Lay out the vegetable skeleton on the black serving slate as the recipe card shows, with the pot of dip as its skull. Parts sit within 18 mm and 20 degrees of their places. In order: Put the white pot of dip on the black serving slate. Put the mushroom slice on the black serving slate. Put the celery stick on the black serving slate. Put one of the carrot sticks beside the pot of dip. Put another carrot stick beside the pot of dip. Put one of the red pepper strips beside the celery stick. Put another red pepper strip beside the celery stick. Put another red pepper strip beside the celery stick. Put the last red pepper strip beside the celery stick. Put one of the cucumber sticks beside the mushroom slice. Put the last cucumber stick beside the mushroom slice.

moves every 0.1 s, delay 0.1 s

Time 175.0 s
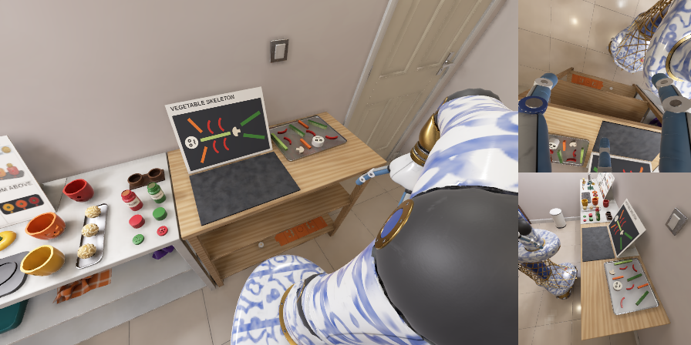C548 R583606322500600499401500485142t500418647i571541647m429541647e532531260

hold
B501498501
B505491504
B511482507
B517473511
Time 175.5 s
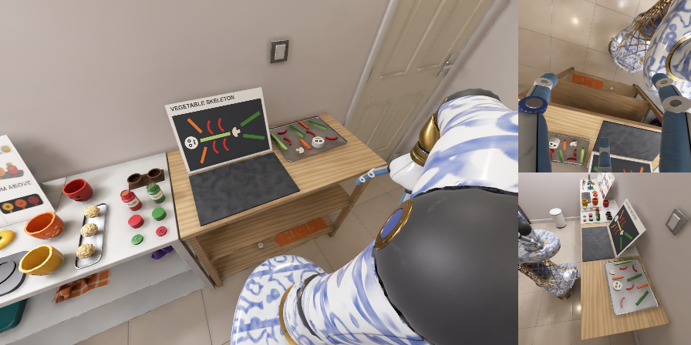C548 R583605322500600500401500485142t500418647i571541647m429541647e532530260

B522466514
B526459517
B529453519
B533448521
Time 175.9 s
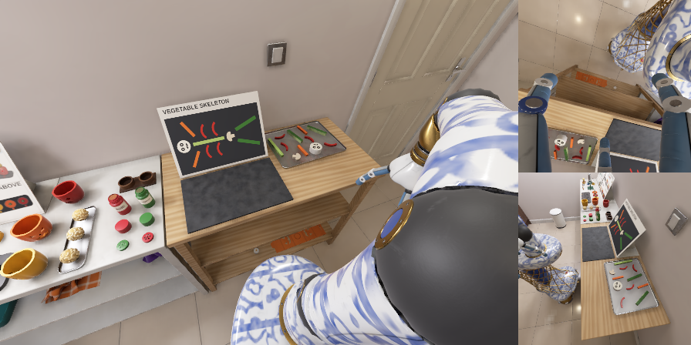C548 R584605322500600499401500485142t500418647i571541647m429541647e530530258

B535445523
B536442524
B537442524
B536443523
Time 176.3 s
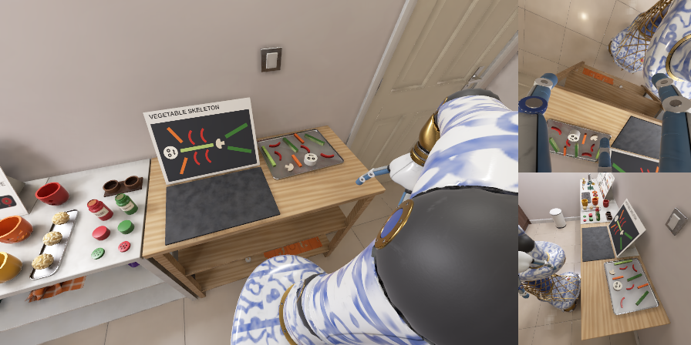C548 R583606322500600499401500485142t500418647i571541647m429541647e532531260

B535445523
B532450521
B528455518
B524461516
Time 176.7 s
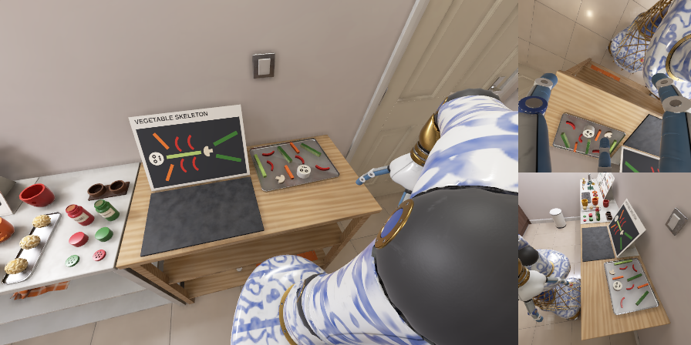C548 R583606322500600499401500485142t500418647i571541647m429541647e530531258

B519469513
B515477510
B509486506
hold
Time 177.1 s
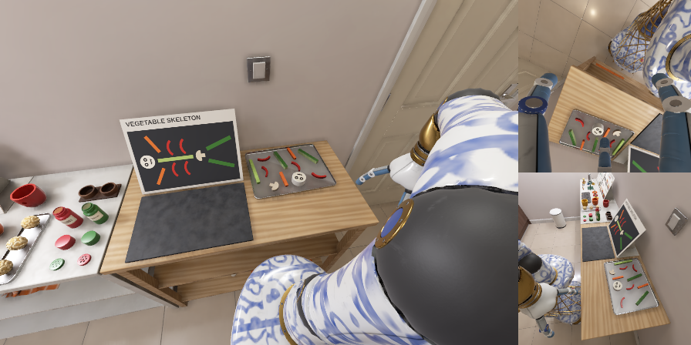C548 R583606321500600499401500485142t500418647i571541647m429541647e532531259

hold
hold
hold
hold
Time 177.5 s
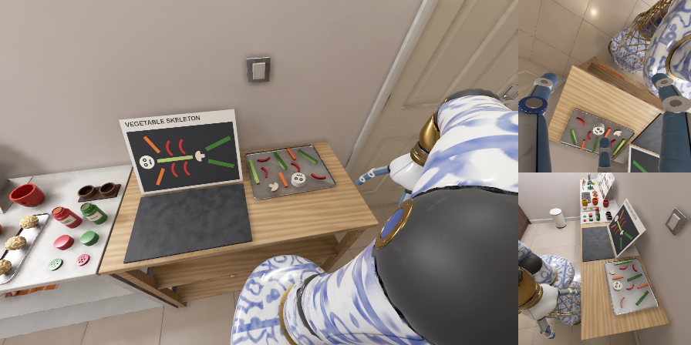C548 R583606322500600499401500485142t500418647i571541647m429541647e532530260

hold
R500500501
R498501510500500499500
R493505530499499498500
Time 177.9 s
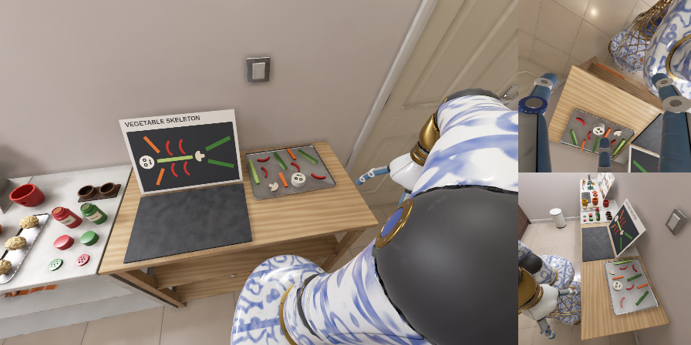C548 R583606323500600499401500485142t500418647i571541647m429541647e532530261

R483512556498498497500
R469520577499496497500
R454526584501496499500
R443529579502496501500e512509553
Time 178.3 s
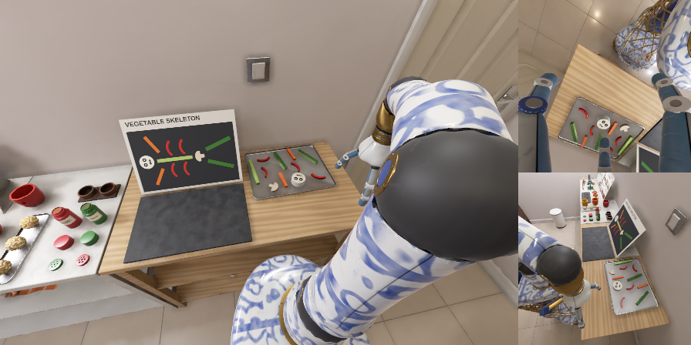C548 R574612348504600497402503481142t500418647i571541647m429541647e537531274

R442528563503497503500e509511543
R456520541503498504500e505509528
R476509519e502504512
R492502505
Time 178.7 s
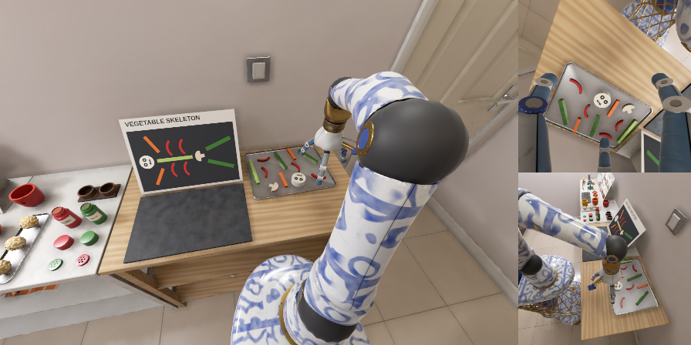C548 R552622371501600499403500477142t500418647i571541647m429541647e542535294

hold
hold
R500501501
R497508505t500506500i495497500m505497500
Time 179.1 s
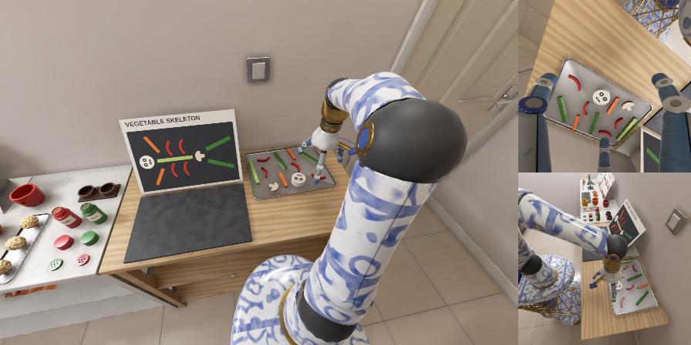C548 R552622371500600500403500477142t500418647i571541647m429541647e542535294

R493518510501499500500t500512500i490494500m510494500
R489529517t500511500i490494500m510494500
R486537521500499500500t500509499i491495499m509495499
R485540522500498500500t500506500i491495500m509495500
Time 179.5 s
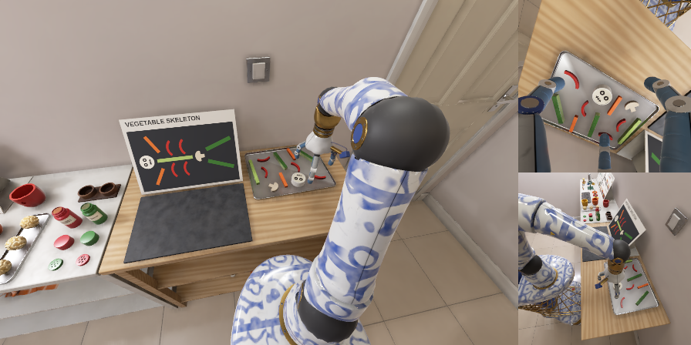C548 R548634378500600500403500476122t500431647i559534647m441534647e543539303

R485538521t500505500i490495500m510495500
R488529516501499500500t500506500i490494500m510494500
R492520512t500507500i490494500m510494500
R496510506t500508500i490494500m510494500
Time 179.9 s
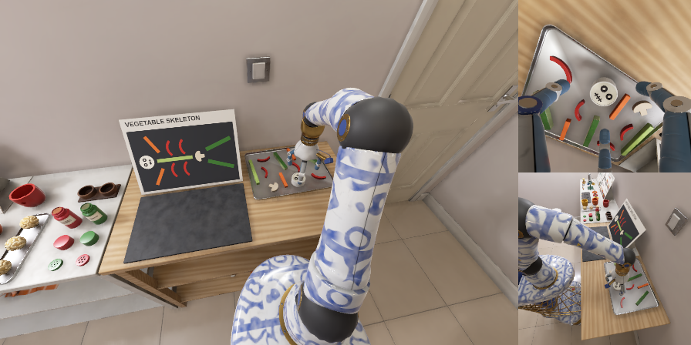C548 R543646384500600499403500474102t500437647i549529647m451529647e543544312

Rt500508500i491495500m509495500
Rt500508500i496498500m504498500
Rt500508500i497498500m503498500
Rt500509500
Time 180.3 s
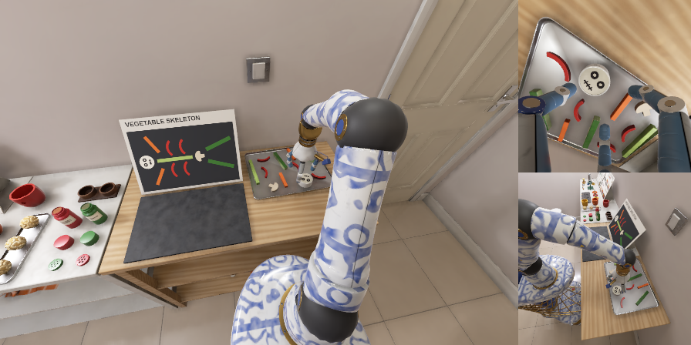C548 R542648385500600500403500474081t500448647i541524647m459524647e543545314

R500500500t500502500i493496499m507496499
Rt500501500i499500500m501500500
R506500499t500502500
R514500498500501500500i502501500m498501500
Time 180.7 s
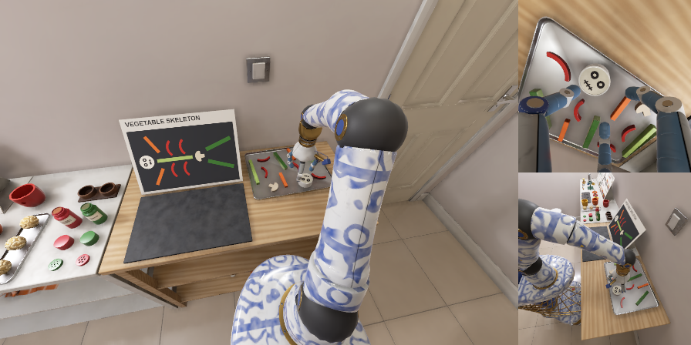C548 R543648385500600500403500474074t500452647i538522647m462522647e543545314

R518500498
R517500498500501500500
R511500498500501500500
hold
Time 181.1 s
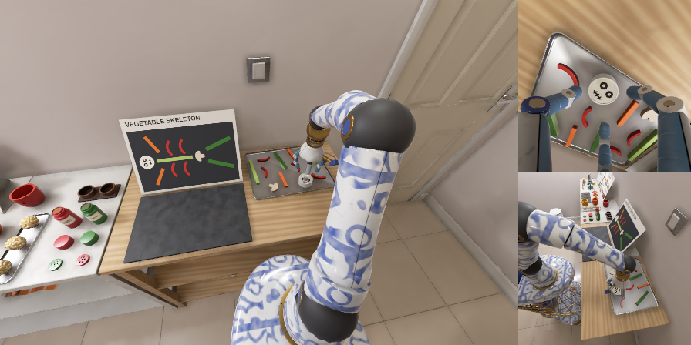C548 R549648384500600500403500476074t500455647i539522646m461522646e546545313

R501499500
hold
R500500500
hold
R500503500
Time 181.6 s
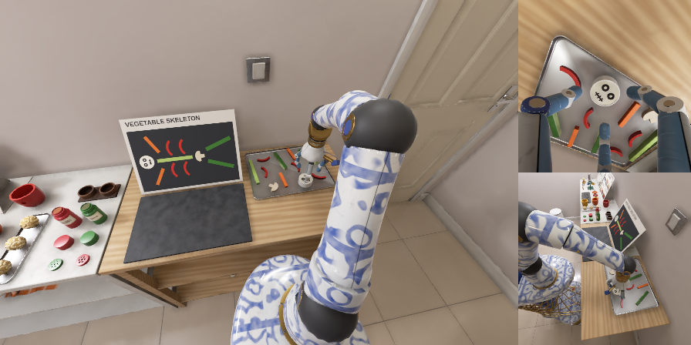C548 R550648384500600500403500476074t500455647i539522646m461522646e546545313

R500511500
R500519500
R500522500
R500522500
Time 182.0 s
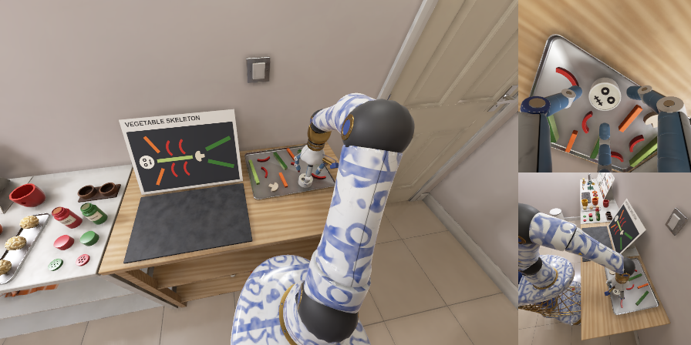C548 R550653384500600500403500476074t500455647i539522646m461522646e546547316

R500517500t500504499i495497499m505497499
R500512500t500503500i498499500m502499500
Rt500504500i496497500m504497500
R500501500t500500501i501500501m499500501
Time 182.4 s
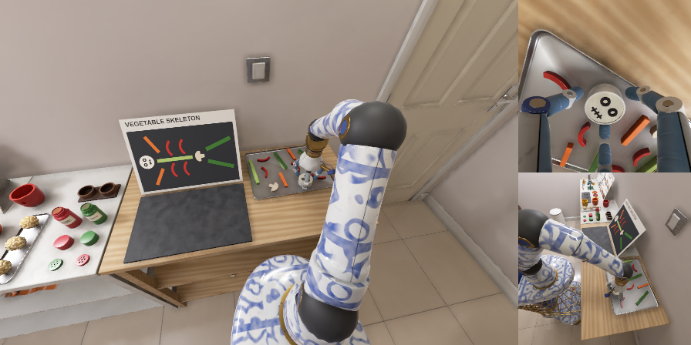C548 R550660384500600500403500476068t500457646i536521646m464521646e547549318

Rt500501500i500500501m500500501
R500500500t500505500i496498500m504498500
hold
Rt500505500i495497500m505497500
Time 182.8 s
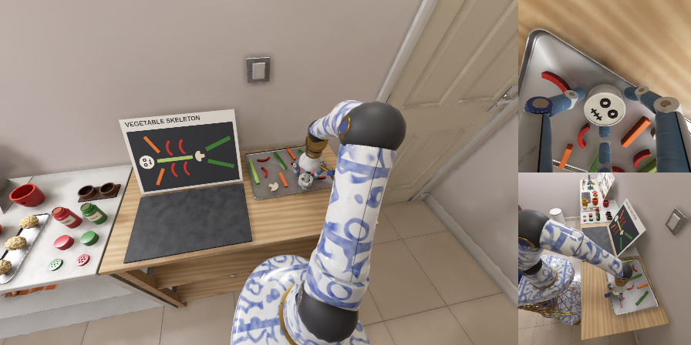C548 R550660384500600500403500476061t500462647i533519647m467519647e547549318

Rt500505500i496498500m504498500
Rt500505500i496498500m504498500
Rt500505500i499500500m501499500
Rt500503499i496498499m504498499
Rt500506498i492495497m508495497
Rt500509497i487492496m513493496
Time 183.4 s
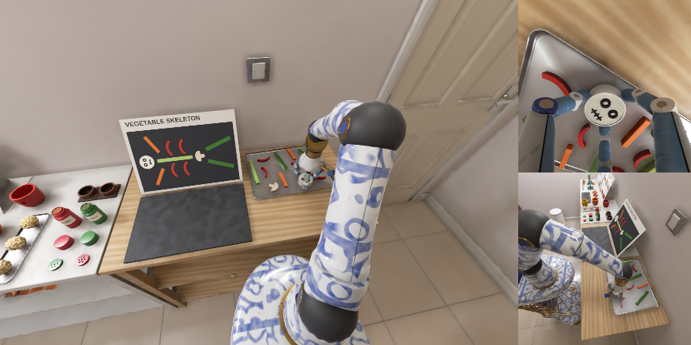C548 R550660384500600500403500476053t500466647i530518646m470517646e547549318

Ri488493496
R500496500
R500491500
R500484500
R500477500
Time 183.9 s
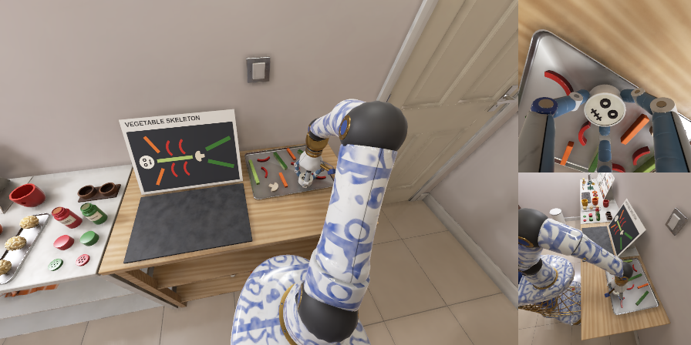C548 R550658384500600500403500476052t500466647i530517646m470517646e547548318

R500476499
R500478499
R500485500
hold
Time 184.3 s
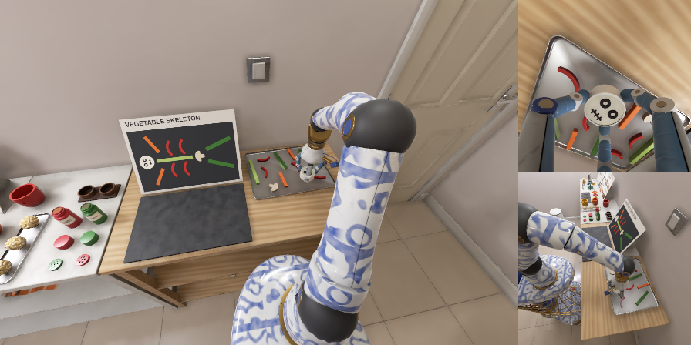C548 R550648384500600501403500476052t500466647i530517646m470517646e546545313

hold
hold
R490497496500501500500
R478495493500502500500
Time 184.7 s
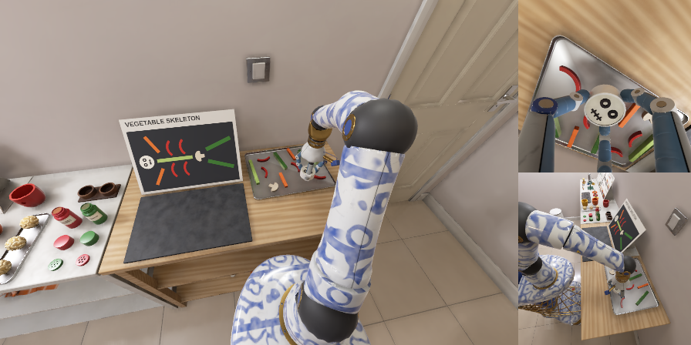C548 R548648383500600500403500476052t500466647i530517646m470517646e545544312

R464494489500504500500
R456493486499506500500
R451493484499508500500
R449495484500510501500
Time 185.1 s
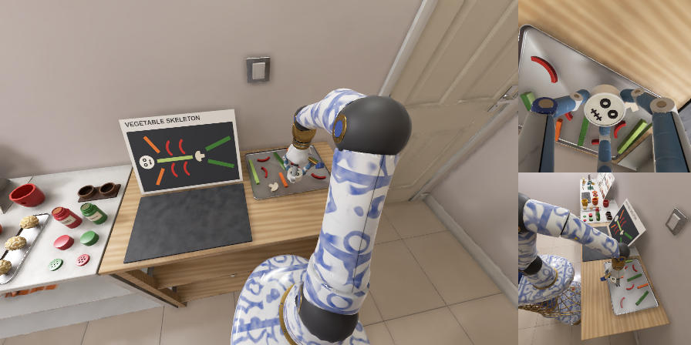C548 R531645378501600500401501485052t500466647i530517646m470517646e538541308

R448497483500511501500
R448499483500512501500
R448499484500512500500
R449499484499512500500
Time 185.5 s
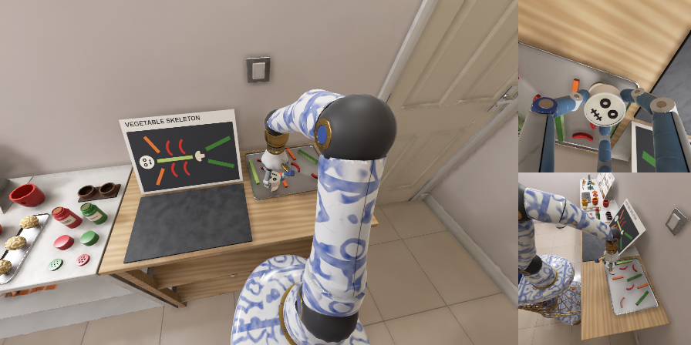C548 R511644372500600501400500500052t500466647i530517646m470517646e532539305

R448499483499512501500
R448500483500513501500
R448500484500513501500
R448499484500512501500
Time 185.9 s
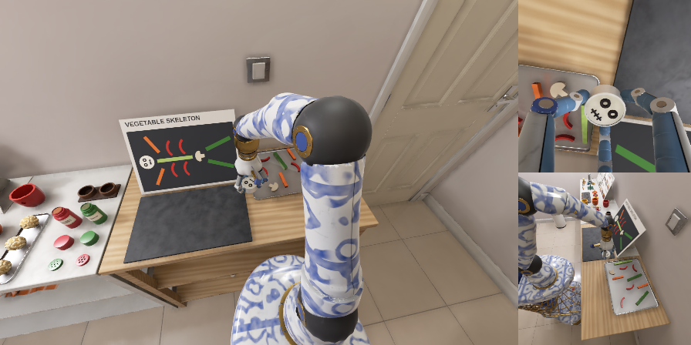C548 R489644364501600500402501519052t500466647i530517646m470517646e524539303

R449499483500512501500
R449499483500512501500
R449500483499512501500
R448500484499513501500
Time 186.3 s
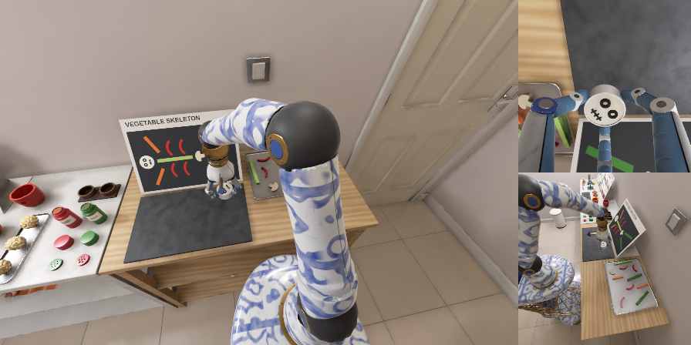C548 R464644356500600500408500538052t500466647i530517646m470517646e513542304

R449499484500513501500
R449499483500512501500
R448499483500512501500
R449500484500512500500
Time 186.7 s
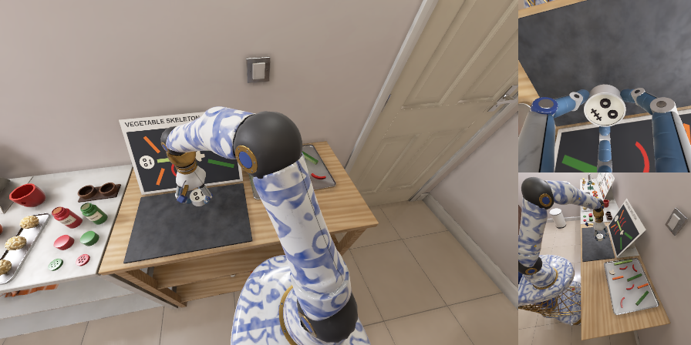C548 R444644350500600499415501553052t500466647i530517646m470517646e504545305

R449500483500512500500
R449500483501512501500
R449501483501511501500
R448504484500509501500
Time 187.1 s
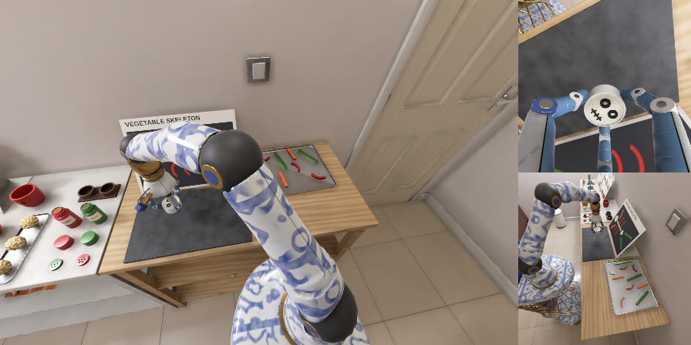C548 R422644343501600500426501568052t500466647i530517646m470517646e490553305

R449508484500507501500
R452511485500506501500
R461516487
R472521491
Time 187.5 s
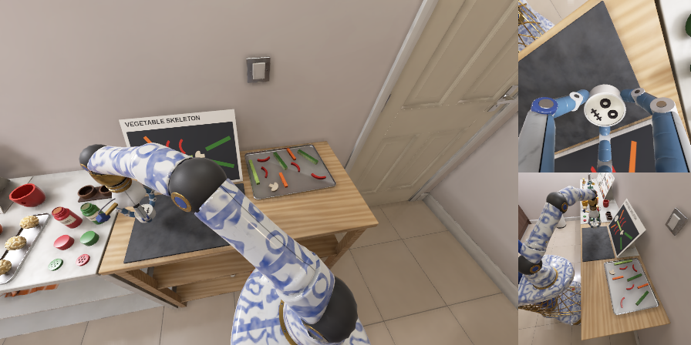C548 R401648336501600499434501575052t500466647i530517646m470517646e475566304

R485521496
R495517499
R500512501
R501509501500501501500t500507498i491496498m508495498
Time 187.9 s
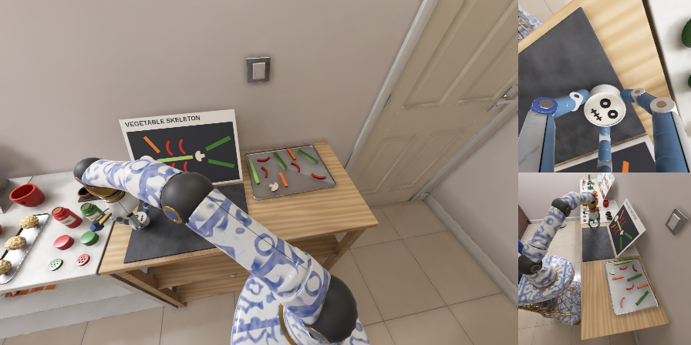C548 R395657334501600500434501575052t500466647i530517646m470517646e468575303

R500506500t500502499i497499499m503498499
R500503500t500499500i501500500m499500500
Rt500499500i501500500m499501500
Rt500498500i502501500m499501500
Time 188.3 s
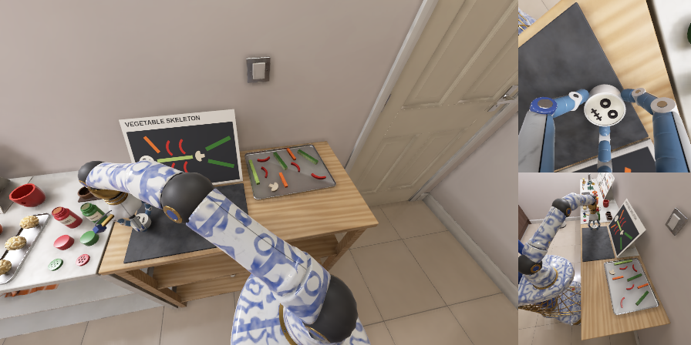C548 R395659334500600500435500576055t500465647i531518646m469518647e468576304

Rt500498500i502501500m498501500
Rt500496500i503502500m497502500
hold
hold
Rt500497500i502501500m497501500
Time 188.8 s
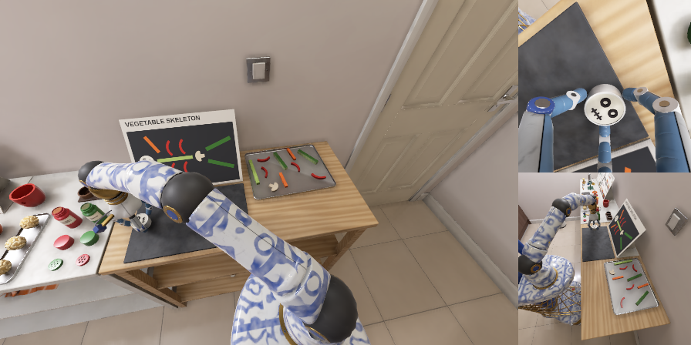C548 R395659334500600500435500576062t500461647i534520647m466520647e468576304

Ri502501500m498501500
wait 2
R501496500
R501488500
R505482502t500505500i496498500m504498500
R513480505500499500500i495497500
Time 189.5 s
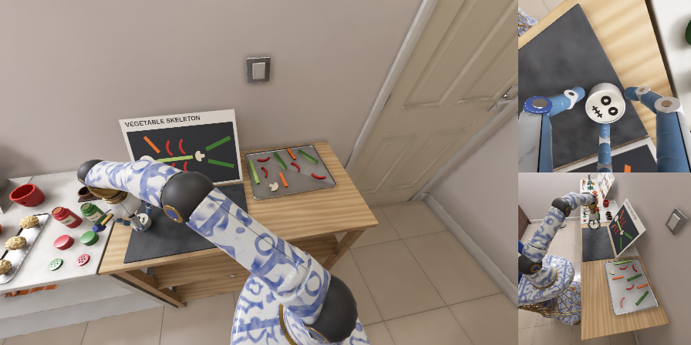C548 R396657334500600500435500576067t500459647i536521646m464521647e469575304

R526482509500498500500t500505500m504498500
R540486514500498500500t500505500i496498500m504498500
R549490517500497499500t500505500i496498500m504497500
R551493518500495499500t500504500i496498500m504497500
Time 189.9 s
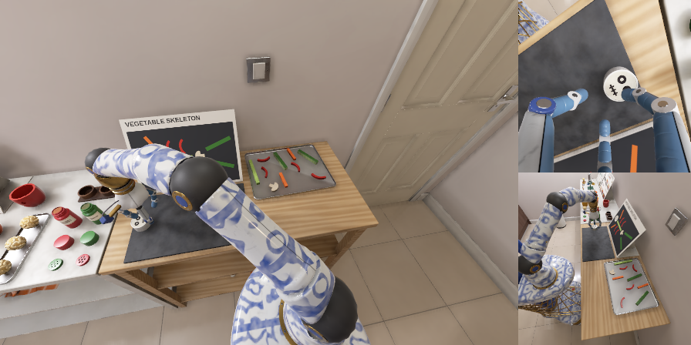C548 R409649339499600500433500574055t500465647i531518646m469518647e481561305

R551496518500494499500t500503499i496498499m504498499
R552498518500494499500t500501500i499499500m502499500
R552499519500494499500
R552500518500494499500
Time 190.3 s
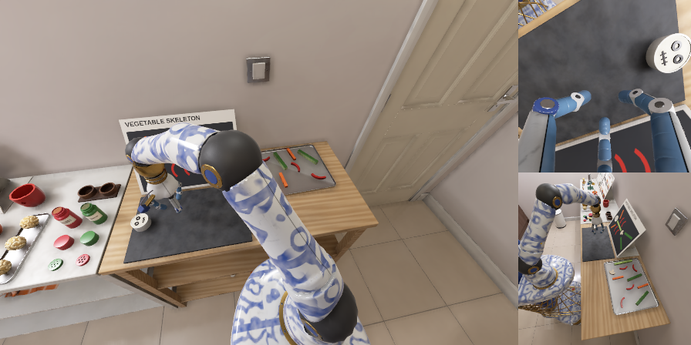C548 R428648346500600500427499569047t500469646i527516646m473516646e492552306

R552500518500495499500
R552500518500495499500
R551500519499494499500
R551500519499494499500
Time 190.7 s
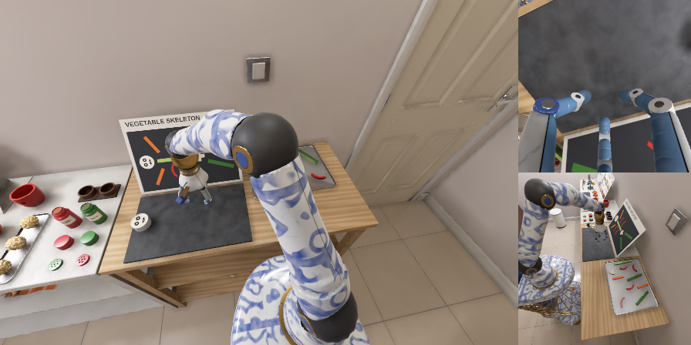C548 R450648354500600501422499562047t500469647i528516646m473516647e504546306

R552500518500494499500
R552500518500494500500
R552499518500495500500
R552500518500495499500
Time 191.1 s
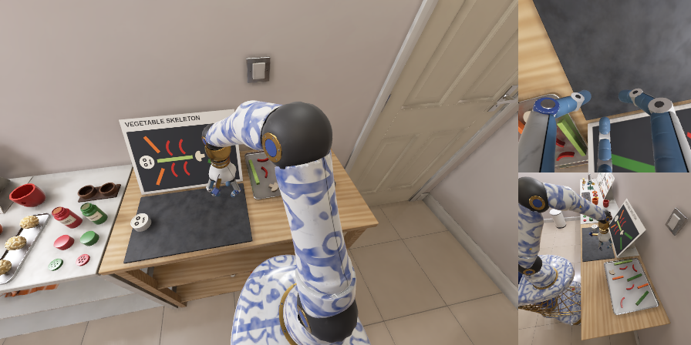C548 R475648363499600500416499554047t500469647i528516646m473516647e517542306

R551501518500494499500
R551503518500494499500
R550505518500495499500
R548507517500496499500
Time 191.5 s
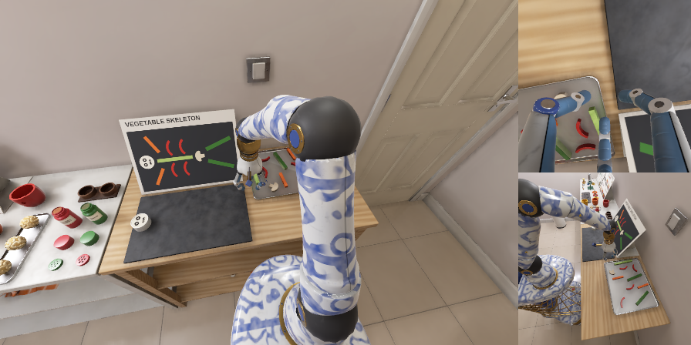C548 R495649370499600500412500547047t500469647i528516646m473516647e524541307

R541507514500497499500
R531505510
R519503507501499500500
hold
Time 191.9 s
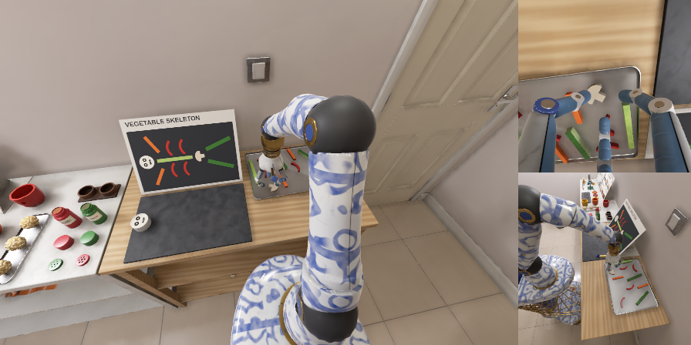C548 R512651376500600499410500543047t500469647i528516646m473516647e530543311

hold
hold
R502508501500498500500
R504517501500497500500
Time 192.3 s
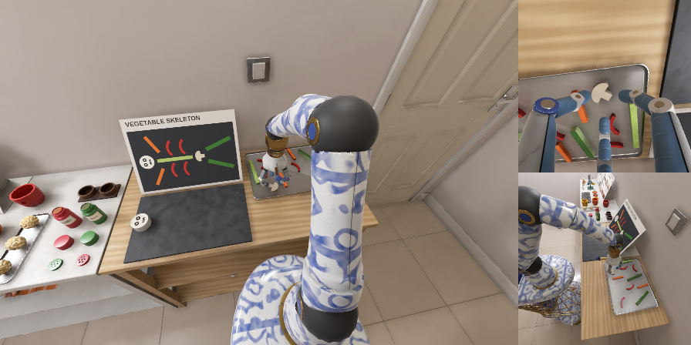C548 R514652377500600500409500542047t500469647i528516646m473516647e531543312

R504518501
R502513501500498500500
R501511500
R500512500
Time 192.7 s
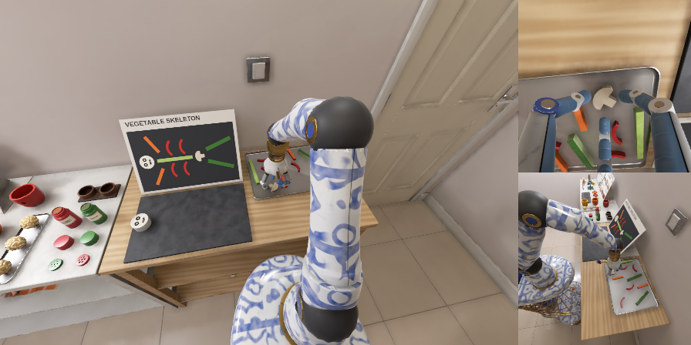C548 R516659377500600500408500539047t500469647i528516646m473516647e531546315

R500512500
R500510500
R500508500
R500507500
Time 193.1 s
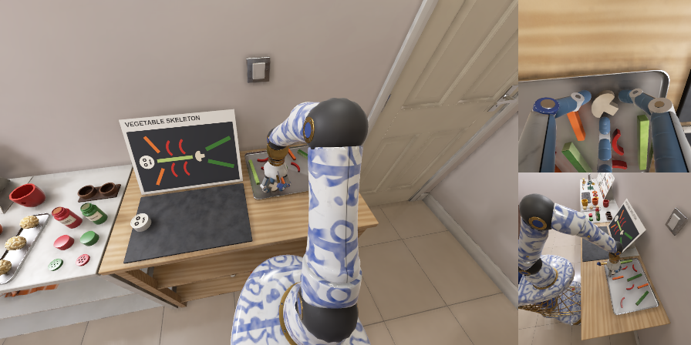C548 R516663377500600500408500539047t500469646i528516646m473516646e531547317

R500508500
Ri499500501
R500508500500500500500m501500500
Rt500504499i495498499m505497499
R500507500t500507498i491495497m509495497
R500504500t500509498i489494497m511494497
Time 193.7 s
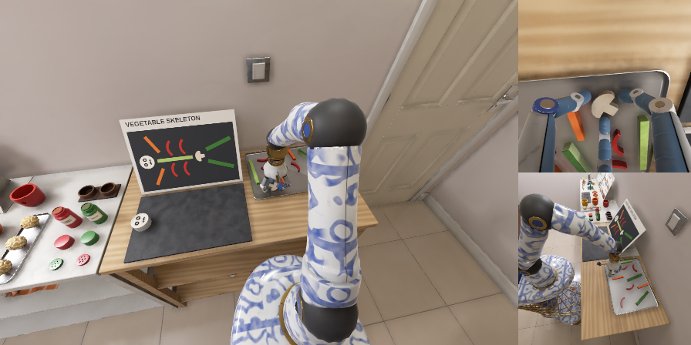C548 R516663378500600500408500539045t500469646i527516646m475515646e531547318

R500500500m508495497
Rt500506499i495497499m506497498
R500498500t500506499i496497499m504497499
R500494500
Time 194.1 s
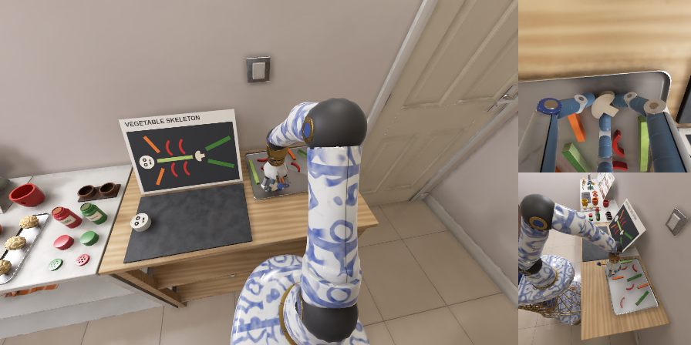C548 R516663377500600500408500539027t500475645i518511643m484511643e531547317

R500489500t500507498i497496499m502496499
R500483500t500507498m503496499
R500478500t500507498m503495499
R500476500i497496499
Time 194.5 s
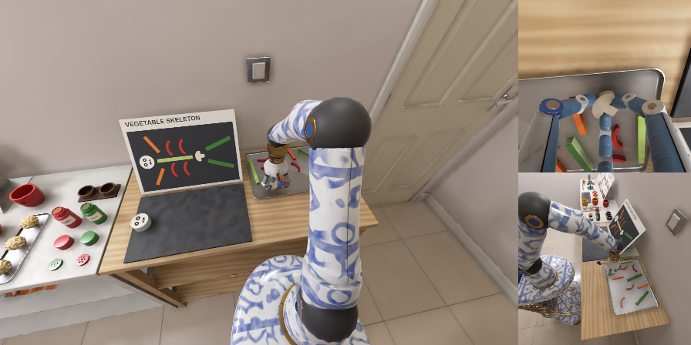C548 R516658377500600500408500539024t500477645i516511643m485510643e531544313

R500479500t500507498i497495499m503495499
R500488500m504495498
hold
Rt500508497i497495499m504494498
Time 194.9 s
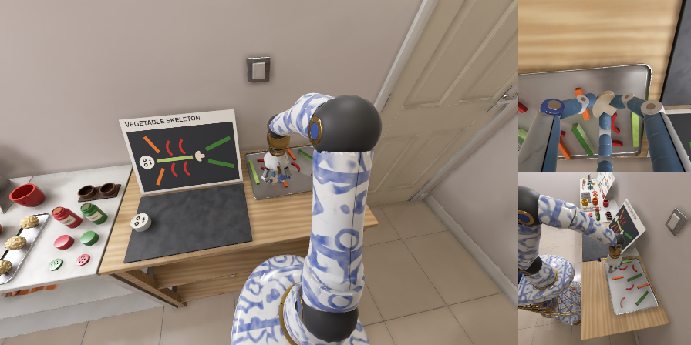C548 R516651377500600500408500539023t500477645i515510644m485510644e531543311

R500500500
R499499499
R491498496500503500500
R483496492500506500500
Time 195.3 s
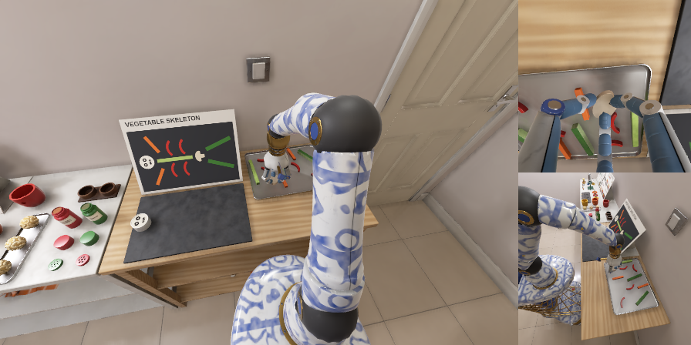C548 R515651377500600500408500539022t500478645i515509644m485509644e531542310

R478495489500512500500
R477496488500518500500t500507498i498497499m502496499
R476496488499523500500t500506498i499498499m500496499
R476496488499528501500t500507498i498497499m502496499
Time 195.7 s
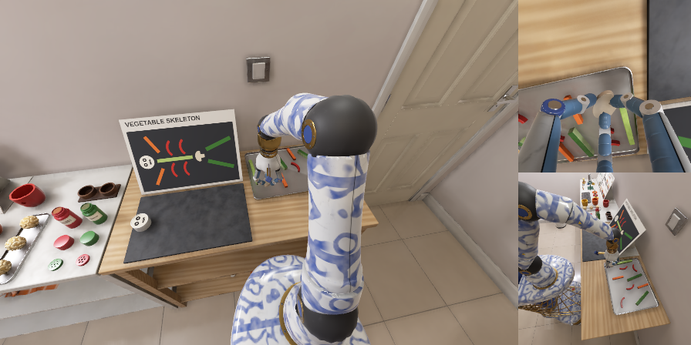C548 R507649373500600500416500554022t500478645i515509644m485509644e528541308

R476496488500531501500t500508497i497496498m503495498
R476497488500533500500i497495498m504494498
R476497488500533500500
R476498488500533501500m504494497
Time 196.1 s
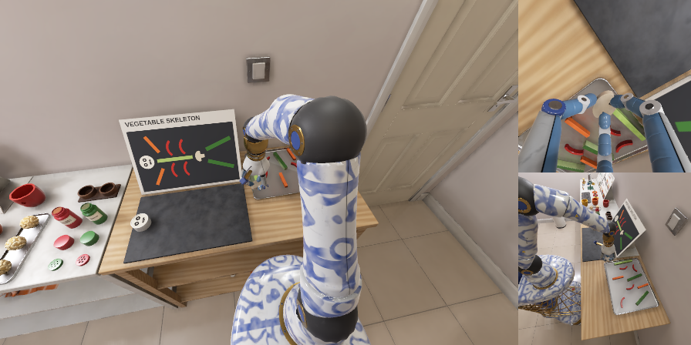C548 R495647367501600500453500588022t500478646i515509644m485509645e521540303

R476499487500533501500
R476500488499533501500
R476500488499533501500
R476500488500533500500
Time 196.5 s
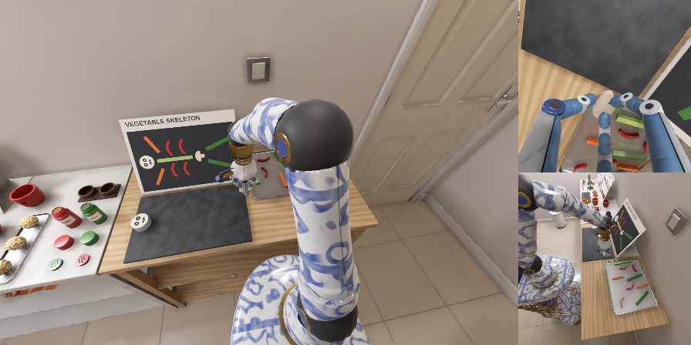C548 R486647362500600500495500600022t500478646i515509644m485508644e517539301

R476500488500532500500
R476500488500533501500
R476501488500533501500
R476501487500533501500
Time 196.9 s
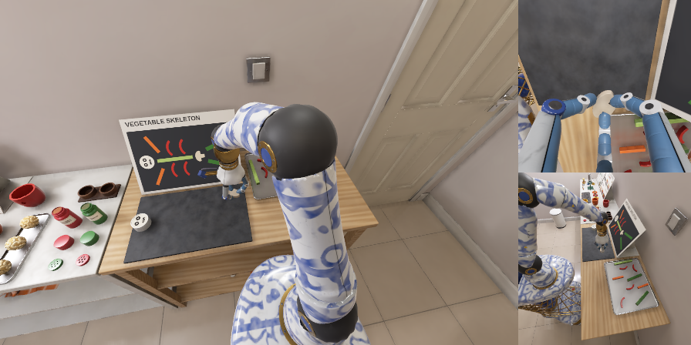C548 R476647357500600500543500590022t500478646i515509644m485508644e512540299

R476502488499533500500t500509496m502495498
R476503488499533500500
R476504489500531501500
R476505488500529501500
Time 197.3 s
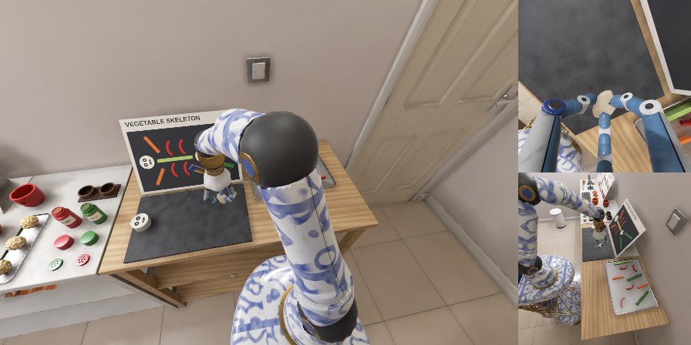C548 R464648351500600500584500555022t500478646i515509644m485509644e505541296

R477507488500524500500
R478509489500519500500
R480512490500512501500
R482515491500507501500
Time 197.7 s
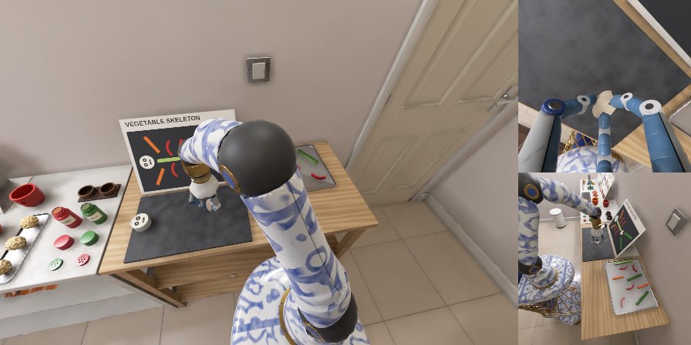C548 R456651347500600500596500527022t500478646i515509644m485509644e500543295

R489518494t500508497i500497499m501495499
R496518498t500506498i502498500m500497500
R500514500
R501510500500500500500t500505498i501498500
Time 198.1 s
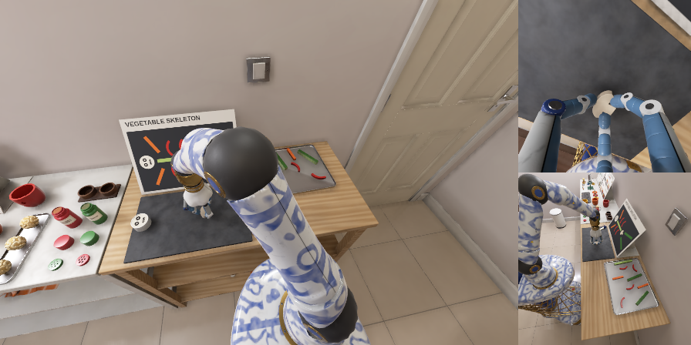C548 R451659344500600500598500520023t500478646i516509644m485509645e494546297

R500506500t500502499i500499500m500499499
R500503500t500499500i499500500m499500500
Rt500499500i501500500
Rt500498500i502501500m498501500
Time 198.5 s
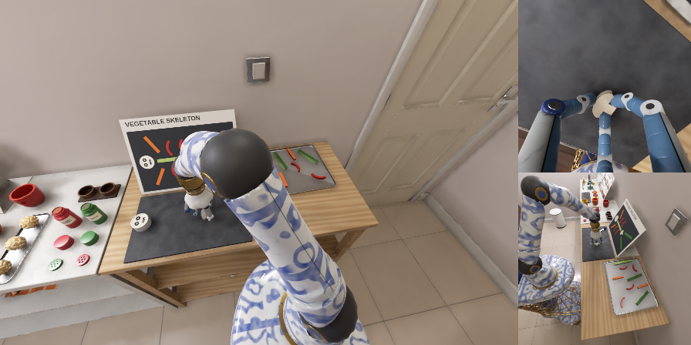C548 R451662344500600500598500520024t500477646i516510645m485510645e493547297

R500500500t500498500i503501500m497501500
Rt500496500i505502500m495502500
hold
hold
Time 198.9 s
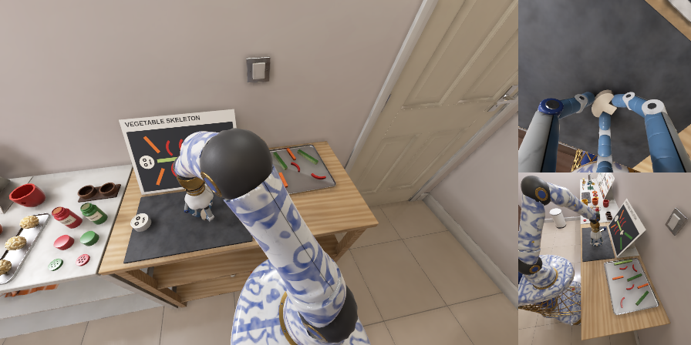C548 R451662344500600500598500520030t500474646i518511645m482511645e493547298

Rt500500499i503501501m497502501
Rt500498500i505503501m495503501
Rt500497500m495503501
Rt500497501i504502501m496503501
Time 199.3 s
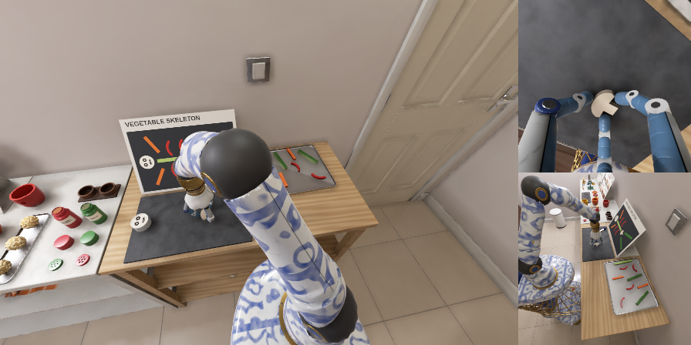C548 R451662344500600500598500520039t500471646i523513645m477513646e493547298

hold
R500495500i502501501
R501487500t500501500i500500501m500499500
R503480502500499500500t500505500i496498500m504497500
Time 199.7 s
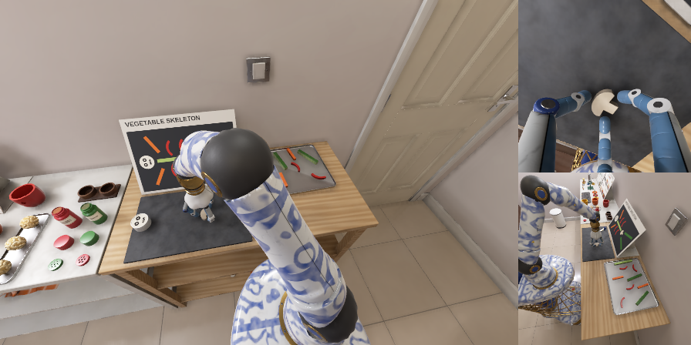C548 R451660344500600500598500520045t500469647i526515646m474515646e494547297

R506477505500497500500
R511479512500492500500t500505500i496498500
R516484518500486499500t500503499i495497499m504498499
R519488521500478499500t500501500i500500501m501500500
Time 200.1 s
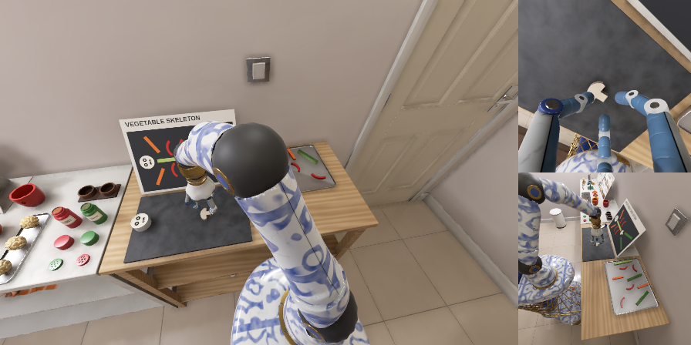C548 R454651348499600500596500529035t500474647i522513646m478513646e498544296

R521491522500472500500i499500500
R521494523500468500500i501500500
R521495523500467499500
R521497522500466499500
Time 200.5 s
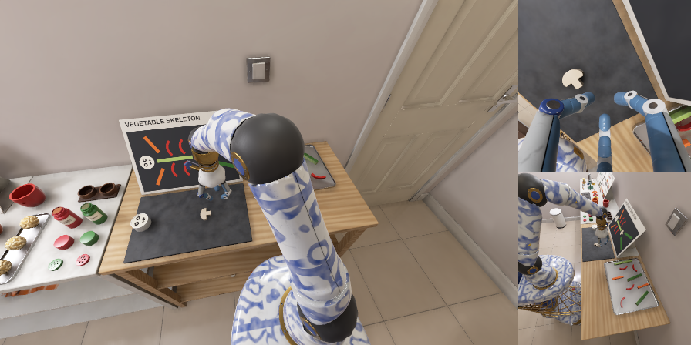C548 R463648358500600500575500566034t500475646i521512646m479513646e503543300

R522497523501466500500
R522498523501466500500
R522499523500467500500
R521500523500466500500
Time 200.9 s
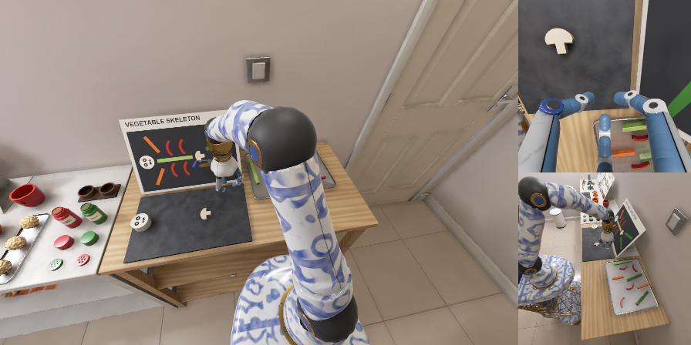C548 R473647369500600500528500596034t500475647i522512646m479513646e510544307

R522501523500466500500
R522502523501466499500
R521502523501466499500
R521503523500466500500
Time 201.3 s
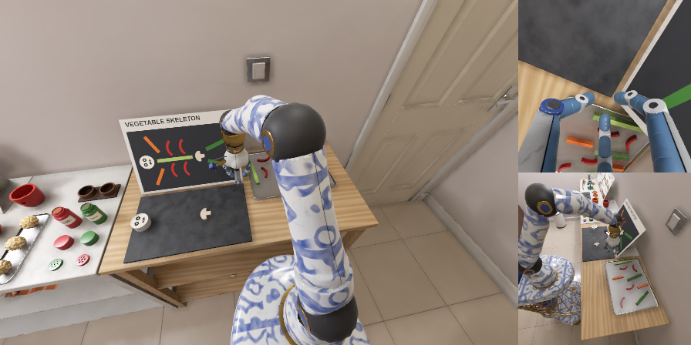C548 R481647377500600500484500599034t500475647i522512646m479513646e514546312

R521504523500467500500
R522505523500470500500
R522504522501473500500
R519504520501480500500
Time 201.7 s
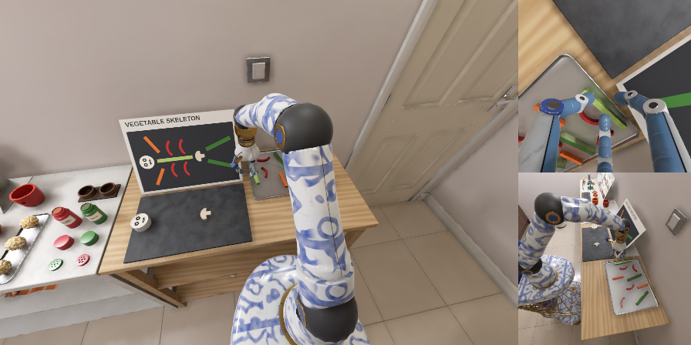C548 R490649387500600499441500581034t500475647i522512646m479513646e519550320

R516504517500488500500
R510503511500494500500
R504501504
hold
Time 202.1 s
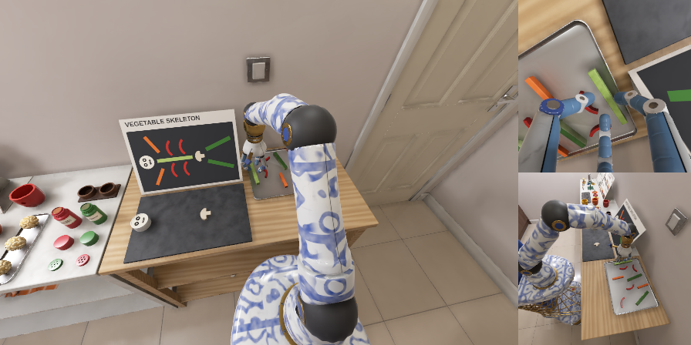C548 R496651393499600499428500569034t500475647i522512646m479513646e523554324

R500500500
hold
hold
R503508500
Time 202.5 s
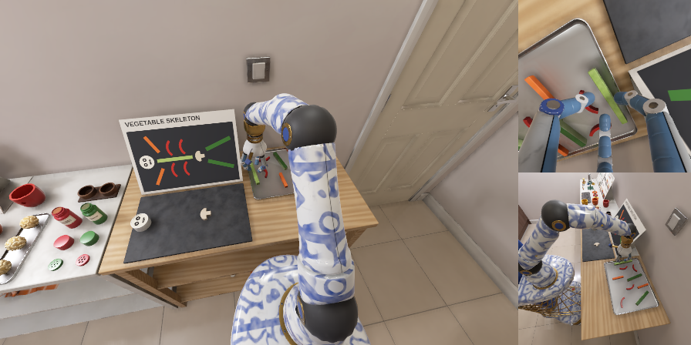C548 R496651394500600500428500570034t500475647i522512646m479513646e523554325

R506517501
R505517501
R503513500
R502509500
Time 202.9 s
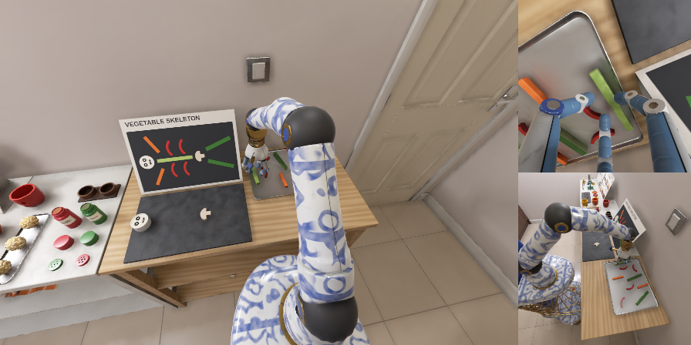C548 R498657394500600500428500570034t500475647i522512646m479513646e523555326

R501508500
R501509500
R500511500t500503500i498499500m502499500
R501509501t500503499i497499499m503498499
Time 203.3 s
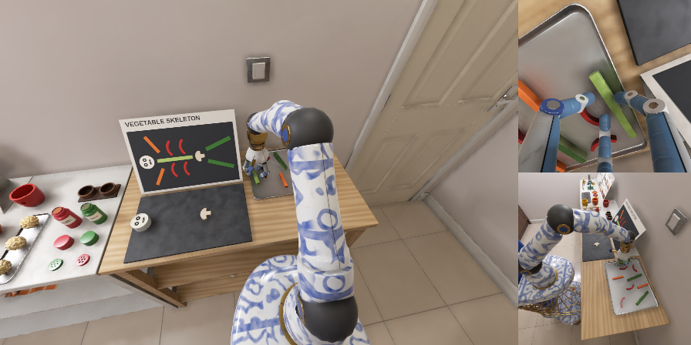C548 R498661394500600500428500570034t500475647i522512646m479513646e523557328

R502506501t500506498i493496497m507495497
Rt500508496i489494495m511493495
Rt500499501i501501501m499500501
Rt500499501i501501501m499501501
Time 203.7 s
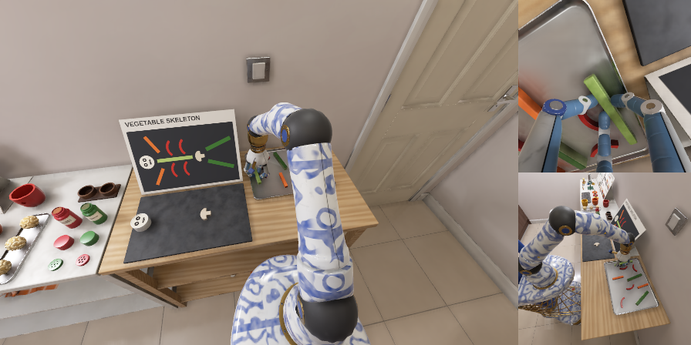C548 R499663394500600500428500570020t500481644i516509644m485507644e523558329

Rt500501500i497498499m502500500
Rt500507497i491495496m508496496
R500498500
R500493499m507497497
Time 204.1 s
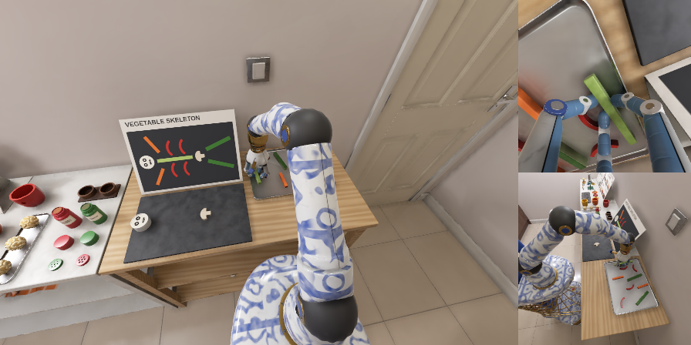C548 R499663394500600500428500570019t500482644i516509645m486507644e523558329

R500486499i492495496
R500479500t500503499
R500476500
R500477500i491495496
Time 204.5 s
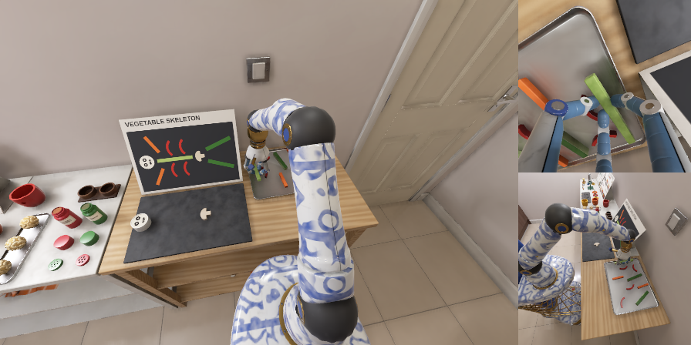C548 R499655394500600500428500570017t500484644i516509645m487505643e524555326

R500483500t500504499
R500492500
Rm506500498
Rt500503499
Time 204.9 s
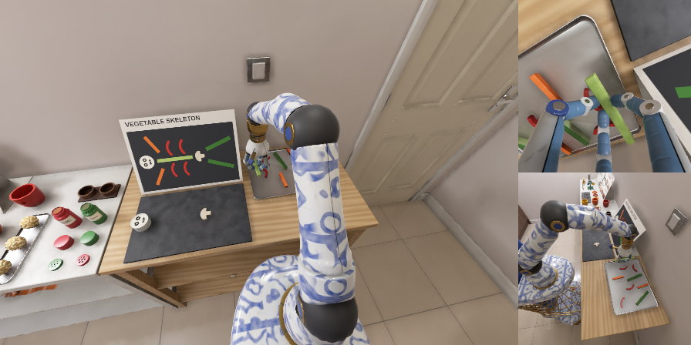C548 R499651394500600500428500570016t500484644i516509645m487505643e524554324

hold
R500499494500498500500
R501498483500496500500
R500496469500491500500m506501498
R499494456500485499500
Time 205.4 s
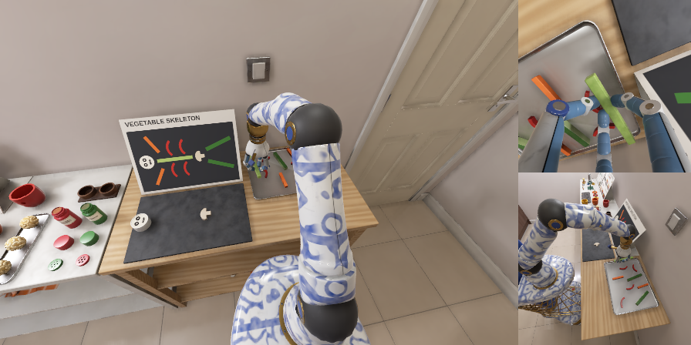C548 R499650391500600500426500567016t500484644i516509645m487505643e525551322

R496494448500480499500
R492494446500477500500
R488495446499475500500
R483496447499474500500
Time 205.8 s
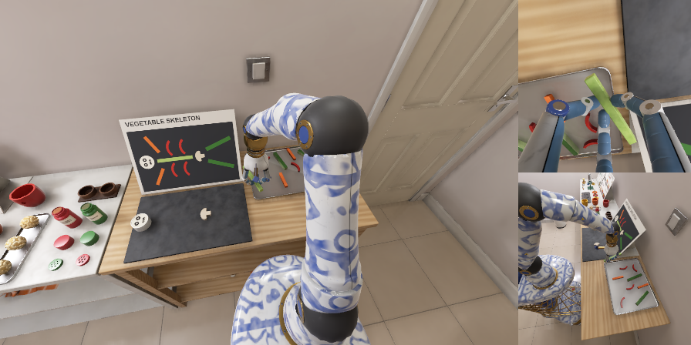C548 R497648370500600501411499545016t500484644i516509645m488506643e527541308

R476497450499474500500
R469498454499474499500
R461499460499474499500
R455500468498475500500
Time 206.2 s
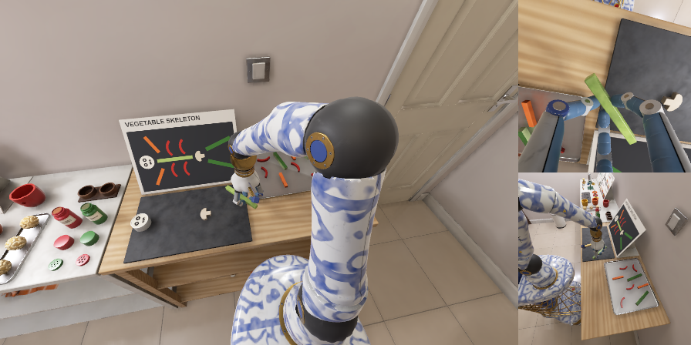C548 R487647349500600501400500508016t500484644i516509645m488506643e526535295

R450501477498475500500i490494496
R447502485499474501500
R445503491500474501500
R445504498500475501500
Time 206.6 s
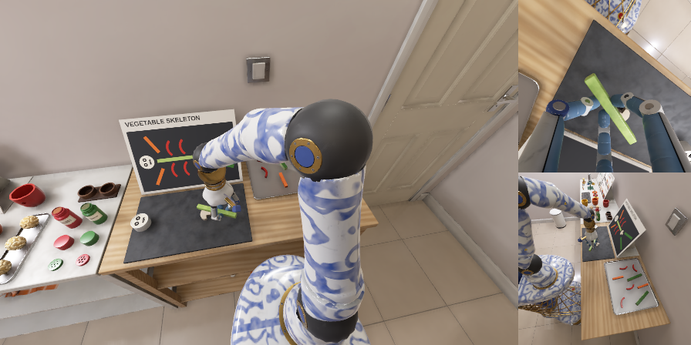C548 R467647338501600500405501470016t500484644i516509645m488506643e520537298

R444507503500477501500i491495496m505498498
R445509507500480501500
R450512509500485501500
R458516510500491501500m505500498
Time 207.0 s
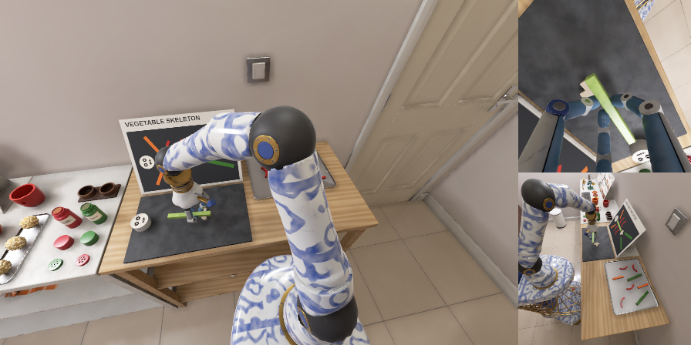C548 R440651339501600499422500437016t500484644i516509646m487505644e504550312

R472519508501496501500t500505499i491494496m507499498
R487519504
R497516502m507500498
R501512501t500504498i490494495
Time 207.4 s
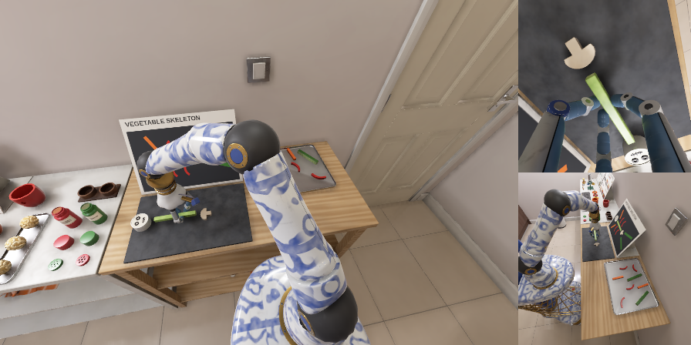C548 R430658341501600500426500433015t500485645i516509646m488505644e497556316

R501507500t500502499i495497498m503500499
R500504500t500499500i499500500m499500500
R500503500i501500500
Rt500498500i501501500m498501500
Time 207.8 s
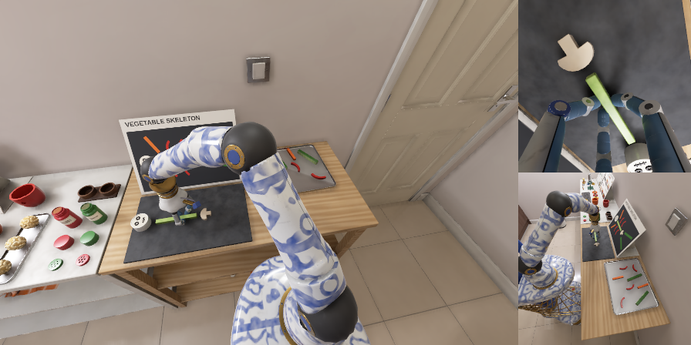C548 R430661341500600500426500433016t500485645i517510646m488505644e496557317

Rt500497500i502501499m498502500
Rt500497500m497502500
Rt500493501i504502500m494505501
Rm494506502
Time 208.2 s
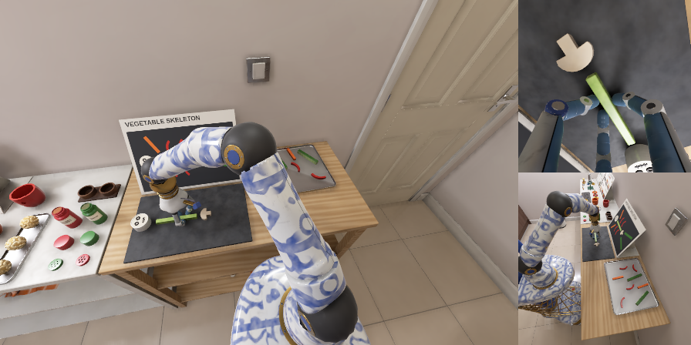C548 R430662341500600500426500433021t500482645i519511646m486506644e496558317

Rt500495501i502501501m495505502
Rt500495501i503502501m495504502
Rm496503501
hold
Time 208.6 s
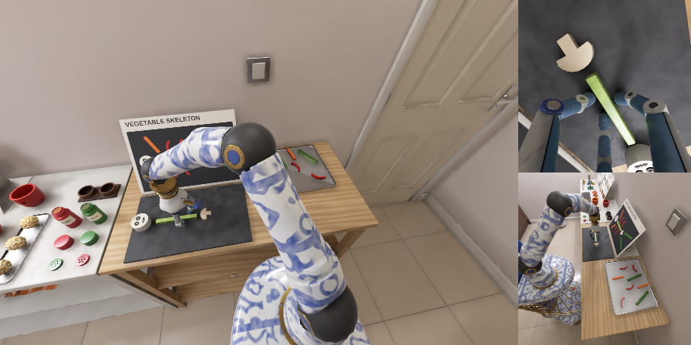C548 R430662341500600500426500433033t500475646i522512646m480511646e496558317

hold
R500497500i502501500
R500489500
R503481501t500501500i499500500m501500500
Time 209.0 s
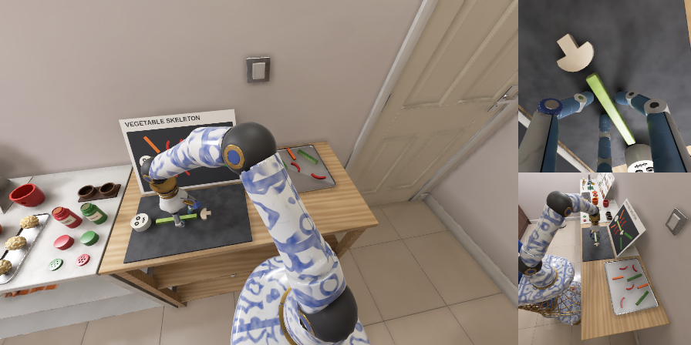C548 R430661341500600500426500433038t500473647i523513647m477513646e496557316

R509476504
R520475509500502500500
R534478516500504500500
R545484521499505500500
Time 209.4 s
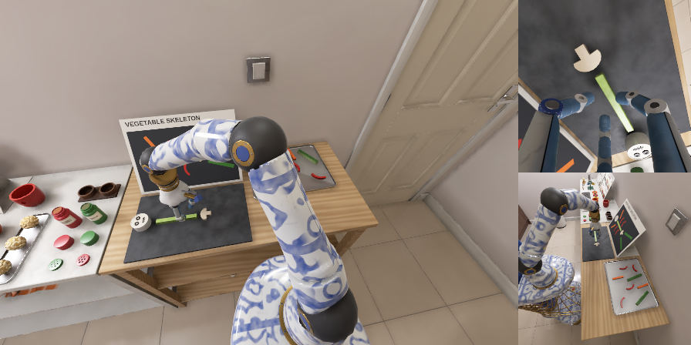C548 R436651344499600501425500434037t500474647i523513647m478513646e505550313

R549490524499506499500
R550494524500507499500
R551497524500508499500
R551499524500508500500
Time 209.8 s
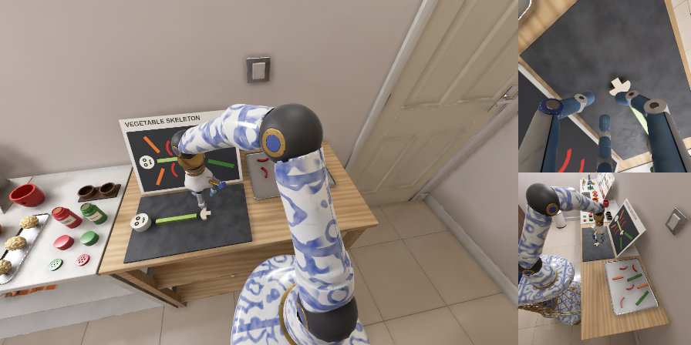C548 R457647354500600500419500442036t500474647i523513647m478513646e517545312

R551500525500508500500
R552499525500508499500
R551500524500508499500
R550500524500508499500
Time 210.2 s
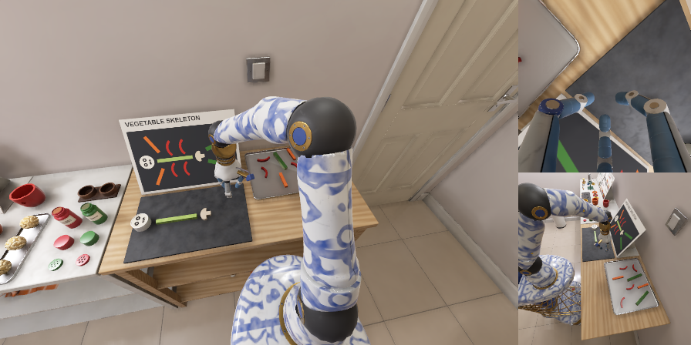C548 R477647364499600500413500451036t500474647i523513647m478513646e524543311

R551500524500508499500
R552501524500508499500
R551503524500508500500
R550504524500508500500
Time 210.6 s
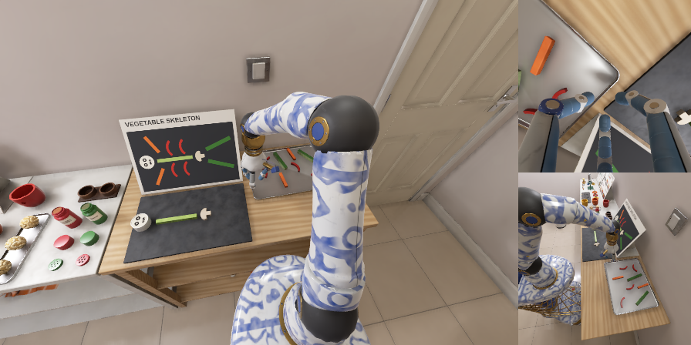C548 R499647374500600500408500462036t500474647i523513647m478513646e532543312

R549506523500507499500
R543507520500505499500
R533506516501504500500
R521504510
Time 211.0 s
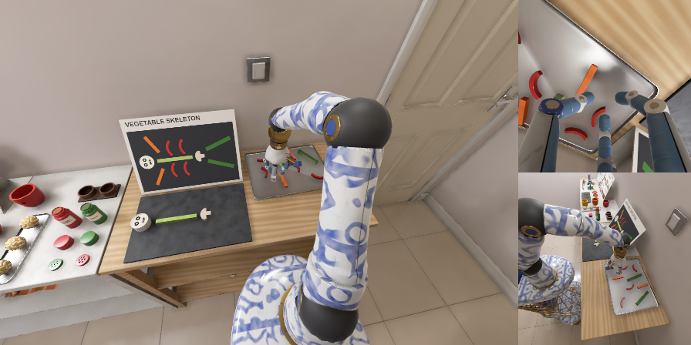C548 R521650385500600499404500472036t500474647i523513647m478513646e541547317

R509501504
R502500501
hold
hold
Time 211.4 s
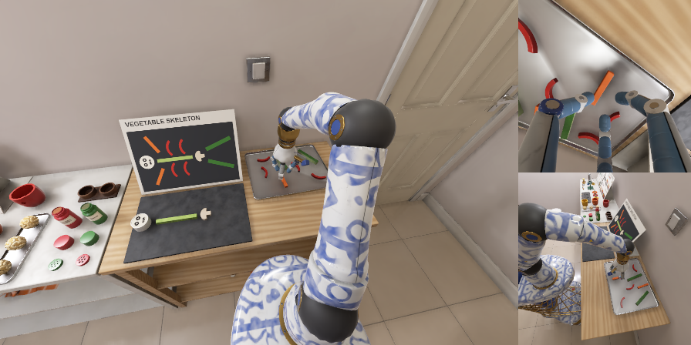C548 R524651387500600500404500473036t500474647i523513647m478513646e542548318

R501509500
R501518500
R501523500
R501523499t500503500i498498500m502499500
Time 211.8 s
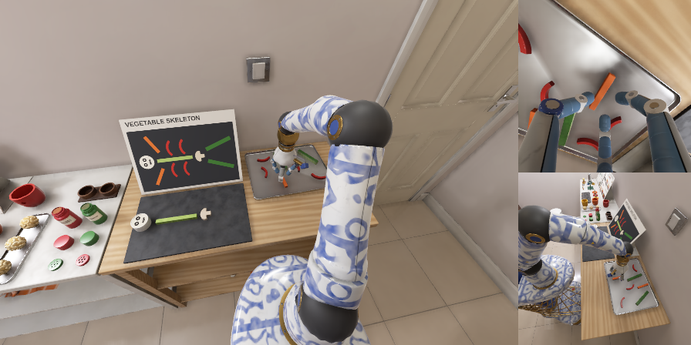C548 R525656387500600500404500473036t500474647i523513647m478513646e542549319

R500518500t500503499i496497499m503498499
R500513500t500502500i498499500m501499500
Rt500502499i497498499m503498499
Rt500505498i494496497m506496497
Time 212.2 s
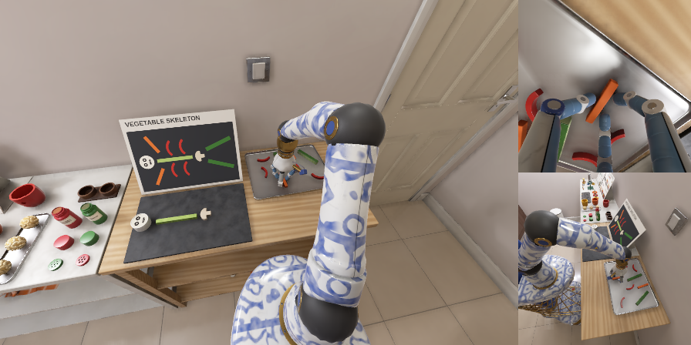C548 R525663386500600500404500473031t500477646i520511646m479512646e542552323

R500501500t500509497i490494496m511494496
Ri491495496
hold
Rt500505499i496497499m503497499
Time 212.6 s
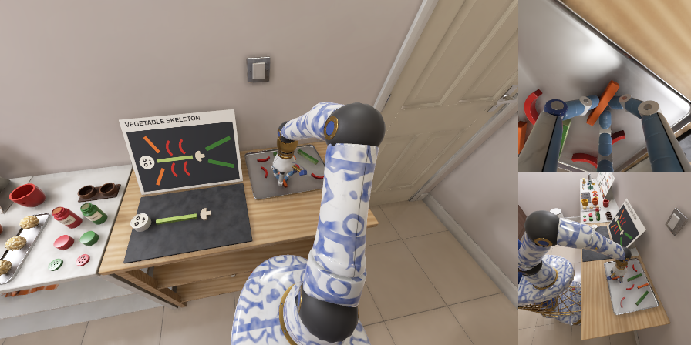C548 R525663386500600500404500473015t500482644i512508643m488508643e542552323

R500499500t500506498i498497499m501496499
R500495500i498496499
R500489500t500507498m502496499
R500482500i498495499m502496499
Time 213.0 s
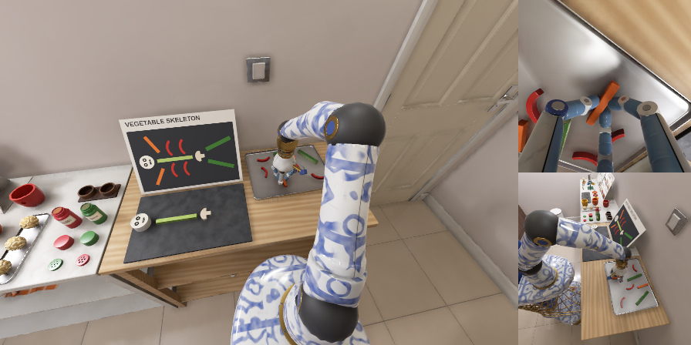C548 R525662386500600500404500473013t500483645i511507643m489508643e542552322

R500477500t500506498i496496498m504497498
R500476500t500507497m505496498
R500479500
R500488500
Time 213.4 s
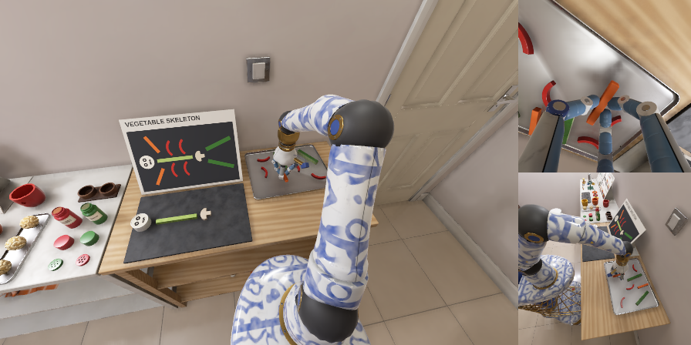C548 R525653387500600501404500473012t500483646i510507643m490508643e542548319

hold
hold
R490498494
R479496487500501500500
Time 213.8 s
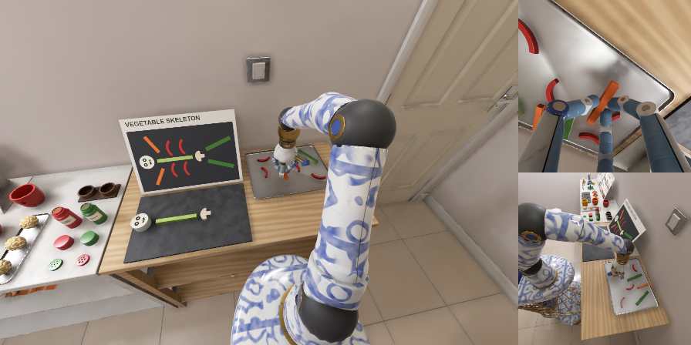C548 R524651386500600500404500473012t500483646i510507643m491507643e542547317

R466493480500503500500t500508497i496495498m502495498
R457492476499505500500
R452493473499507500500
R451495472500508500500i496496498m504496498
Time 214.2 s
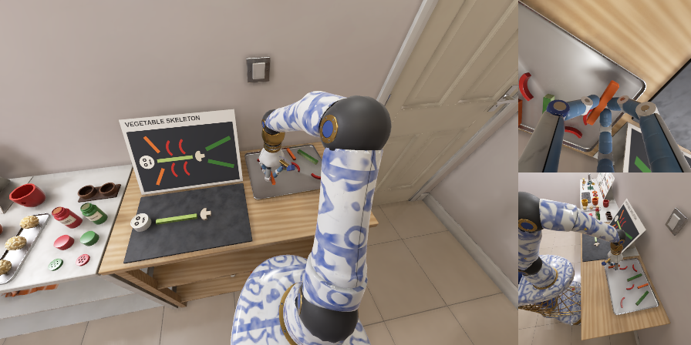C548 R509648377500600500402500478011t500483646i509507644m491507643e536544313

R451497472500508500500
R451499472499509500500
R451500472499509501500
R451500471500508501500
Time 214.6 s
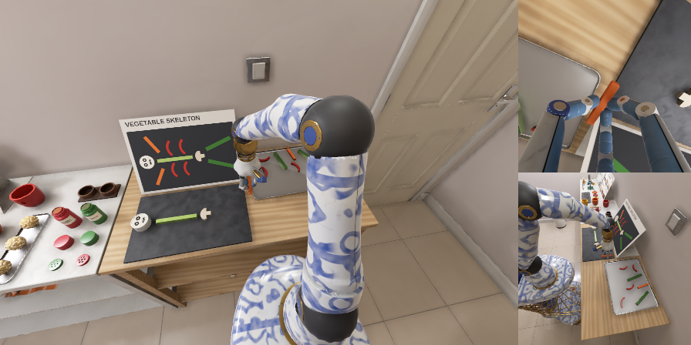C548 R488647365501600500400501491011t500483646i509508644m491508644e527541308

R451499471500508501500
R451499472499509501500
R451500473499509500500
R451500472500508500500
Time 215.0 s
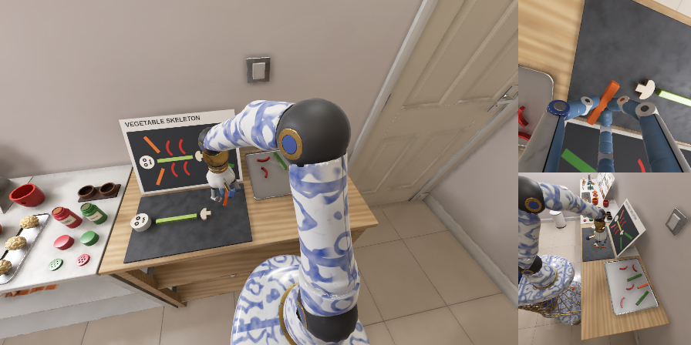C548 R467647353500600500400500504011t500483646i509508644m491508644e519541305

R451500471500508501500
R452500472500509501500
R451500472500509501500
R450500472500508501500
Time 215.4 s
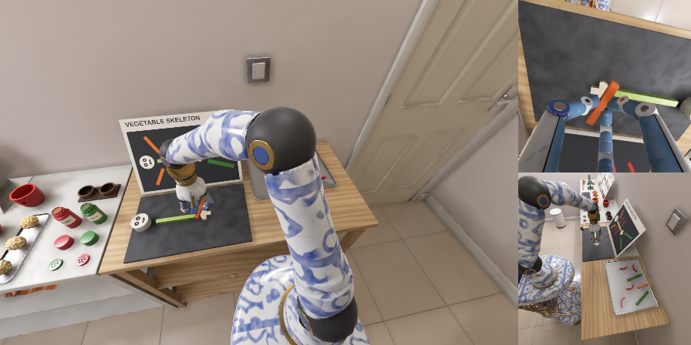C548 R446647341501600500401501517011t500483646i509508644m491508644e508544305

R451501471500508501500
R452503472500508501500
R452506472500507501500
R453510473500505501500
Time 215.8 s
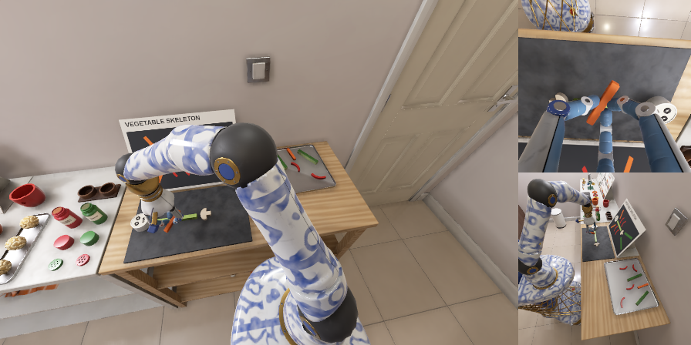C548 R425648328501600500404501529011t500483646i509508644m491508644e495549303

R459516477500503501500
R468520482
R482521490
R494519496500500501500
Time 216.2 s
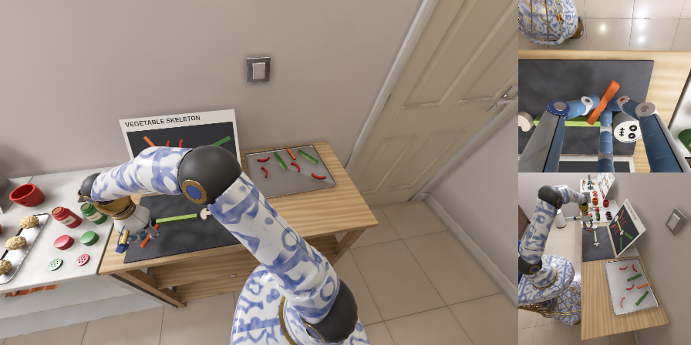C548 R409655319501600500406501533011t500483646i509508644m491508644e482558302

R500514500
R501510501t500506497i498496498m502496498
R500507501t500502499i499499499m501499499
R501504500t500499500i501500500m499500500
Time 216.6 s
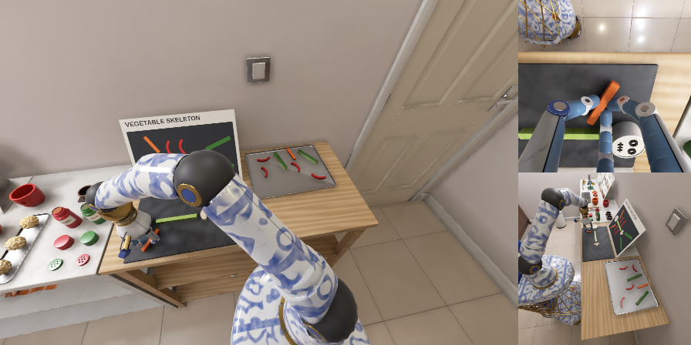C548 R408661319500600500406500533011t500483646i509507644m491508644e479561303

Rt500499500i501501500m499501500
Rt500498500i502501500m498501500
Rt500498500i503501500m497501500
Rt500496500i506503501m494502501
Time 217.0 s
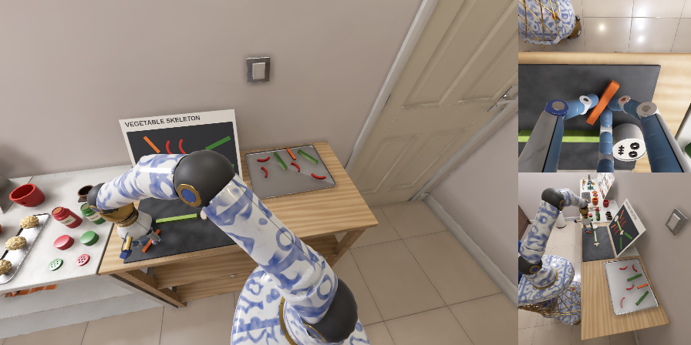C548 R408662319500600500406500533015t500480646i510509644m490509644e479561303

Rt500496500i507503502m493503502
Rt500499500i505501502m495501502
Rt500497500i507502502m493503502
Ri506502501m494502501
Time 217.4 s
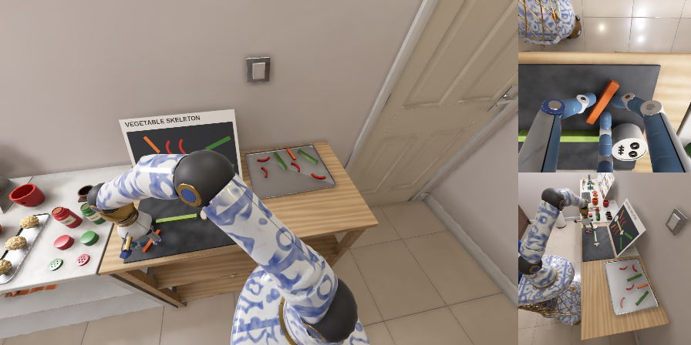C548 R408662319500600500406500533026t500477646i517511646m484511645e479561303

Rm495502501
hold
R500495500
R500488500
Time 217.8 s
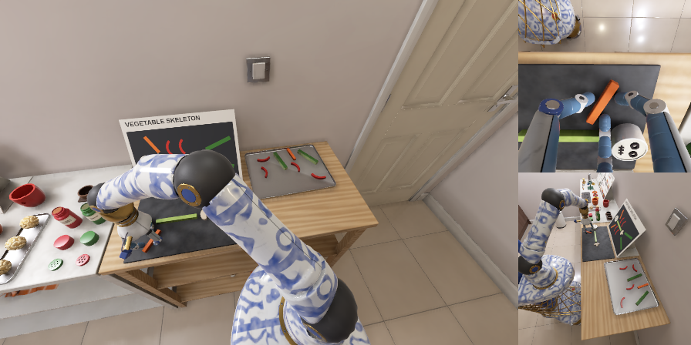C548 R408662319500600500406500533035t500475646i522513646m478513646e479561303

R501479501
R504473503
R515474510
R531480519500499500500
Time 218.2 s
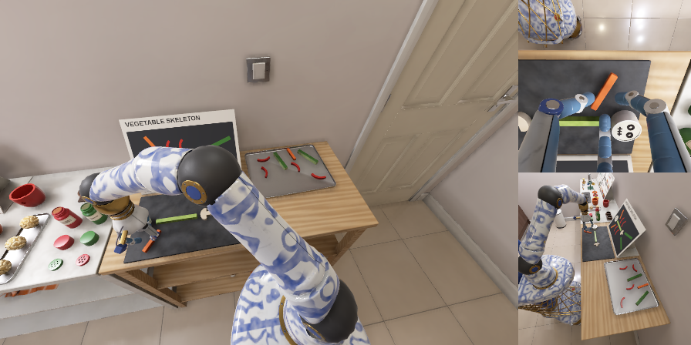C548 R410652320500600500406500533035t500475646i522513646m478513646e482558302

R542487527500497500500
R545492530500496499500
R545496531500495499500
R545498532500494499500
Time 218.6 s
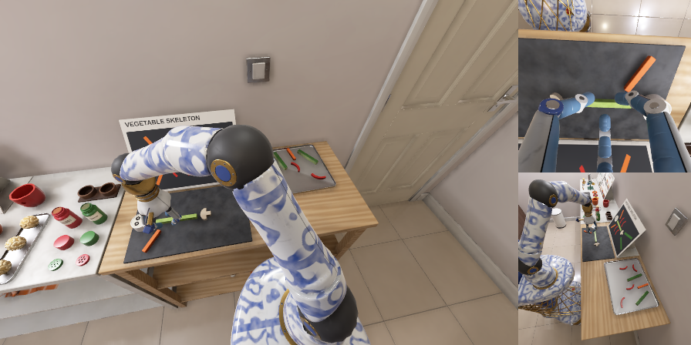C548 R427647331499600500404499528035t500475646i522513646m478513646e494550303

R545499532500493499500
R544500532500493499500
R544500532500493499500
R544500533501492499500
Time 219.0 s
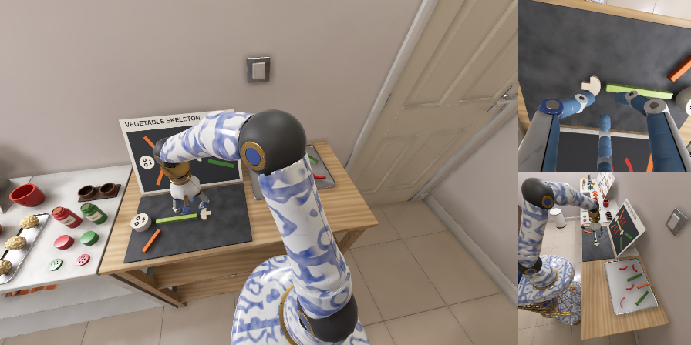C548 R446647345500600500402500519035t500475646i522513646m478513646e506545306

R543499534501492499500
R543500534500492499500
R543500534500493499500
R543500535501493500500
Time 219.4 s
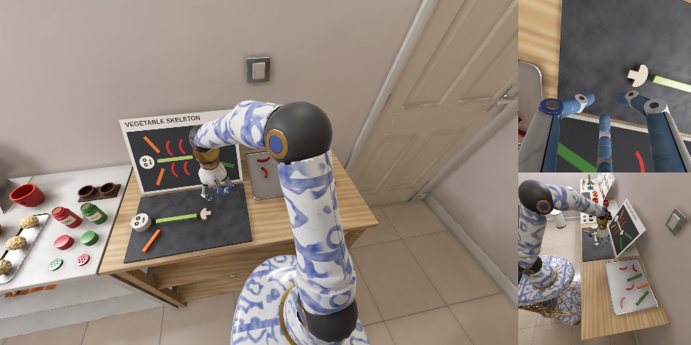C548 R467647362500600501400500505035t500475646i522513646m478513646e517544310

R542500535501493500500
R542500535501492499500
R541500536501492499500
R541499536501493499500
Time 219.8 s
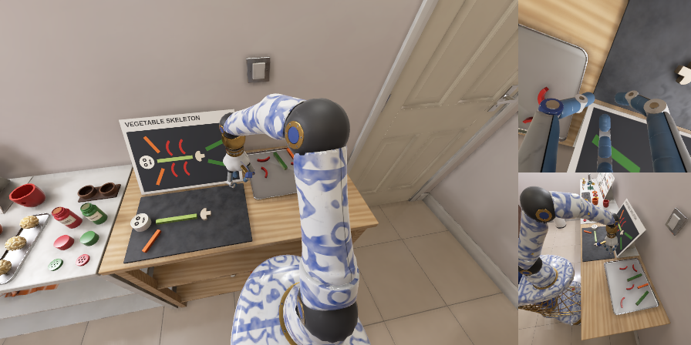C548 R485647377500600501400500494035t500475646i522513646m478513646e525546316

R541500536500493499500
R541500537500493500500
R540500537501493500500
R540499538501492499500
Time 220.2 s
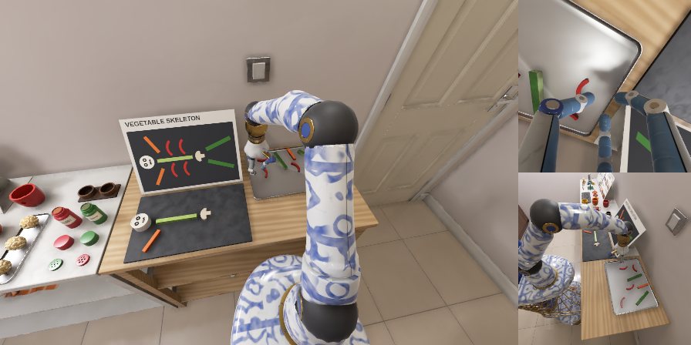C548 R500647391500600501401500484035t500475646i522513646m478513646e530550321

R540500538501492499500
R539501538501493500500
R539502538501493500500
R538504538501493499500
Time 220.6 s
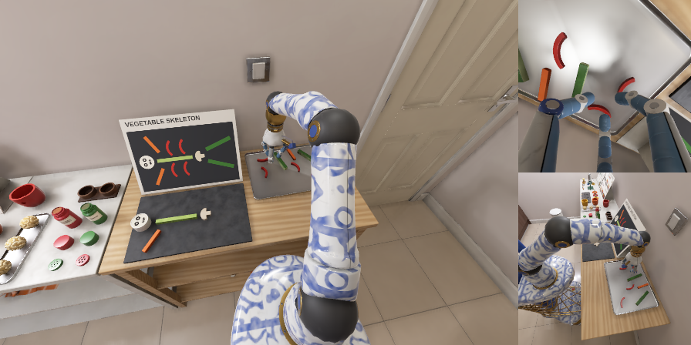C548 R517647407500600501404500473035t500475646i522513646m478513646e537559330

R537506538501495499500
R535507536501496500500
R529506530501497500500
R521505523501498499500
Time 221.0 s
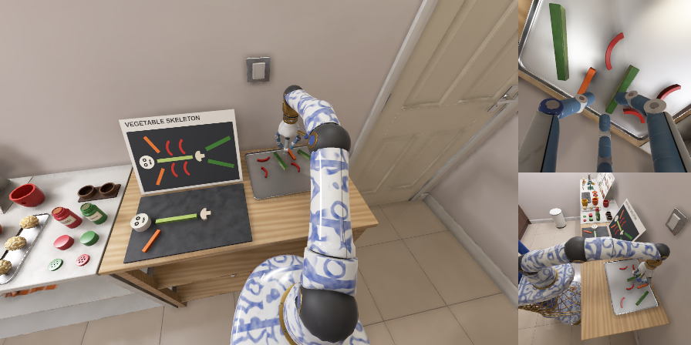C548 R534650424499600501406500465035t500475646i522513646m478513646e542579343

R511503514
hold
R500500501501500500500
hold
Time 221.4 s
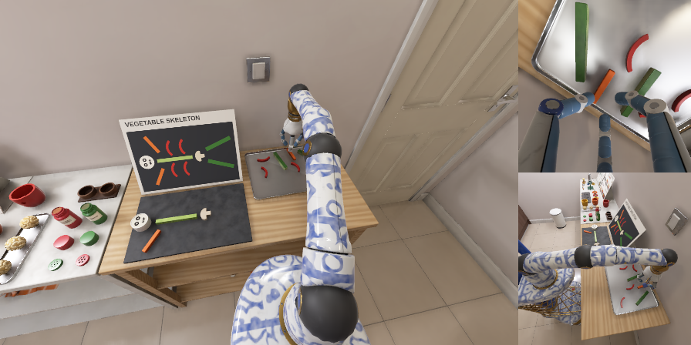C548 R537651428500600502407501464035t500475646i522513646m478513646e541585346

hold
R501505498499500500500
R503514495498500500500
R504517495
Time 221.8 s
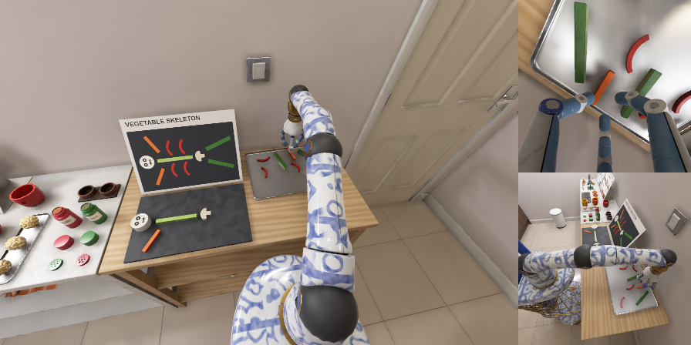C548 R537652428500600501407500464035t500475646i522513646m478513646e542585346

R503514496
R502512497
R501512499
R500512500t500501500i499499500m502499500
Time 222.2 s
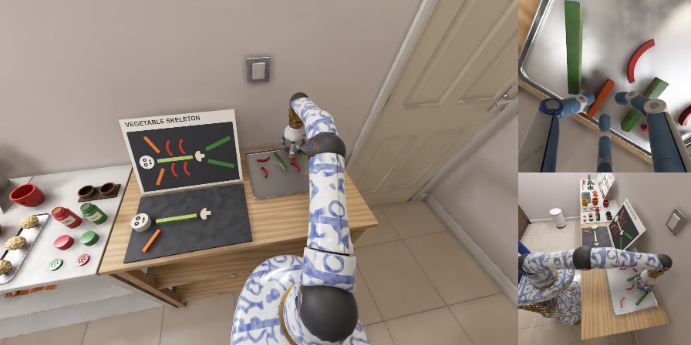C548 R538660426500600500407500464035t500475646i522513646m478513646e543585345

R500512500t500504499i494496498m506496498
R500509500t500501500i499499500m501499500
Rt500504499i495497498m505497498
Rt500498501i502501501m498501501
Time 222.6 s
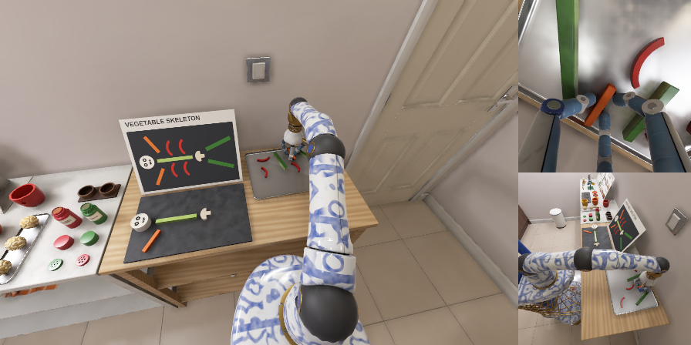C548 R538663426500600500407500464029t500477646i519511646m481511646e544586346

Rt500502499i497499499m503498499
Rt500505499i494496498m506496498
Rt500508497i490494496m510494496
hold
Rt500506498i494497498m506497498
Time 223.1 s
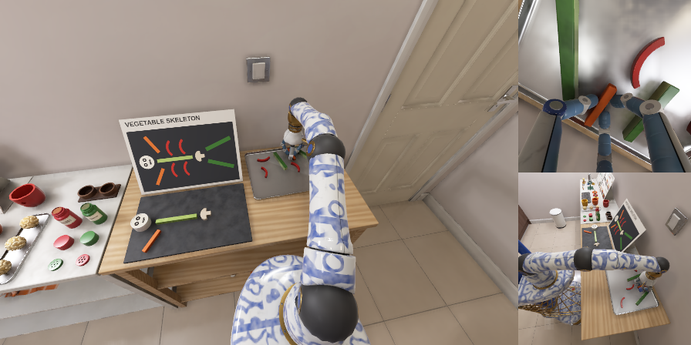C548 R538663426500600500407500464016t500481645i512508643m488507644e544586346

Ri498497499m503497499
R500499500t500506498i499497500
R500494500i497497499m503496498
R500489500t500506498
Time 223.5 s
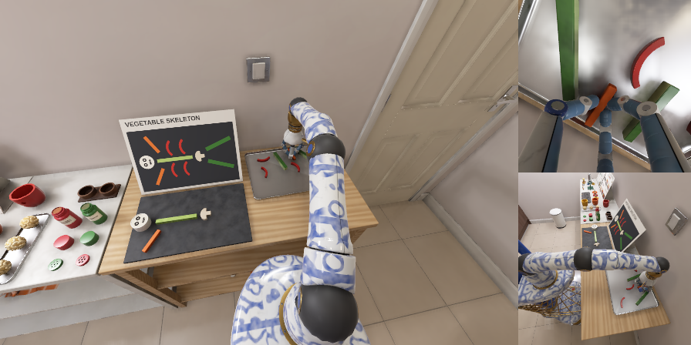C548 R538663426500600500407500464012t500482645i510507643m491507643e544586346

R500482499m503496498
R500477499t500507498i497496498m504496498
R500476500
R500480500
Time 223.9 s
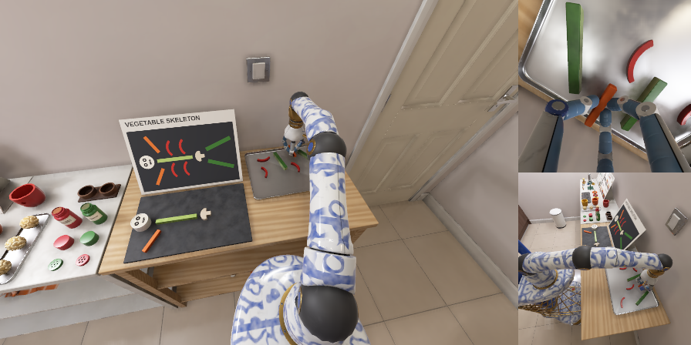C548 R538656426500600500407500464011t500482645i509507643m491507643e543584345

R500489500
hold
hold
hold
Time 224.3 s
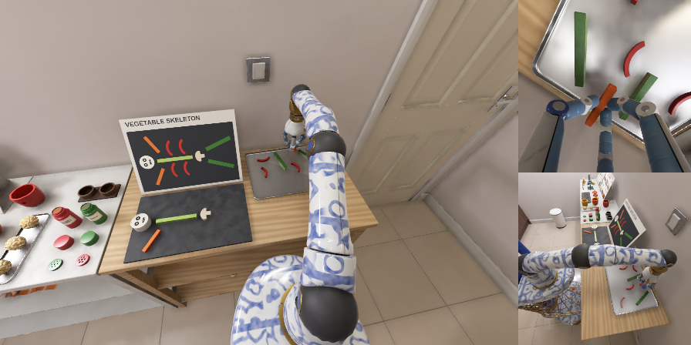C548 R538651426500600500407500464011t500482646i509507643m492507643e543583345

R493498491
R484496481500499500500
R475493469
R468493462499498500500
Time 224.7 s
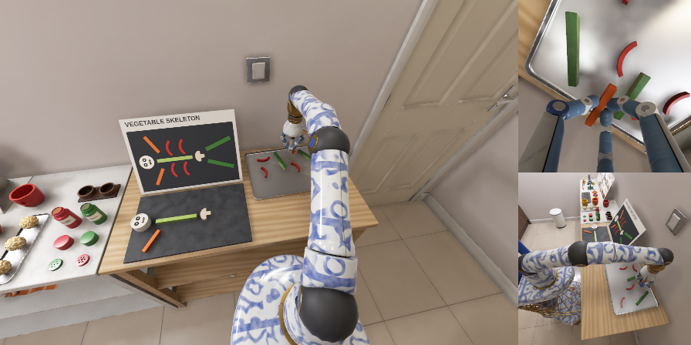C548 R535650422500600500407500464011t500482646i509507643m492507643e543576341

R463493459499497500500
R461494459499496500500
R460495459499496501500
R459497460499496501500
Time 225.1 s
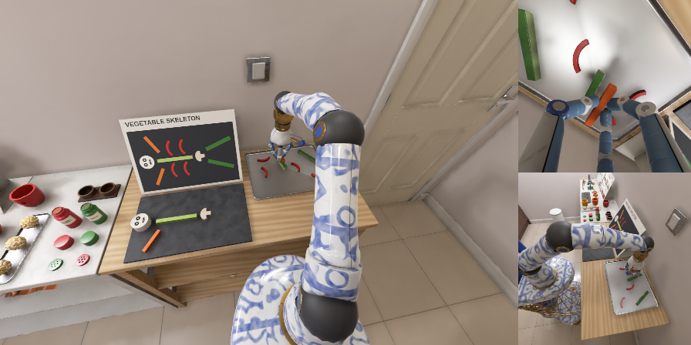C548 R520648405501600500408501460011t500482646i509507643m492507643e540559330

R458499461499496500500
R456500463499496500500
R455499464499496500500
R455499465499496500500
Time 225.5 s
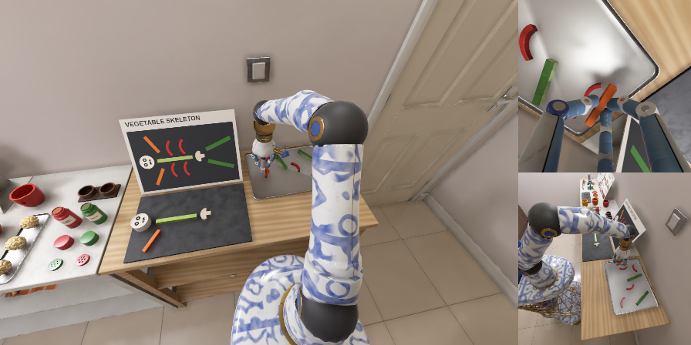C548 R502647388500600500411500455011t500482646i509507643m492507643e534550321

R454500467500496501500
R452500469500496501500
R451499470499496500500
R450499472499496500500
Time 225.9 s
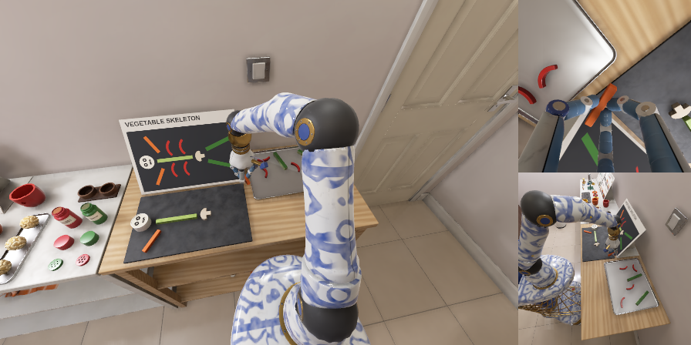C548 R480647372500600501414501449011t500482646i509507643m492507643e524546315

R449500474499495501500
R449500476500495501500
R448500479500496500500
R447500480500496500500
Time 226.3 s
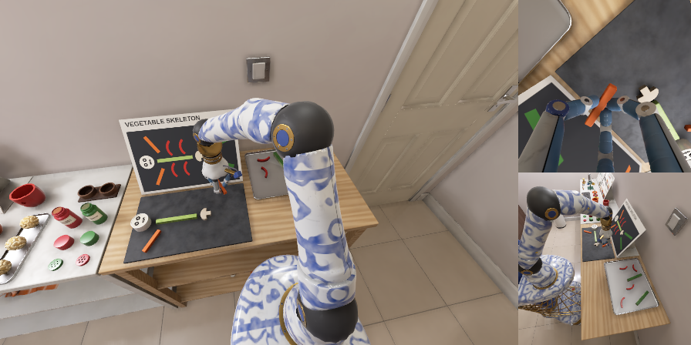C548 R461647363500600500417500444011t500482646i509507643m492507643e516547315

R446500483500496501500
R445500485500496501500
R445501488500496501500
R445502490500497501500
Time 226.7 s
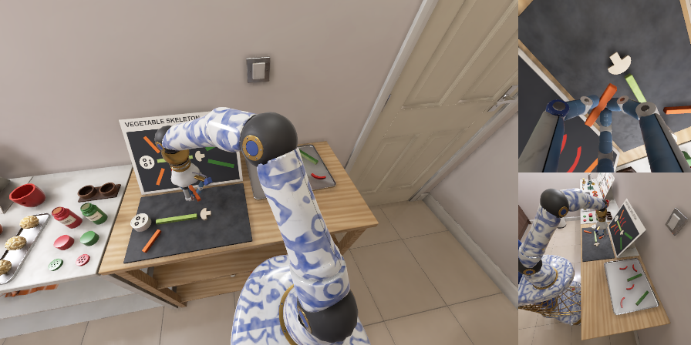C548 R438647355501600500421500439011t500482646i509507643m492507643e503554317

R445506493500497501500
R446510496
R452517498
R463521500501499501500
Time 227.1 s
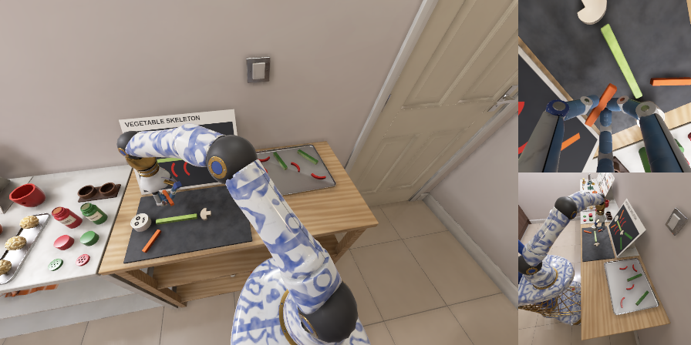C548 R414649351501600499423500436011t500482646i509507643m492507643e486568318

R479522501
R493520501
R500514501
R501510501t500507497i496496498m504496498
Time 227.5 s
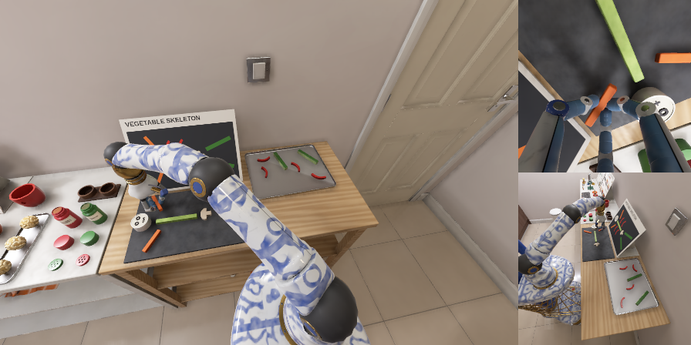C548 R403658351500600500424500435011t500482646i509507643m492507643e476580318

R500506501t500504498i500498500m500498500
R500504501t500498500i507502502m493502502
Rt500494501i511505503m488504503
Rt500494501i512505503m487505503
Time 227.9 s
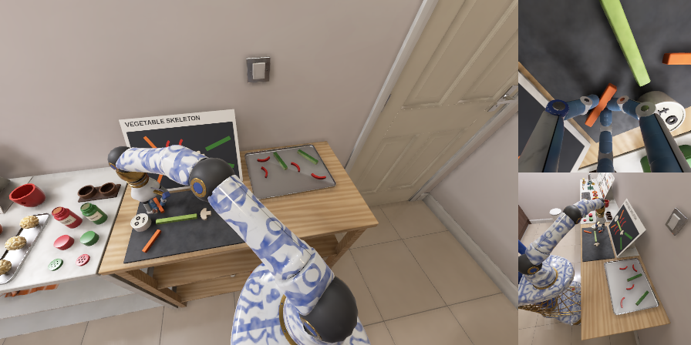C548 R403662351500600500424500435015t500481646i511508644m489508644e476581319

hold
Rm496502501
Rt500498500i503501500m497501500
hold
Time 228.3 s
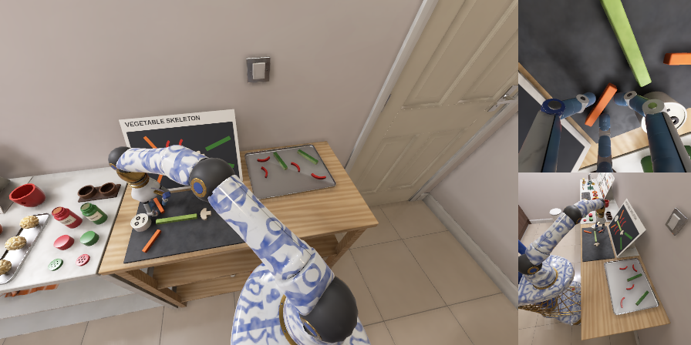C548 R403662352500600500424500435034t500475647i522513646m478512647e476581319

R500498500m499501500
R500492500
R501485500t500503500i498499500m503499500
R503478500t500502499m503499499
R507473501500501500500t500506498i494497498m507496497
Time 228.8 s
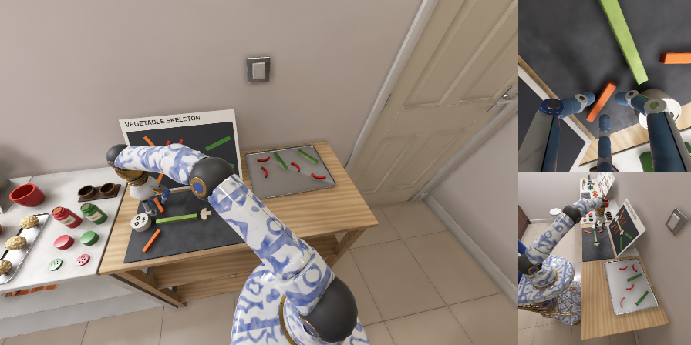C548 R403659352500600500424500435035t500475647i522513646m478513647e476580318

R522476505500503500500t500502500i498499500m502499500
R538483510500506500500t500502499i497499499m502498499
R548489513499511499500t500499501i501500501m498501501e538469507
R550492514499515499500t500501500i498499500m501499500
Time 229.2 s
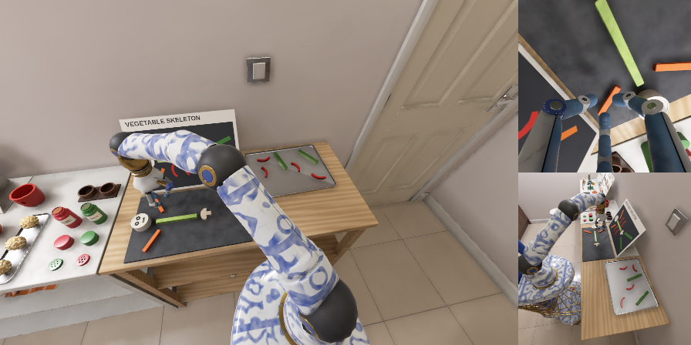C548 R412649354499600501421500439027t500479646i519511646m482511646e485569318

R550495515499518500500t500504499i495497498m505497498
R551497516499520500500t500501500i499500500m500500501
R551499517500521499500t500498501i502501501m498501501
R550500518500521499500
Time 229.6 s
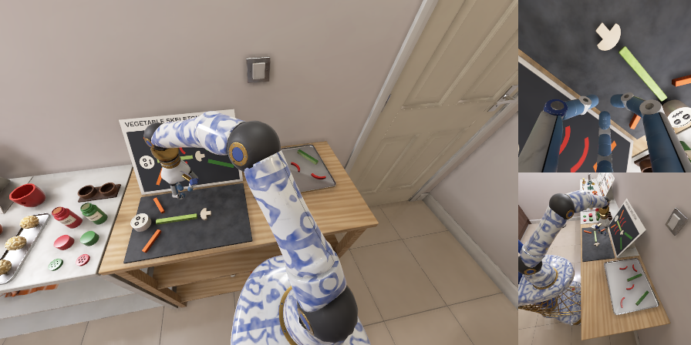C548 R437647361499600500406499465022t500481645i516509645m484509645e503555319

R549500519499521499500
R549500520499521499500
R548500521500521500500
R548499522500521500500
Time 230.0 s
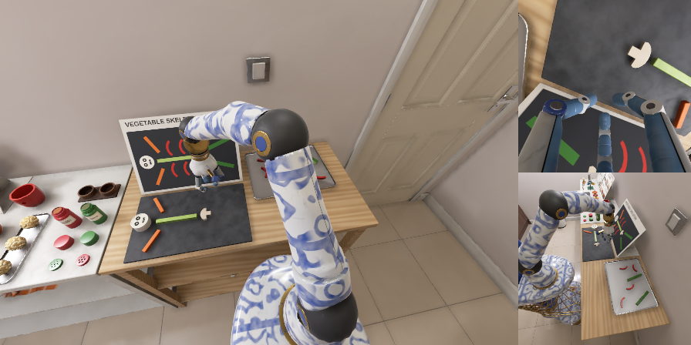C548 R455647368500600500400500492027t500478647i519511646m481511646e511551318

R548499523499521499500
R547500524500521499500
R546500525500521500500
R546500526500521500500
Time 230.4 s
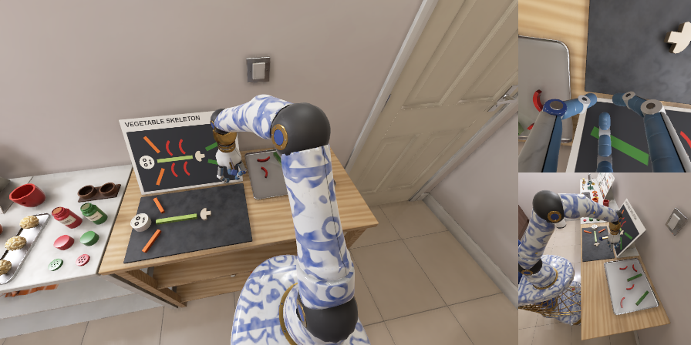C548 R478647380500600500404500527028t500478647i519511646m481511646e520549319

R546503527500521500500
R544505527500520500500
R541506527500518499500
R538507525500515499500
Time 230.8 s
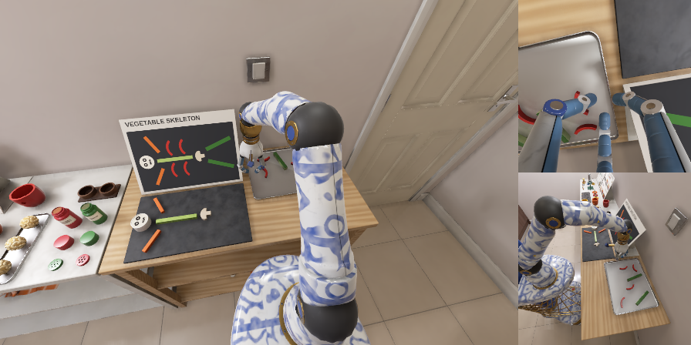C548 R497648392499600500417500555028t500478647i519511646m481511646e526553324

R530506520501510500500
R520504514501506500500
R510502508
hold
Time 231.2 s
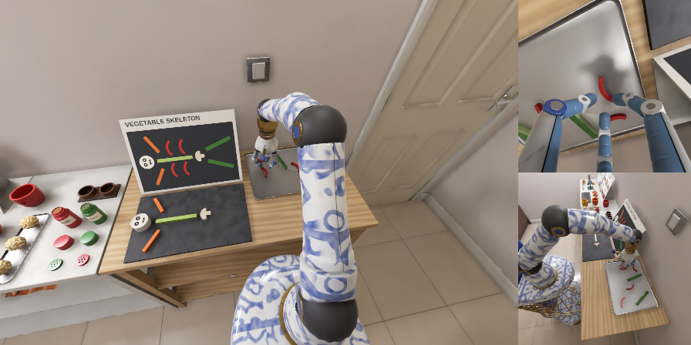C548 R508651399500600500425500566028t500478647i519511646m481511646e529555327

R500499500
hold
hold
hold
R501509499500502500500
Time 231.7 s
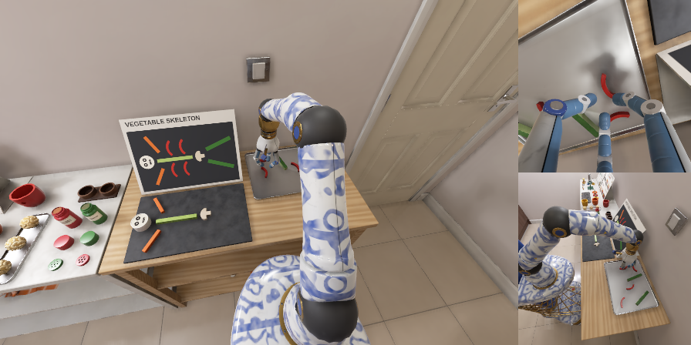C548 R509651400500600500425500566028t500478647i519511646m481511646e529556327

R501518498500503500500
R501523498500502500500
R501523498500502500500t500502500i498499500m502499500
R501518499t500503499i497498499m503499499
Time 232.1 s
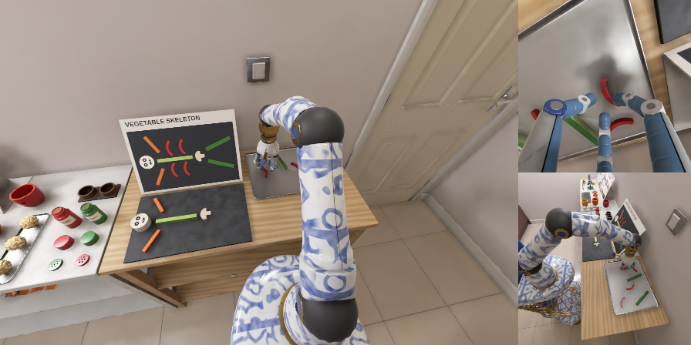C548 R509657399500600500427500568028t500478647i519511646m481511646e529557329

R501513500t500506498i493496497m507496497
R500507500t500501500i499500500m501500500
R500502500t500502499i497498499m503498499
Rt500498501i502501502m497501502
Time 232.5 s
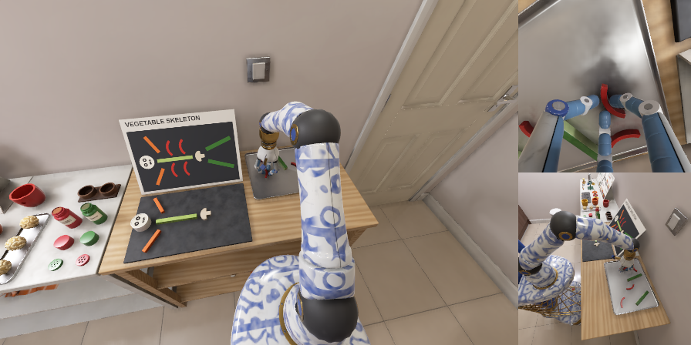C548 R509663399500600500428500569018t500483645i514508645m486509645e528560331

Rt500500501i500500501m499500501
Rt500502501i498499501m501499501
Rt500503501i497498501m503498501
Rt500504500i496498500
Rt500505500i496498500m504498500
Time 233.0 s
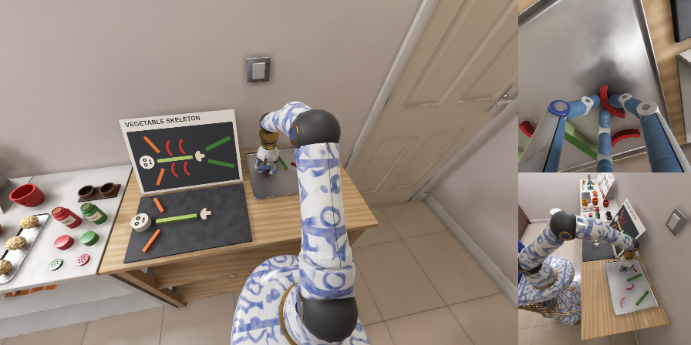C548 R509663399500600500428500569017t500484646i514508647m485508646e528559331

Rt500505500i495497500m505497500
Rt500501500i499499500m501500500
Rt500503498i495497497m505498497
Rt500506496i491494494m509496494
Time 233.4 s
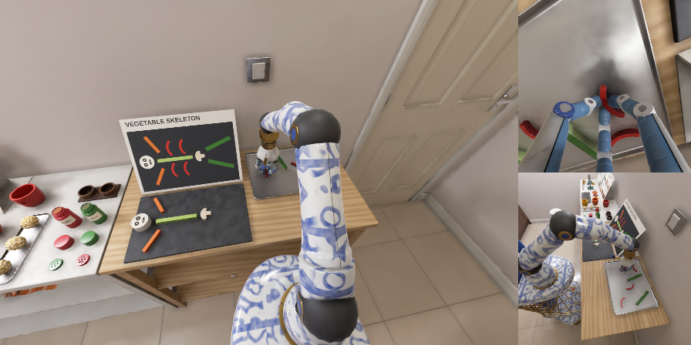C548 R509663399500600500428500569012t500486647i512507648m488507648e528559331

Rt500509495i488493493m511494493
R500500500m510495495
R500496500i489493494m508498497
R500490500
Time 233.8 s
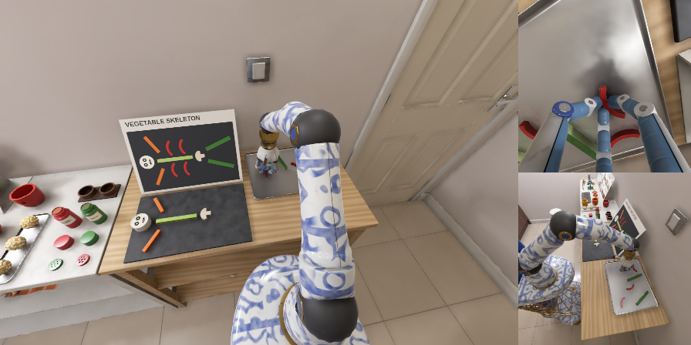C548 R509663399500600500428500569008t500488646i511507646m490503645e528559331

R500482500m507500497
R500477500i490492494
R500477500
R500479500
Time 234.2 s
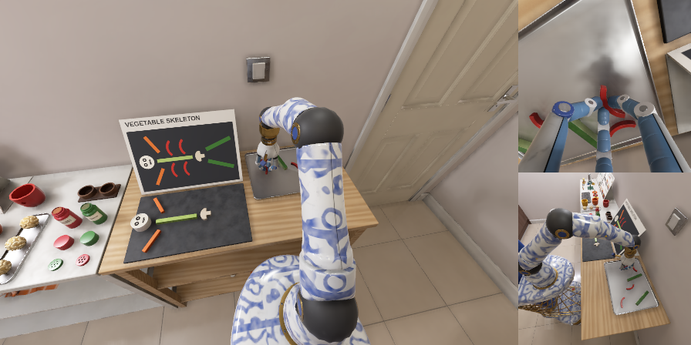C548 R509655399500600500428500569008t500488645i511507647m490504645e529556327

R500487500t500506497i490491493m508501497
hold
hold
hold
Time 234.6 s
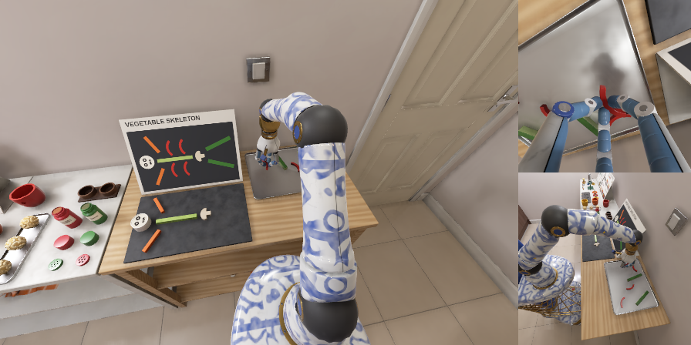C548 R509650399500600500428500569008t500488645i512507647m491504645e529555326

R492498493500497500500
R483496486500494500500
R476494480500490500500i488491493m506501498
R474494478500485500500
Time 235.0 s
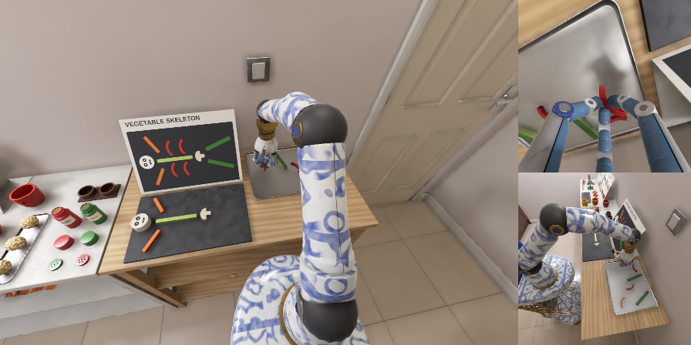C548 R506650396500600500425500566008t500488645i512507647m491505645e528553325

R472495477500478500500
R471496477499473500500
R472496477499469500500
R472497477499467500500
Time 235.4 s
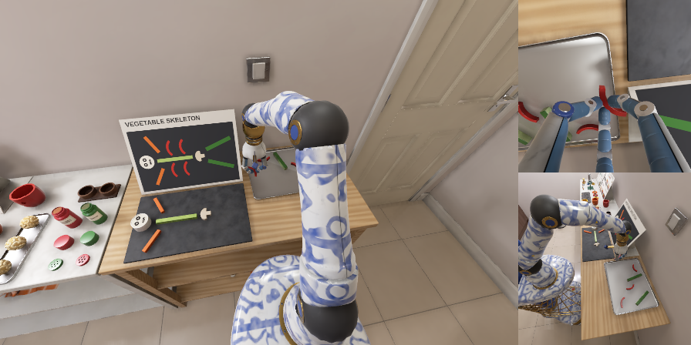C548 R494648386500600500408500540008t500488645i512507647m491505645e525549320

R472498477500466500500
R472499477500466500500t501506497i488490492m505502498
R472500477500466500500
R471500477500466500500
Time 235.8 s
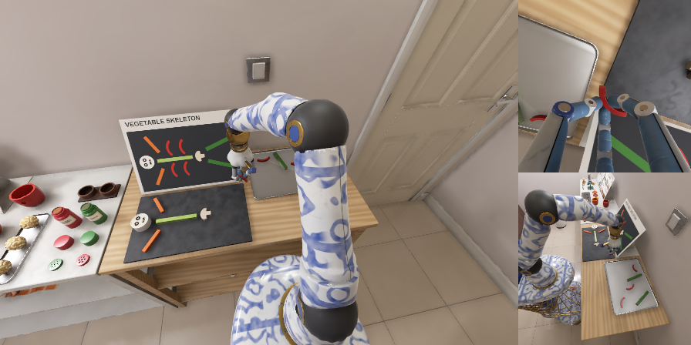C548 R482647376500600500400500491008t500488645i512507647m491505645e524547316

R471500477499466500500
R471499477499466500500
R472500476500466500500
R473500476500466500500
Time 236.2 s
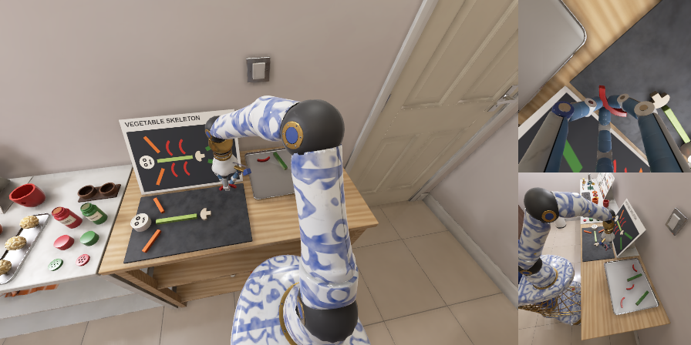C548 R468647365500600500422500438008t500488645i512507646m491505645e520547315

R472500477500466500500t501506497m504502499
R471500477500466501500
R471500477500467501500
R472500477500467500500
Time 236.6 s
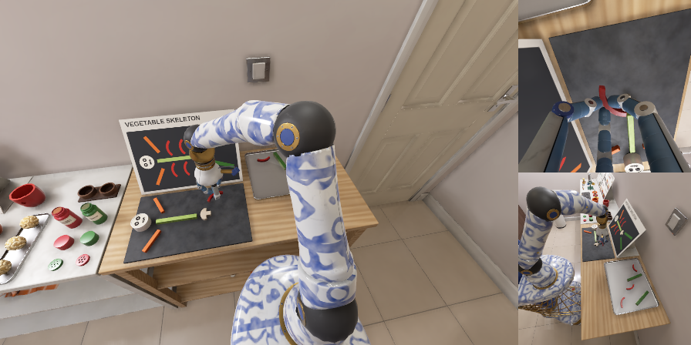C548 R458647356500600500457500410008t500488645i512507646m491505645e518547315

R472500477500466500500
R472500477500466500500
R472500477500466500500
R472502477500467500500
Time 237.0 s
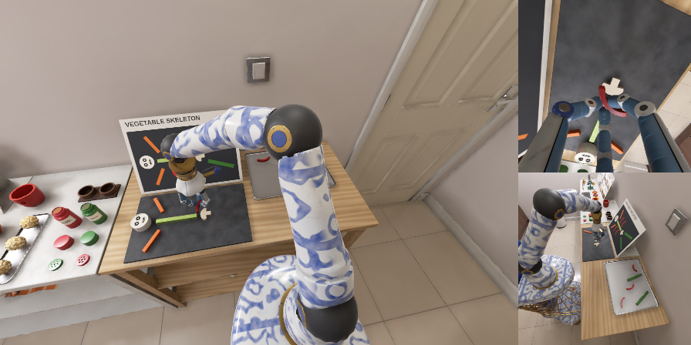C548 R445647346500600500506500400008t500488645i512507646m491505645e513550317

R472504477500470501500
R473505477500473500500
R473507477500478500500
R473510478500484501500
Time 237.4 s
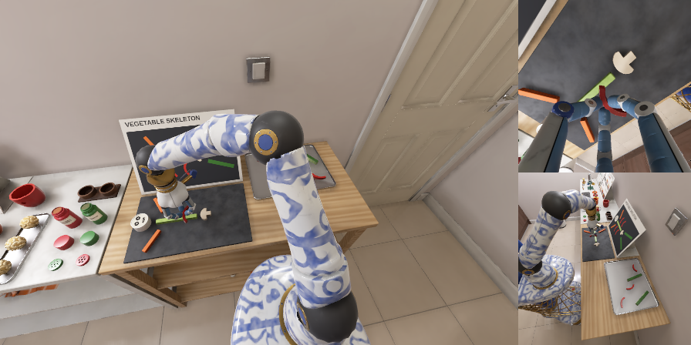C548 R433648336500600500550500413008t500488645i512507646m491505645e507554319

R476514480500490501500
R480518484500495500500
R488519491500498500500
R496518497
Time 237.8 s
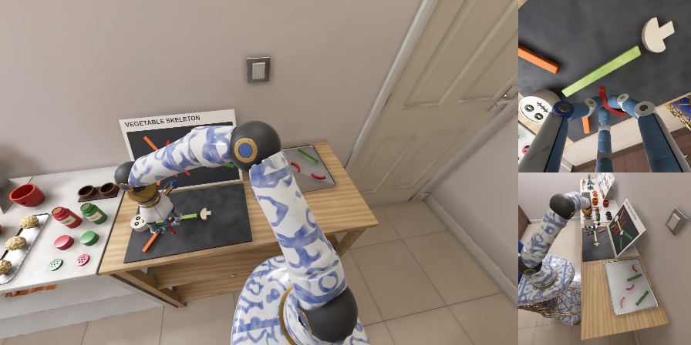C548 R423654328500600500564500423008t500488645i512507646m491505645e498560320

R500514500
R500509500t501504498i490492494m503501499
R500506500t500501499i497497498m501500500
R501504500t500499500i501500500m499500500
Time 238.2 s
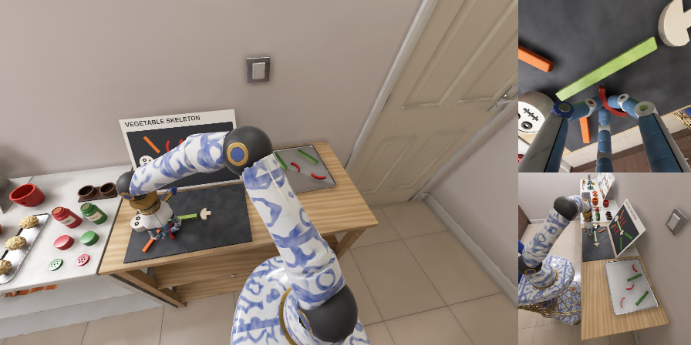C548 R422661327500600500565500424008t500488645i512507646m491505645e495563321

Rt500499500i501501500m499501500
Rt500498500i501501500m498502500
Rt500498500i502501500m498503500
Rt500496500i503502500m497503500
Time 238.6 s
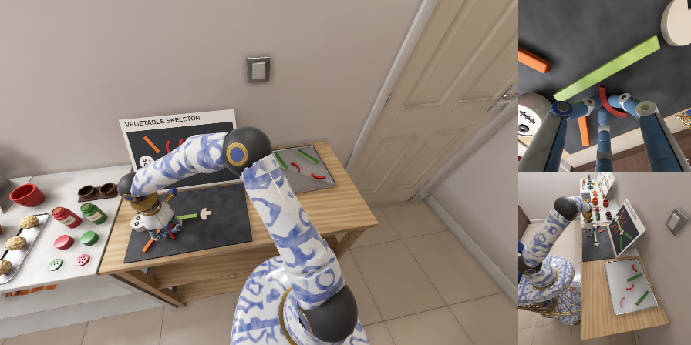C548 R422662327500600500565500424012t500486646i514508647m489505645e495563321

Rt500497500i504502500
R500500500t500500499i501500500m499500500
Rt500497500i503502500m496502501
Rm496502501
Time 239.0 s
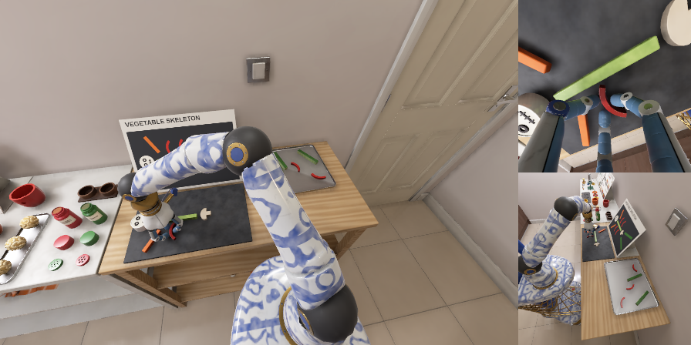C548 R422662327500600500565500424018t500483646i517509647m487508645e495563321

Rt500496501m496503501
Rm497502501
R500495500
R500488500t500498500m498501500
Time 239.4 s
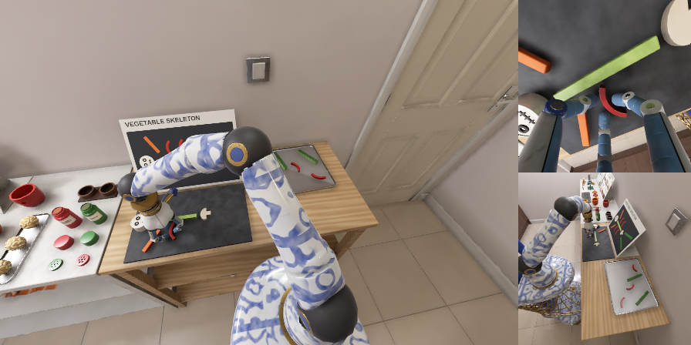C548 R422662327500600500565500424025t500480646i518511646m483510646e495563321

R502479500
R504473501
R517473504500503500500
R534479509500508500500
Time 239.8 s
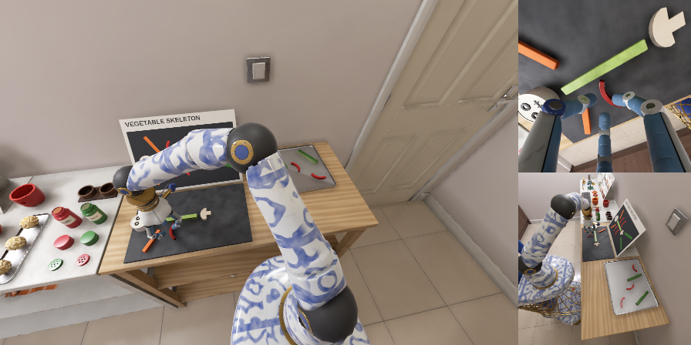C548 R424652327500600500564500423028t500478646i519511646m481511646e500557319

R546485514500514500500
R550491518499520500500e538479492
R550495521499526499500e534482491
R549497524499531499500
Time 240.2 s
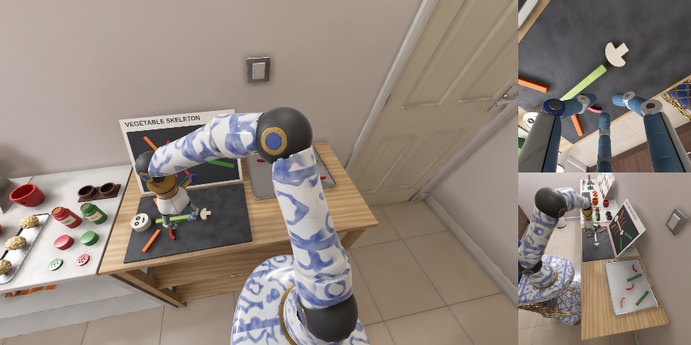C548 R440647333499600500548501412028t500478646i519511646m481511646e512549316

R548498527500533499500
R547499530500534499500
R544500532499534499500
R542500534499533500500
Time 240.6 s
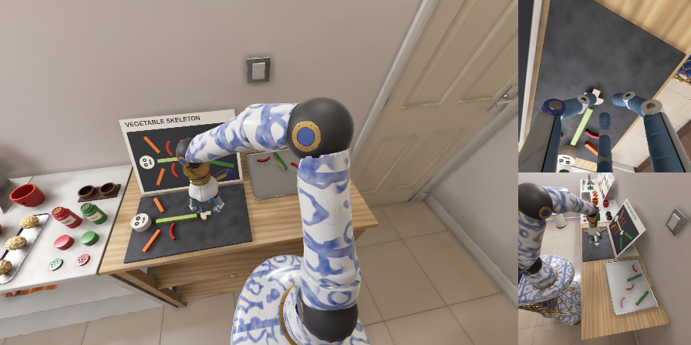C548 R460646344500600500502500400028t500478646i519511646m481511646e524543311

R540500537500533500500
R538500539501533499500
R534500541500533499500
R532499543500533500500
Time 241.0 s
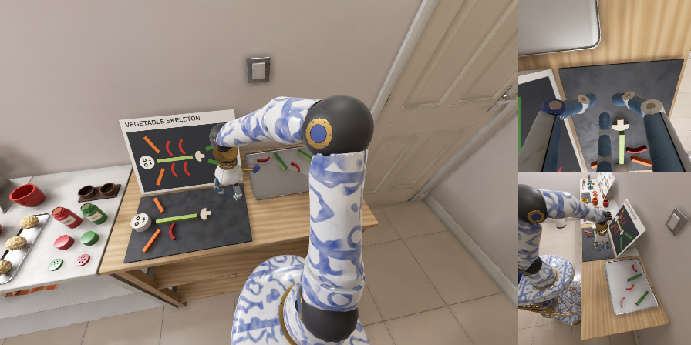C548 R478646360500600500454500411028t500478646i519511646m481511646e529543311

R530500545500534500500
R528500546501534499500
R525500548501533499500
R523500549501533500500
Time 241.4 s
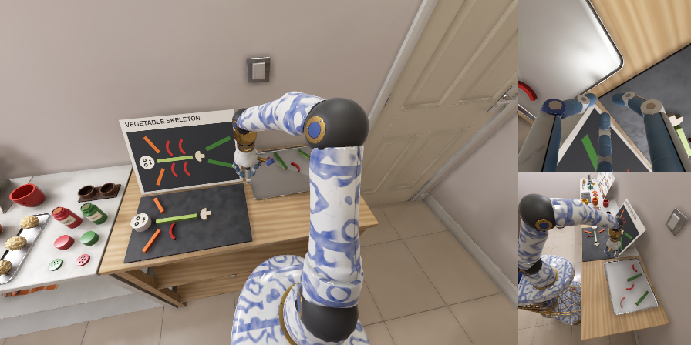C548 R491646379500600499417499445028t500478646i519511646m481511646e531548318

R521500550501533500500
R519500550501532500500
R516500550501528500500
R513500548501524500500
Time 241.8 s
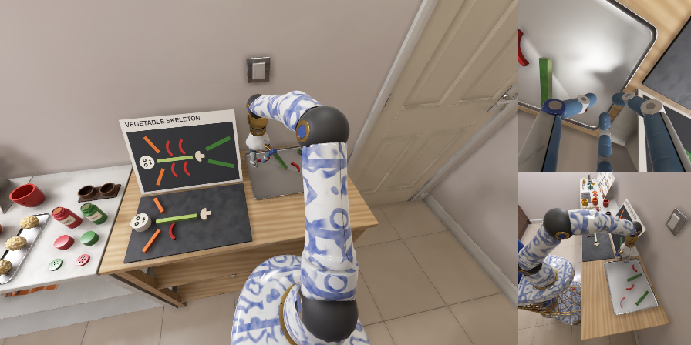C548 R500646400500600499400500491028t500478646i519511646m481511646e530558329

R510500541501518500500
R506500531501511500500
R504500518501505499500
R501500507501502499500
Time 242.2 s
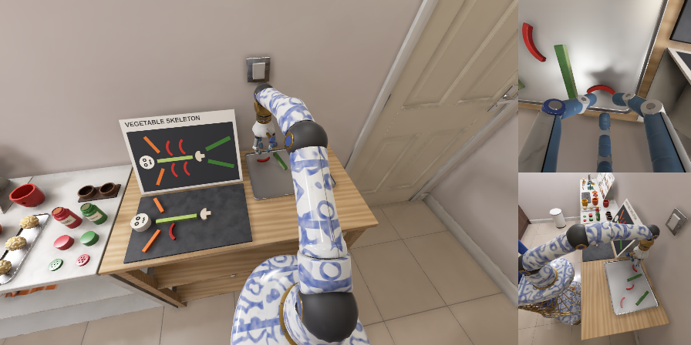C548 R505646419500600499402500520028t500478646i519511646m481511646e526576341

hold
hold
R502513495500501500500
R504524490500502500500
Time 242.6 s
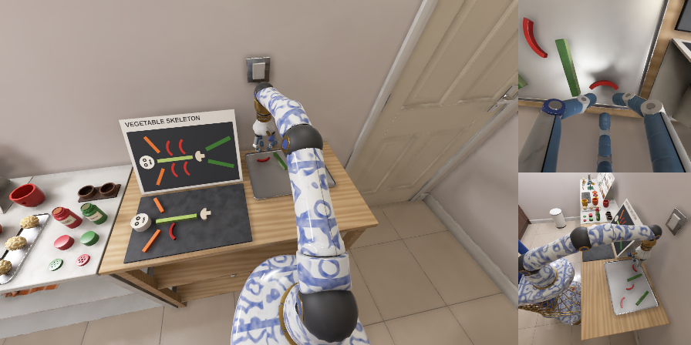C548 R505647420500600500402500521028t500478646i519511646m481511646e527575341

R504527490
R503523494501501501500
R502519497
R501515499t500502500i498499500m501499500
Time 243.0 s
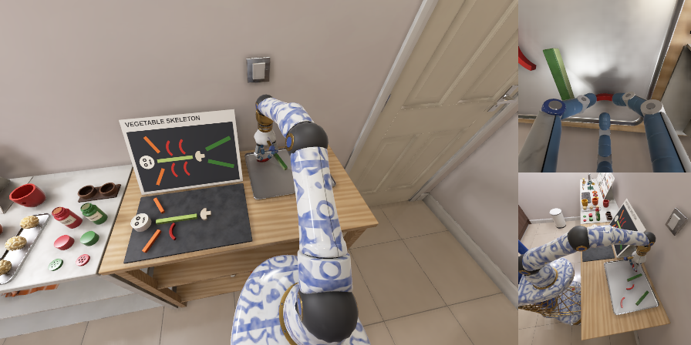C548 R506657416500600500403500523028t500478646i519511646m481511646e529573340

R500513500t500501500i497498499m502499499
R500511500t500504498i493496497m506496497
R500506500t500499500i499500500m500500501
Rt500502499i497498499m502499499
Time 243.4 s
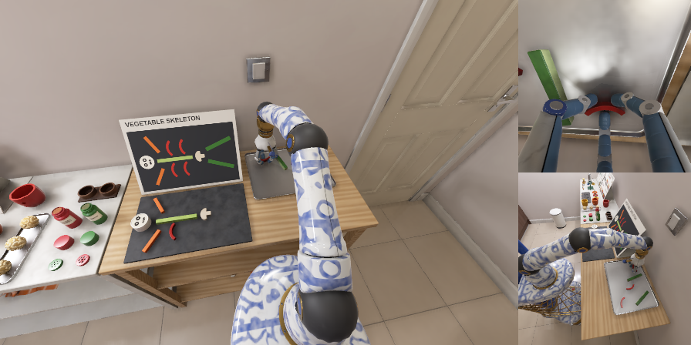C548 R507663416500600500403500523021t500480645i515508645m484509645e529575341

Rt500505499i495497498m505497498
Rt500499501i501500501m500500501
Rt500501502i499500502m501500502
Rt500501502i500500502m500500502
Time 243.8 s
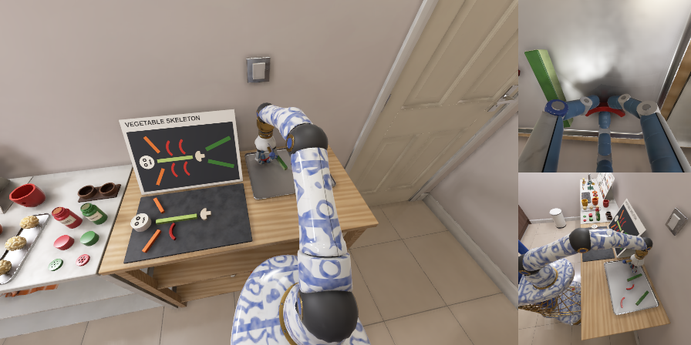C548 R507663416500600500403500523015t500483645i512507644m486508644e529575341

Rt500503501i497499501m503499501
Rt500505500i496498500m504498500
Rt500505500i496498500m504498500
Rt500505500i495497500m500499500
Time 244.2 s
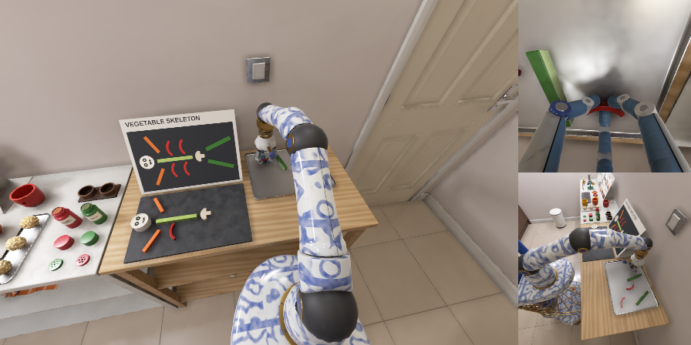C548 R507663416500600500403500523013t500485647i511507647m487508647e529575341

Rt500502499i497499499m503498499
Rt500504497i494497496m508496496
Rt500506496i490495494m513493493
R500500499t500507496i490495493m514493492
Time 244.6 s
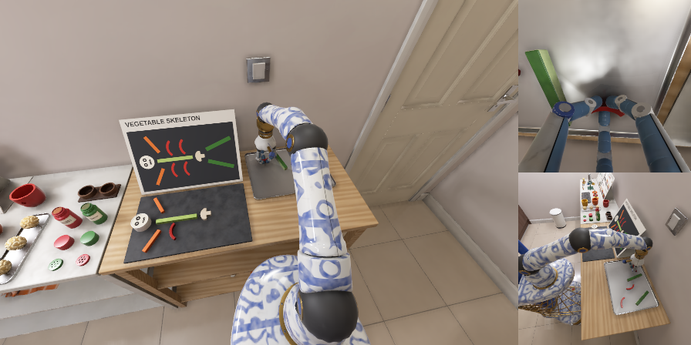C548 R506663416500600500403499523010t500487646i510505647m487507647e529575341

R500495499i490496494m513494493
R500489500i490498495
R500482500t500505498i491500497m511494494
R500478500i492502497m511493494
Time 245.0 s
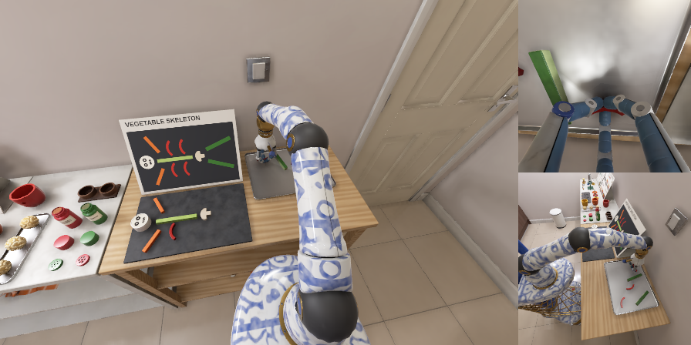C548 R507661416500600500403499523006t500489645i508501644m489508646e529574341

R500477500i491502497m511492494
R500479500
R500487500i491503497m511492493
hold
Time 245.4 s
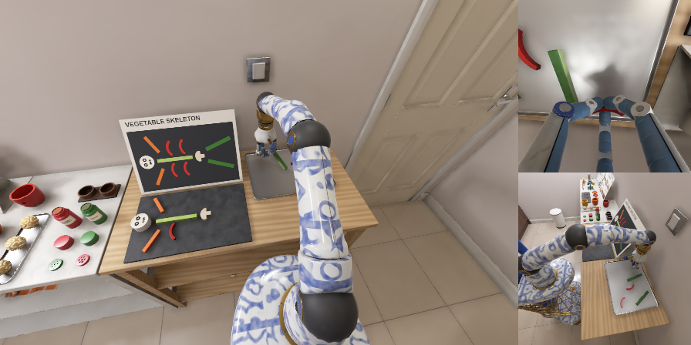C548 R507652416500600501403499523006t500489645i508502645m488507647e529571339

hold
hold
R497498489499503500500
R493496477499506500500t500503498i491504497m512491493
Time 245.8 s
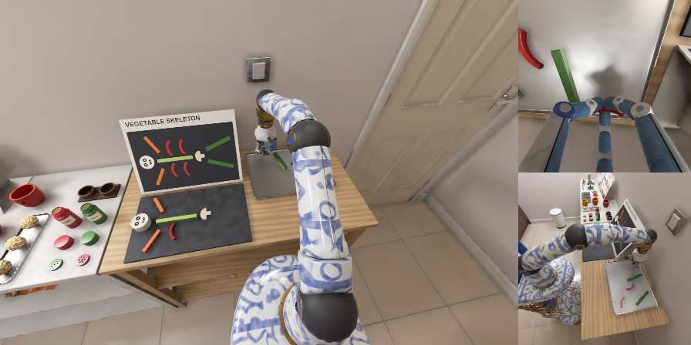C548 R506651416500600500403500524006t500490645i507503645m488507647e529570338

R487494464500511500500
R481493456500516500500
R477493452500520500500
R473494451499524500500
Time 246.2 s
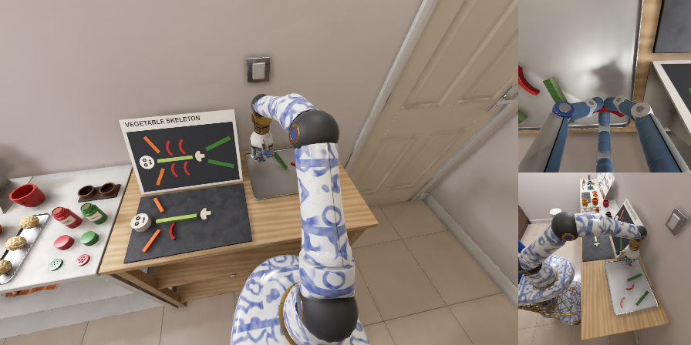C548 R501649402500600501408500538006t500489645i507503645m487507647e528558330

R470496453499525500500
R467497455499526500500
R464499457499526500500t499503499i493503498m514492492
R461500460499525501500
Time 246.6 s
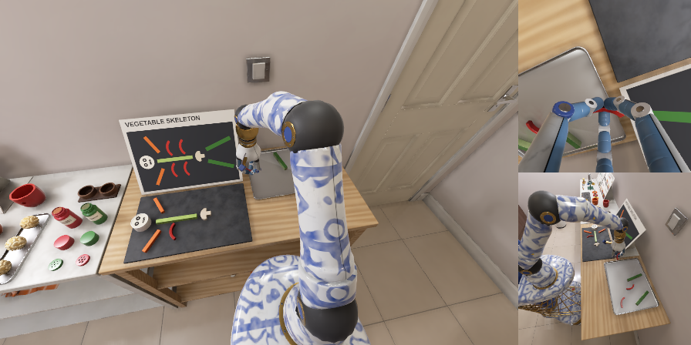C548 R489647382500600501427500569006t500489645i507503645m487507647e521547316

R458500463499525501500
R455499466499526501500
R452499470499526500500
R451500474499525500500
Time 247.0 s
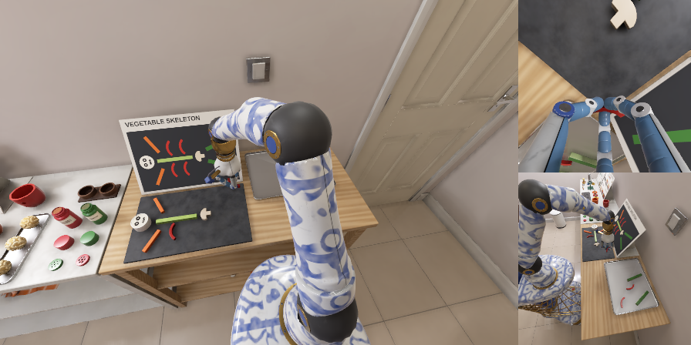C548 R471647366500600501459500591006t500489645i507504645m487507647e513544308

R450500477499525501500
R448501480500526501500
R447502484500525501500
R446505487500524501500
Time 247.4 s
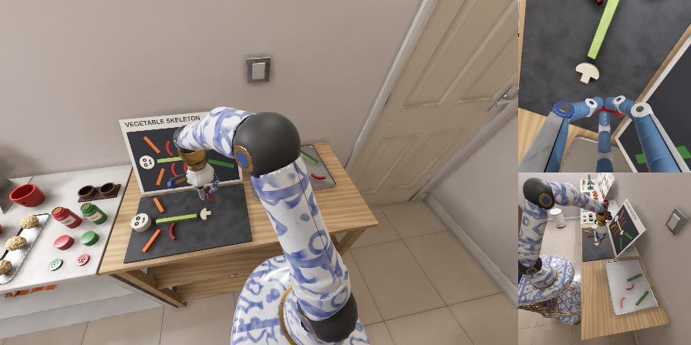C548 R447647354500600500500500600006t500489645i507504645m487507647e498548305

R446508490500521501500
R448511493500516501500
R455515496500510501500
R465519498500506501500
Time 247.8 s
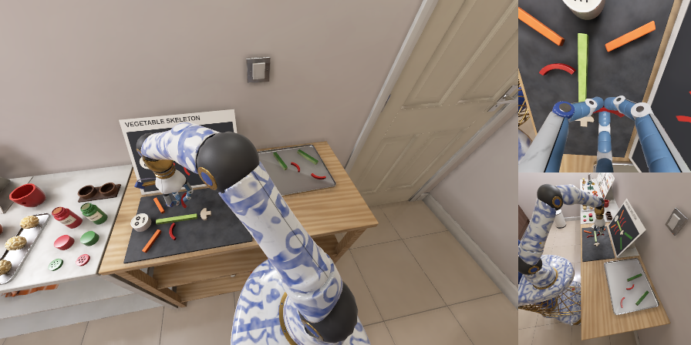C548 R424651350501600499528500596006t500489645i507504645m487507647e484559307

R481520500
R494518501
R500514501
R501510501t499502499i496501498m511493494
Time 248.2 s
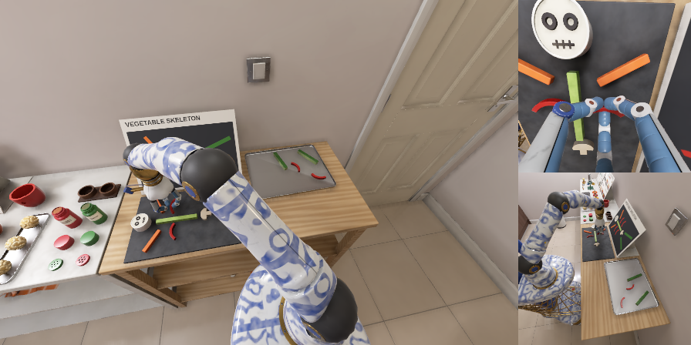C548 R417659350500600499531501595006t500489645i507504645m487507647e479565308

R501506501501500500500t500501499i498501499m504498498
R501503500t500499500i500501500m499500500
R500502500t500499500i501501500m499501500
Rt500498500i502502500m499501500
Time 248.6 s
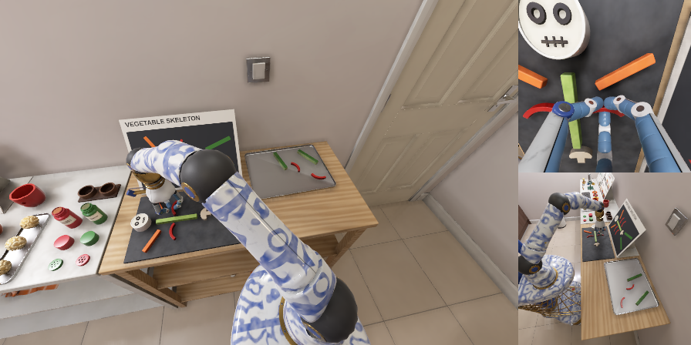C548 R417662350500600500531500595008t500489645i508503645m486508647e479566308

Rt500497500i502502500m498501499
Rt500494501i506505501m496502500
Ri507505501m496502500
Rt500496501i506504501m499501500
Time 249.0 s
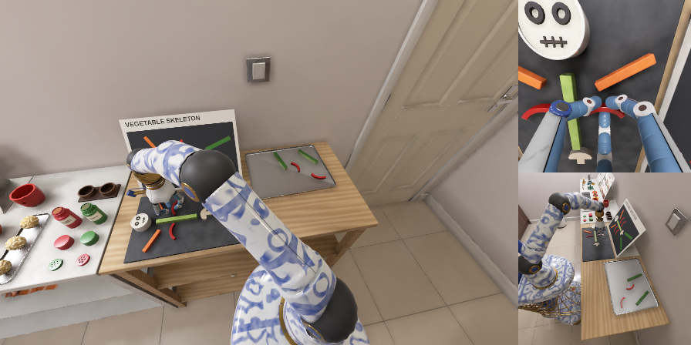C548 R417662350500600500531500595014t500485645i510505645m484509647e479566308

Rt500496501i505503501m498501500
Rm499501500
Rt500497500
hold
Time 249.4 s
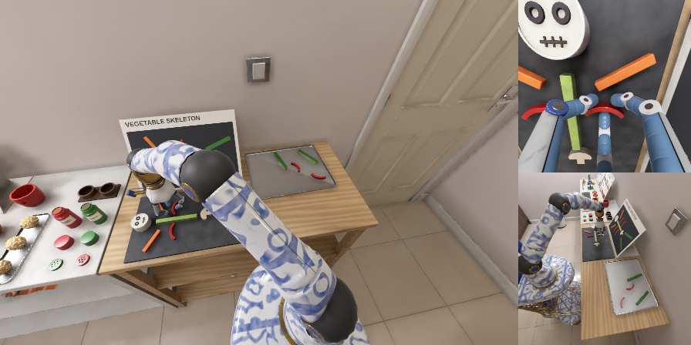C548 R417662350500600500531500595026t500479647i518510646m481511647e479566308

R500495500i501501500
R500487500
R502479501i501501500
R506473502
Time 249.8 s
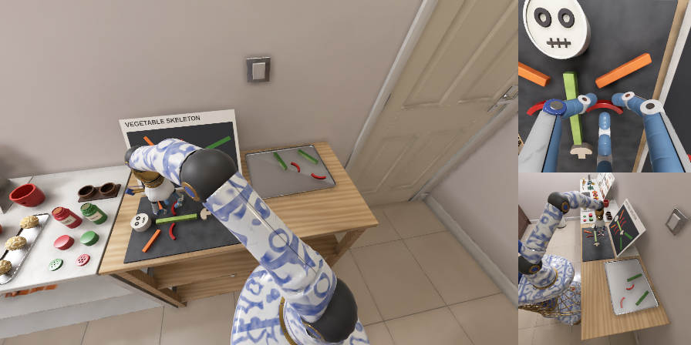C548 R417658350500600500531500595027t500478646i518510646m481511647e479565308

R518473508500501500500
R536480515499502500500
R547487521499504500500
R552492523500506499500
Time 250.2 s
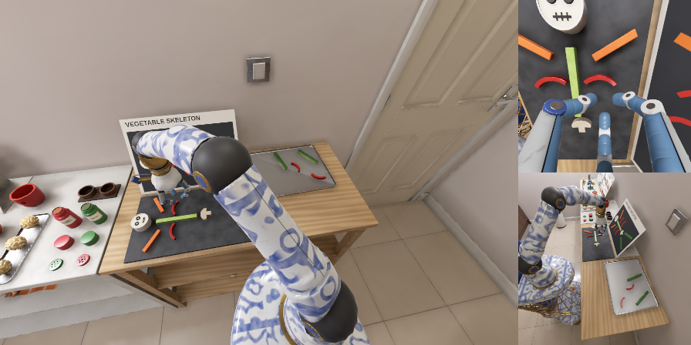C548 R430648356499600500534500594027t500478646i519511646m481511647e489556307

R552496523500507499500
R552498523500509499500
R552499524500510500500
R552500523499509500500
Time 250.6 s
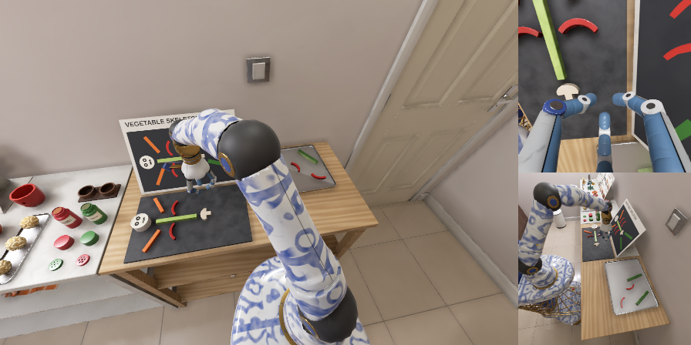C548 R450647365500600500544500590027t500478646i519511646m481511647e497551308

R553500524500509499500
R553500524500510499500
R552499523500510499500
R552500523500509500500
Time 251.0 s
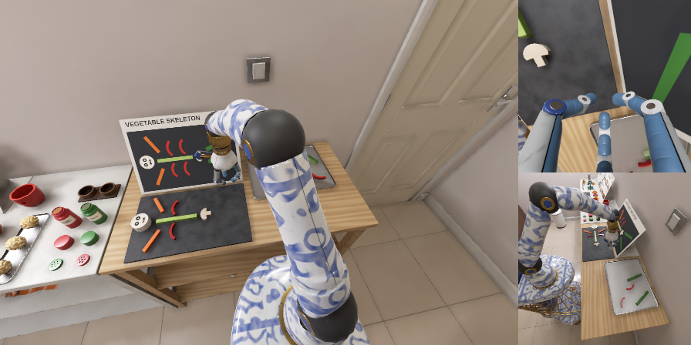C548 R472647375500600500557500582027t500478646i519511646m481511647e506548311

R552500523500509500500
R552500523500510499500
R551500523500510499500
R552500524500509499500
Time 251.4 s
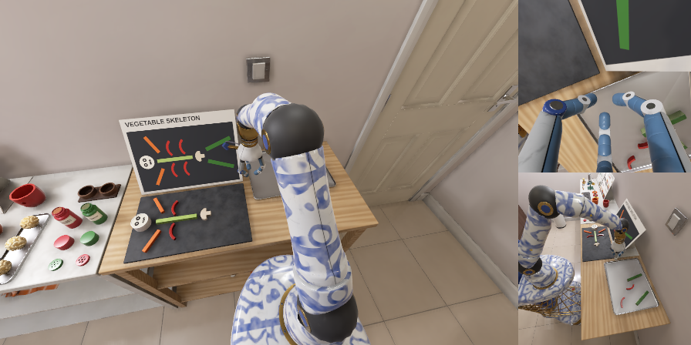C548 R497647387500600500569500572027t500478646i519511646m481511647e516548316

R552499523500509500500
R553499523500510500500
R552501523500510500500e521510516
R552503523501509499500
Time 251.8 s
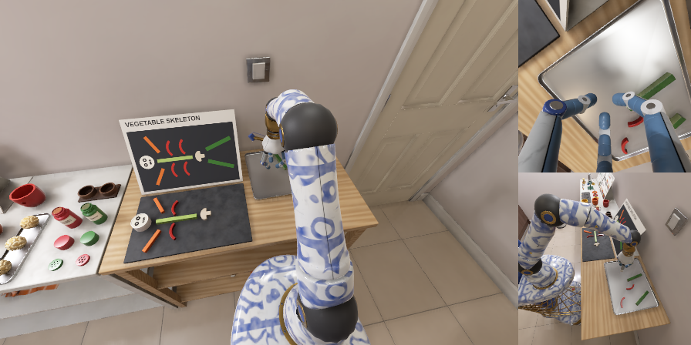C548 R517647395499600499578501563027t500478646i519511646m481511647e521551320

R551506522501508499500
R549507522501507500500
R542507519500505500500
R531505514500503500500
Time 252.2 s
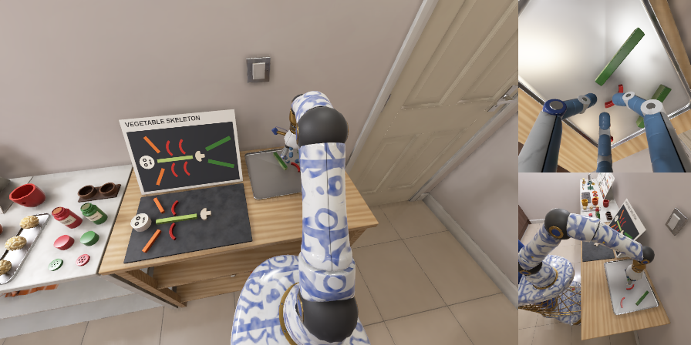C548 R540650406499600499585501553027t500478646i519511646m481511647e532559330

R519503508501502499500
R508501503
hold
hold
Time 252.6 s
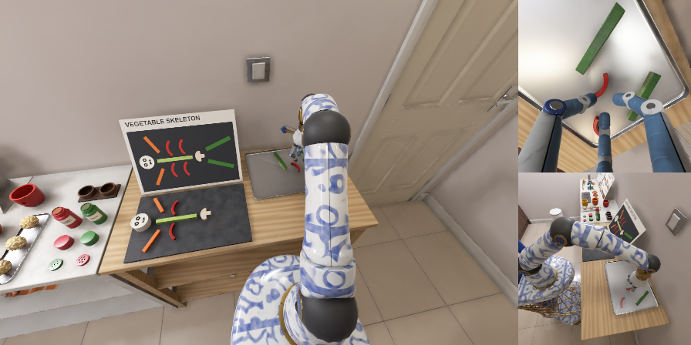C548 R545651408500600500586500552027t500478646i519511646m481511647e534561332

R500500500
R500505500
R500514499500501500500
R500520499
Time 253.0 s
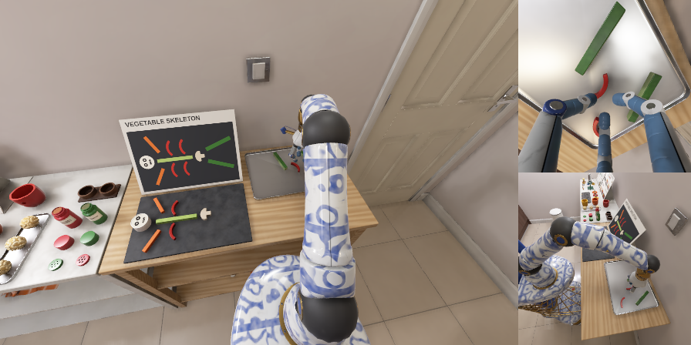C548 R545652408500600500586500552027t500478646i519511646m481511647e534561332

R501523499500501500500
R501521500t500501500i499499500m502499499
R500516500t500504499i495497498m506496498
R500509500t500501500i499500500m501499500
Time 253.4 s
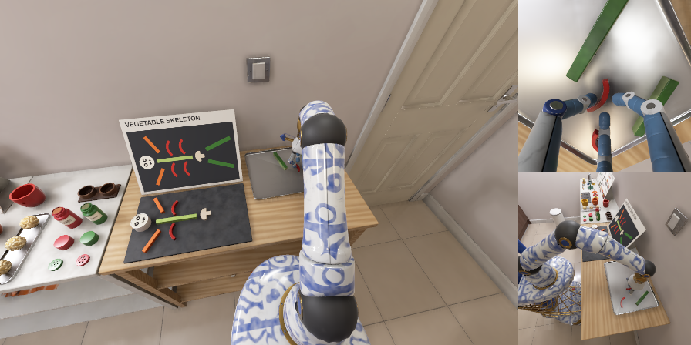C548 R545662408500600500586500551026t500479646i518511646m482510646e534564334

R500504499t500503499i496498498m505497498
Rt500500501i501500501m499501501
Rt500502499i498499499m503499499
Rt500505498i494497498m506497498
Rt500507497i491495496m509495496
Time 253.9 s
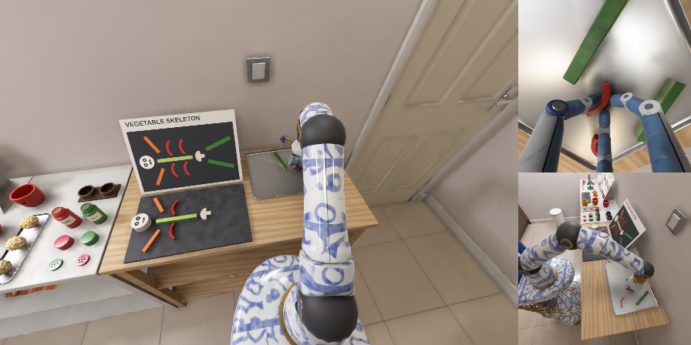C548 R545663408500600500586500551020t500482646i516509646m485509646e534565335

Rt500506498i492495496m508495496
Rt500505498
R500497500t500505498i497497499m504496498
R500493500t500506498
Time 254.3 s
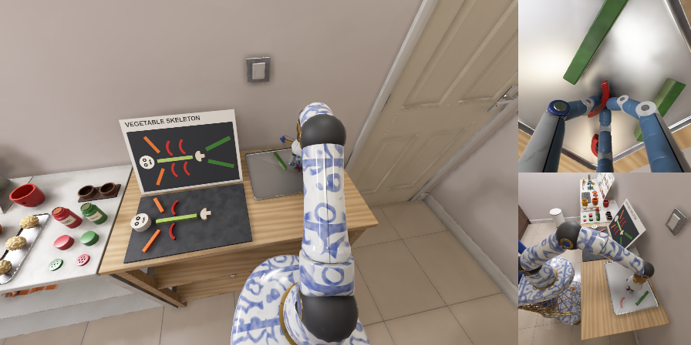C548 R545663408500600500586500551008t500485645i509506643m491506643e534565335

R500486500
R500479500m503495498
R500476500t500507497i497496498
R500477500
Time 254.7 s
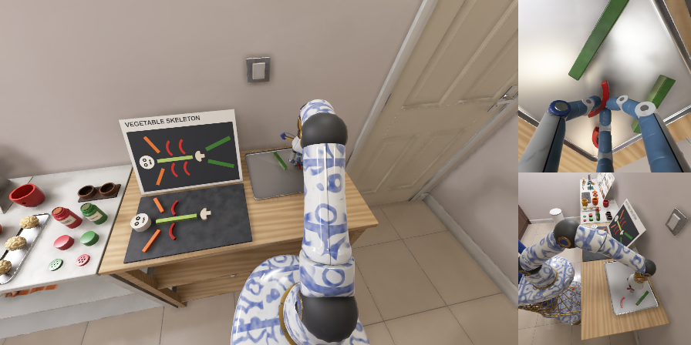C548 R545658408500600500586500551008t500486645i509506644m492506644e534563333

R500483500
hold
hold
Rm503494498
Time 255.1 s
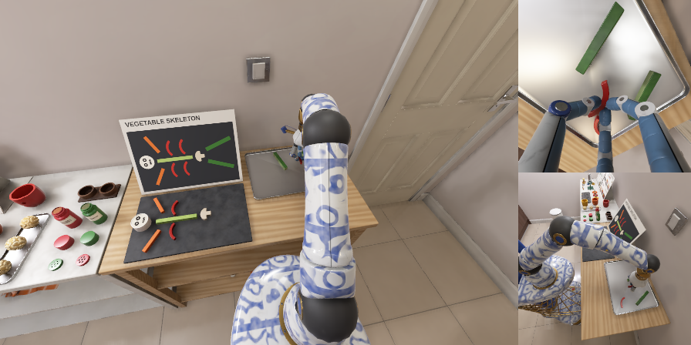C548 R545651408500600500586500551008t500486645i509506644m492506644e534561332

hold
R495499496500499500500
R487497491500496500500
R477494484500492500500
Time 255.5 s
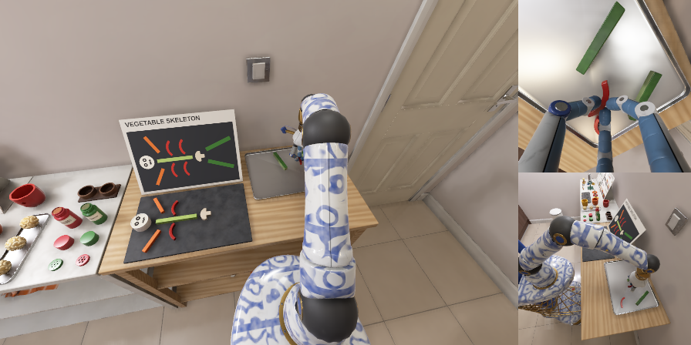C548 R545651407500600500586500551008t500486645i509506643m491506644e533560331

R468493478500487500500
R462493474500480500500t500508497i498496499m503493497
R461494472499474500500
R461495472499470500500
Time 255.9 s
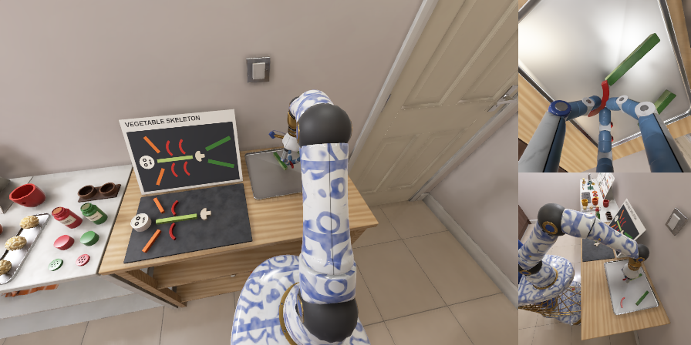C548 R532648399500600501574499567008t500485645i509506644m491506644e529552324

R461497472499468500500
R460499472499467500500
R460500472499467500500
R461500472499467500500
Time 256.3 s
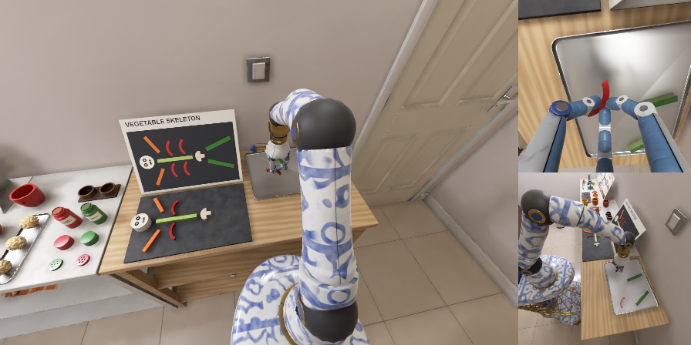C548 R515647386500600500536499593008t500485646i509506644m491505644e525546315

R461499473500467500500
R460499473500467500500t500509496i499496499m502493498
R460500472499467500500
R460500472499467500500
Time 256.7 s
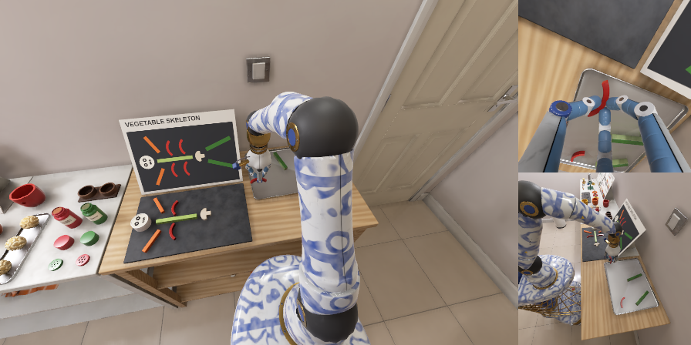C548 R496647373501600501480499598008t500486646i509506644m491505645e522541307

R461500472499467501500
R460500472499467501500
R460500472500467500500
R460500472500467500500
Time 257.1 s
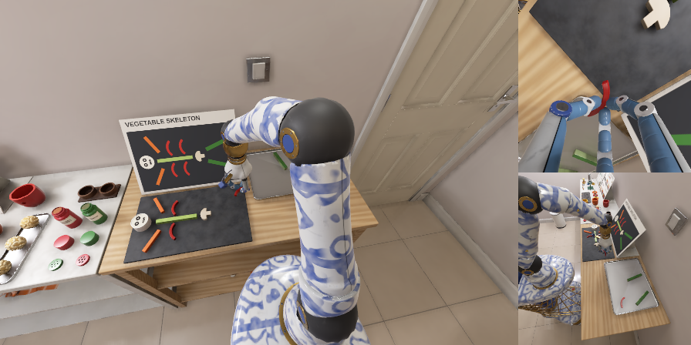C548 R479647361500600500436500576008t500486646i509506644m491505645e518540304

R460499472499467500500i500495498
R461500473499467500500
R461501472500467500500
R460501471500468501500
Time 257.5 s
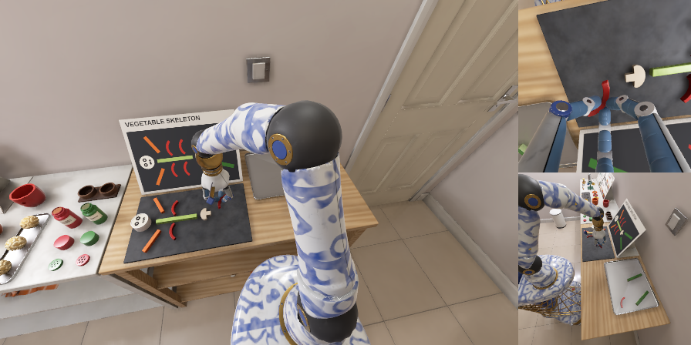C548 R464647350501600500409501542008t500486646i509506644m491505645e515541303

R460503472500471501500
R461506473500476500500t500508495i500496499
R461509473500481500500
R465514476500488501500
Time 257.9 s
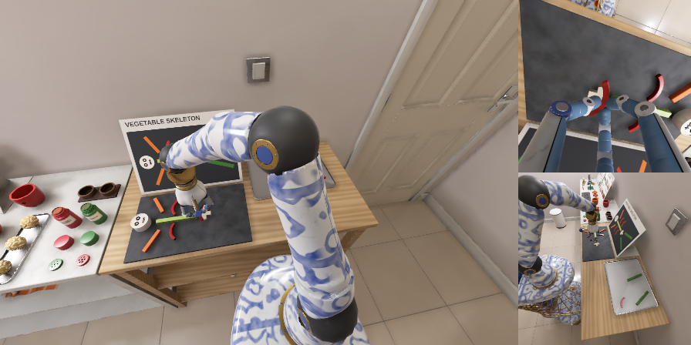C548 R445649336501600500400501496008t500485645i510506644m491505645e505545305

R473519481499493501500
R483521488
R493519495t500509496i501496500
R499514499
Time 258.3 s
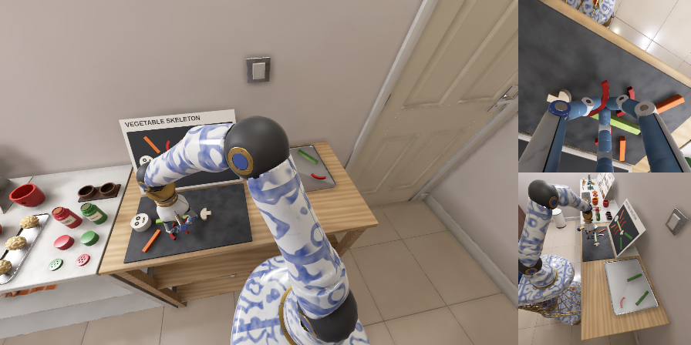C548 R434657329500600499401500487008t500485645i510505644m491505645e498550307

R501510500
R500507500501500500500t500505498i500498500m501497499
R500505500t500500499i500500499m500500501
R500503500t500499500i501501500m499500500
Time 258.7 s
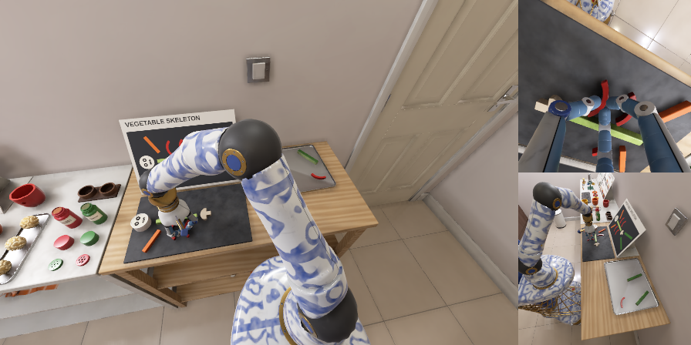C548 R434661329500600500401500487009t500485645i510505644m491505645e497551308

Rt500499500i502501500m498500500
Rt500499500m498500500
Rm498500500
hold
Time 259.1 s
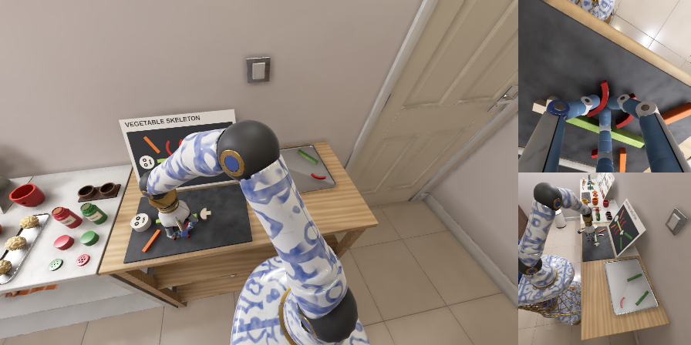C548 R434662329500600500401500487012t500483646i512507644m490506645e497551308

Rt500498500i502501500m498501500
hold
Ri503501500m496502500
Rt500499500i504502501m495503501
R500496500t500499501i504503502m495503501
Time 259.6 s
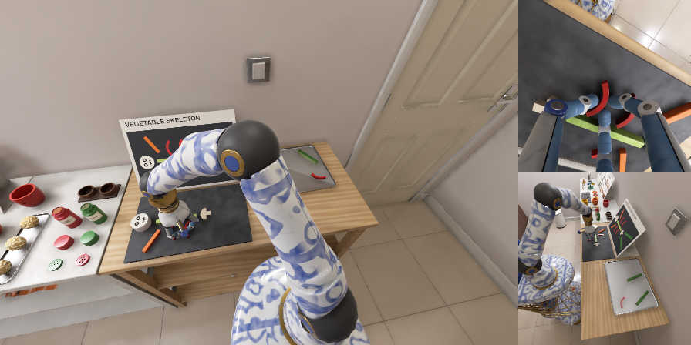C548 R434662329500600500401500487019t500481646i515508645m486508645e497551308

R501488500t500498501m496502501
R504480501t500498501i503502501m497502501
R508475503
R519475508499502500500
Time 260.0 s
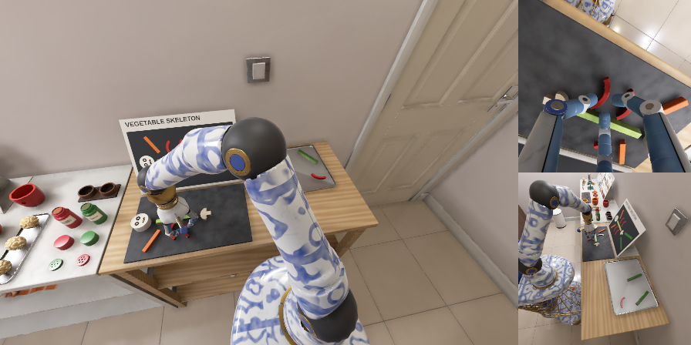C548 R435656330500600501401500487026t500479647i518510646m482510646e499549307

R533479516499504500500
R543484521500506500500
R547489523500508500500
R549493523500509499500
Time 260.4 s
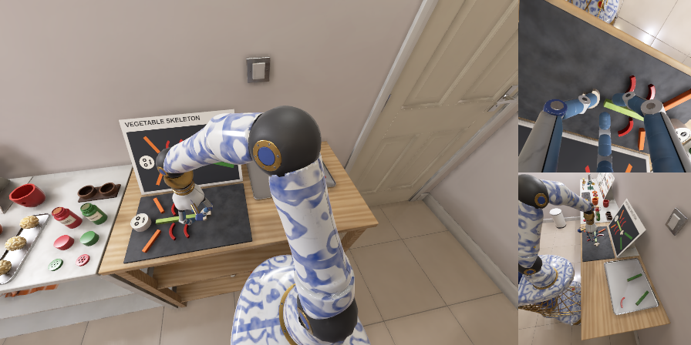C548 R450648337499600500400499494027t500479647i519511646m482511647e509542303

R549496524500511499500
R549498524500512499500
R549500523500512499500
R550500523500511499500
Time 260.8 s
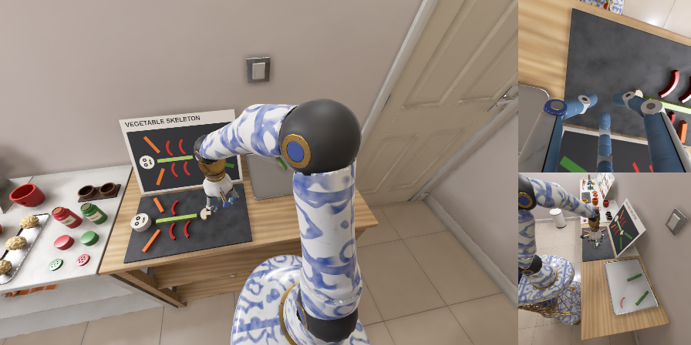C548 R471646347500600500401500510027t500479647i519511646m482511647e519538300

R549500523500511500500
R549500524500512500500
R549500524500512499500
R549499523500511499500
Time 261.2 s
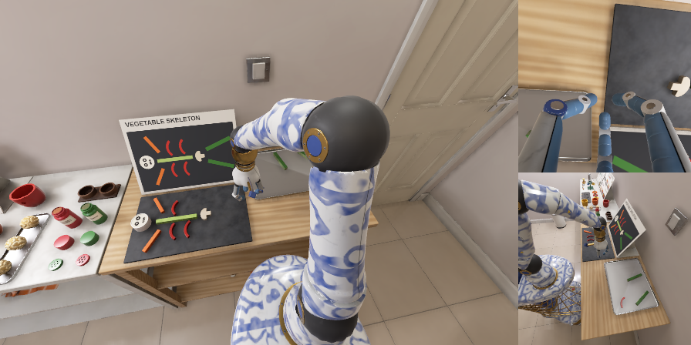C548 R492646357499600500404499527027t500479647i519511646m482511647e526537299

R549499523500511499500
R550500524500512499500
R550500524500512499500
R549500523500512500500
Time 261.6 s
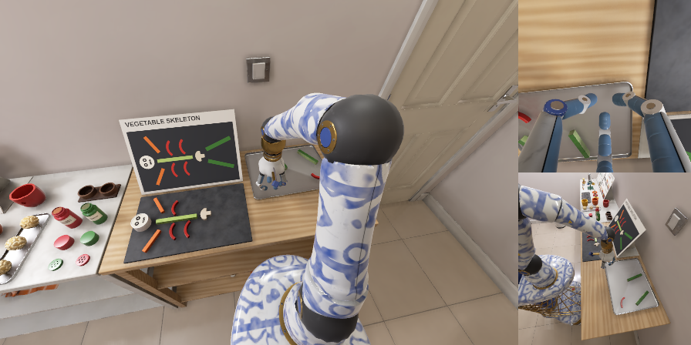C548 R513646367500600500410500543027t500479647i519511646m482511647e532538302

R548500523501512500500
R549500523501511499500
R549500523500511499500
R549500523500511500500e519511516
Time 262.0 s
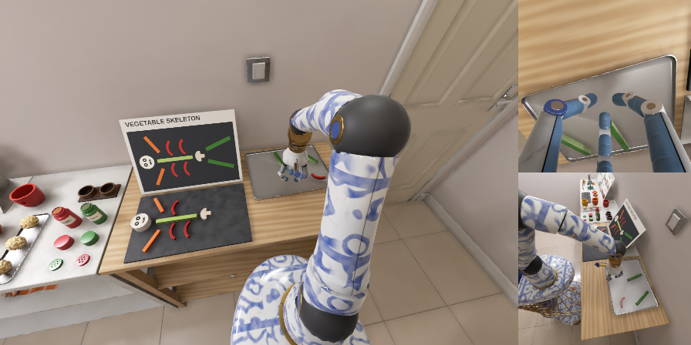C548 R537646379500600499420500560027t500479647i519511646m482511647e540542309

R549500524501511500500e520512516
R549499523501510499500e519513516
R547499522501508499500
R539500518501506499500
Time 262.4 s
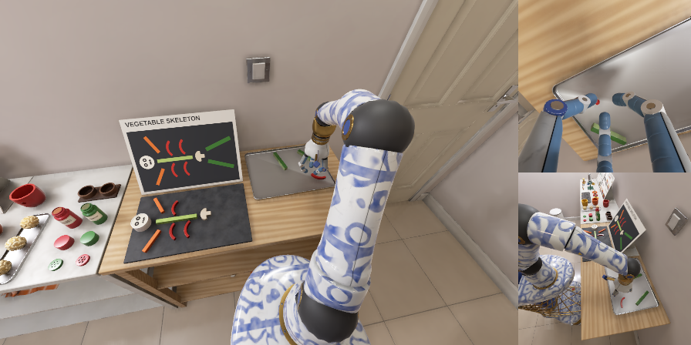C548 R556646388500600500429500570027t500479647i519511646m482511647e546546314

R529500513500504499500
R517500508
R507500504
R501500501501500500500
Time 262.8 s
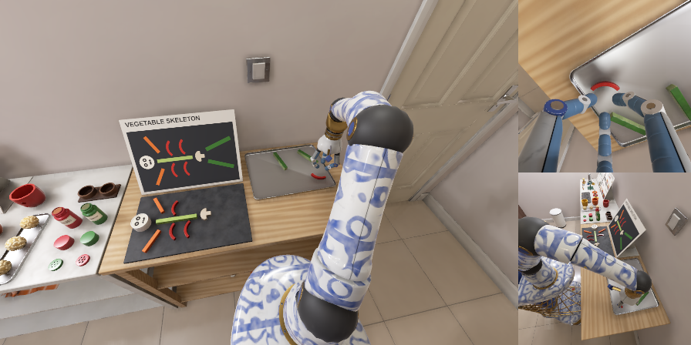C548 R566646393500600499432501573027t500479647i519511646m482511647e551551319

hold
hold
R498512495
R496524491
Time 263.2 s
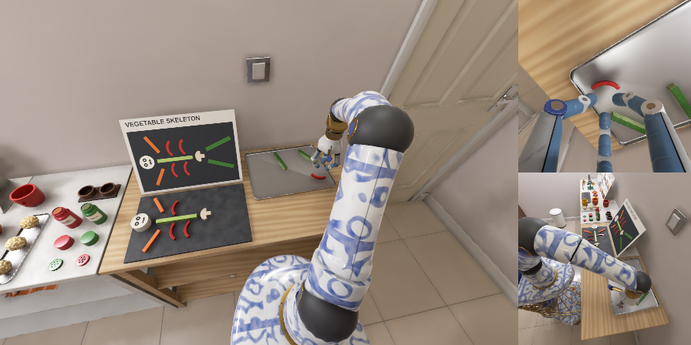C548 R566648392500600500432500573027t500479647i519511646m482511647e552551319

R497527491500499500500
R498524494
R499519497
R499515499t500502500i498499500m502499500
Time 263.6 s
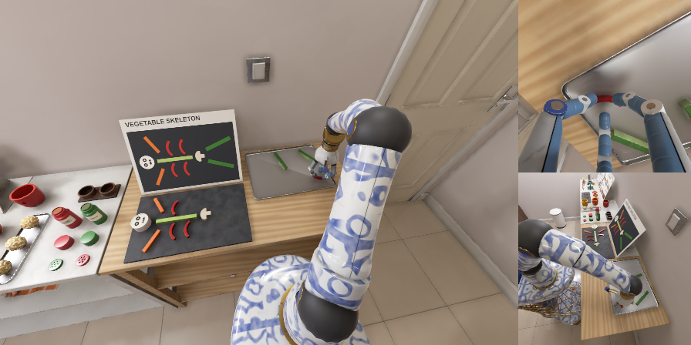C548 R565658389500600500431500573027t500479647i519511646m482511647e552552321

R500512499t500503499i497499499m503498499
R500511500t500506498i493496498m507496497
R500506500t500501500i499500500m501499500
R500502500t500503499i497498499m503498499
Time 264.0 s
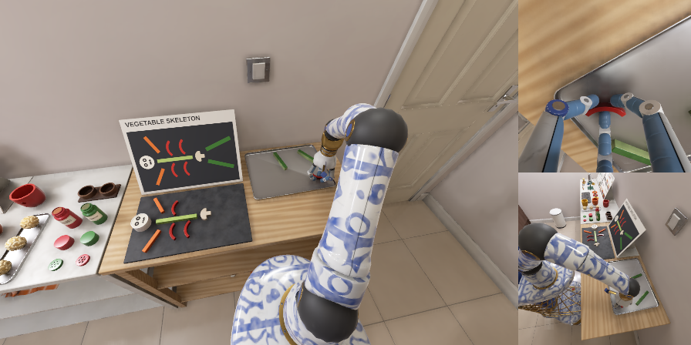C548 R565663389500600500431500573018t500483645i515509645m486508645e553554323

Rt500498501i503501501m497502501
Rt500503501i498499501m502499501
hold
Rt500503501
Rt500505500i496498500m504498500
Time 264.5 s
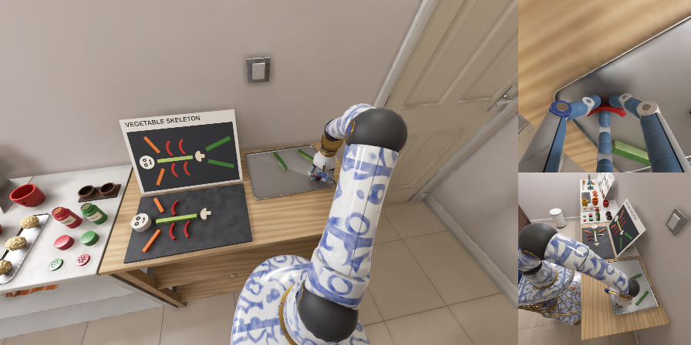C548 R565663389500600500431500573015t500485647i514508646m486508647e553554323

Rt500505500i496498500m504497500
Rt500501500i496497500m500499500
Rt500502499i497498499m504498498
Rt500505497i494497496m508495496
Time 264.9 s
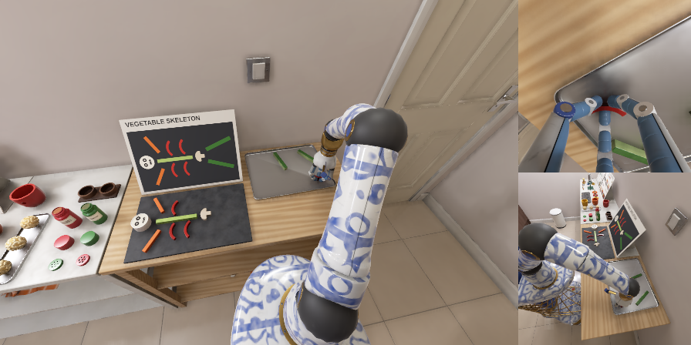C548 R565663389500600500431500573011t500487647i512506647m487507647e553554323

Rt500509495i491495494m512493493
Ri491496494m512493493
R500498500
R500493500i493500497
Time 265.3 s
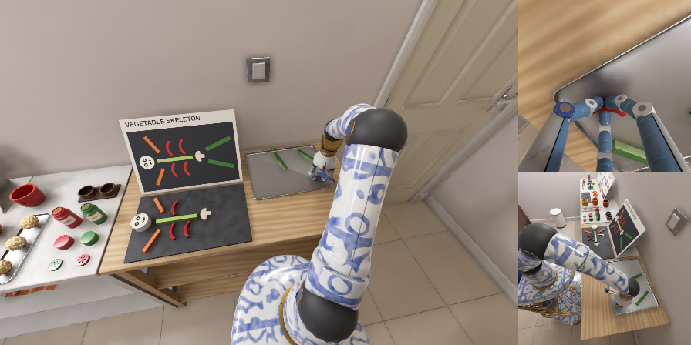C548 R565663389500600500431500573007t500489645i509503644m488507646e553554323

R500486500m510492494
R500479500
R500476500
R500477500
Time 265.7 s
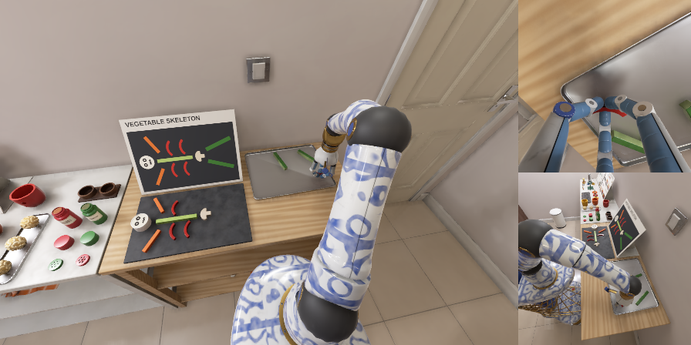C548 R565656389500600500432500573007t500489645i509504644m488507646e552552321

R500483500i493501497
hold
Ri493502498m510491493
hold
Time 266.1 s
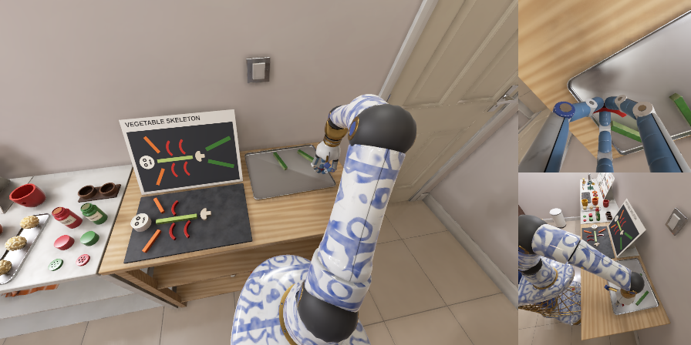C548 R565651389500600500432500573007t500490645i509504644m488507646e551550318

hold
R489498497500501500500
R477496494500503500500
R464493490500505500500
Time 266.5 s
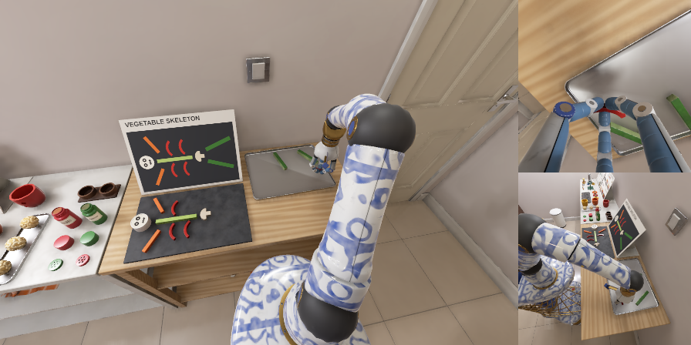C548 R562650388500600500432500574007t500490645i508505645m487507646e550549318

R455492488500508500500
R449493486500511500500
R447495486499512501500i495502498m512490492
R448497486499513501500
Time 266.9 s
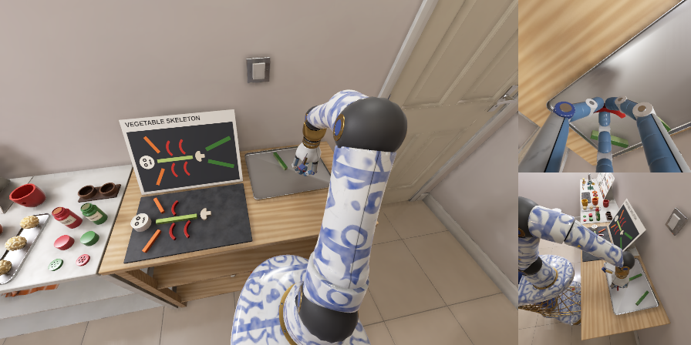C548 R542648383500600501443500582007t500490645i508505645m487507646e542544313

R448499486500514501500
R447499486500515500500t499505498
R447500486499515500500
R447500486499514501500
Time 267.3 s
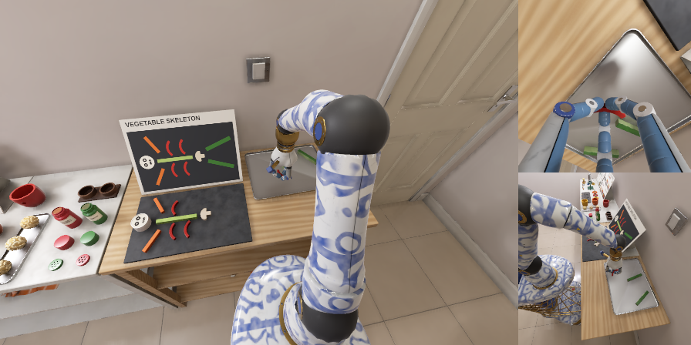C548 R517647376501600500464500593007t500490646i508505644m487507646e530541308

R447500486500514501500
R448499486500514501500
R448500486500514501500t499506497i496502499m513490492
R447500486500515501500
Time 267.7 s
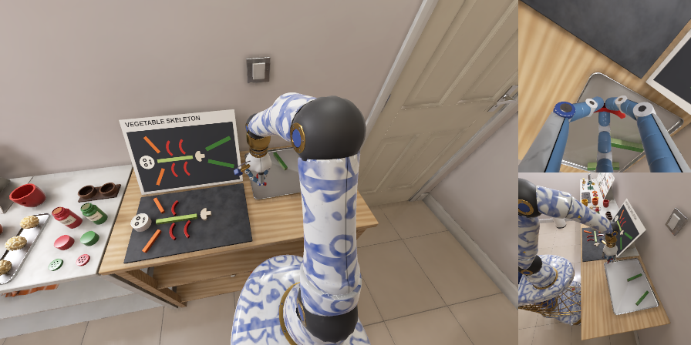C548 R494647370500600500484500599007t500490646i508505644m487507646e522541306

R447500486500515501500
R447500486500514501500
R448500486500514501500
R447499486500514500500
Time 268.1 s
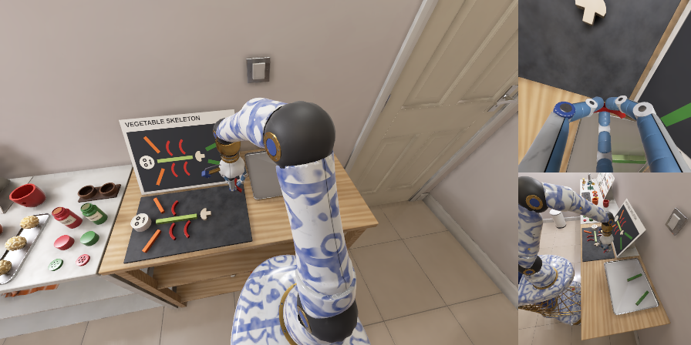C548 R475647365500600500503500600007t500490645i508505645m487507646e514542306

R447500485500514500500
R447502485500514501500
R448504486500513501500
R448507487500510501500
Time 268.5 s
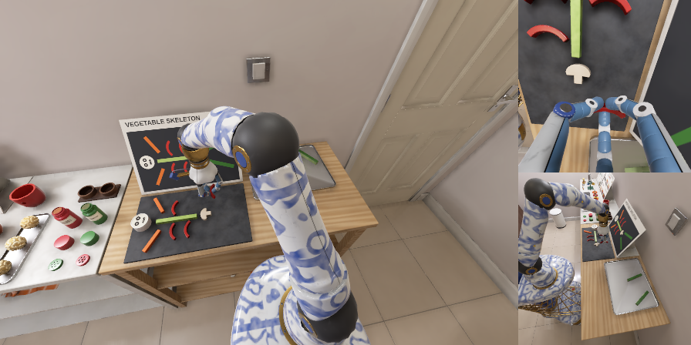C548 R449648358501600500526500596007t500490645i508505645m487507646e500548306

R450512487500507501500
R459517489500504501500
R470521492500502501500
R485520496
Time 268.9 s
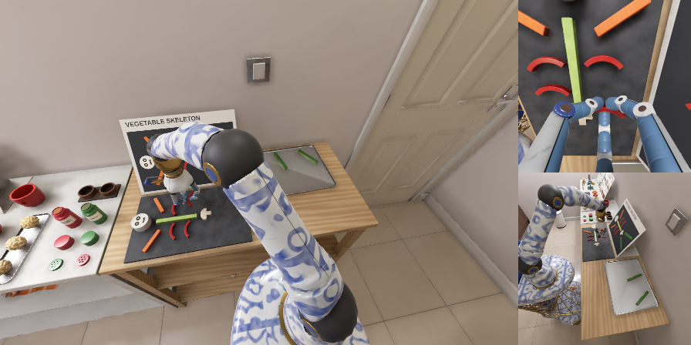C548 R431655353501600499534500594007t500490645i508505645m487507646e488556308

R495517499
R500513500
R500509500t499504498i497502499m510493494
R501506500t500501499i499501500m504497498
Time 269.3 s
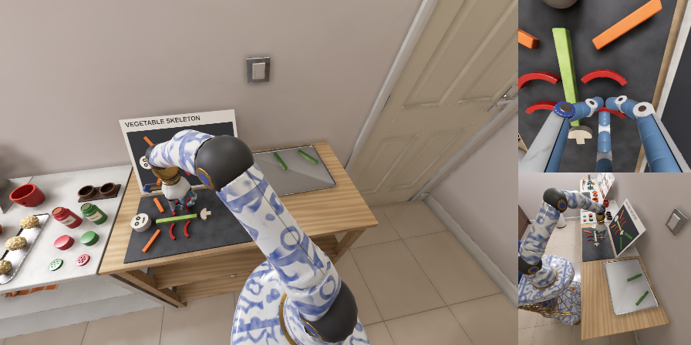C548 R430661353500600500534500594007t500490645i508505645m487507646e487559309

R501504500t500499500i501500500m499500500
Rt500499500i501501500m499500500
Rt500498500i502502500m499501500
Rt500497500i502502500m498501500
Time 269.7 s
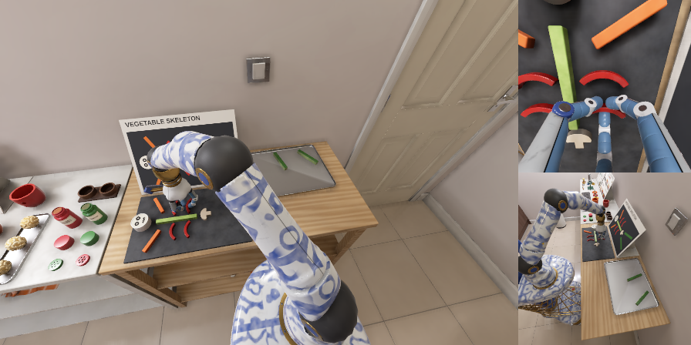C548 R430662353500600500534500594010t500488646i510505645m485508647e486559309

Rt500495500i504503500m497502499
Rt500497500i503502500
Rt500496500i503502501m499501500
Rt500495501i505502502m498501501
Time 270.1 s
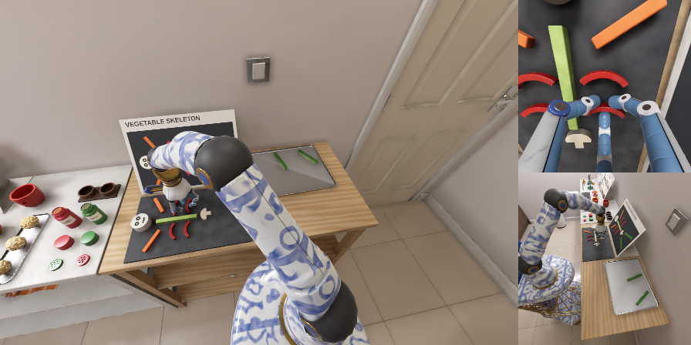C548 R430662353500600500533500594018t500484646i513508645m483510646e486559309

hold
Ri504502501
hold
R500496500t500499500
R500489500
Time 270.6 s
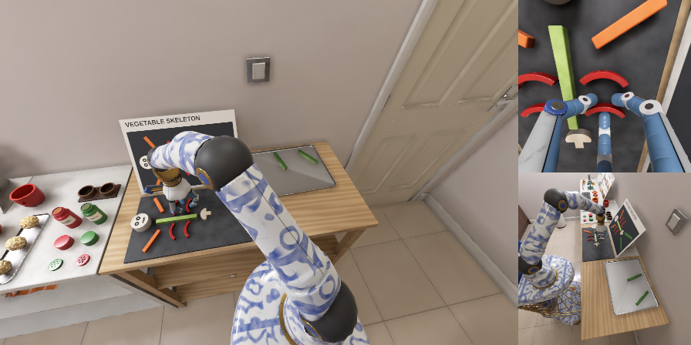C548 R430662353500600500533500594026t500479647i518510647m482510647e486559309

R503481500t500495500i505503500m496503500
R508476501500501500500t500493500i507504500m494504500
R519476503500503500500
R534479507500504500500i503502500m496502500
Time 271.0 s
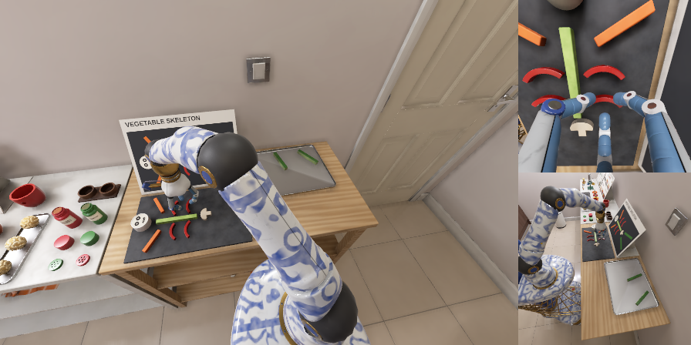C548 R432654353500600500534500594036t500474647i523513647m478513647e491554307

R545484511500506500500
R549489513500508499500
R549494516500510499500
R549497518499511499500
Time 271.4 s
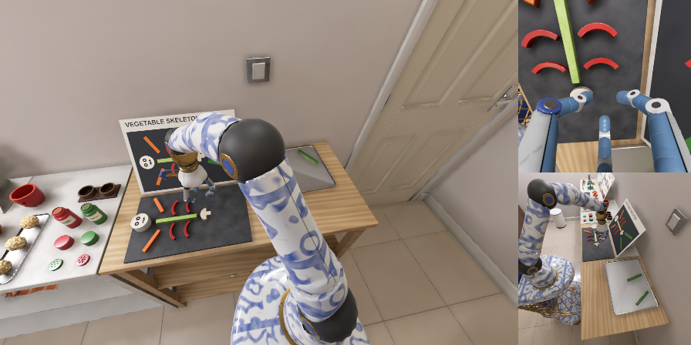C548 R448648357499600501542500591041t500472647i525514647m475514647e499547305

R549499521499511499500
R547499524500511500500
R546500526500511500500
R546500527500511499500
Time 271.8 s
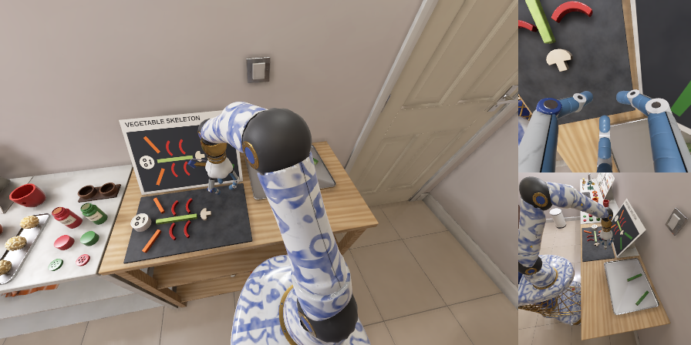C548 R469647366499600500556500583041t500472647i525514647m475514647e508544306

R545500529500511499500
R543500530500511500500
R542500532500511500500
R540499533500511499500
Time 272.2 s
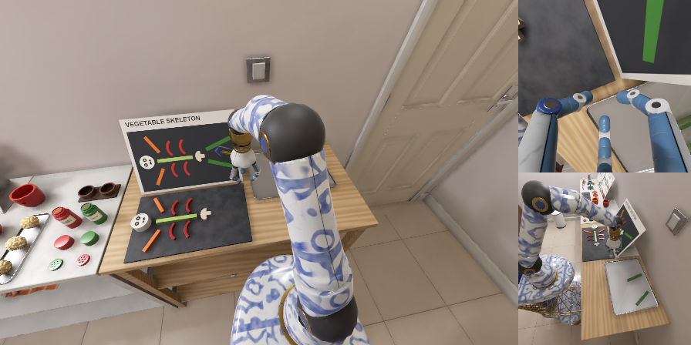C548 R488647378499600500569501572041t500472647i525514647m475514647e514546311

R539500535501511499500
R538501536501511500500
R538503537501511500500
R536505538500511500500
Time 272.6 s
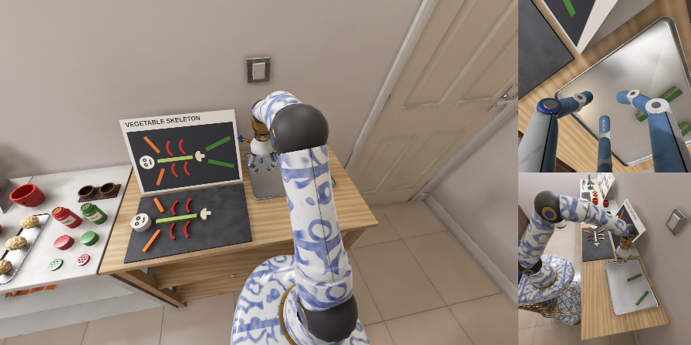C548 R505647393500600500580500560041t500472647i525514647m475514647e518551320

R534506538500510500500
R532506537501508500500
R527505531501506500500
R520504523501504499500
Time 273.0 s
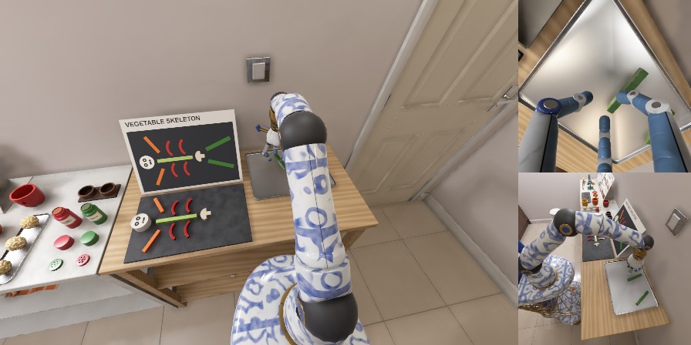C548 R521650411500600499589501546041t500472647i525514647m475514647e524565335

R511503514
R504501506501501500500
hold
hold
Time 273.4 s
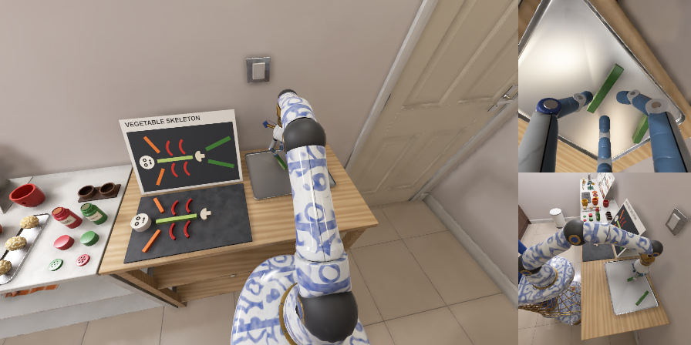C548 R526651416500600499590500544041t500472647i525514647m475514647e525569337

hold
R502509499500501500500
R503518499500502500500
R503523500
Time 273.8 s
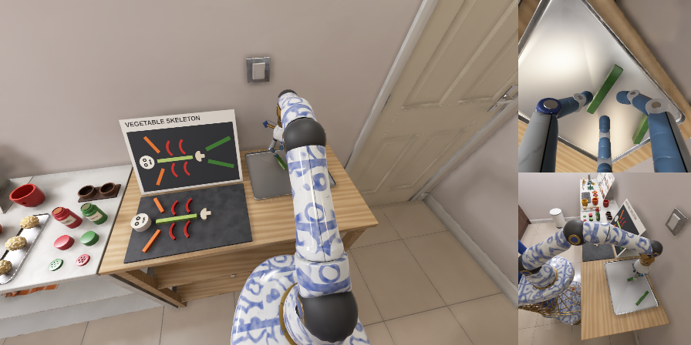C548 R526652417500600500590500543041t500472647i525514647m475514647e525569338

R502523500500501500500t500502500i498499500m502499500
R501518500t500503499i496497499m505497498
R500513499t500502500i498499500m502499500
R500507500t500503499i497498499m504498499
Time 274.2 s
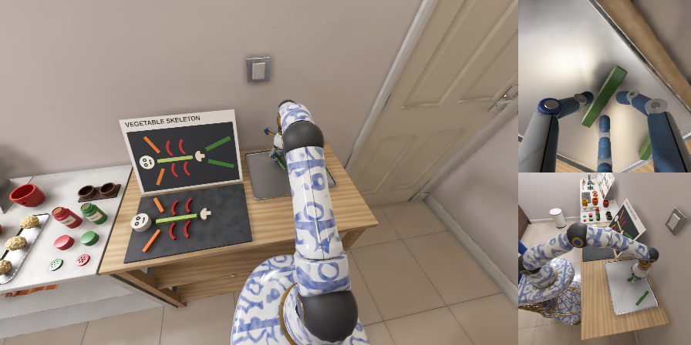C548 R527662416500600499591500541038t500473646i523513646m477513647e525572339

Rt500500501i501500501m499500501
hold
Rt500501501i499499501m501499501
Rt500505500i496498500m504498500
Rt500506500i495497500
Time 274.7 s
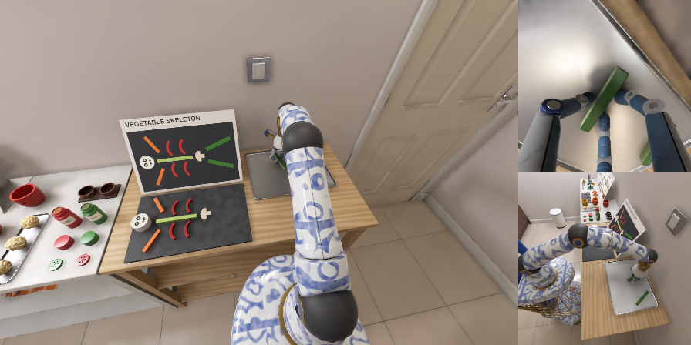C548 R527663416500600500591500541032t500476647i521512647m479512647e525573340

Rt500506500i495497500m505497500
Rt500505500i495498500m504498500
Rt500500499i499500500m505497500
Rm505497499
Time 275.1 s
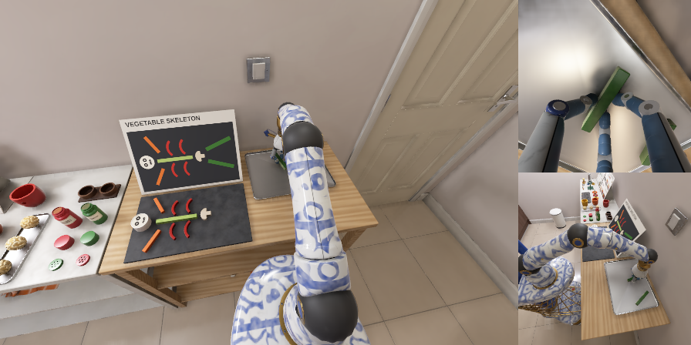C548 R527663416500600500591500542024t500480648i517510647m483511647e525573340

Rm505496499
Rt500504499i497498499m502498499
Rt500508498i493495497m504497498
Rt500511497i489493495m507495496
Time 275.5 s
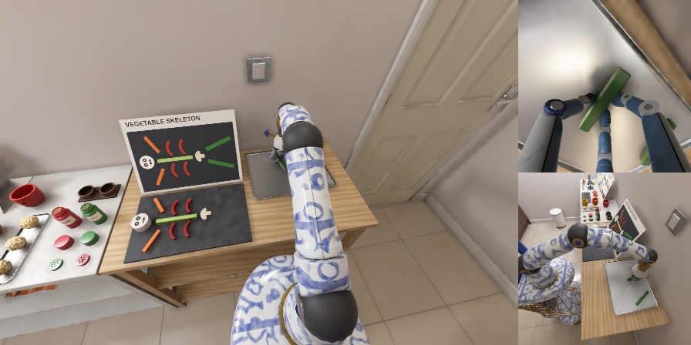C548 R527663416500600500591500541021t500479647i516510647m486509647e525573340

Rt500511496i490492495m509494495
R501499500m508493495
R501495500i497493498m505493497
R500490500i496494497m505494497
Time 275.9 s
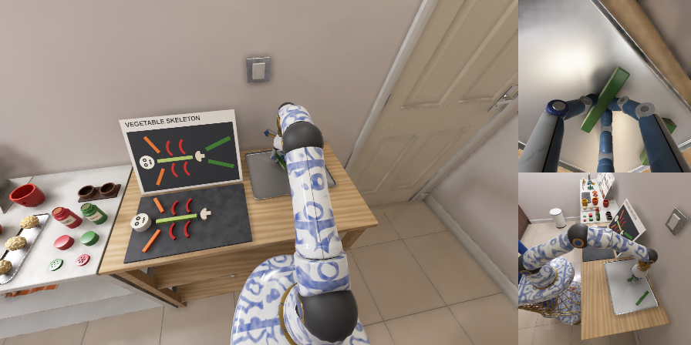C548 R527663416500600500591500541013t500480647i509508644m491508644e525573340

R500482500
R500477500
R500477499
R500479500
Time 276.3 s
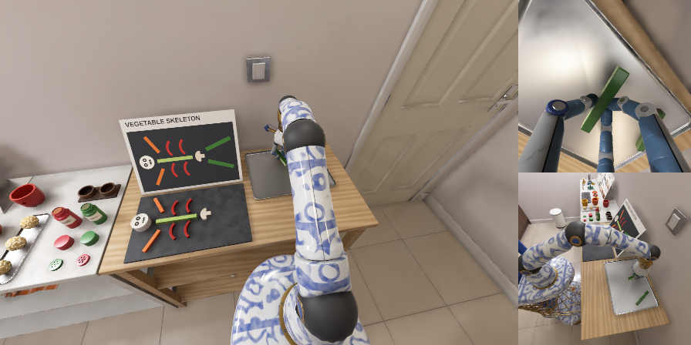C548 R527655416500600500591500541013t500480647i509508644m492508644e526570338

R500487500
hold
hold
hold
R494498491500498500500m503493497
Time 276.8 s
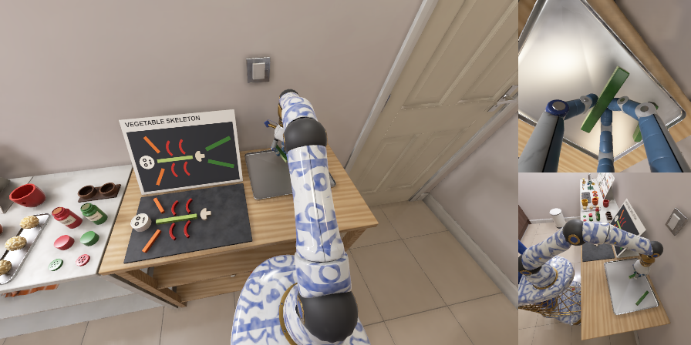C548 R527651416500600500591500541013t500480647i509508644m492508644e526569337

R487496480500495500500
R479493469500491500500
R474492461500487500500
R470493456500483500500
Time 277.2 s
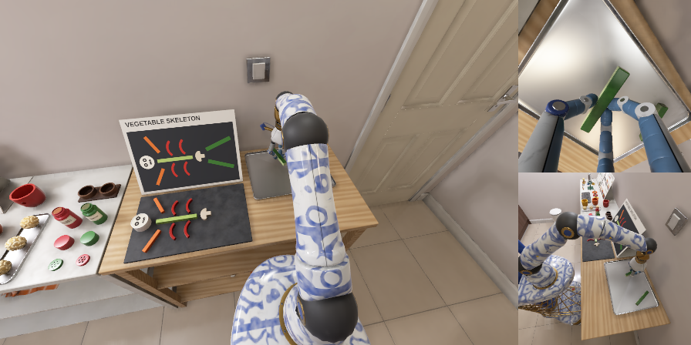C548 R522649409500600500588500548013t500480647i509508644m492508644e523561331

R468494454499482500500
R469496454499482500500
R469498455499482500500
R469499454499482500500m505494497
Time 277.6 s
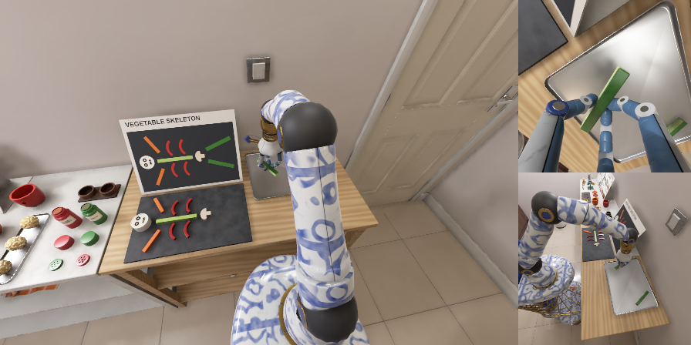C548 R509647389500600501573500569013t500480647i509508644m492508644e520548317

R468500454499481500500
R469500455499481500500
R469500455499482500500
R468502455499482500500
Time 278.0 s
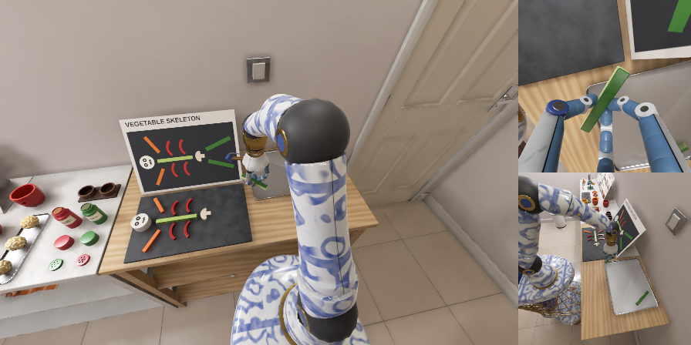C548 R496647370500600501551499586013t500480647i509508644m492508644e519540304

R469504455499482500500
R470507455499484500500
R471511457499487500500
R475516464499492500500
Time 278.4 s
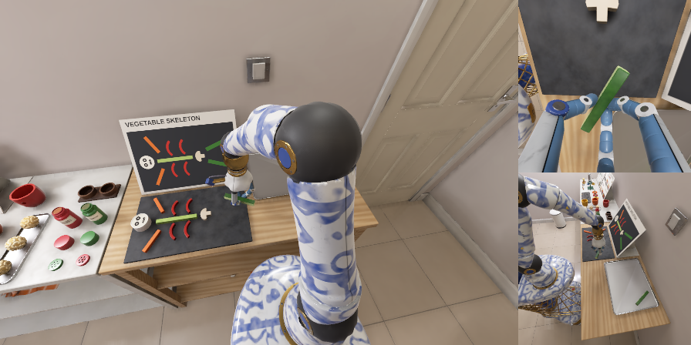C548 R482649350500600501527499596013t500480647i509508644m492508644e517537295

R481520474499496500500
R490520486
R497518495500499501500
R500513500
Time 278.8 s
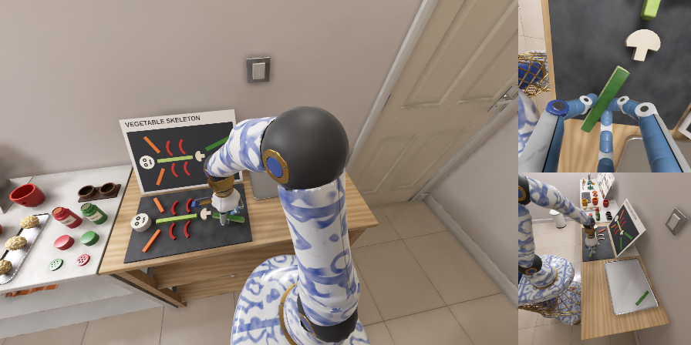C548 R474657338501600500519500598013t500480647i509508644m492508644e513538295

R501509500t500508497i497496498m503495498
R501506500t500503499i499499499m501498499
R500504501t500499500i501500500m499500500
Rt500499500i501501500m499501500
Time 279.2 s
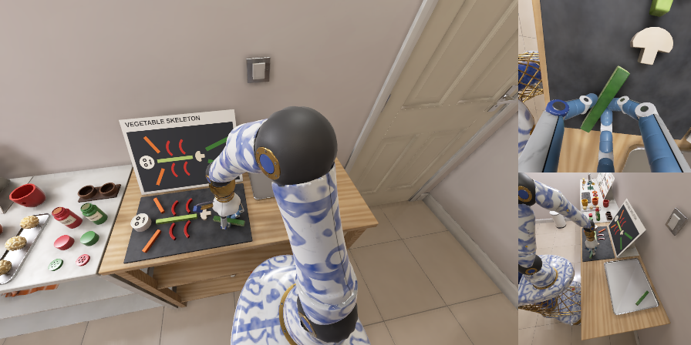C548 R474661338500600500518500598013t500480647i509508644m492508645e512539297

Rt500498500i502501500m498501500
Rt500498500i503501500m498501500
Rt500494500i508503501m492503501
Rt500491499i511504501m487504501
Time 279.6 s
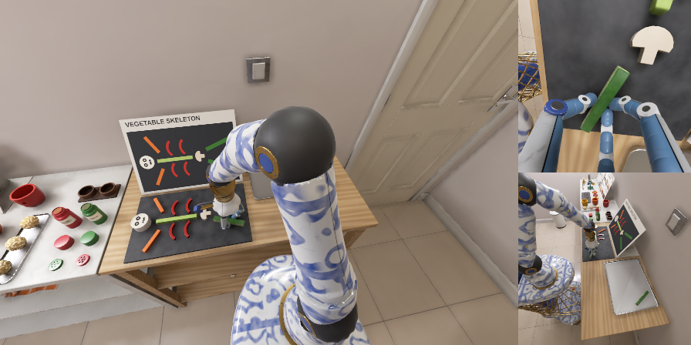C548 R474662338500600500518500598018t500478647i511510644m490510645e511539297

Rt500491499i510503501m489503501
Rt500496499i505501501m495501501
Rt500498500i505502501m495502501
Rt500502501i504501501
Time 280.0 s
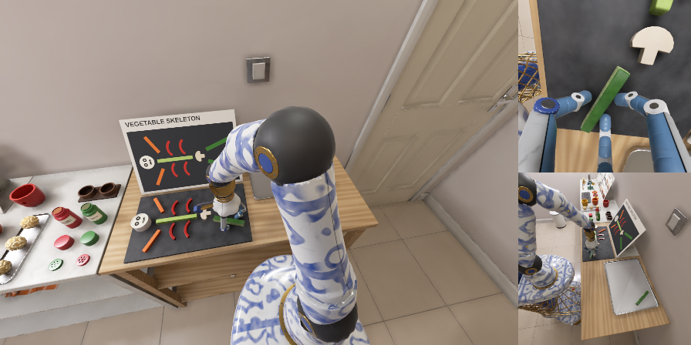C548 R474662338500600500518500598038t500469646i521513646m479513646e511539297

R500495500
R500488500m497501500
R503481502m499500500
R507476506500501500500
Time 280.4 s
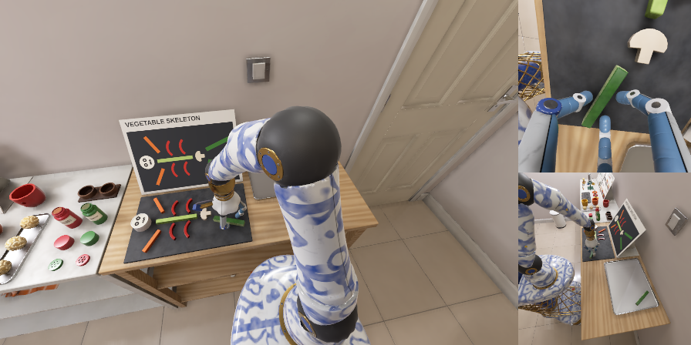C548 R474659338500600500518500598041t500471647i524514646m475515646e512538296

R516476515500502500500
R527480526500503500500
R534486534499505499500
R537490537500507499500
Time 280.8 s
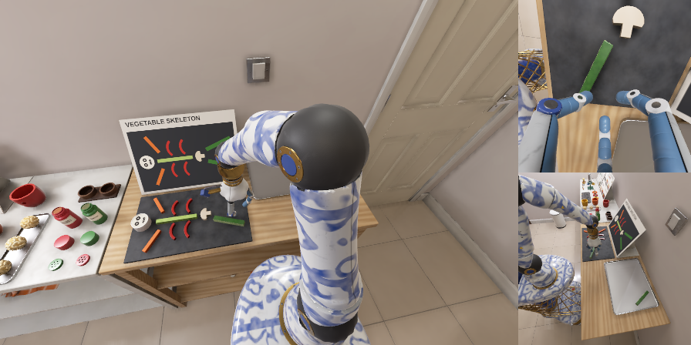C548 R485649349500600500523500597041t500471647i524514646m475515646e519536294

R537494538500508500500
R538497538500509500500
R538499538500509499500
R538500537501509499500
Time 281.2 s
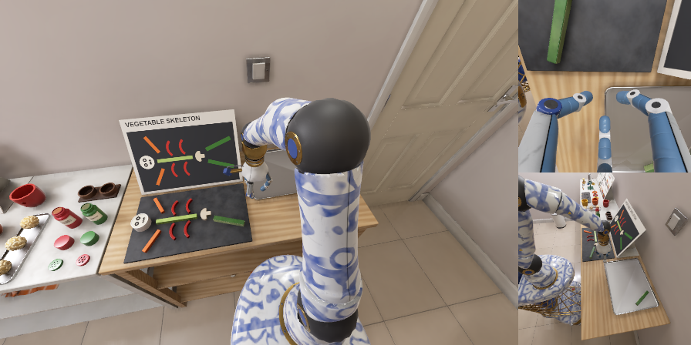C548 R499647363499600499534501594041t500471647i524514646m475515646e521538299

R538500537501508500500
R538500538501508500500
R538500538501509499500
R538500538501509499500
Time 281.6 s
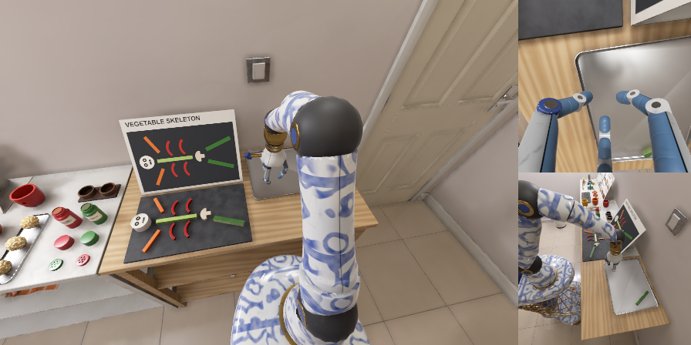C548 R515647379500600499545501589041t500471647i524514646m475515646e524542309

R538500537500509500500
R538500537501509500500e515519526
R538500538501508500500
R538500538501508500500
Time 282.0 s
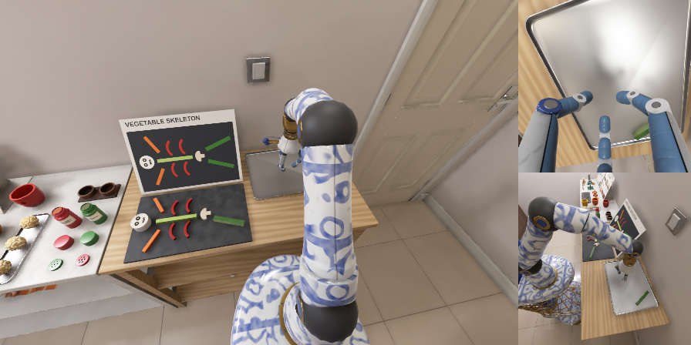C548 R533647398499600499558501582041t500471647i524514646m475515646e531552323

R538502537501509499500
R537504537501509499500
R536505536501507500500
R535507535501506500500
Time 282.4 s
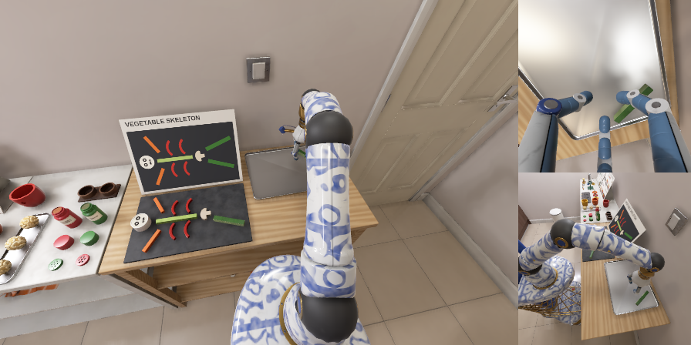C548 R547648412500600499567501574041t500471647i524514646m475515646e536562333

R529507529501505500500
R521505521501503500500
R512503513
hold
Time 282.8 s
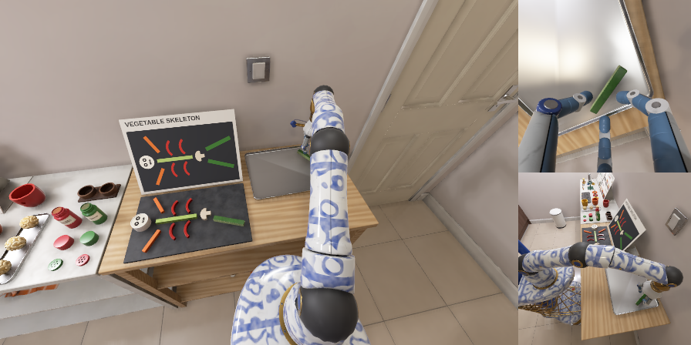C548 R559650423499600499571501570041t500471647i524514646m475515646e543579343

hold
hold
R500501500
R501509500500502500500
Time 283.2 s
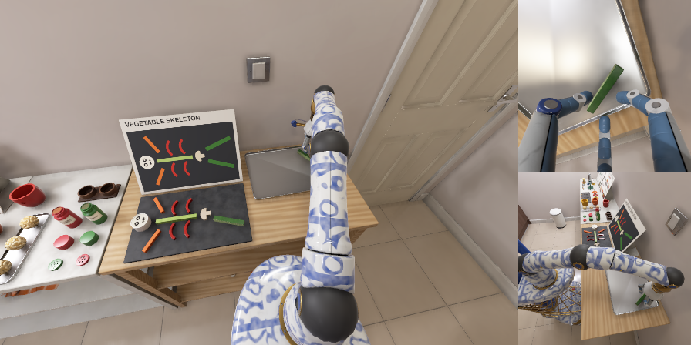C548 R559651424500600500571500570041t500471647i524514646m475515646e544582344

R502517500
R503522501500502500500
R502523501t500502500i498499500m502499500
R501519500t500504499i497498499m503498499
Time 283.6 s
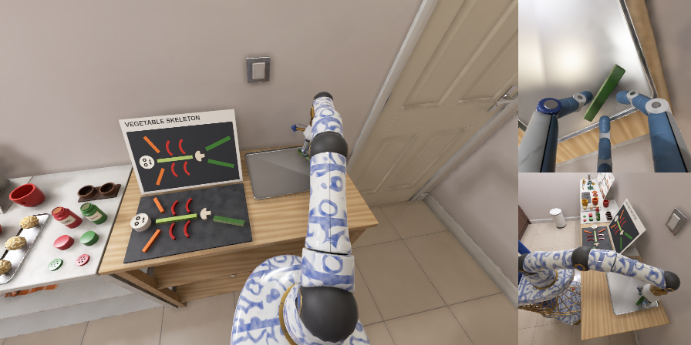C548 R560658424500600500573501568041t500471647i524514646m475515646e544584345

R500513500t500507498i492496498m507496498
R500506500t500501500i499500500m501499500
Ri501501501
hold
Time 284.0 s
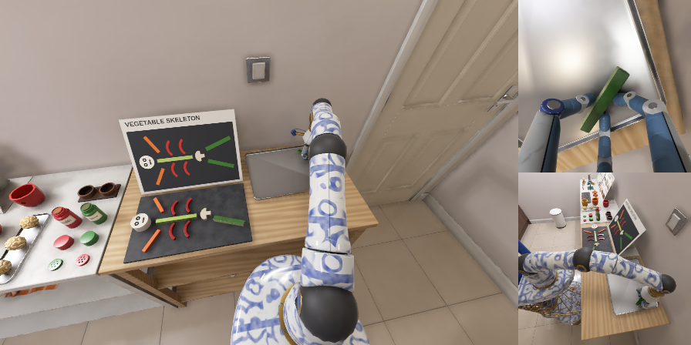C548 R560663424500600500573500568031t500476646i520512646m479512646e544585345

Rt500502500i499499501m501499501
R500500500t500505500i496498500m503498500
Ri496497500m504498500
Rt500505500i495497500m504498500
Rt500505500i496497500m504498500
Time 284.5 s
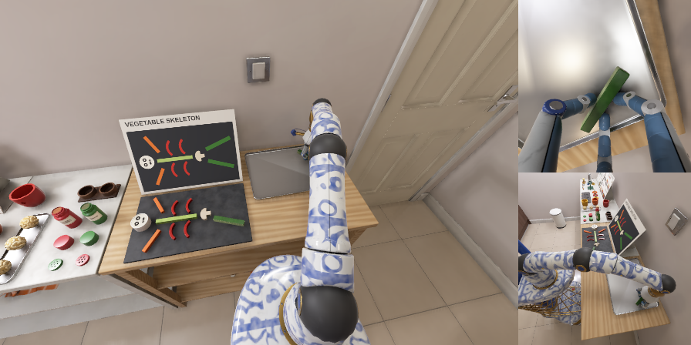C548 R560663424500600500573500568028t500479647i519511647m480511646e544585345

Rt500500499i495497500m504498500
Rt500499500i495497500m500499500
Rt500502499i498498499m501499499
Rt500508498i496497498m504497498
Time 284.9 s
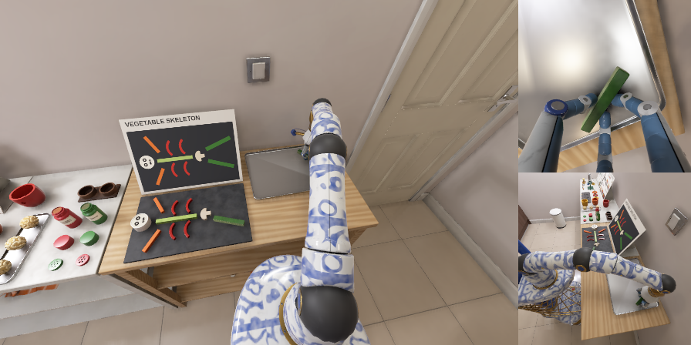C548 R560663424500600500573500568023t500479647i515509647m483510647e544585345

Rt500511496i493495496m509495496
R500499500t500511496i491493495m510493495
R500495500i491493495
R500490500t500511496i495493496m504493497
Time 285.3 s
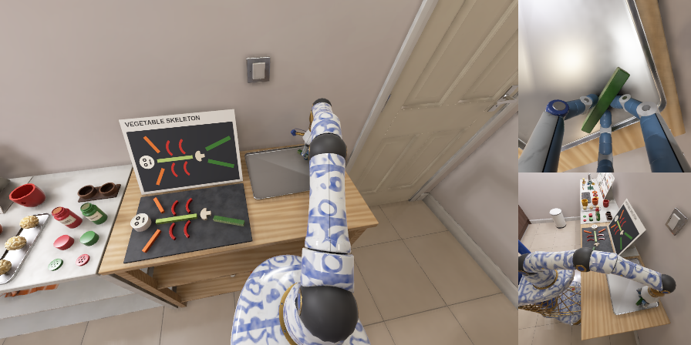C548 R560663424500600500573500568017t500481647i512509646m488510645e544585345

R500482500t500510496i498493498m501493499
R500477500i500493498m499493499
R500476499
R500479499i495494497m505495497
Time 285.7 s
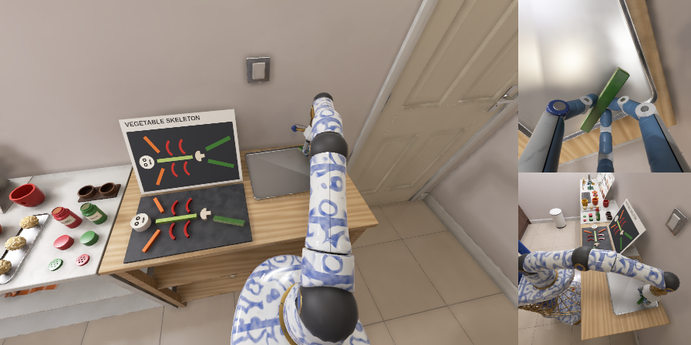C548 R560655424500600500573500568014t500481647i509508644m490508644e544583344

R500487500
hold
hold
R491498494500498500500
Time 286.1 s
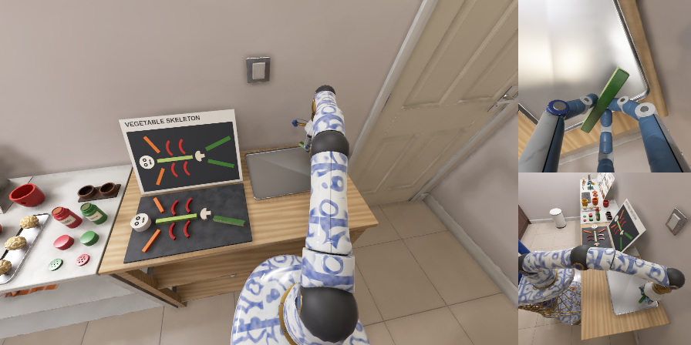C548 R560651424500600500573500568013t500481647i509508645m491509644e544582344

R480495486500495500500
R467492477500490500500
R459492472500485500500
R454493468500480499500
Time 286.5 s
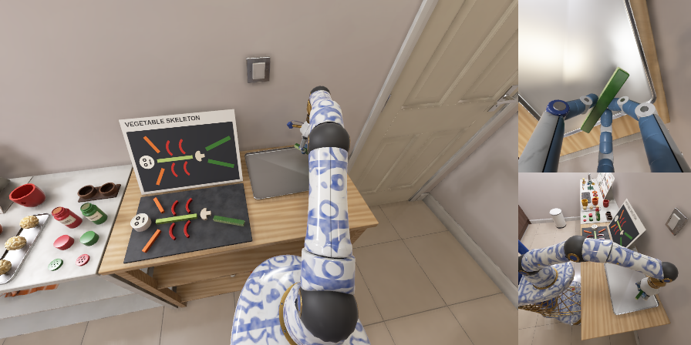C548 R550649417500600500565500576013t500481647i509508645m491509644e537567336

R453494467499478500500
R453497468499477500500
R454499468499477500500
R453499468499478500500
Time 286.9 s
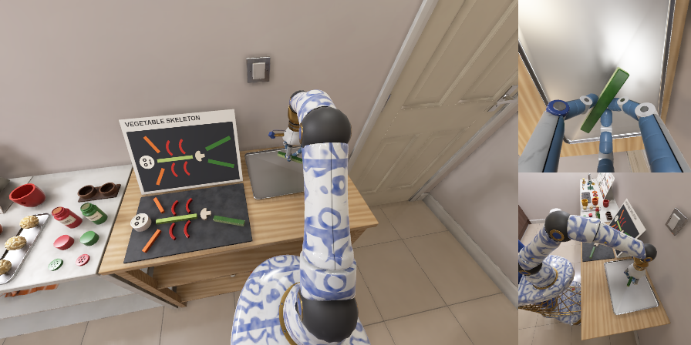C548 R532647405500600501541499591013t500481647i509508645m491509644e531556328

R453499468499478500500
R454500468499477500500
R453500467499477500500
R453499468499478500500
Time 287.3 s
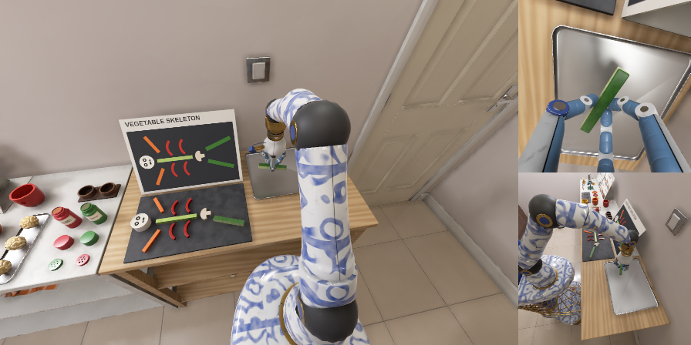C548 R510647389501600500504500600013t500481647i509508645m491509644e524547316

R453499468499478501500
R454501468499477501500
R453503468500478500500
R453506468500481500500
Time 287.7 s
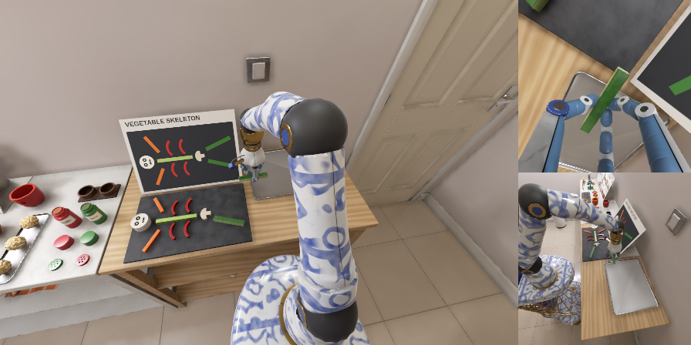C548 R490647375500600500470500595013t500481647i509508645m491509644e519544310

R455510469499484500500
R461516473499489501500
R469520479500494501500
R483521488
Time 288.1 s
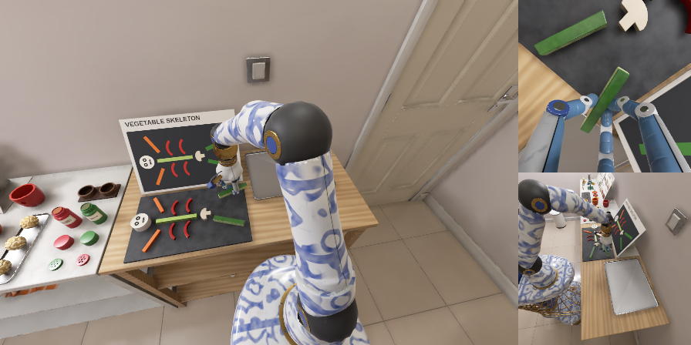C548 R473652364500600500452500588013t500481647i509508645m491509644e514544309

R494519496500499500500
R500514500
R500510500t500508497i497495498m503496498
R500506500t500503499i499498499m501499499
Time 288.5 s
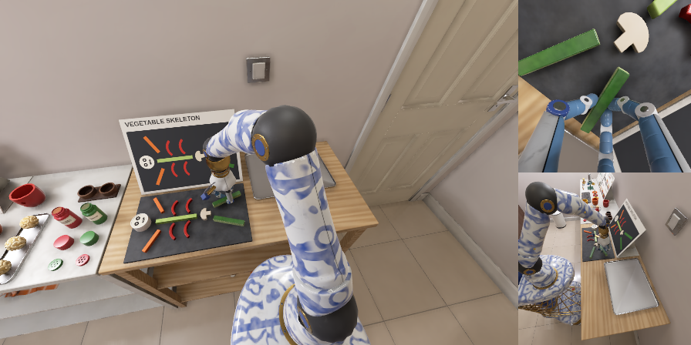C548 R469660360500600500450500587013t500481647i509508645m491509644e510547311

R500504500t500499500i501500500m499500500
R501502500t500499500i501501500m499501500
Rt500498500i502501500m498501500
Rt500497500i503501500m497501500
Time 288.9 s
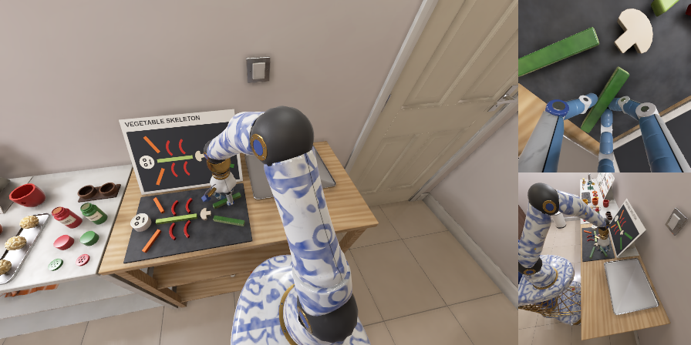C548 R469662360500600500450500587016t500479647i509510645m490510644e509547312

Rt500494500i508503501m493502501
Rt500492499i512504501m490503501
Rt500492500m491503502
Rt500494500i507501501m493502502
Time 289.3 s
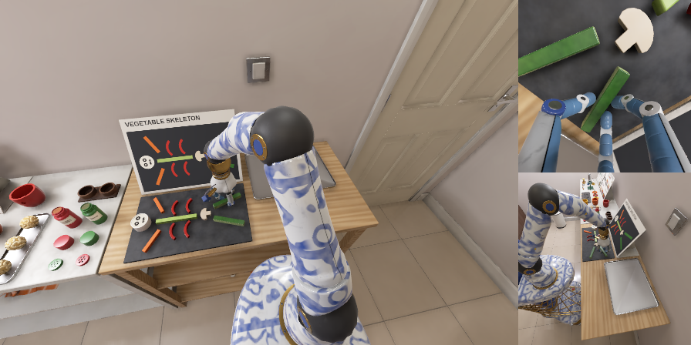C548 R469662360500600500450500587031t500473647i518513646m483512645e510547312

Rt500498500i504501501m495501501
Rt500498500i503501501m496501501
Rt500499500
R500494500t500501500
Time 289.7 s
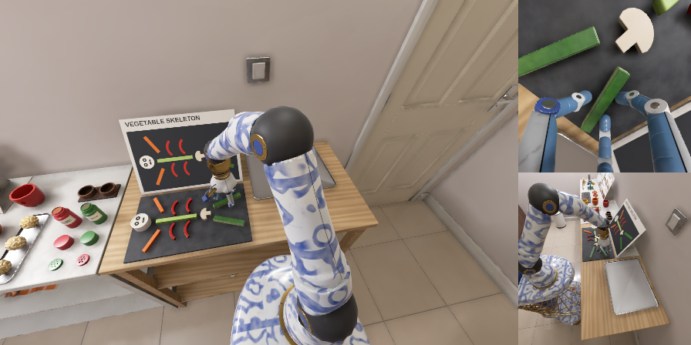C548 R469662360500600500450500587040t500470647i523514646m477514646e510547312

R500486500t500499500i503501500m498501500
R501476499t500494500i507504500m493504500
R502469499t500488500i512506500m489506500
R507460499t500484500i515508500m485508500
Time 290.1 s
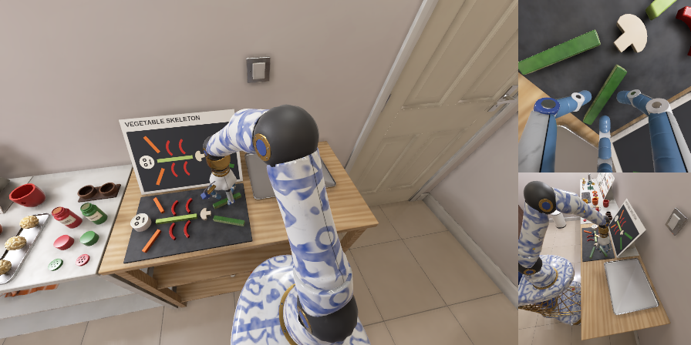C548 R469656360500600500450500587046t500468647i526515647m474515647e511545309

R514453498t500483500i516509500m484509500
R524453496t500482500i516509500m483510500
R532457494499500500500t500482500i516510500m483510500
R540465493t500482500i516510500m483510500
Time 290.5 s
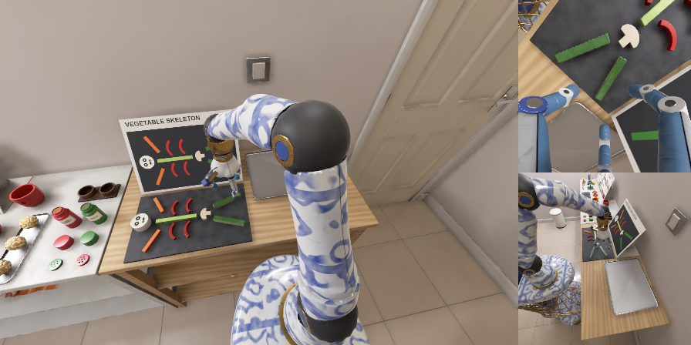C548 R475638359500600501450499587086t500448647i544525647m456525647e518538300

R548474491t500483500i516510499m484509499
R553485490t500482499i516509499m484509499
R555495491t500489500i512507499m488507499
R554499491t500494500
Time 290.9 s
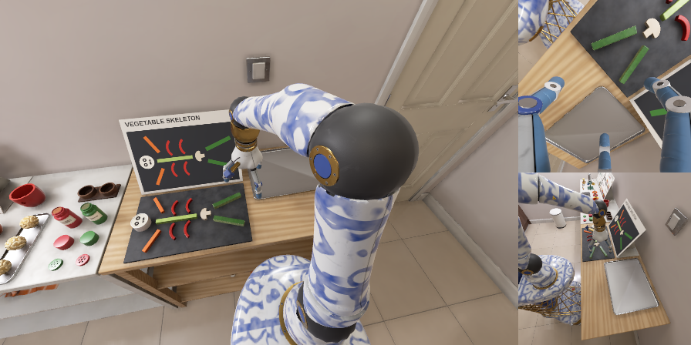C548 R494626356499600501450499587132t500425647i564537647m436537647e527533287

R553500491t500498500i503501500
R544500492
R532500494
R518501497
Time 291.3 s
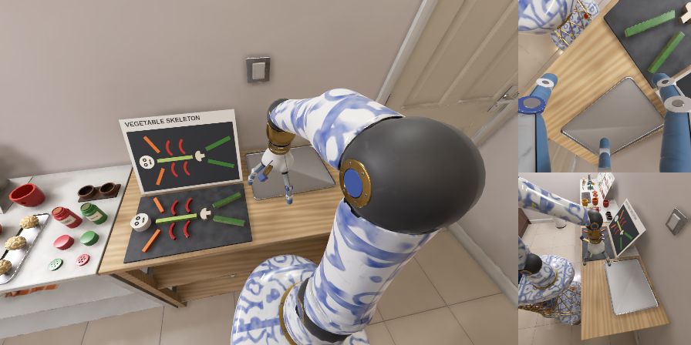C548 R517626352499600500450499587142t500418646i571541646m429541646e532531278

R507500499
hold
hold
hold
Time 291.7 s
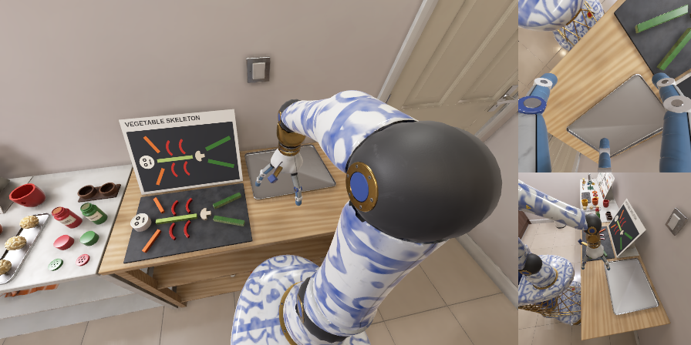C548 R520626351500600500450500587142t500418646i571541646m429541646e532531277

hold
hold
hold
hold
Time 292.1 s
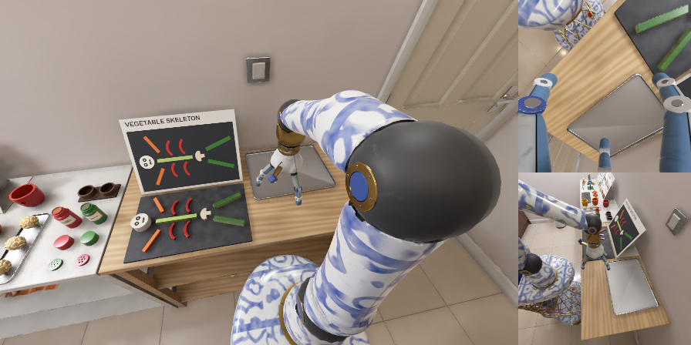C548 R520626351500600500450500587142t500418646i571541646m429541646e532531277

hold
hold
hold
hold
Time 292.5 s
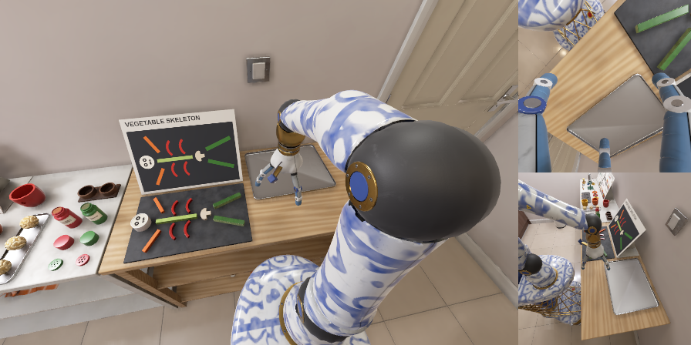C548 R520626351500600500450500587142t500418646i571541646m429541646e532531277

done
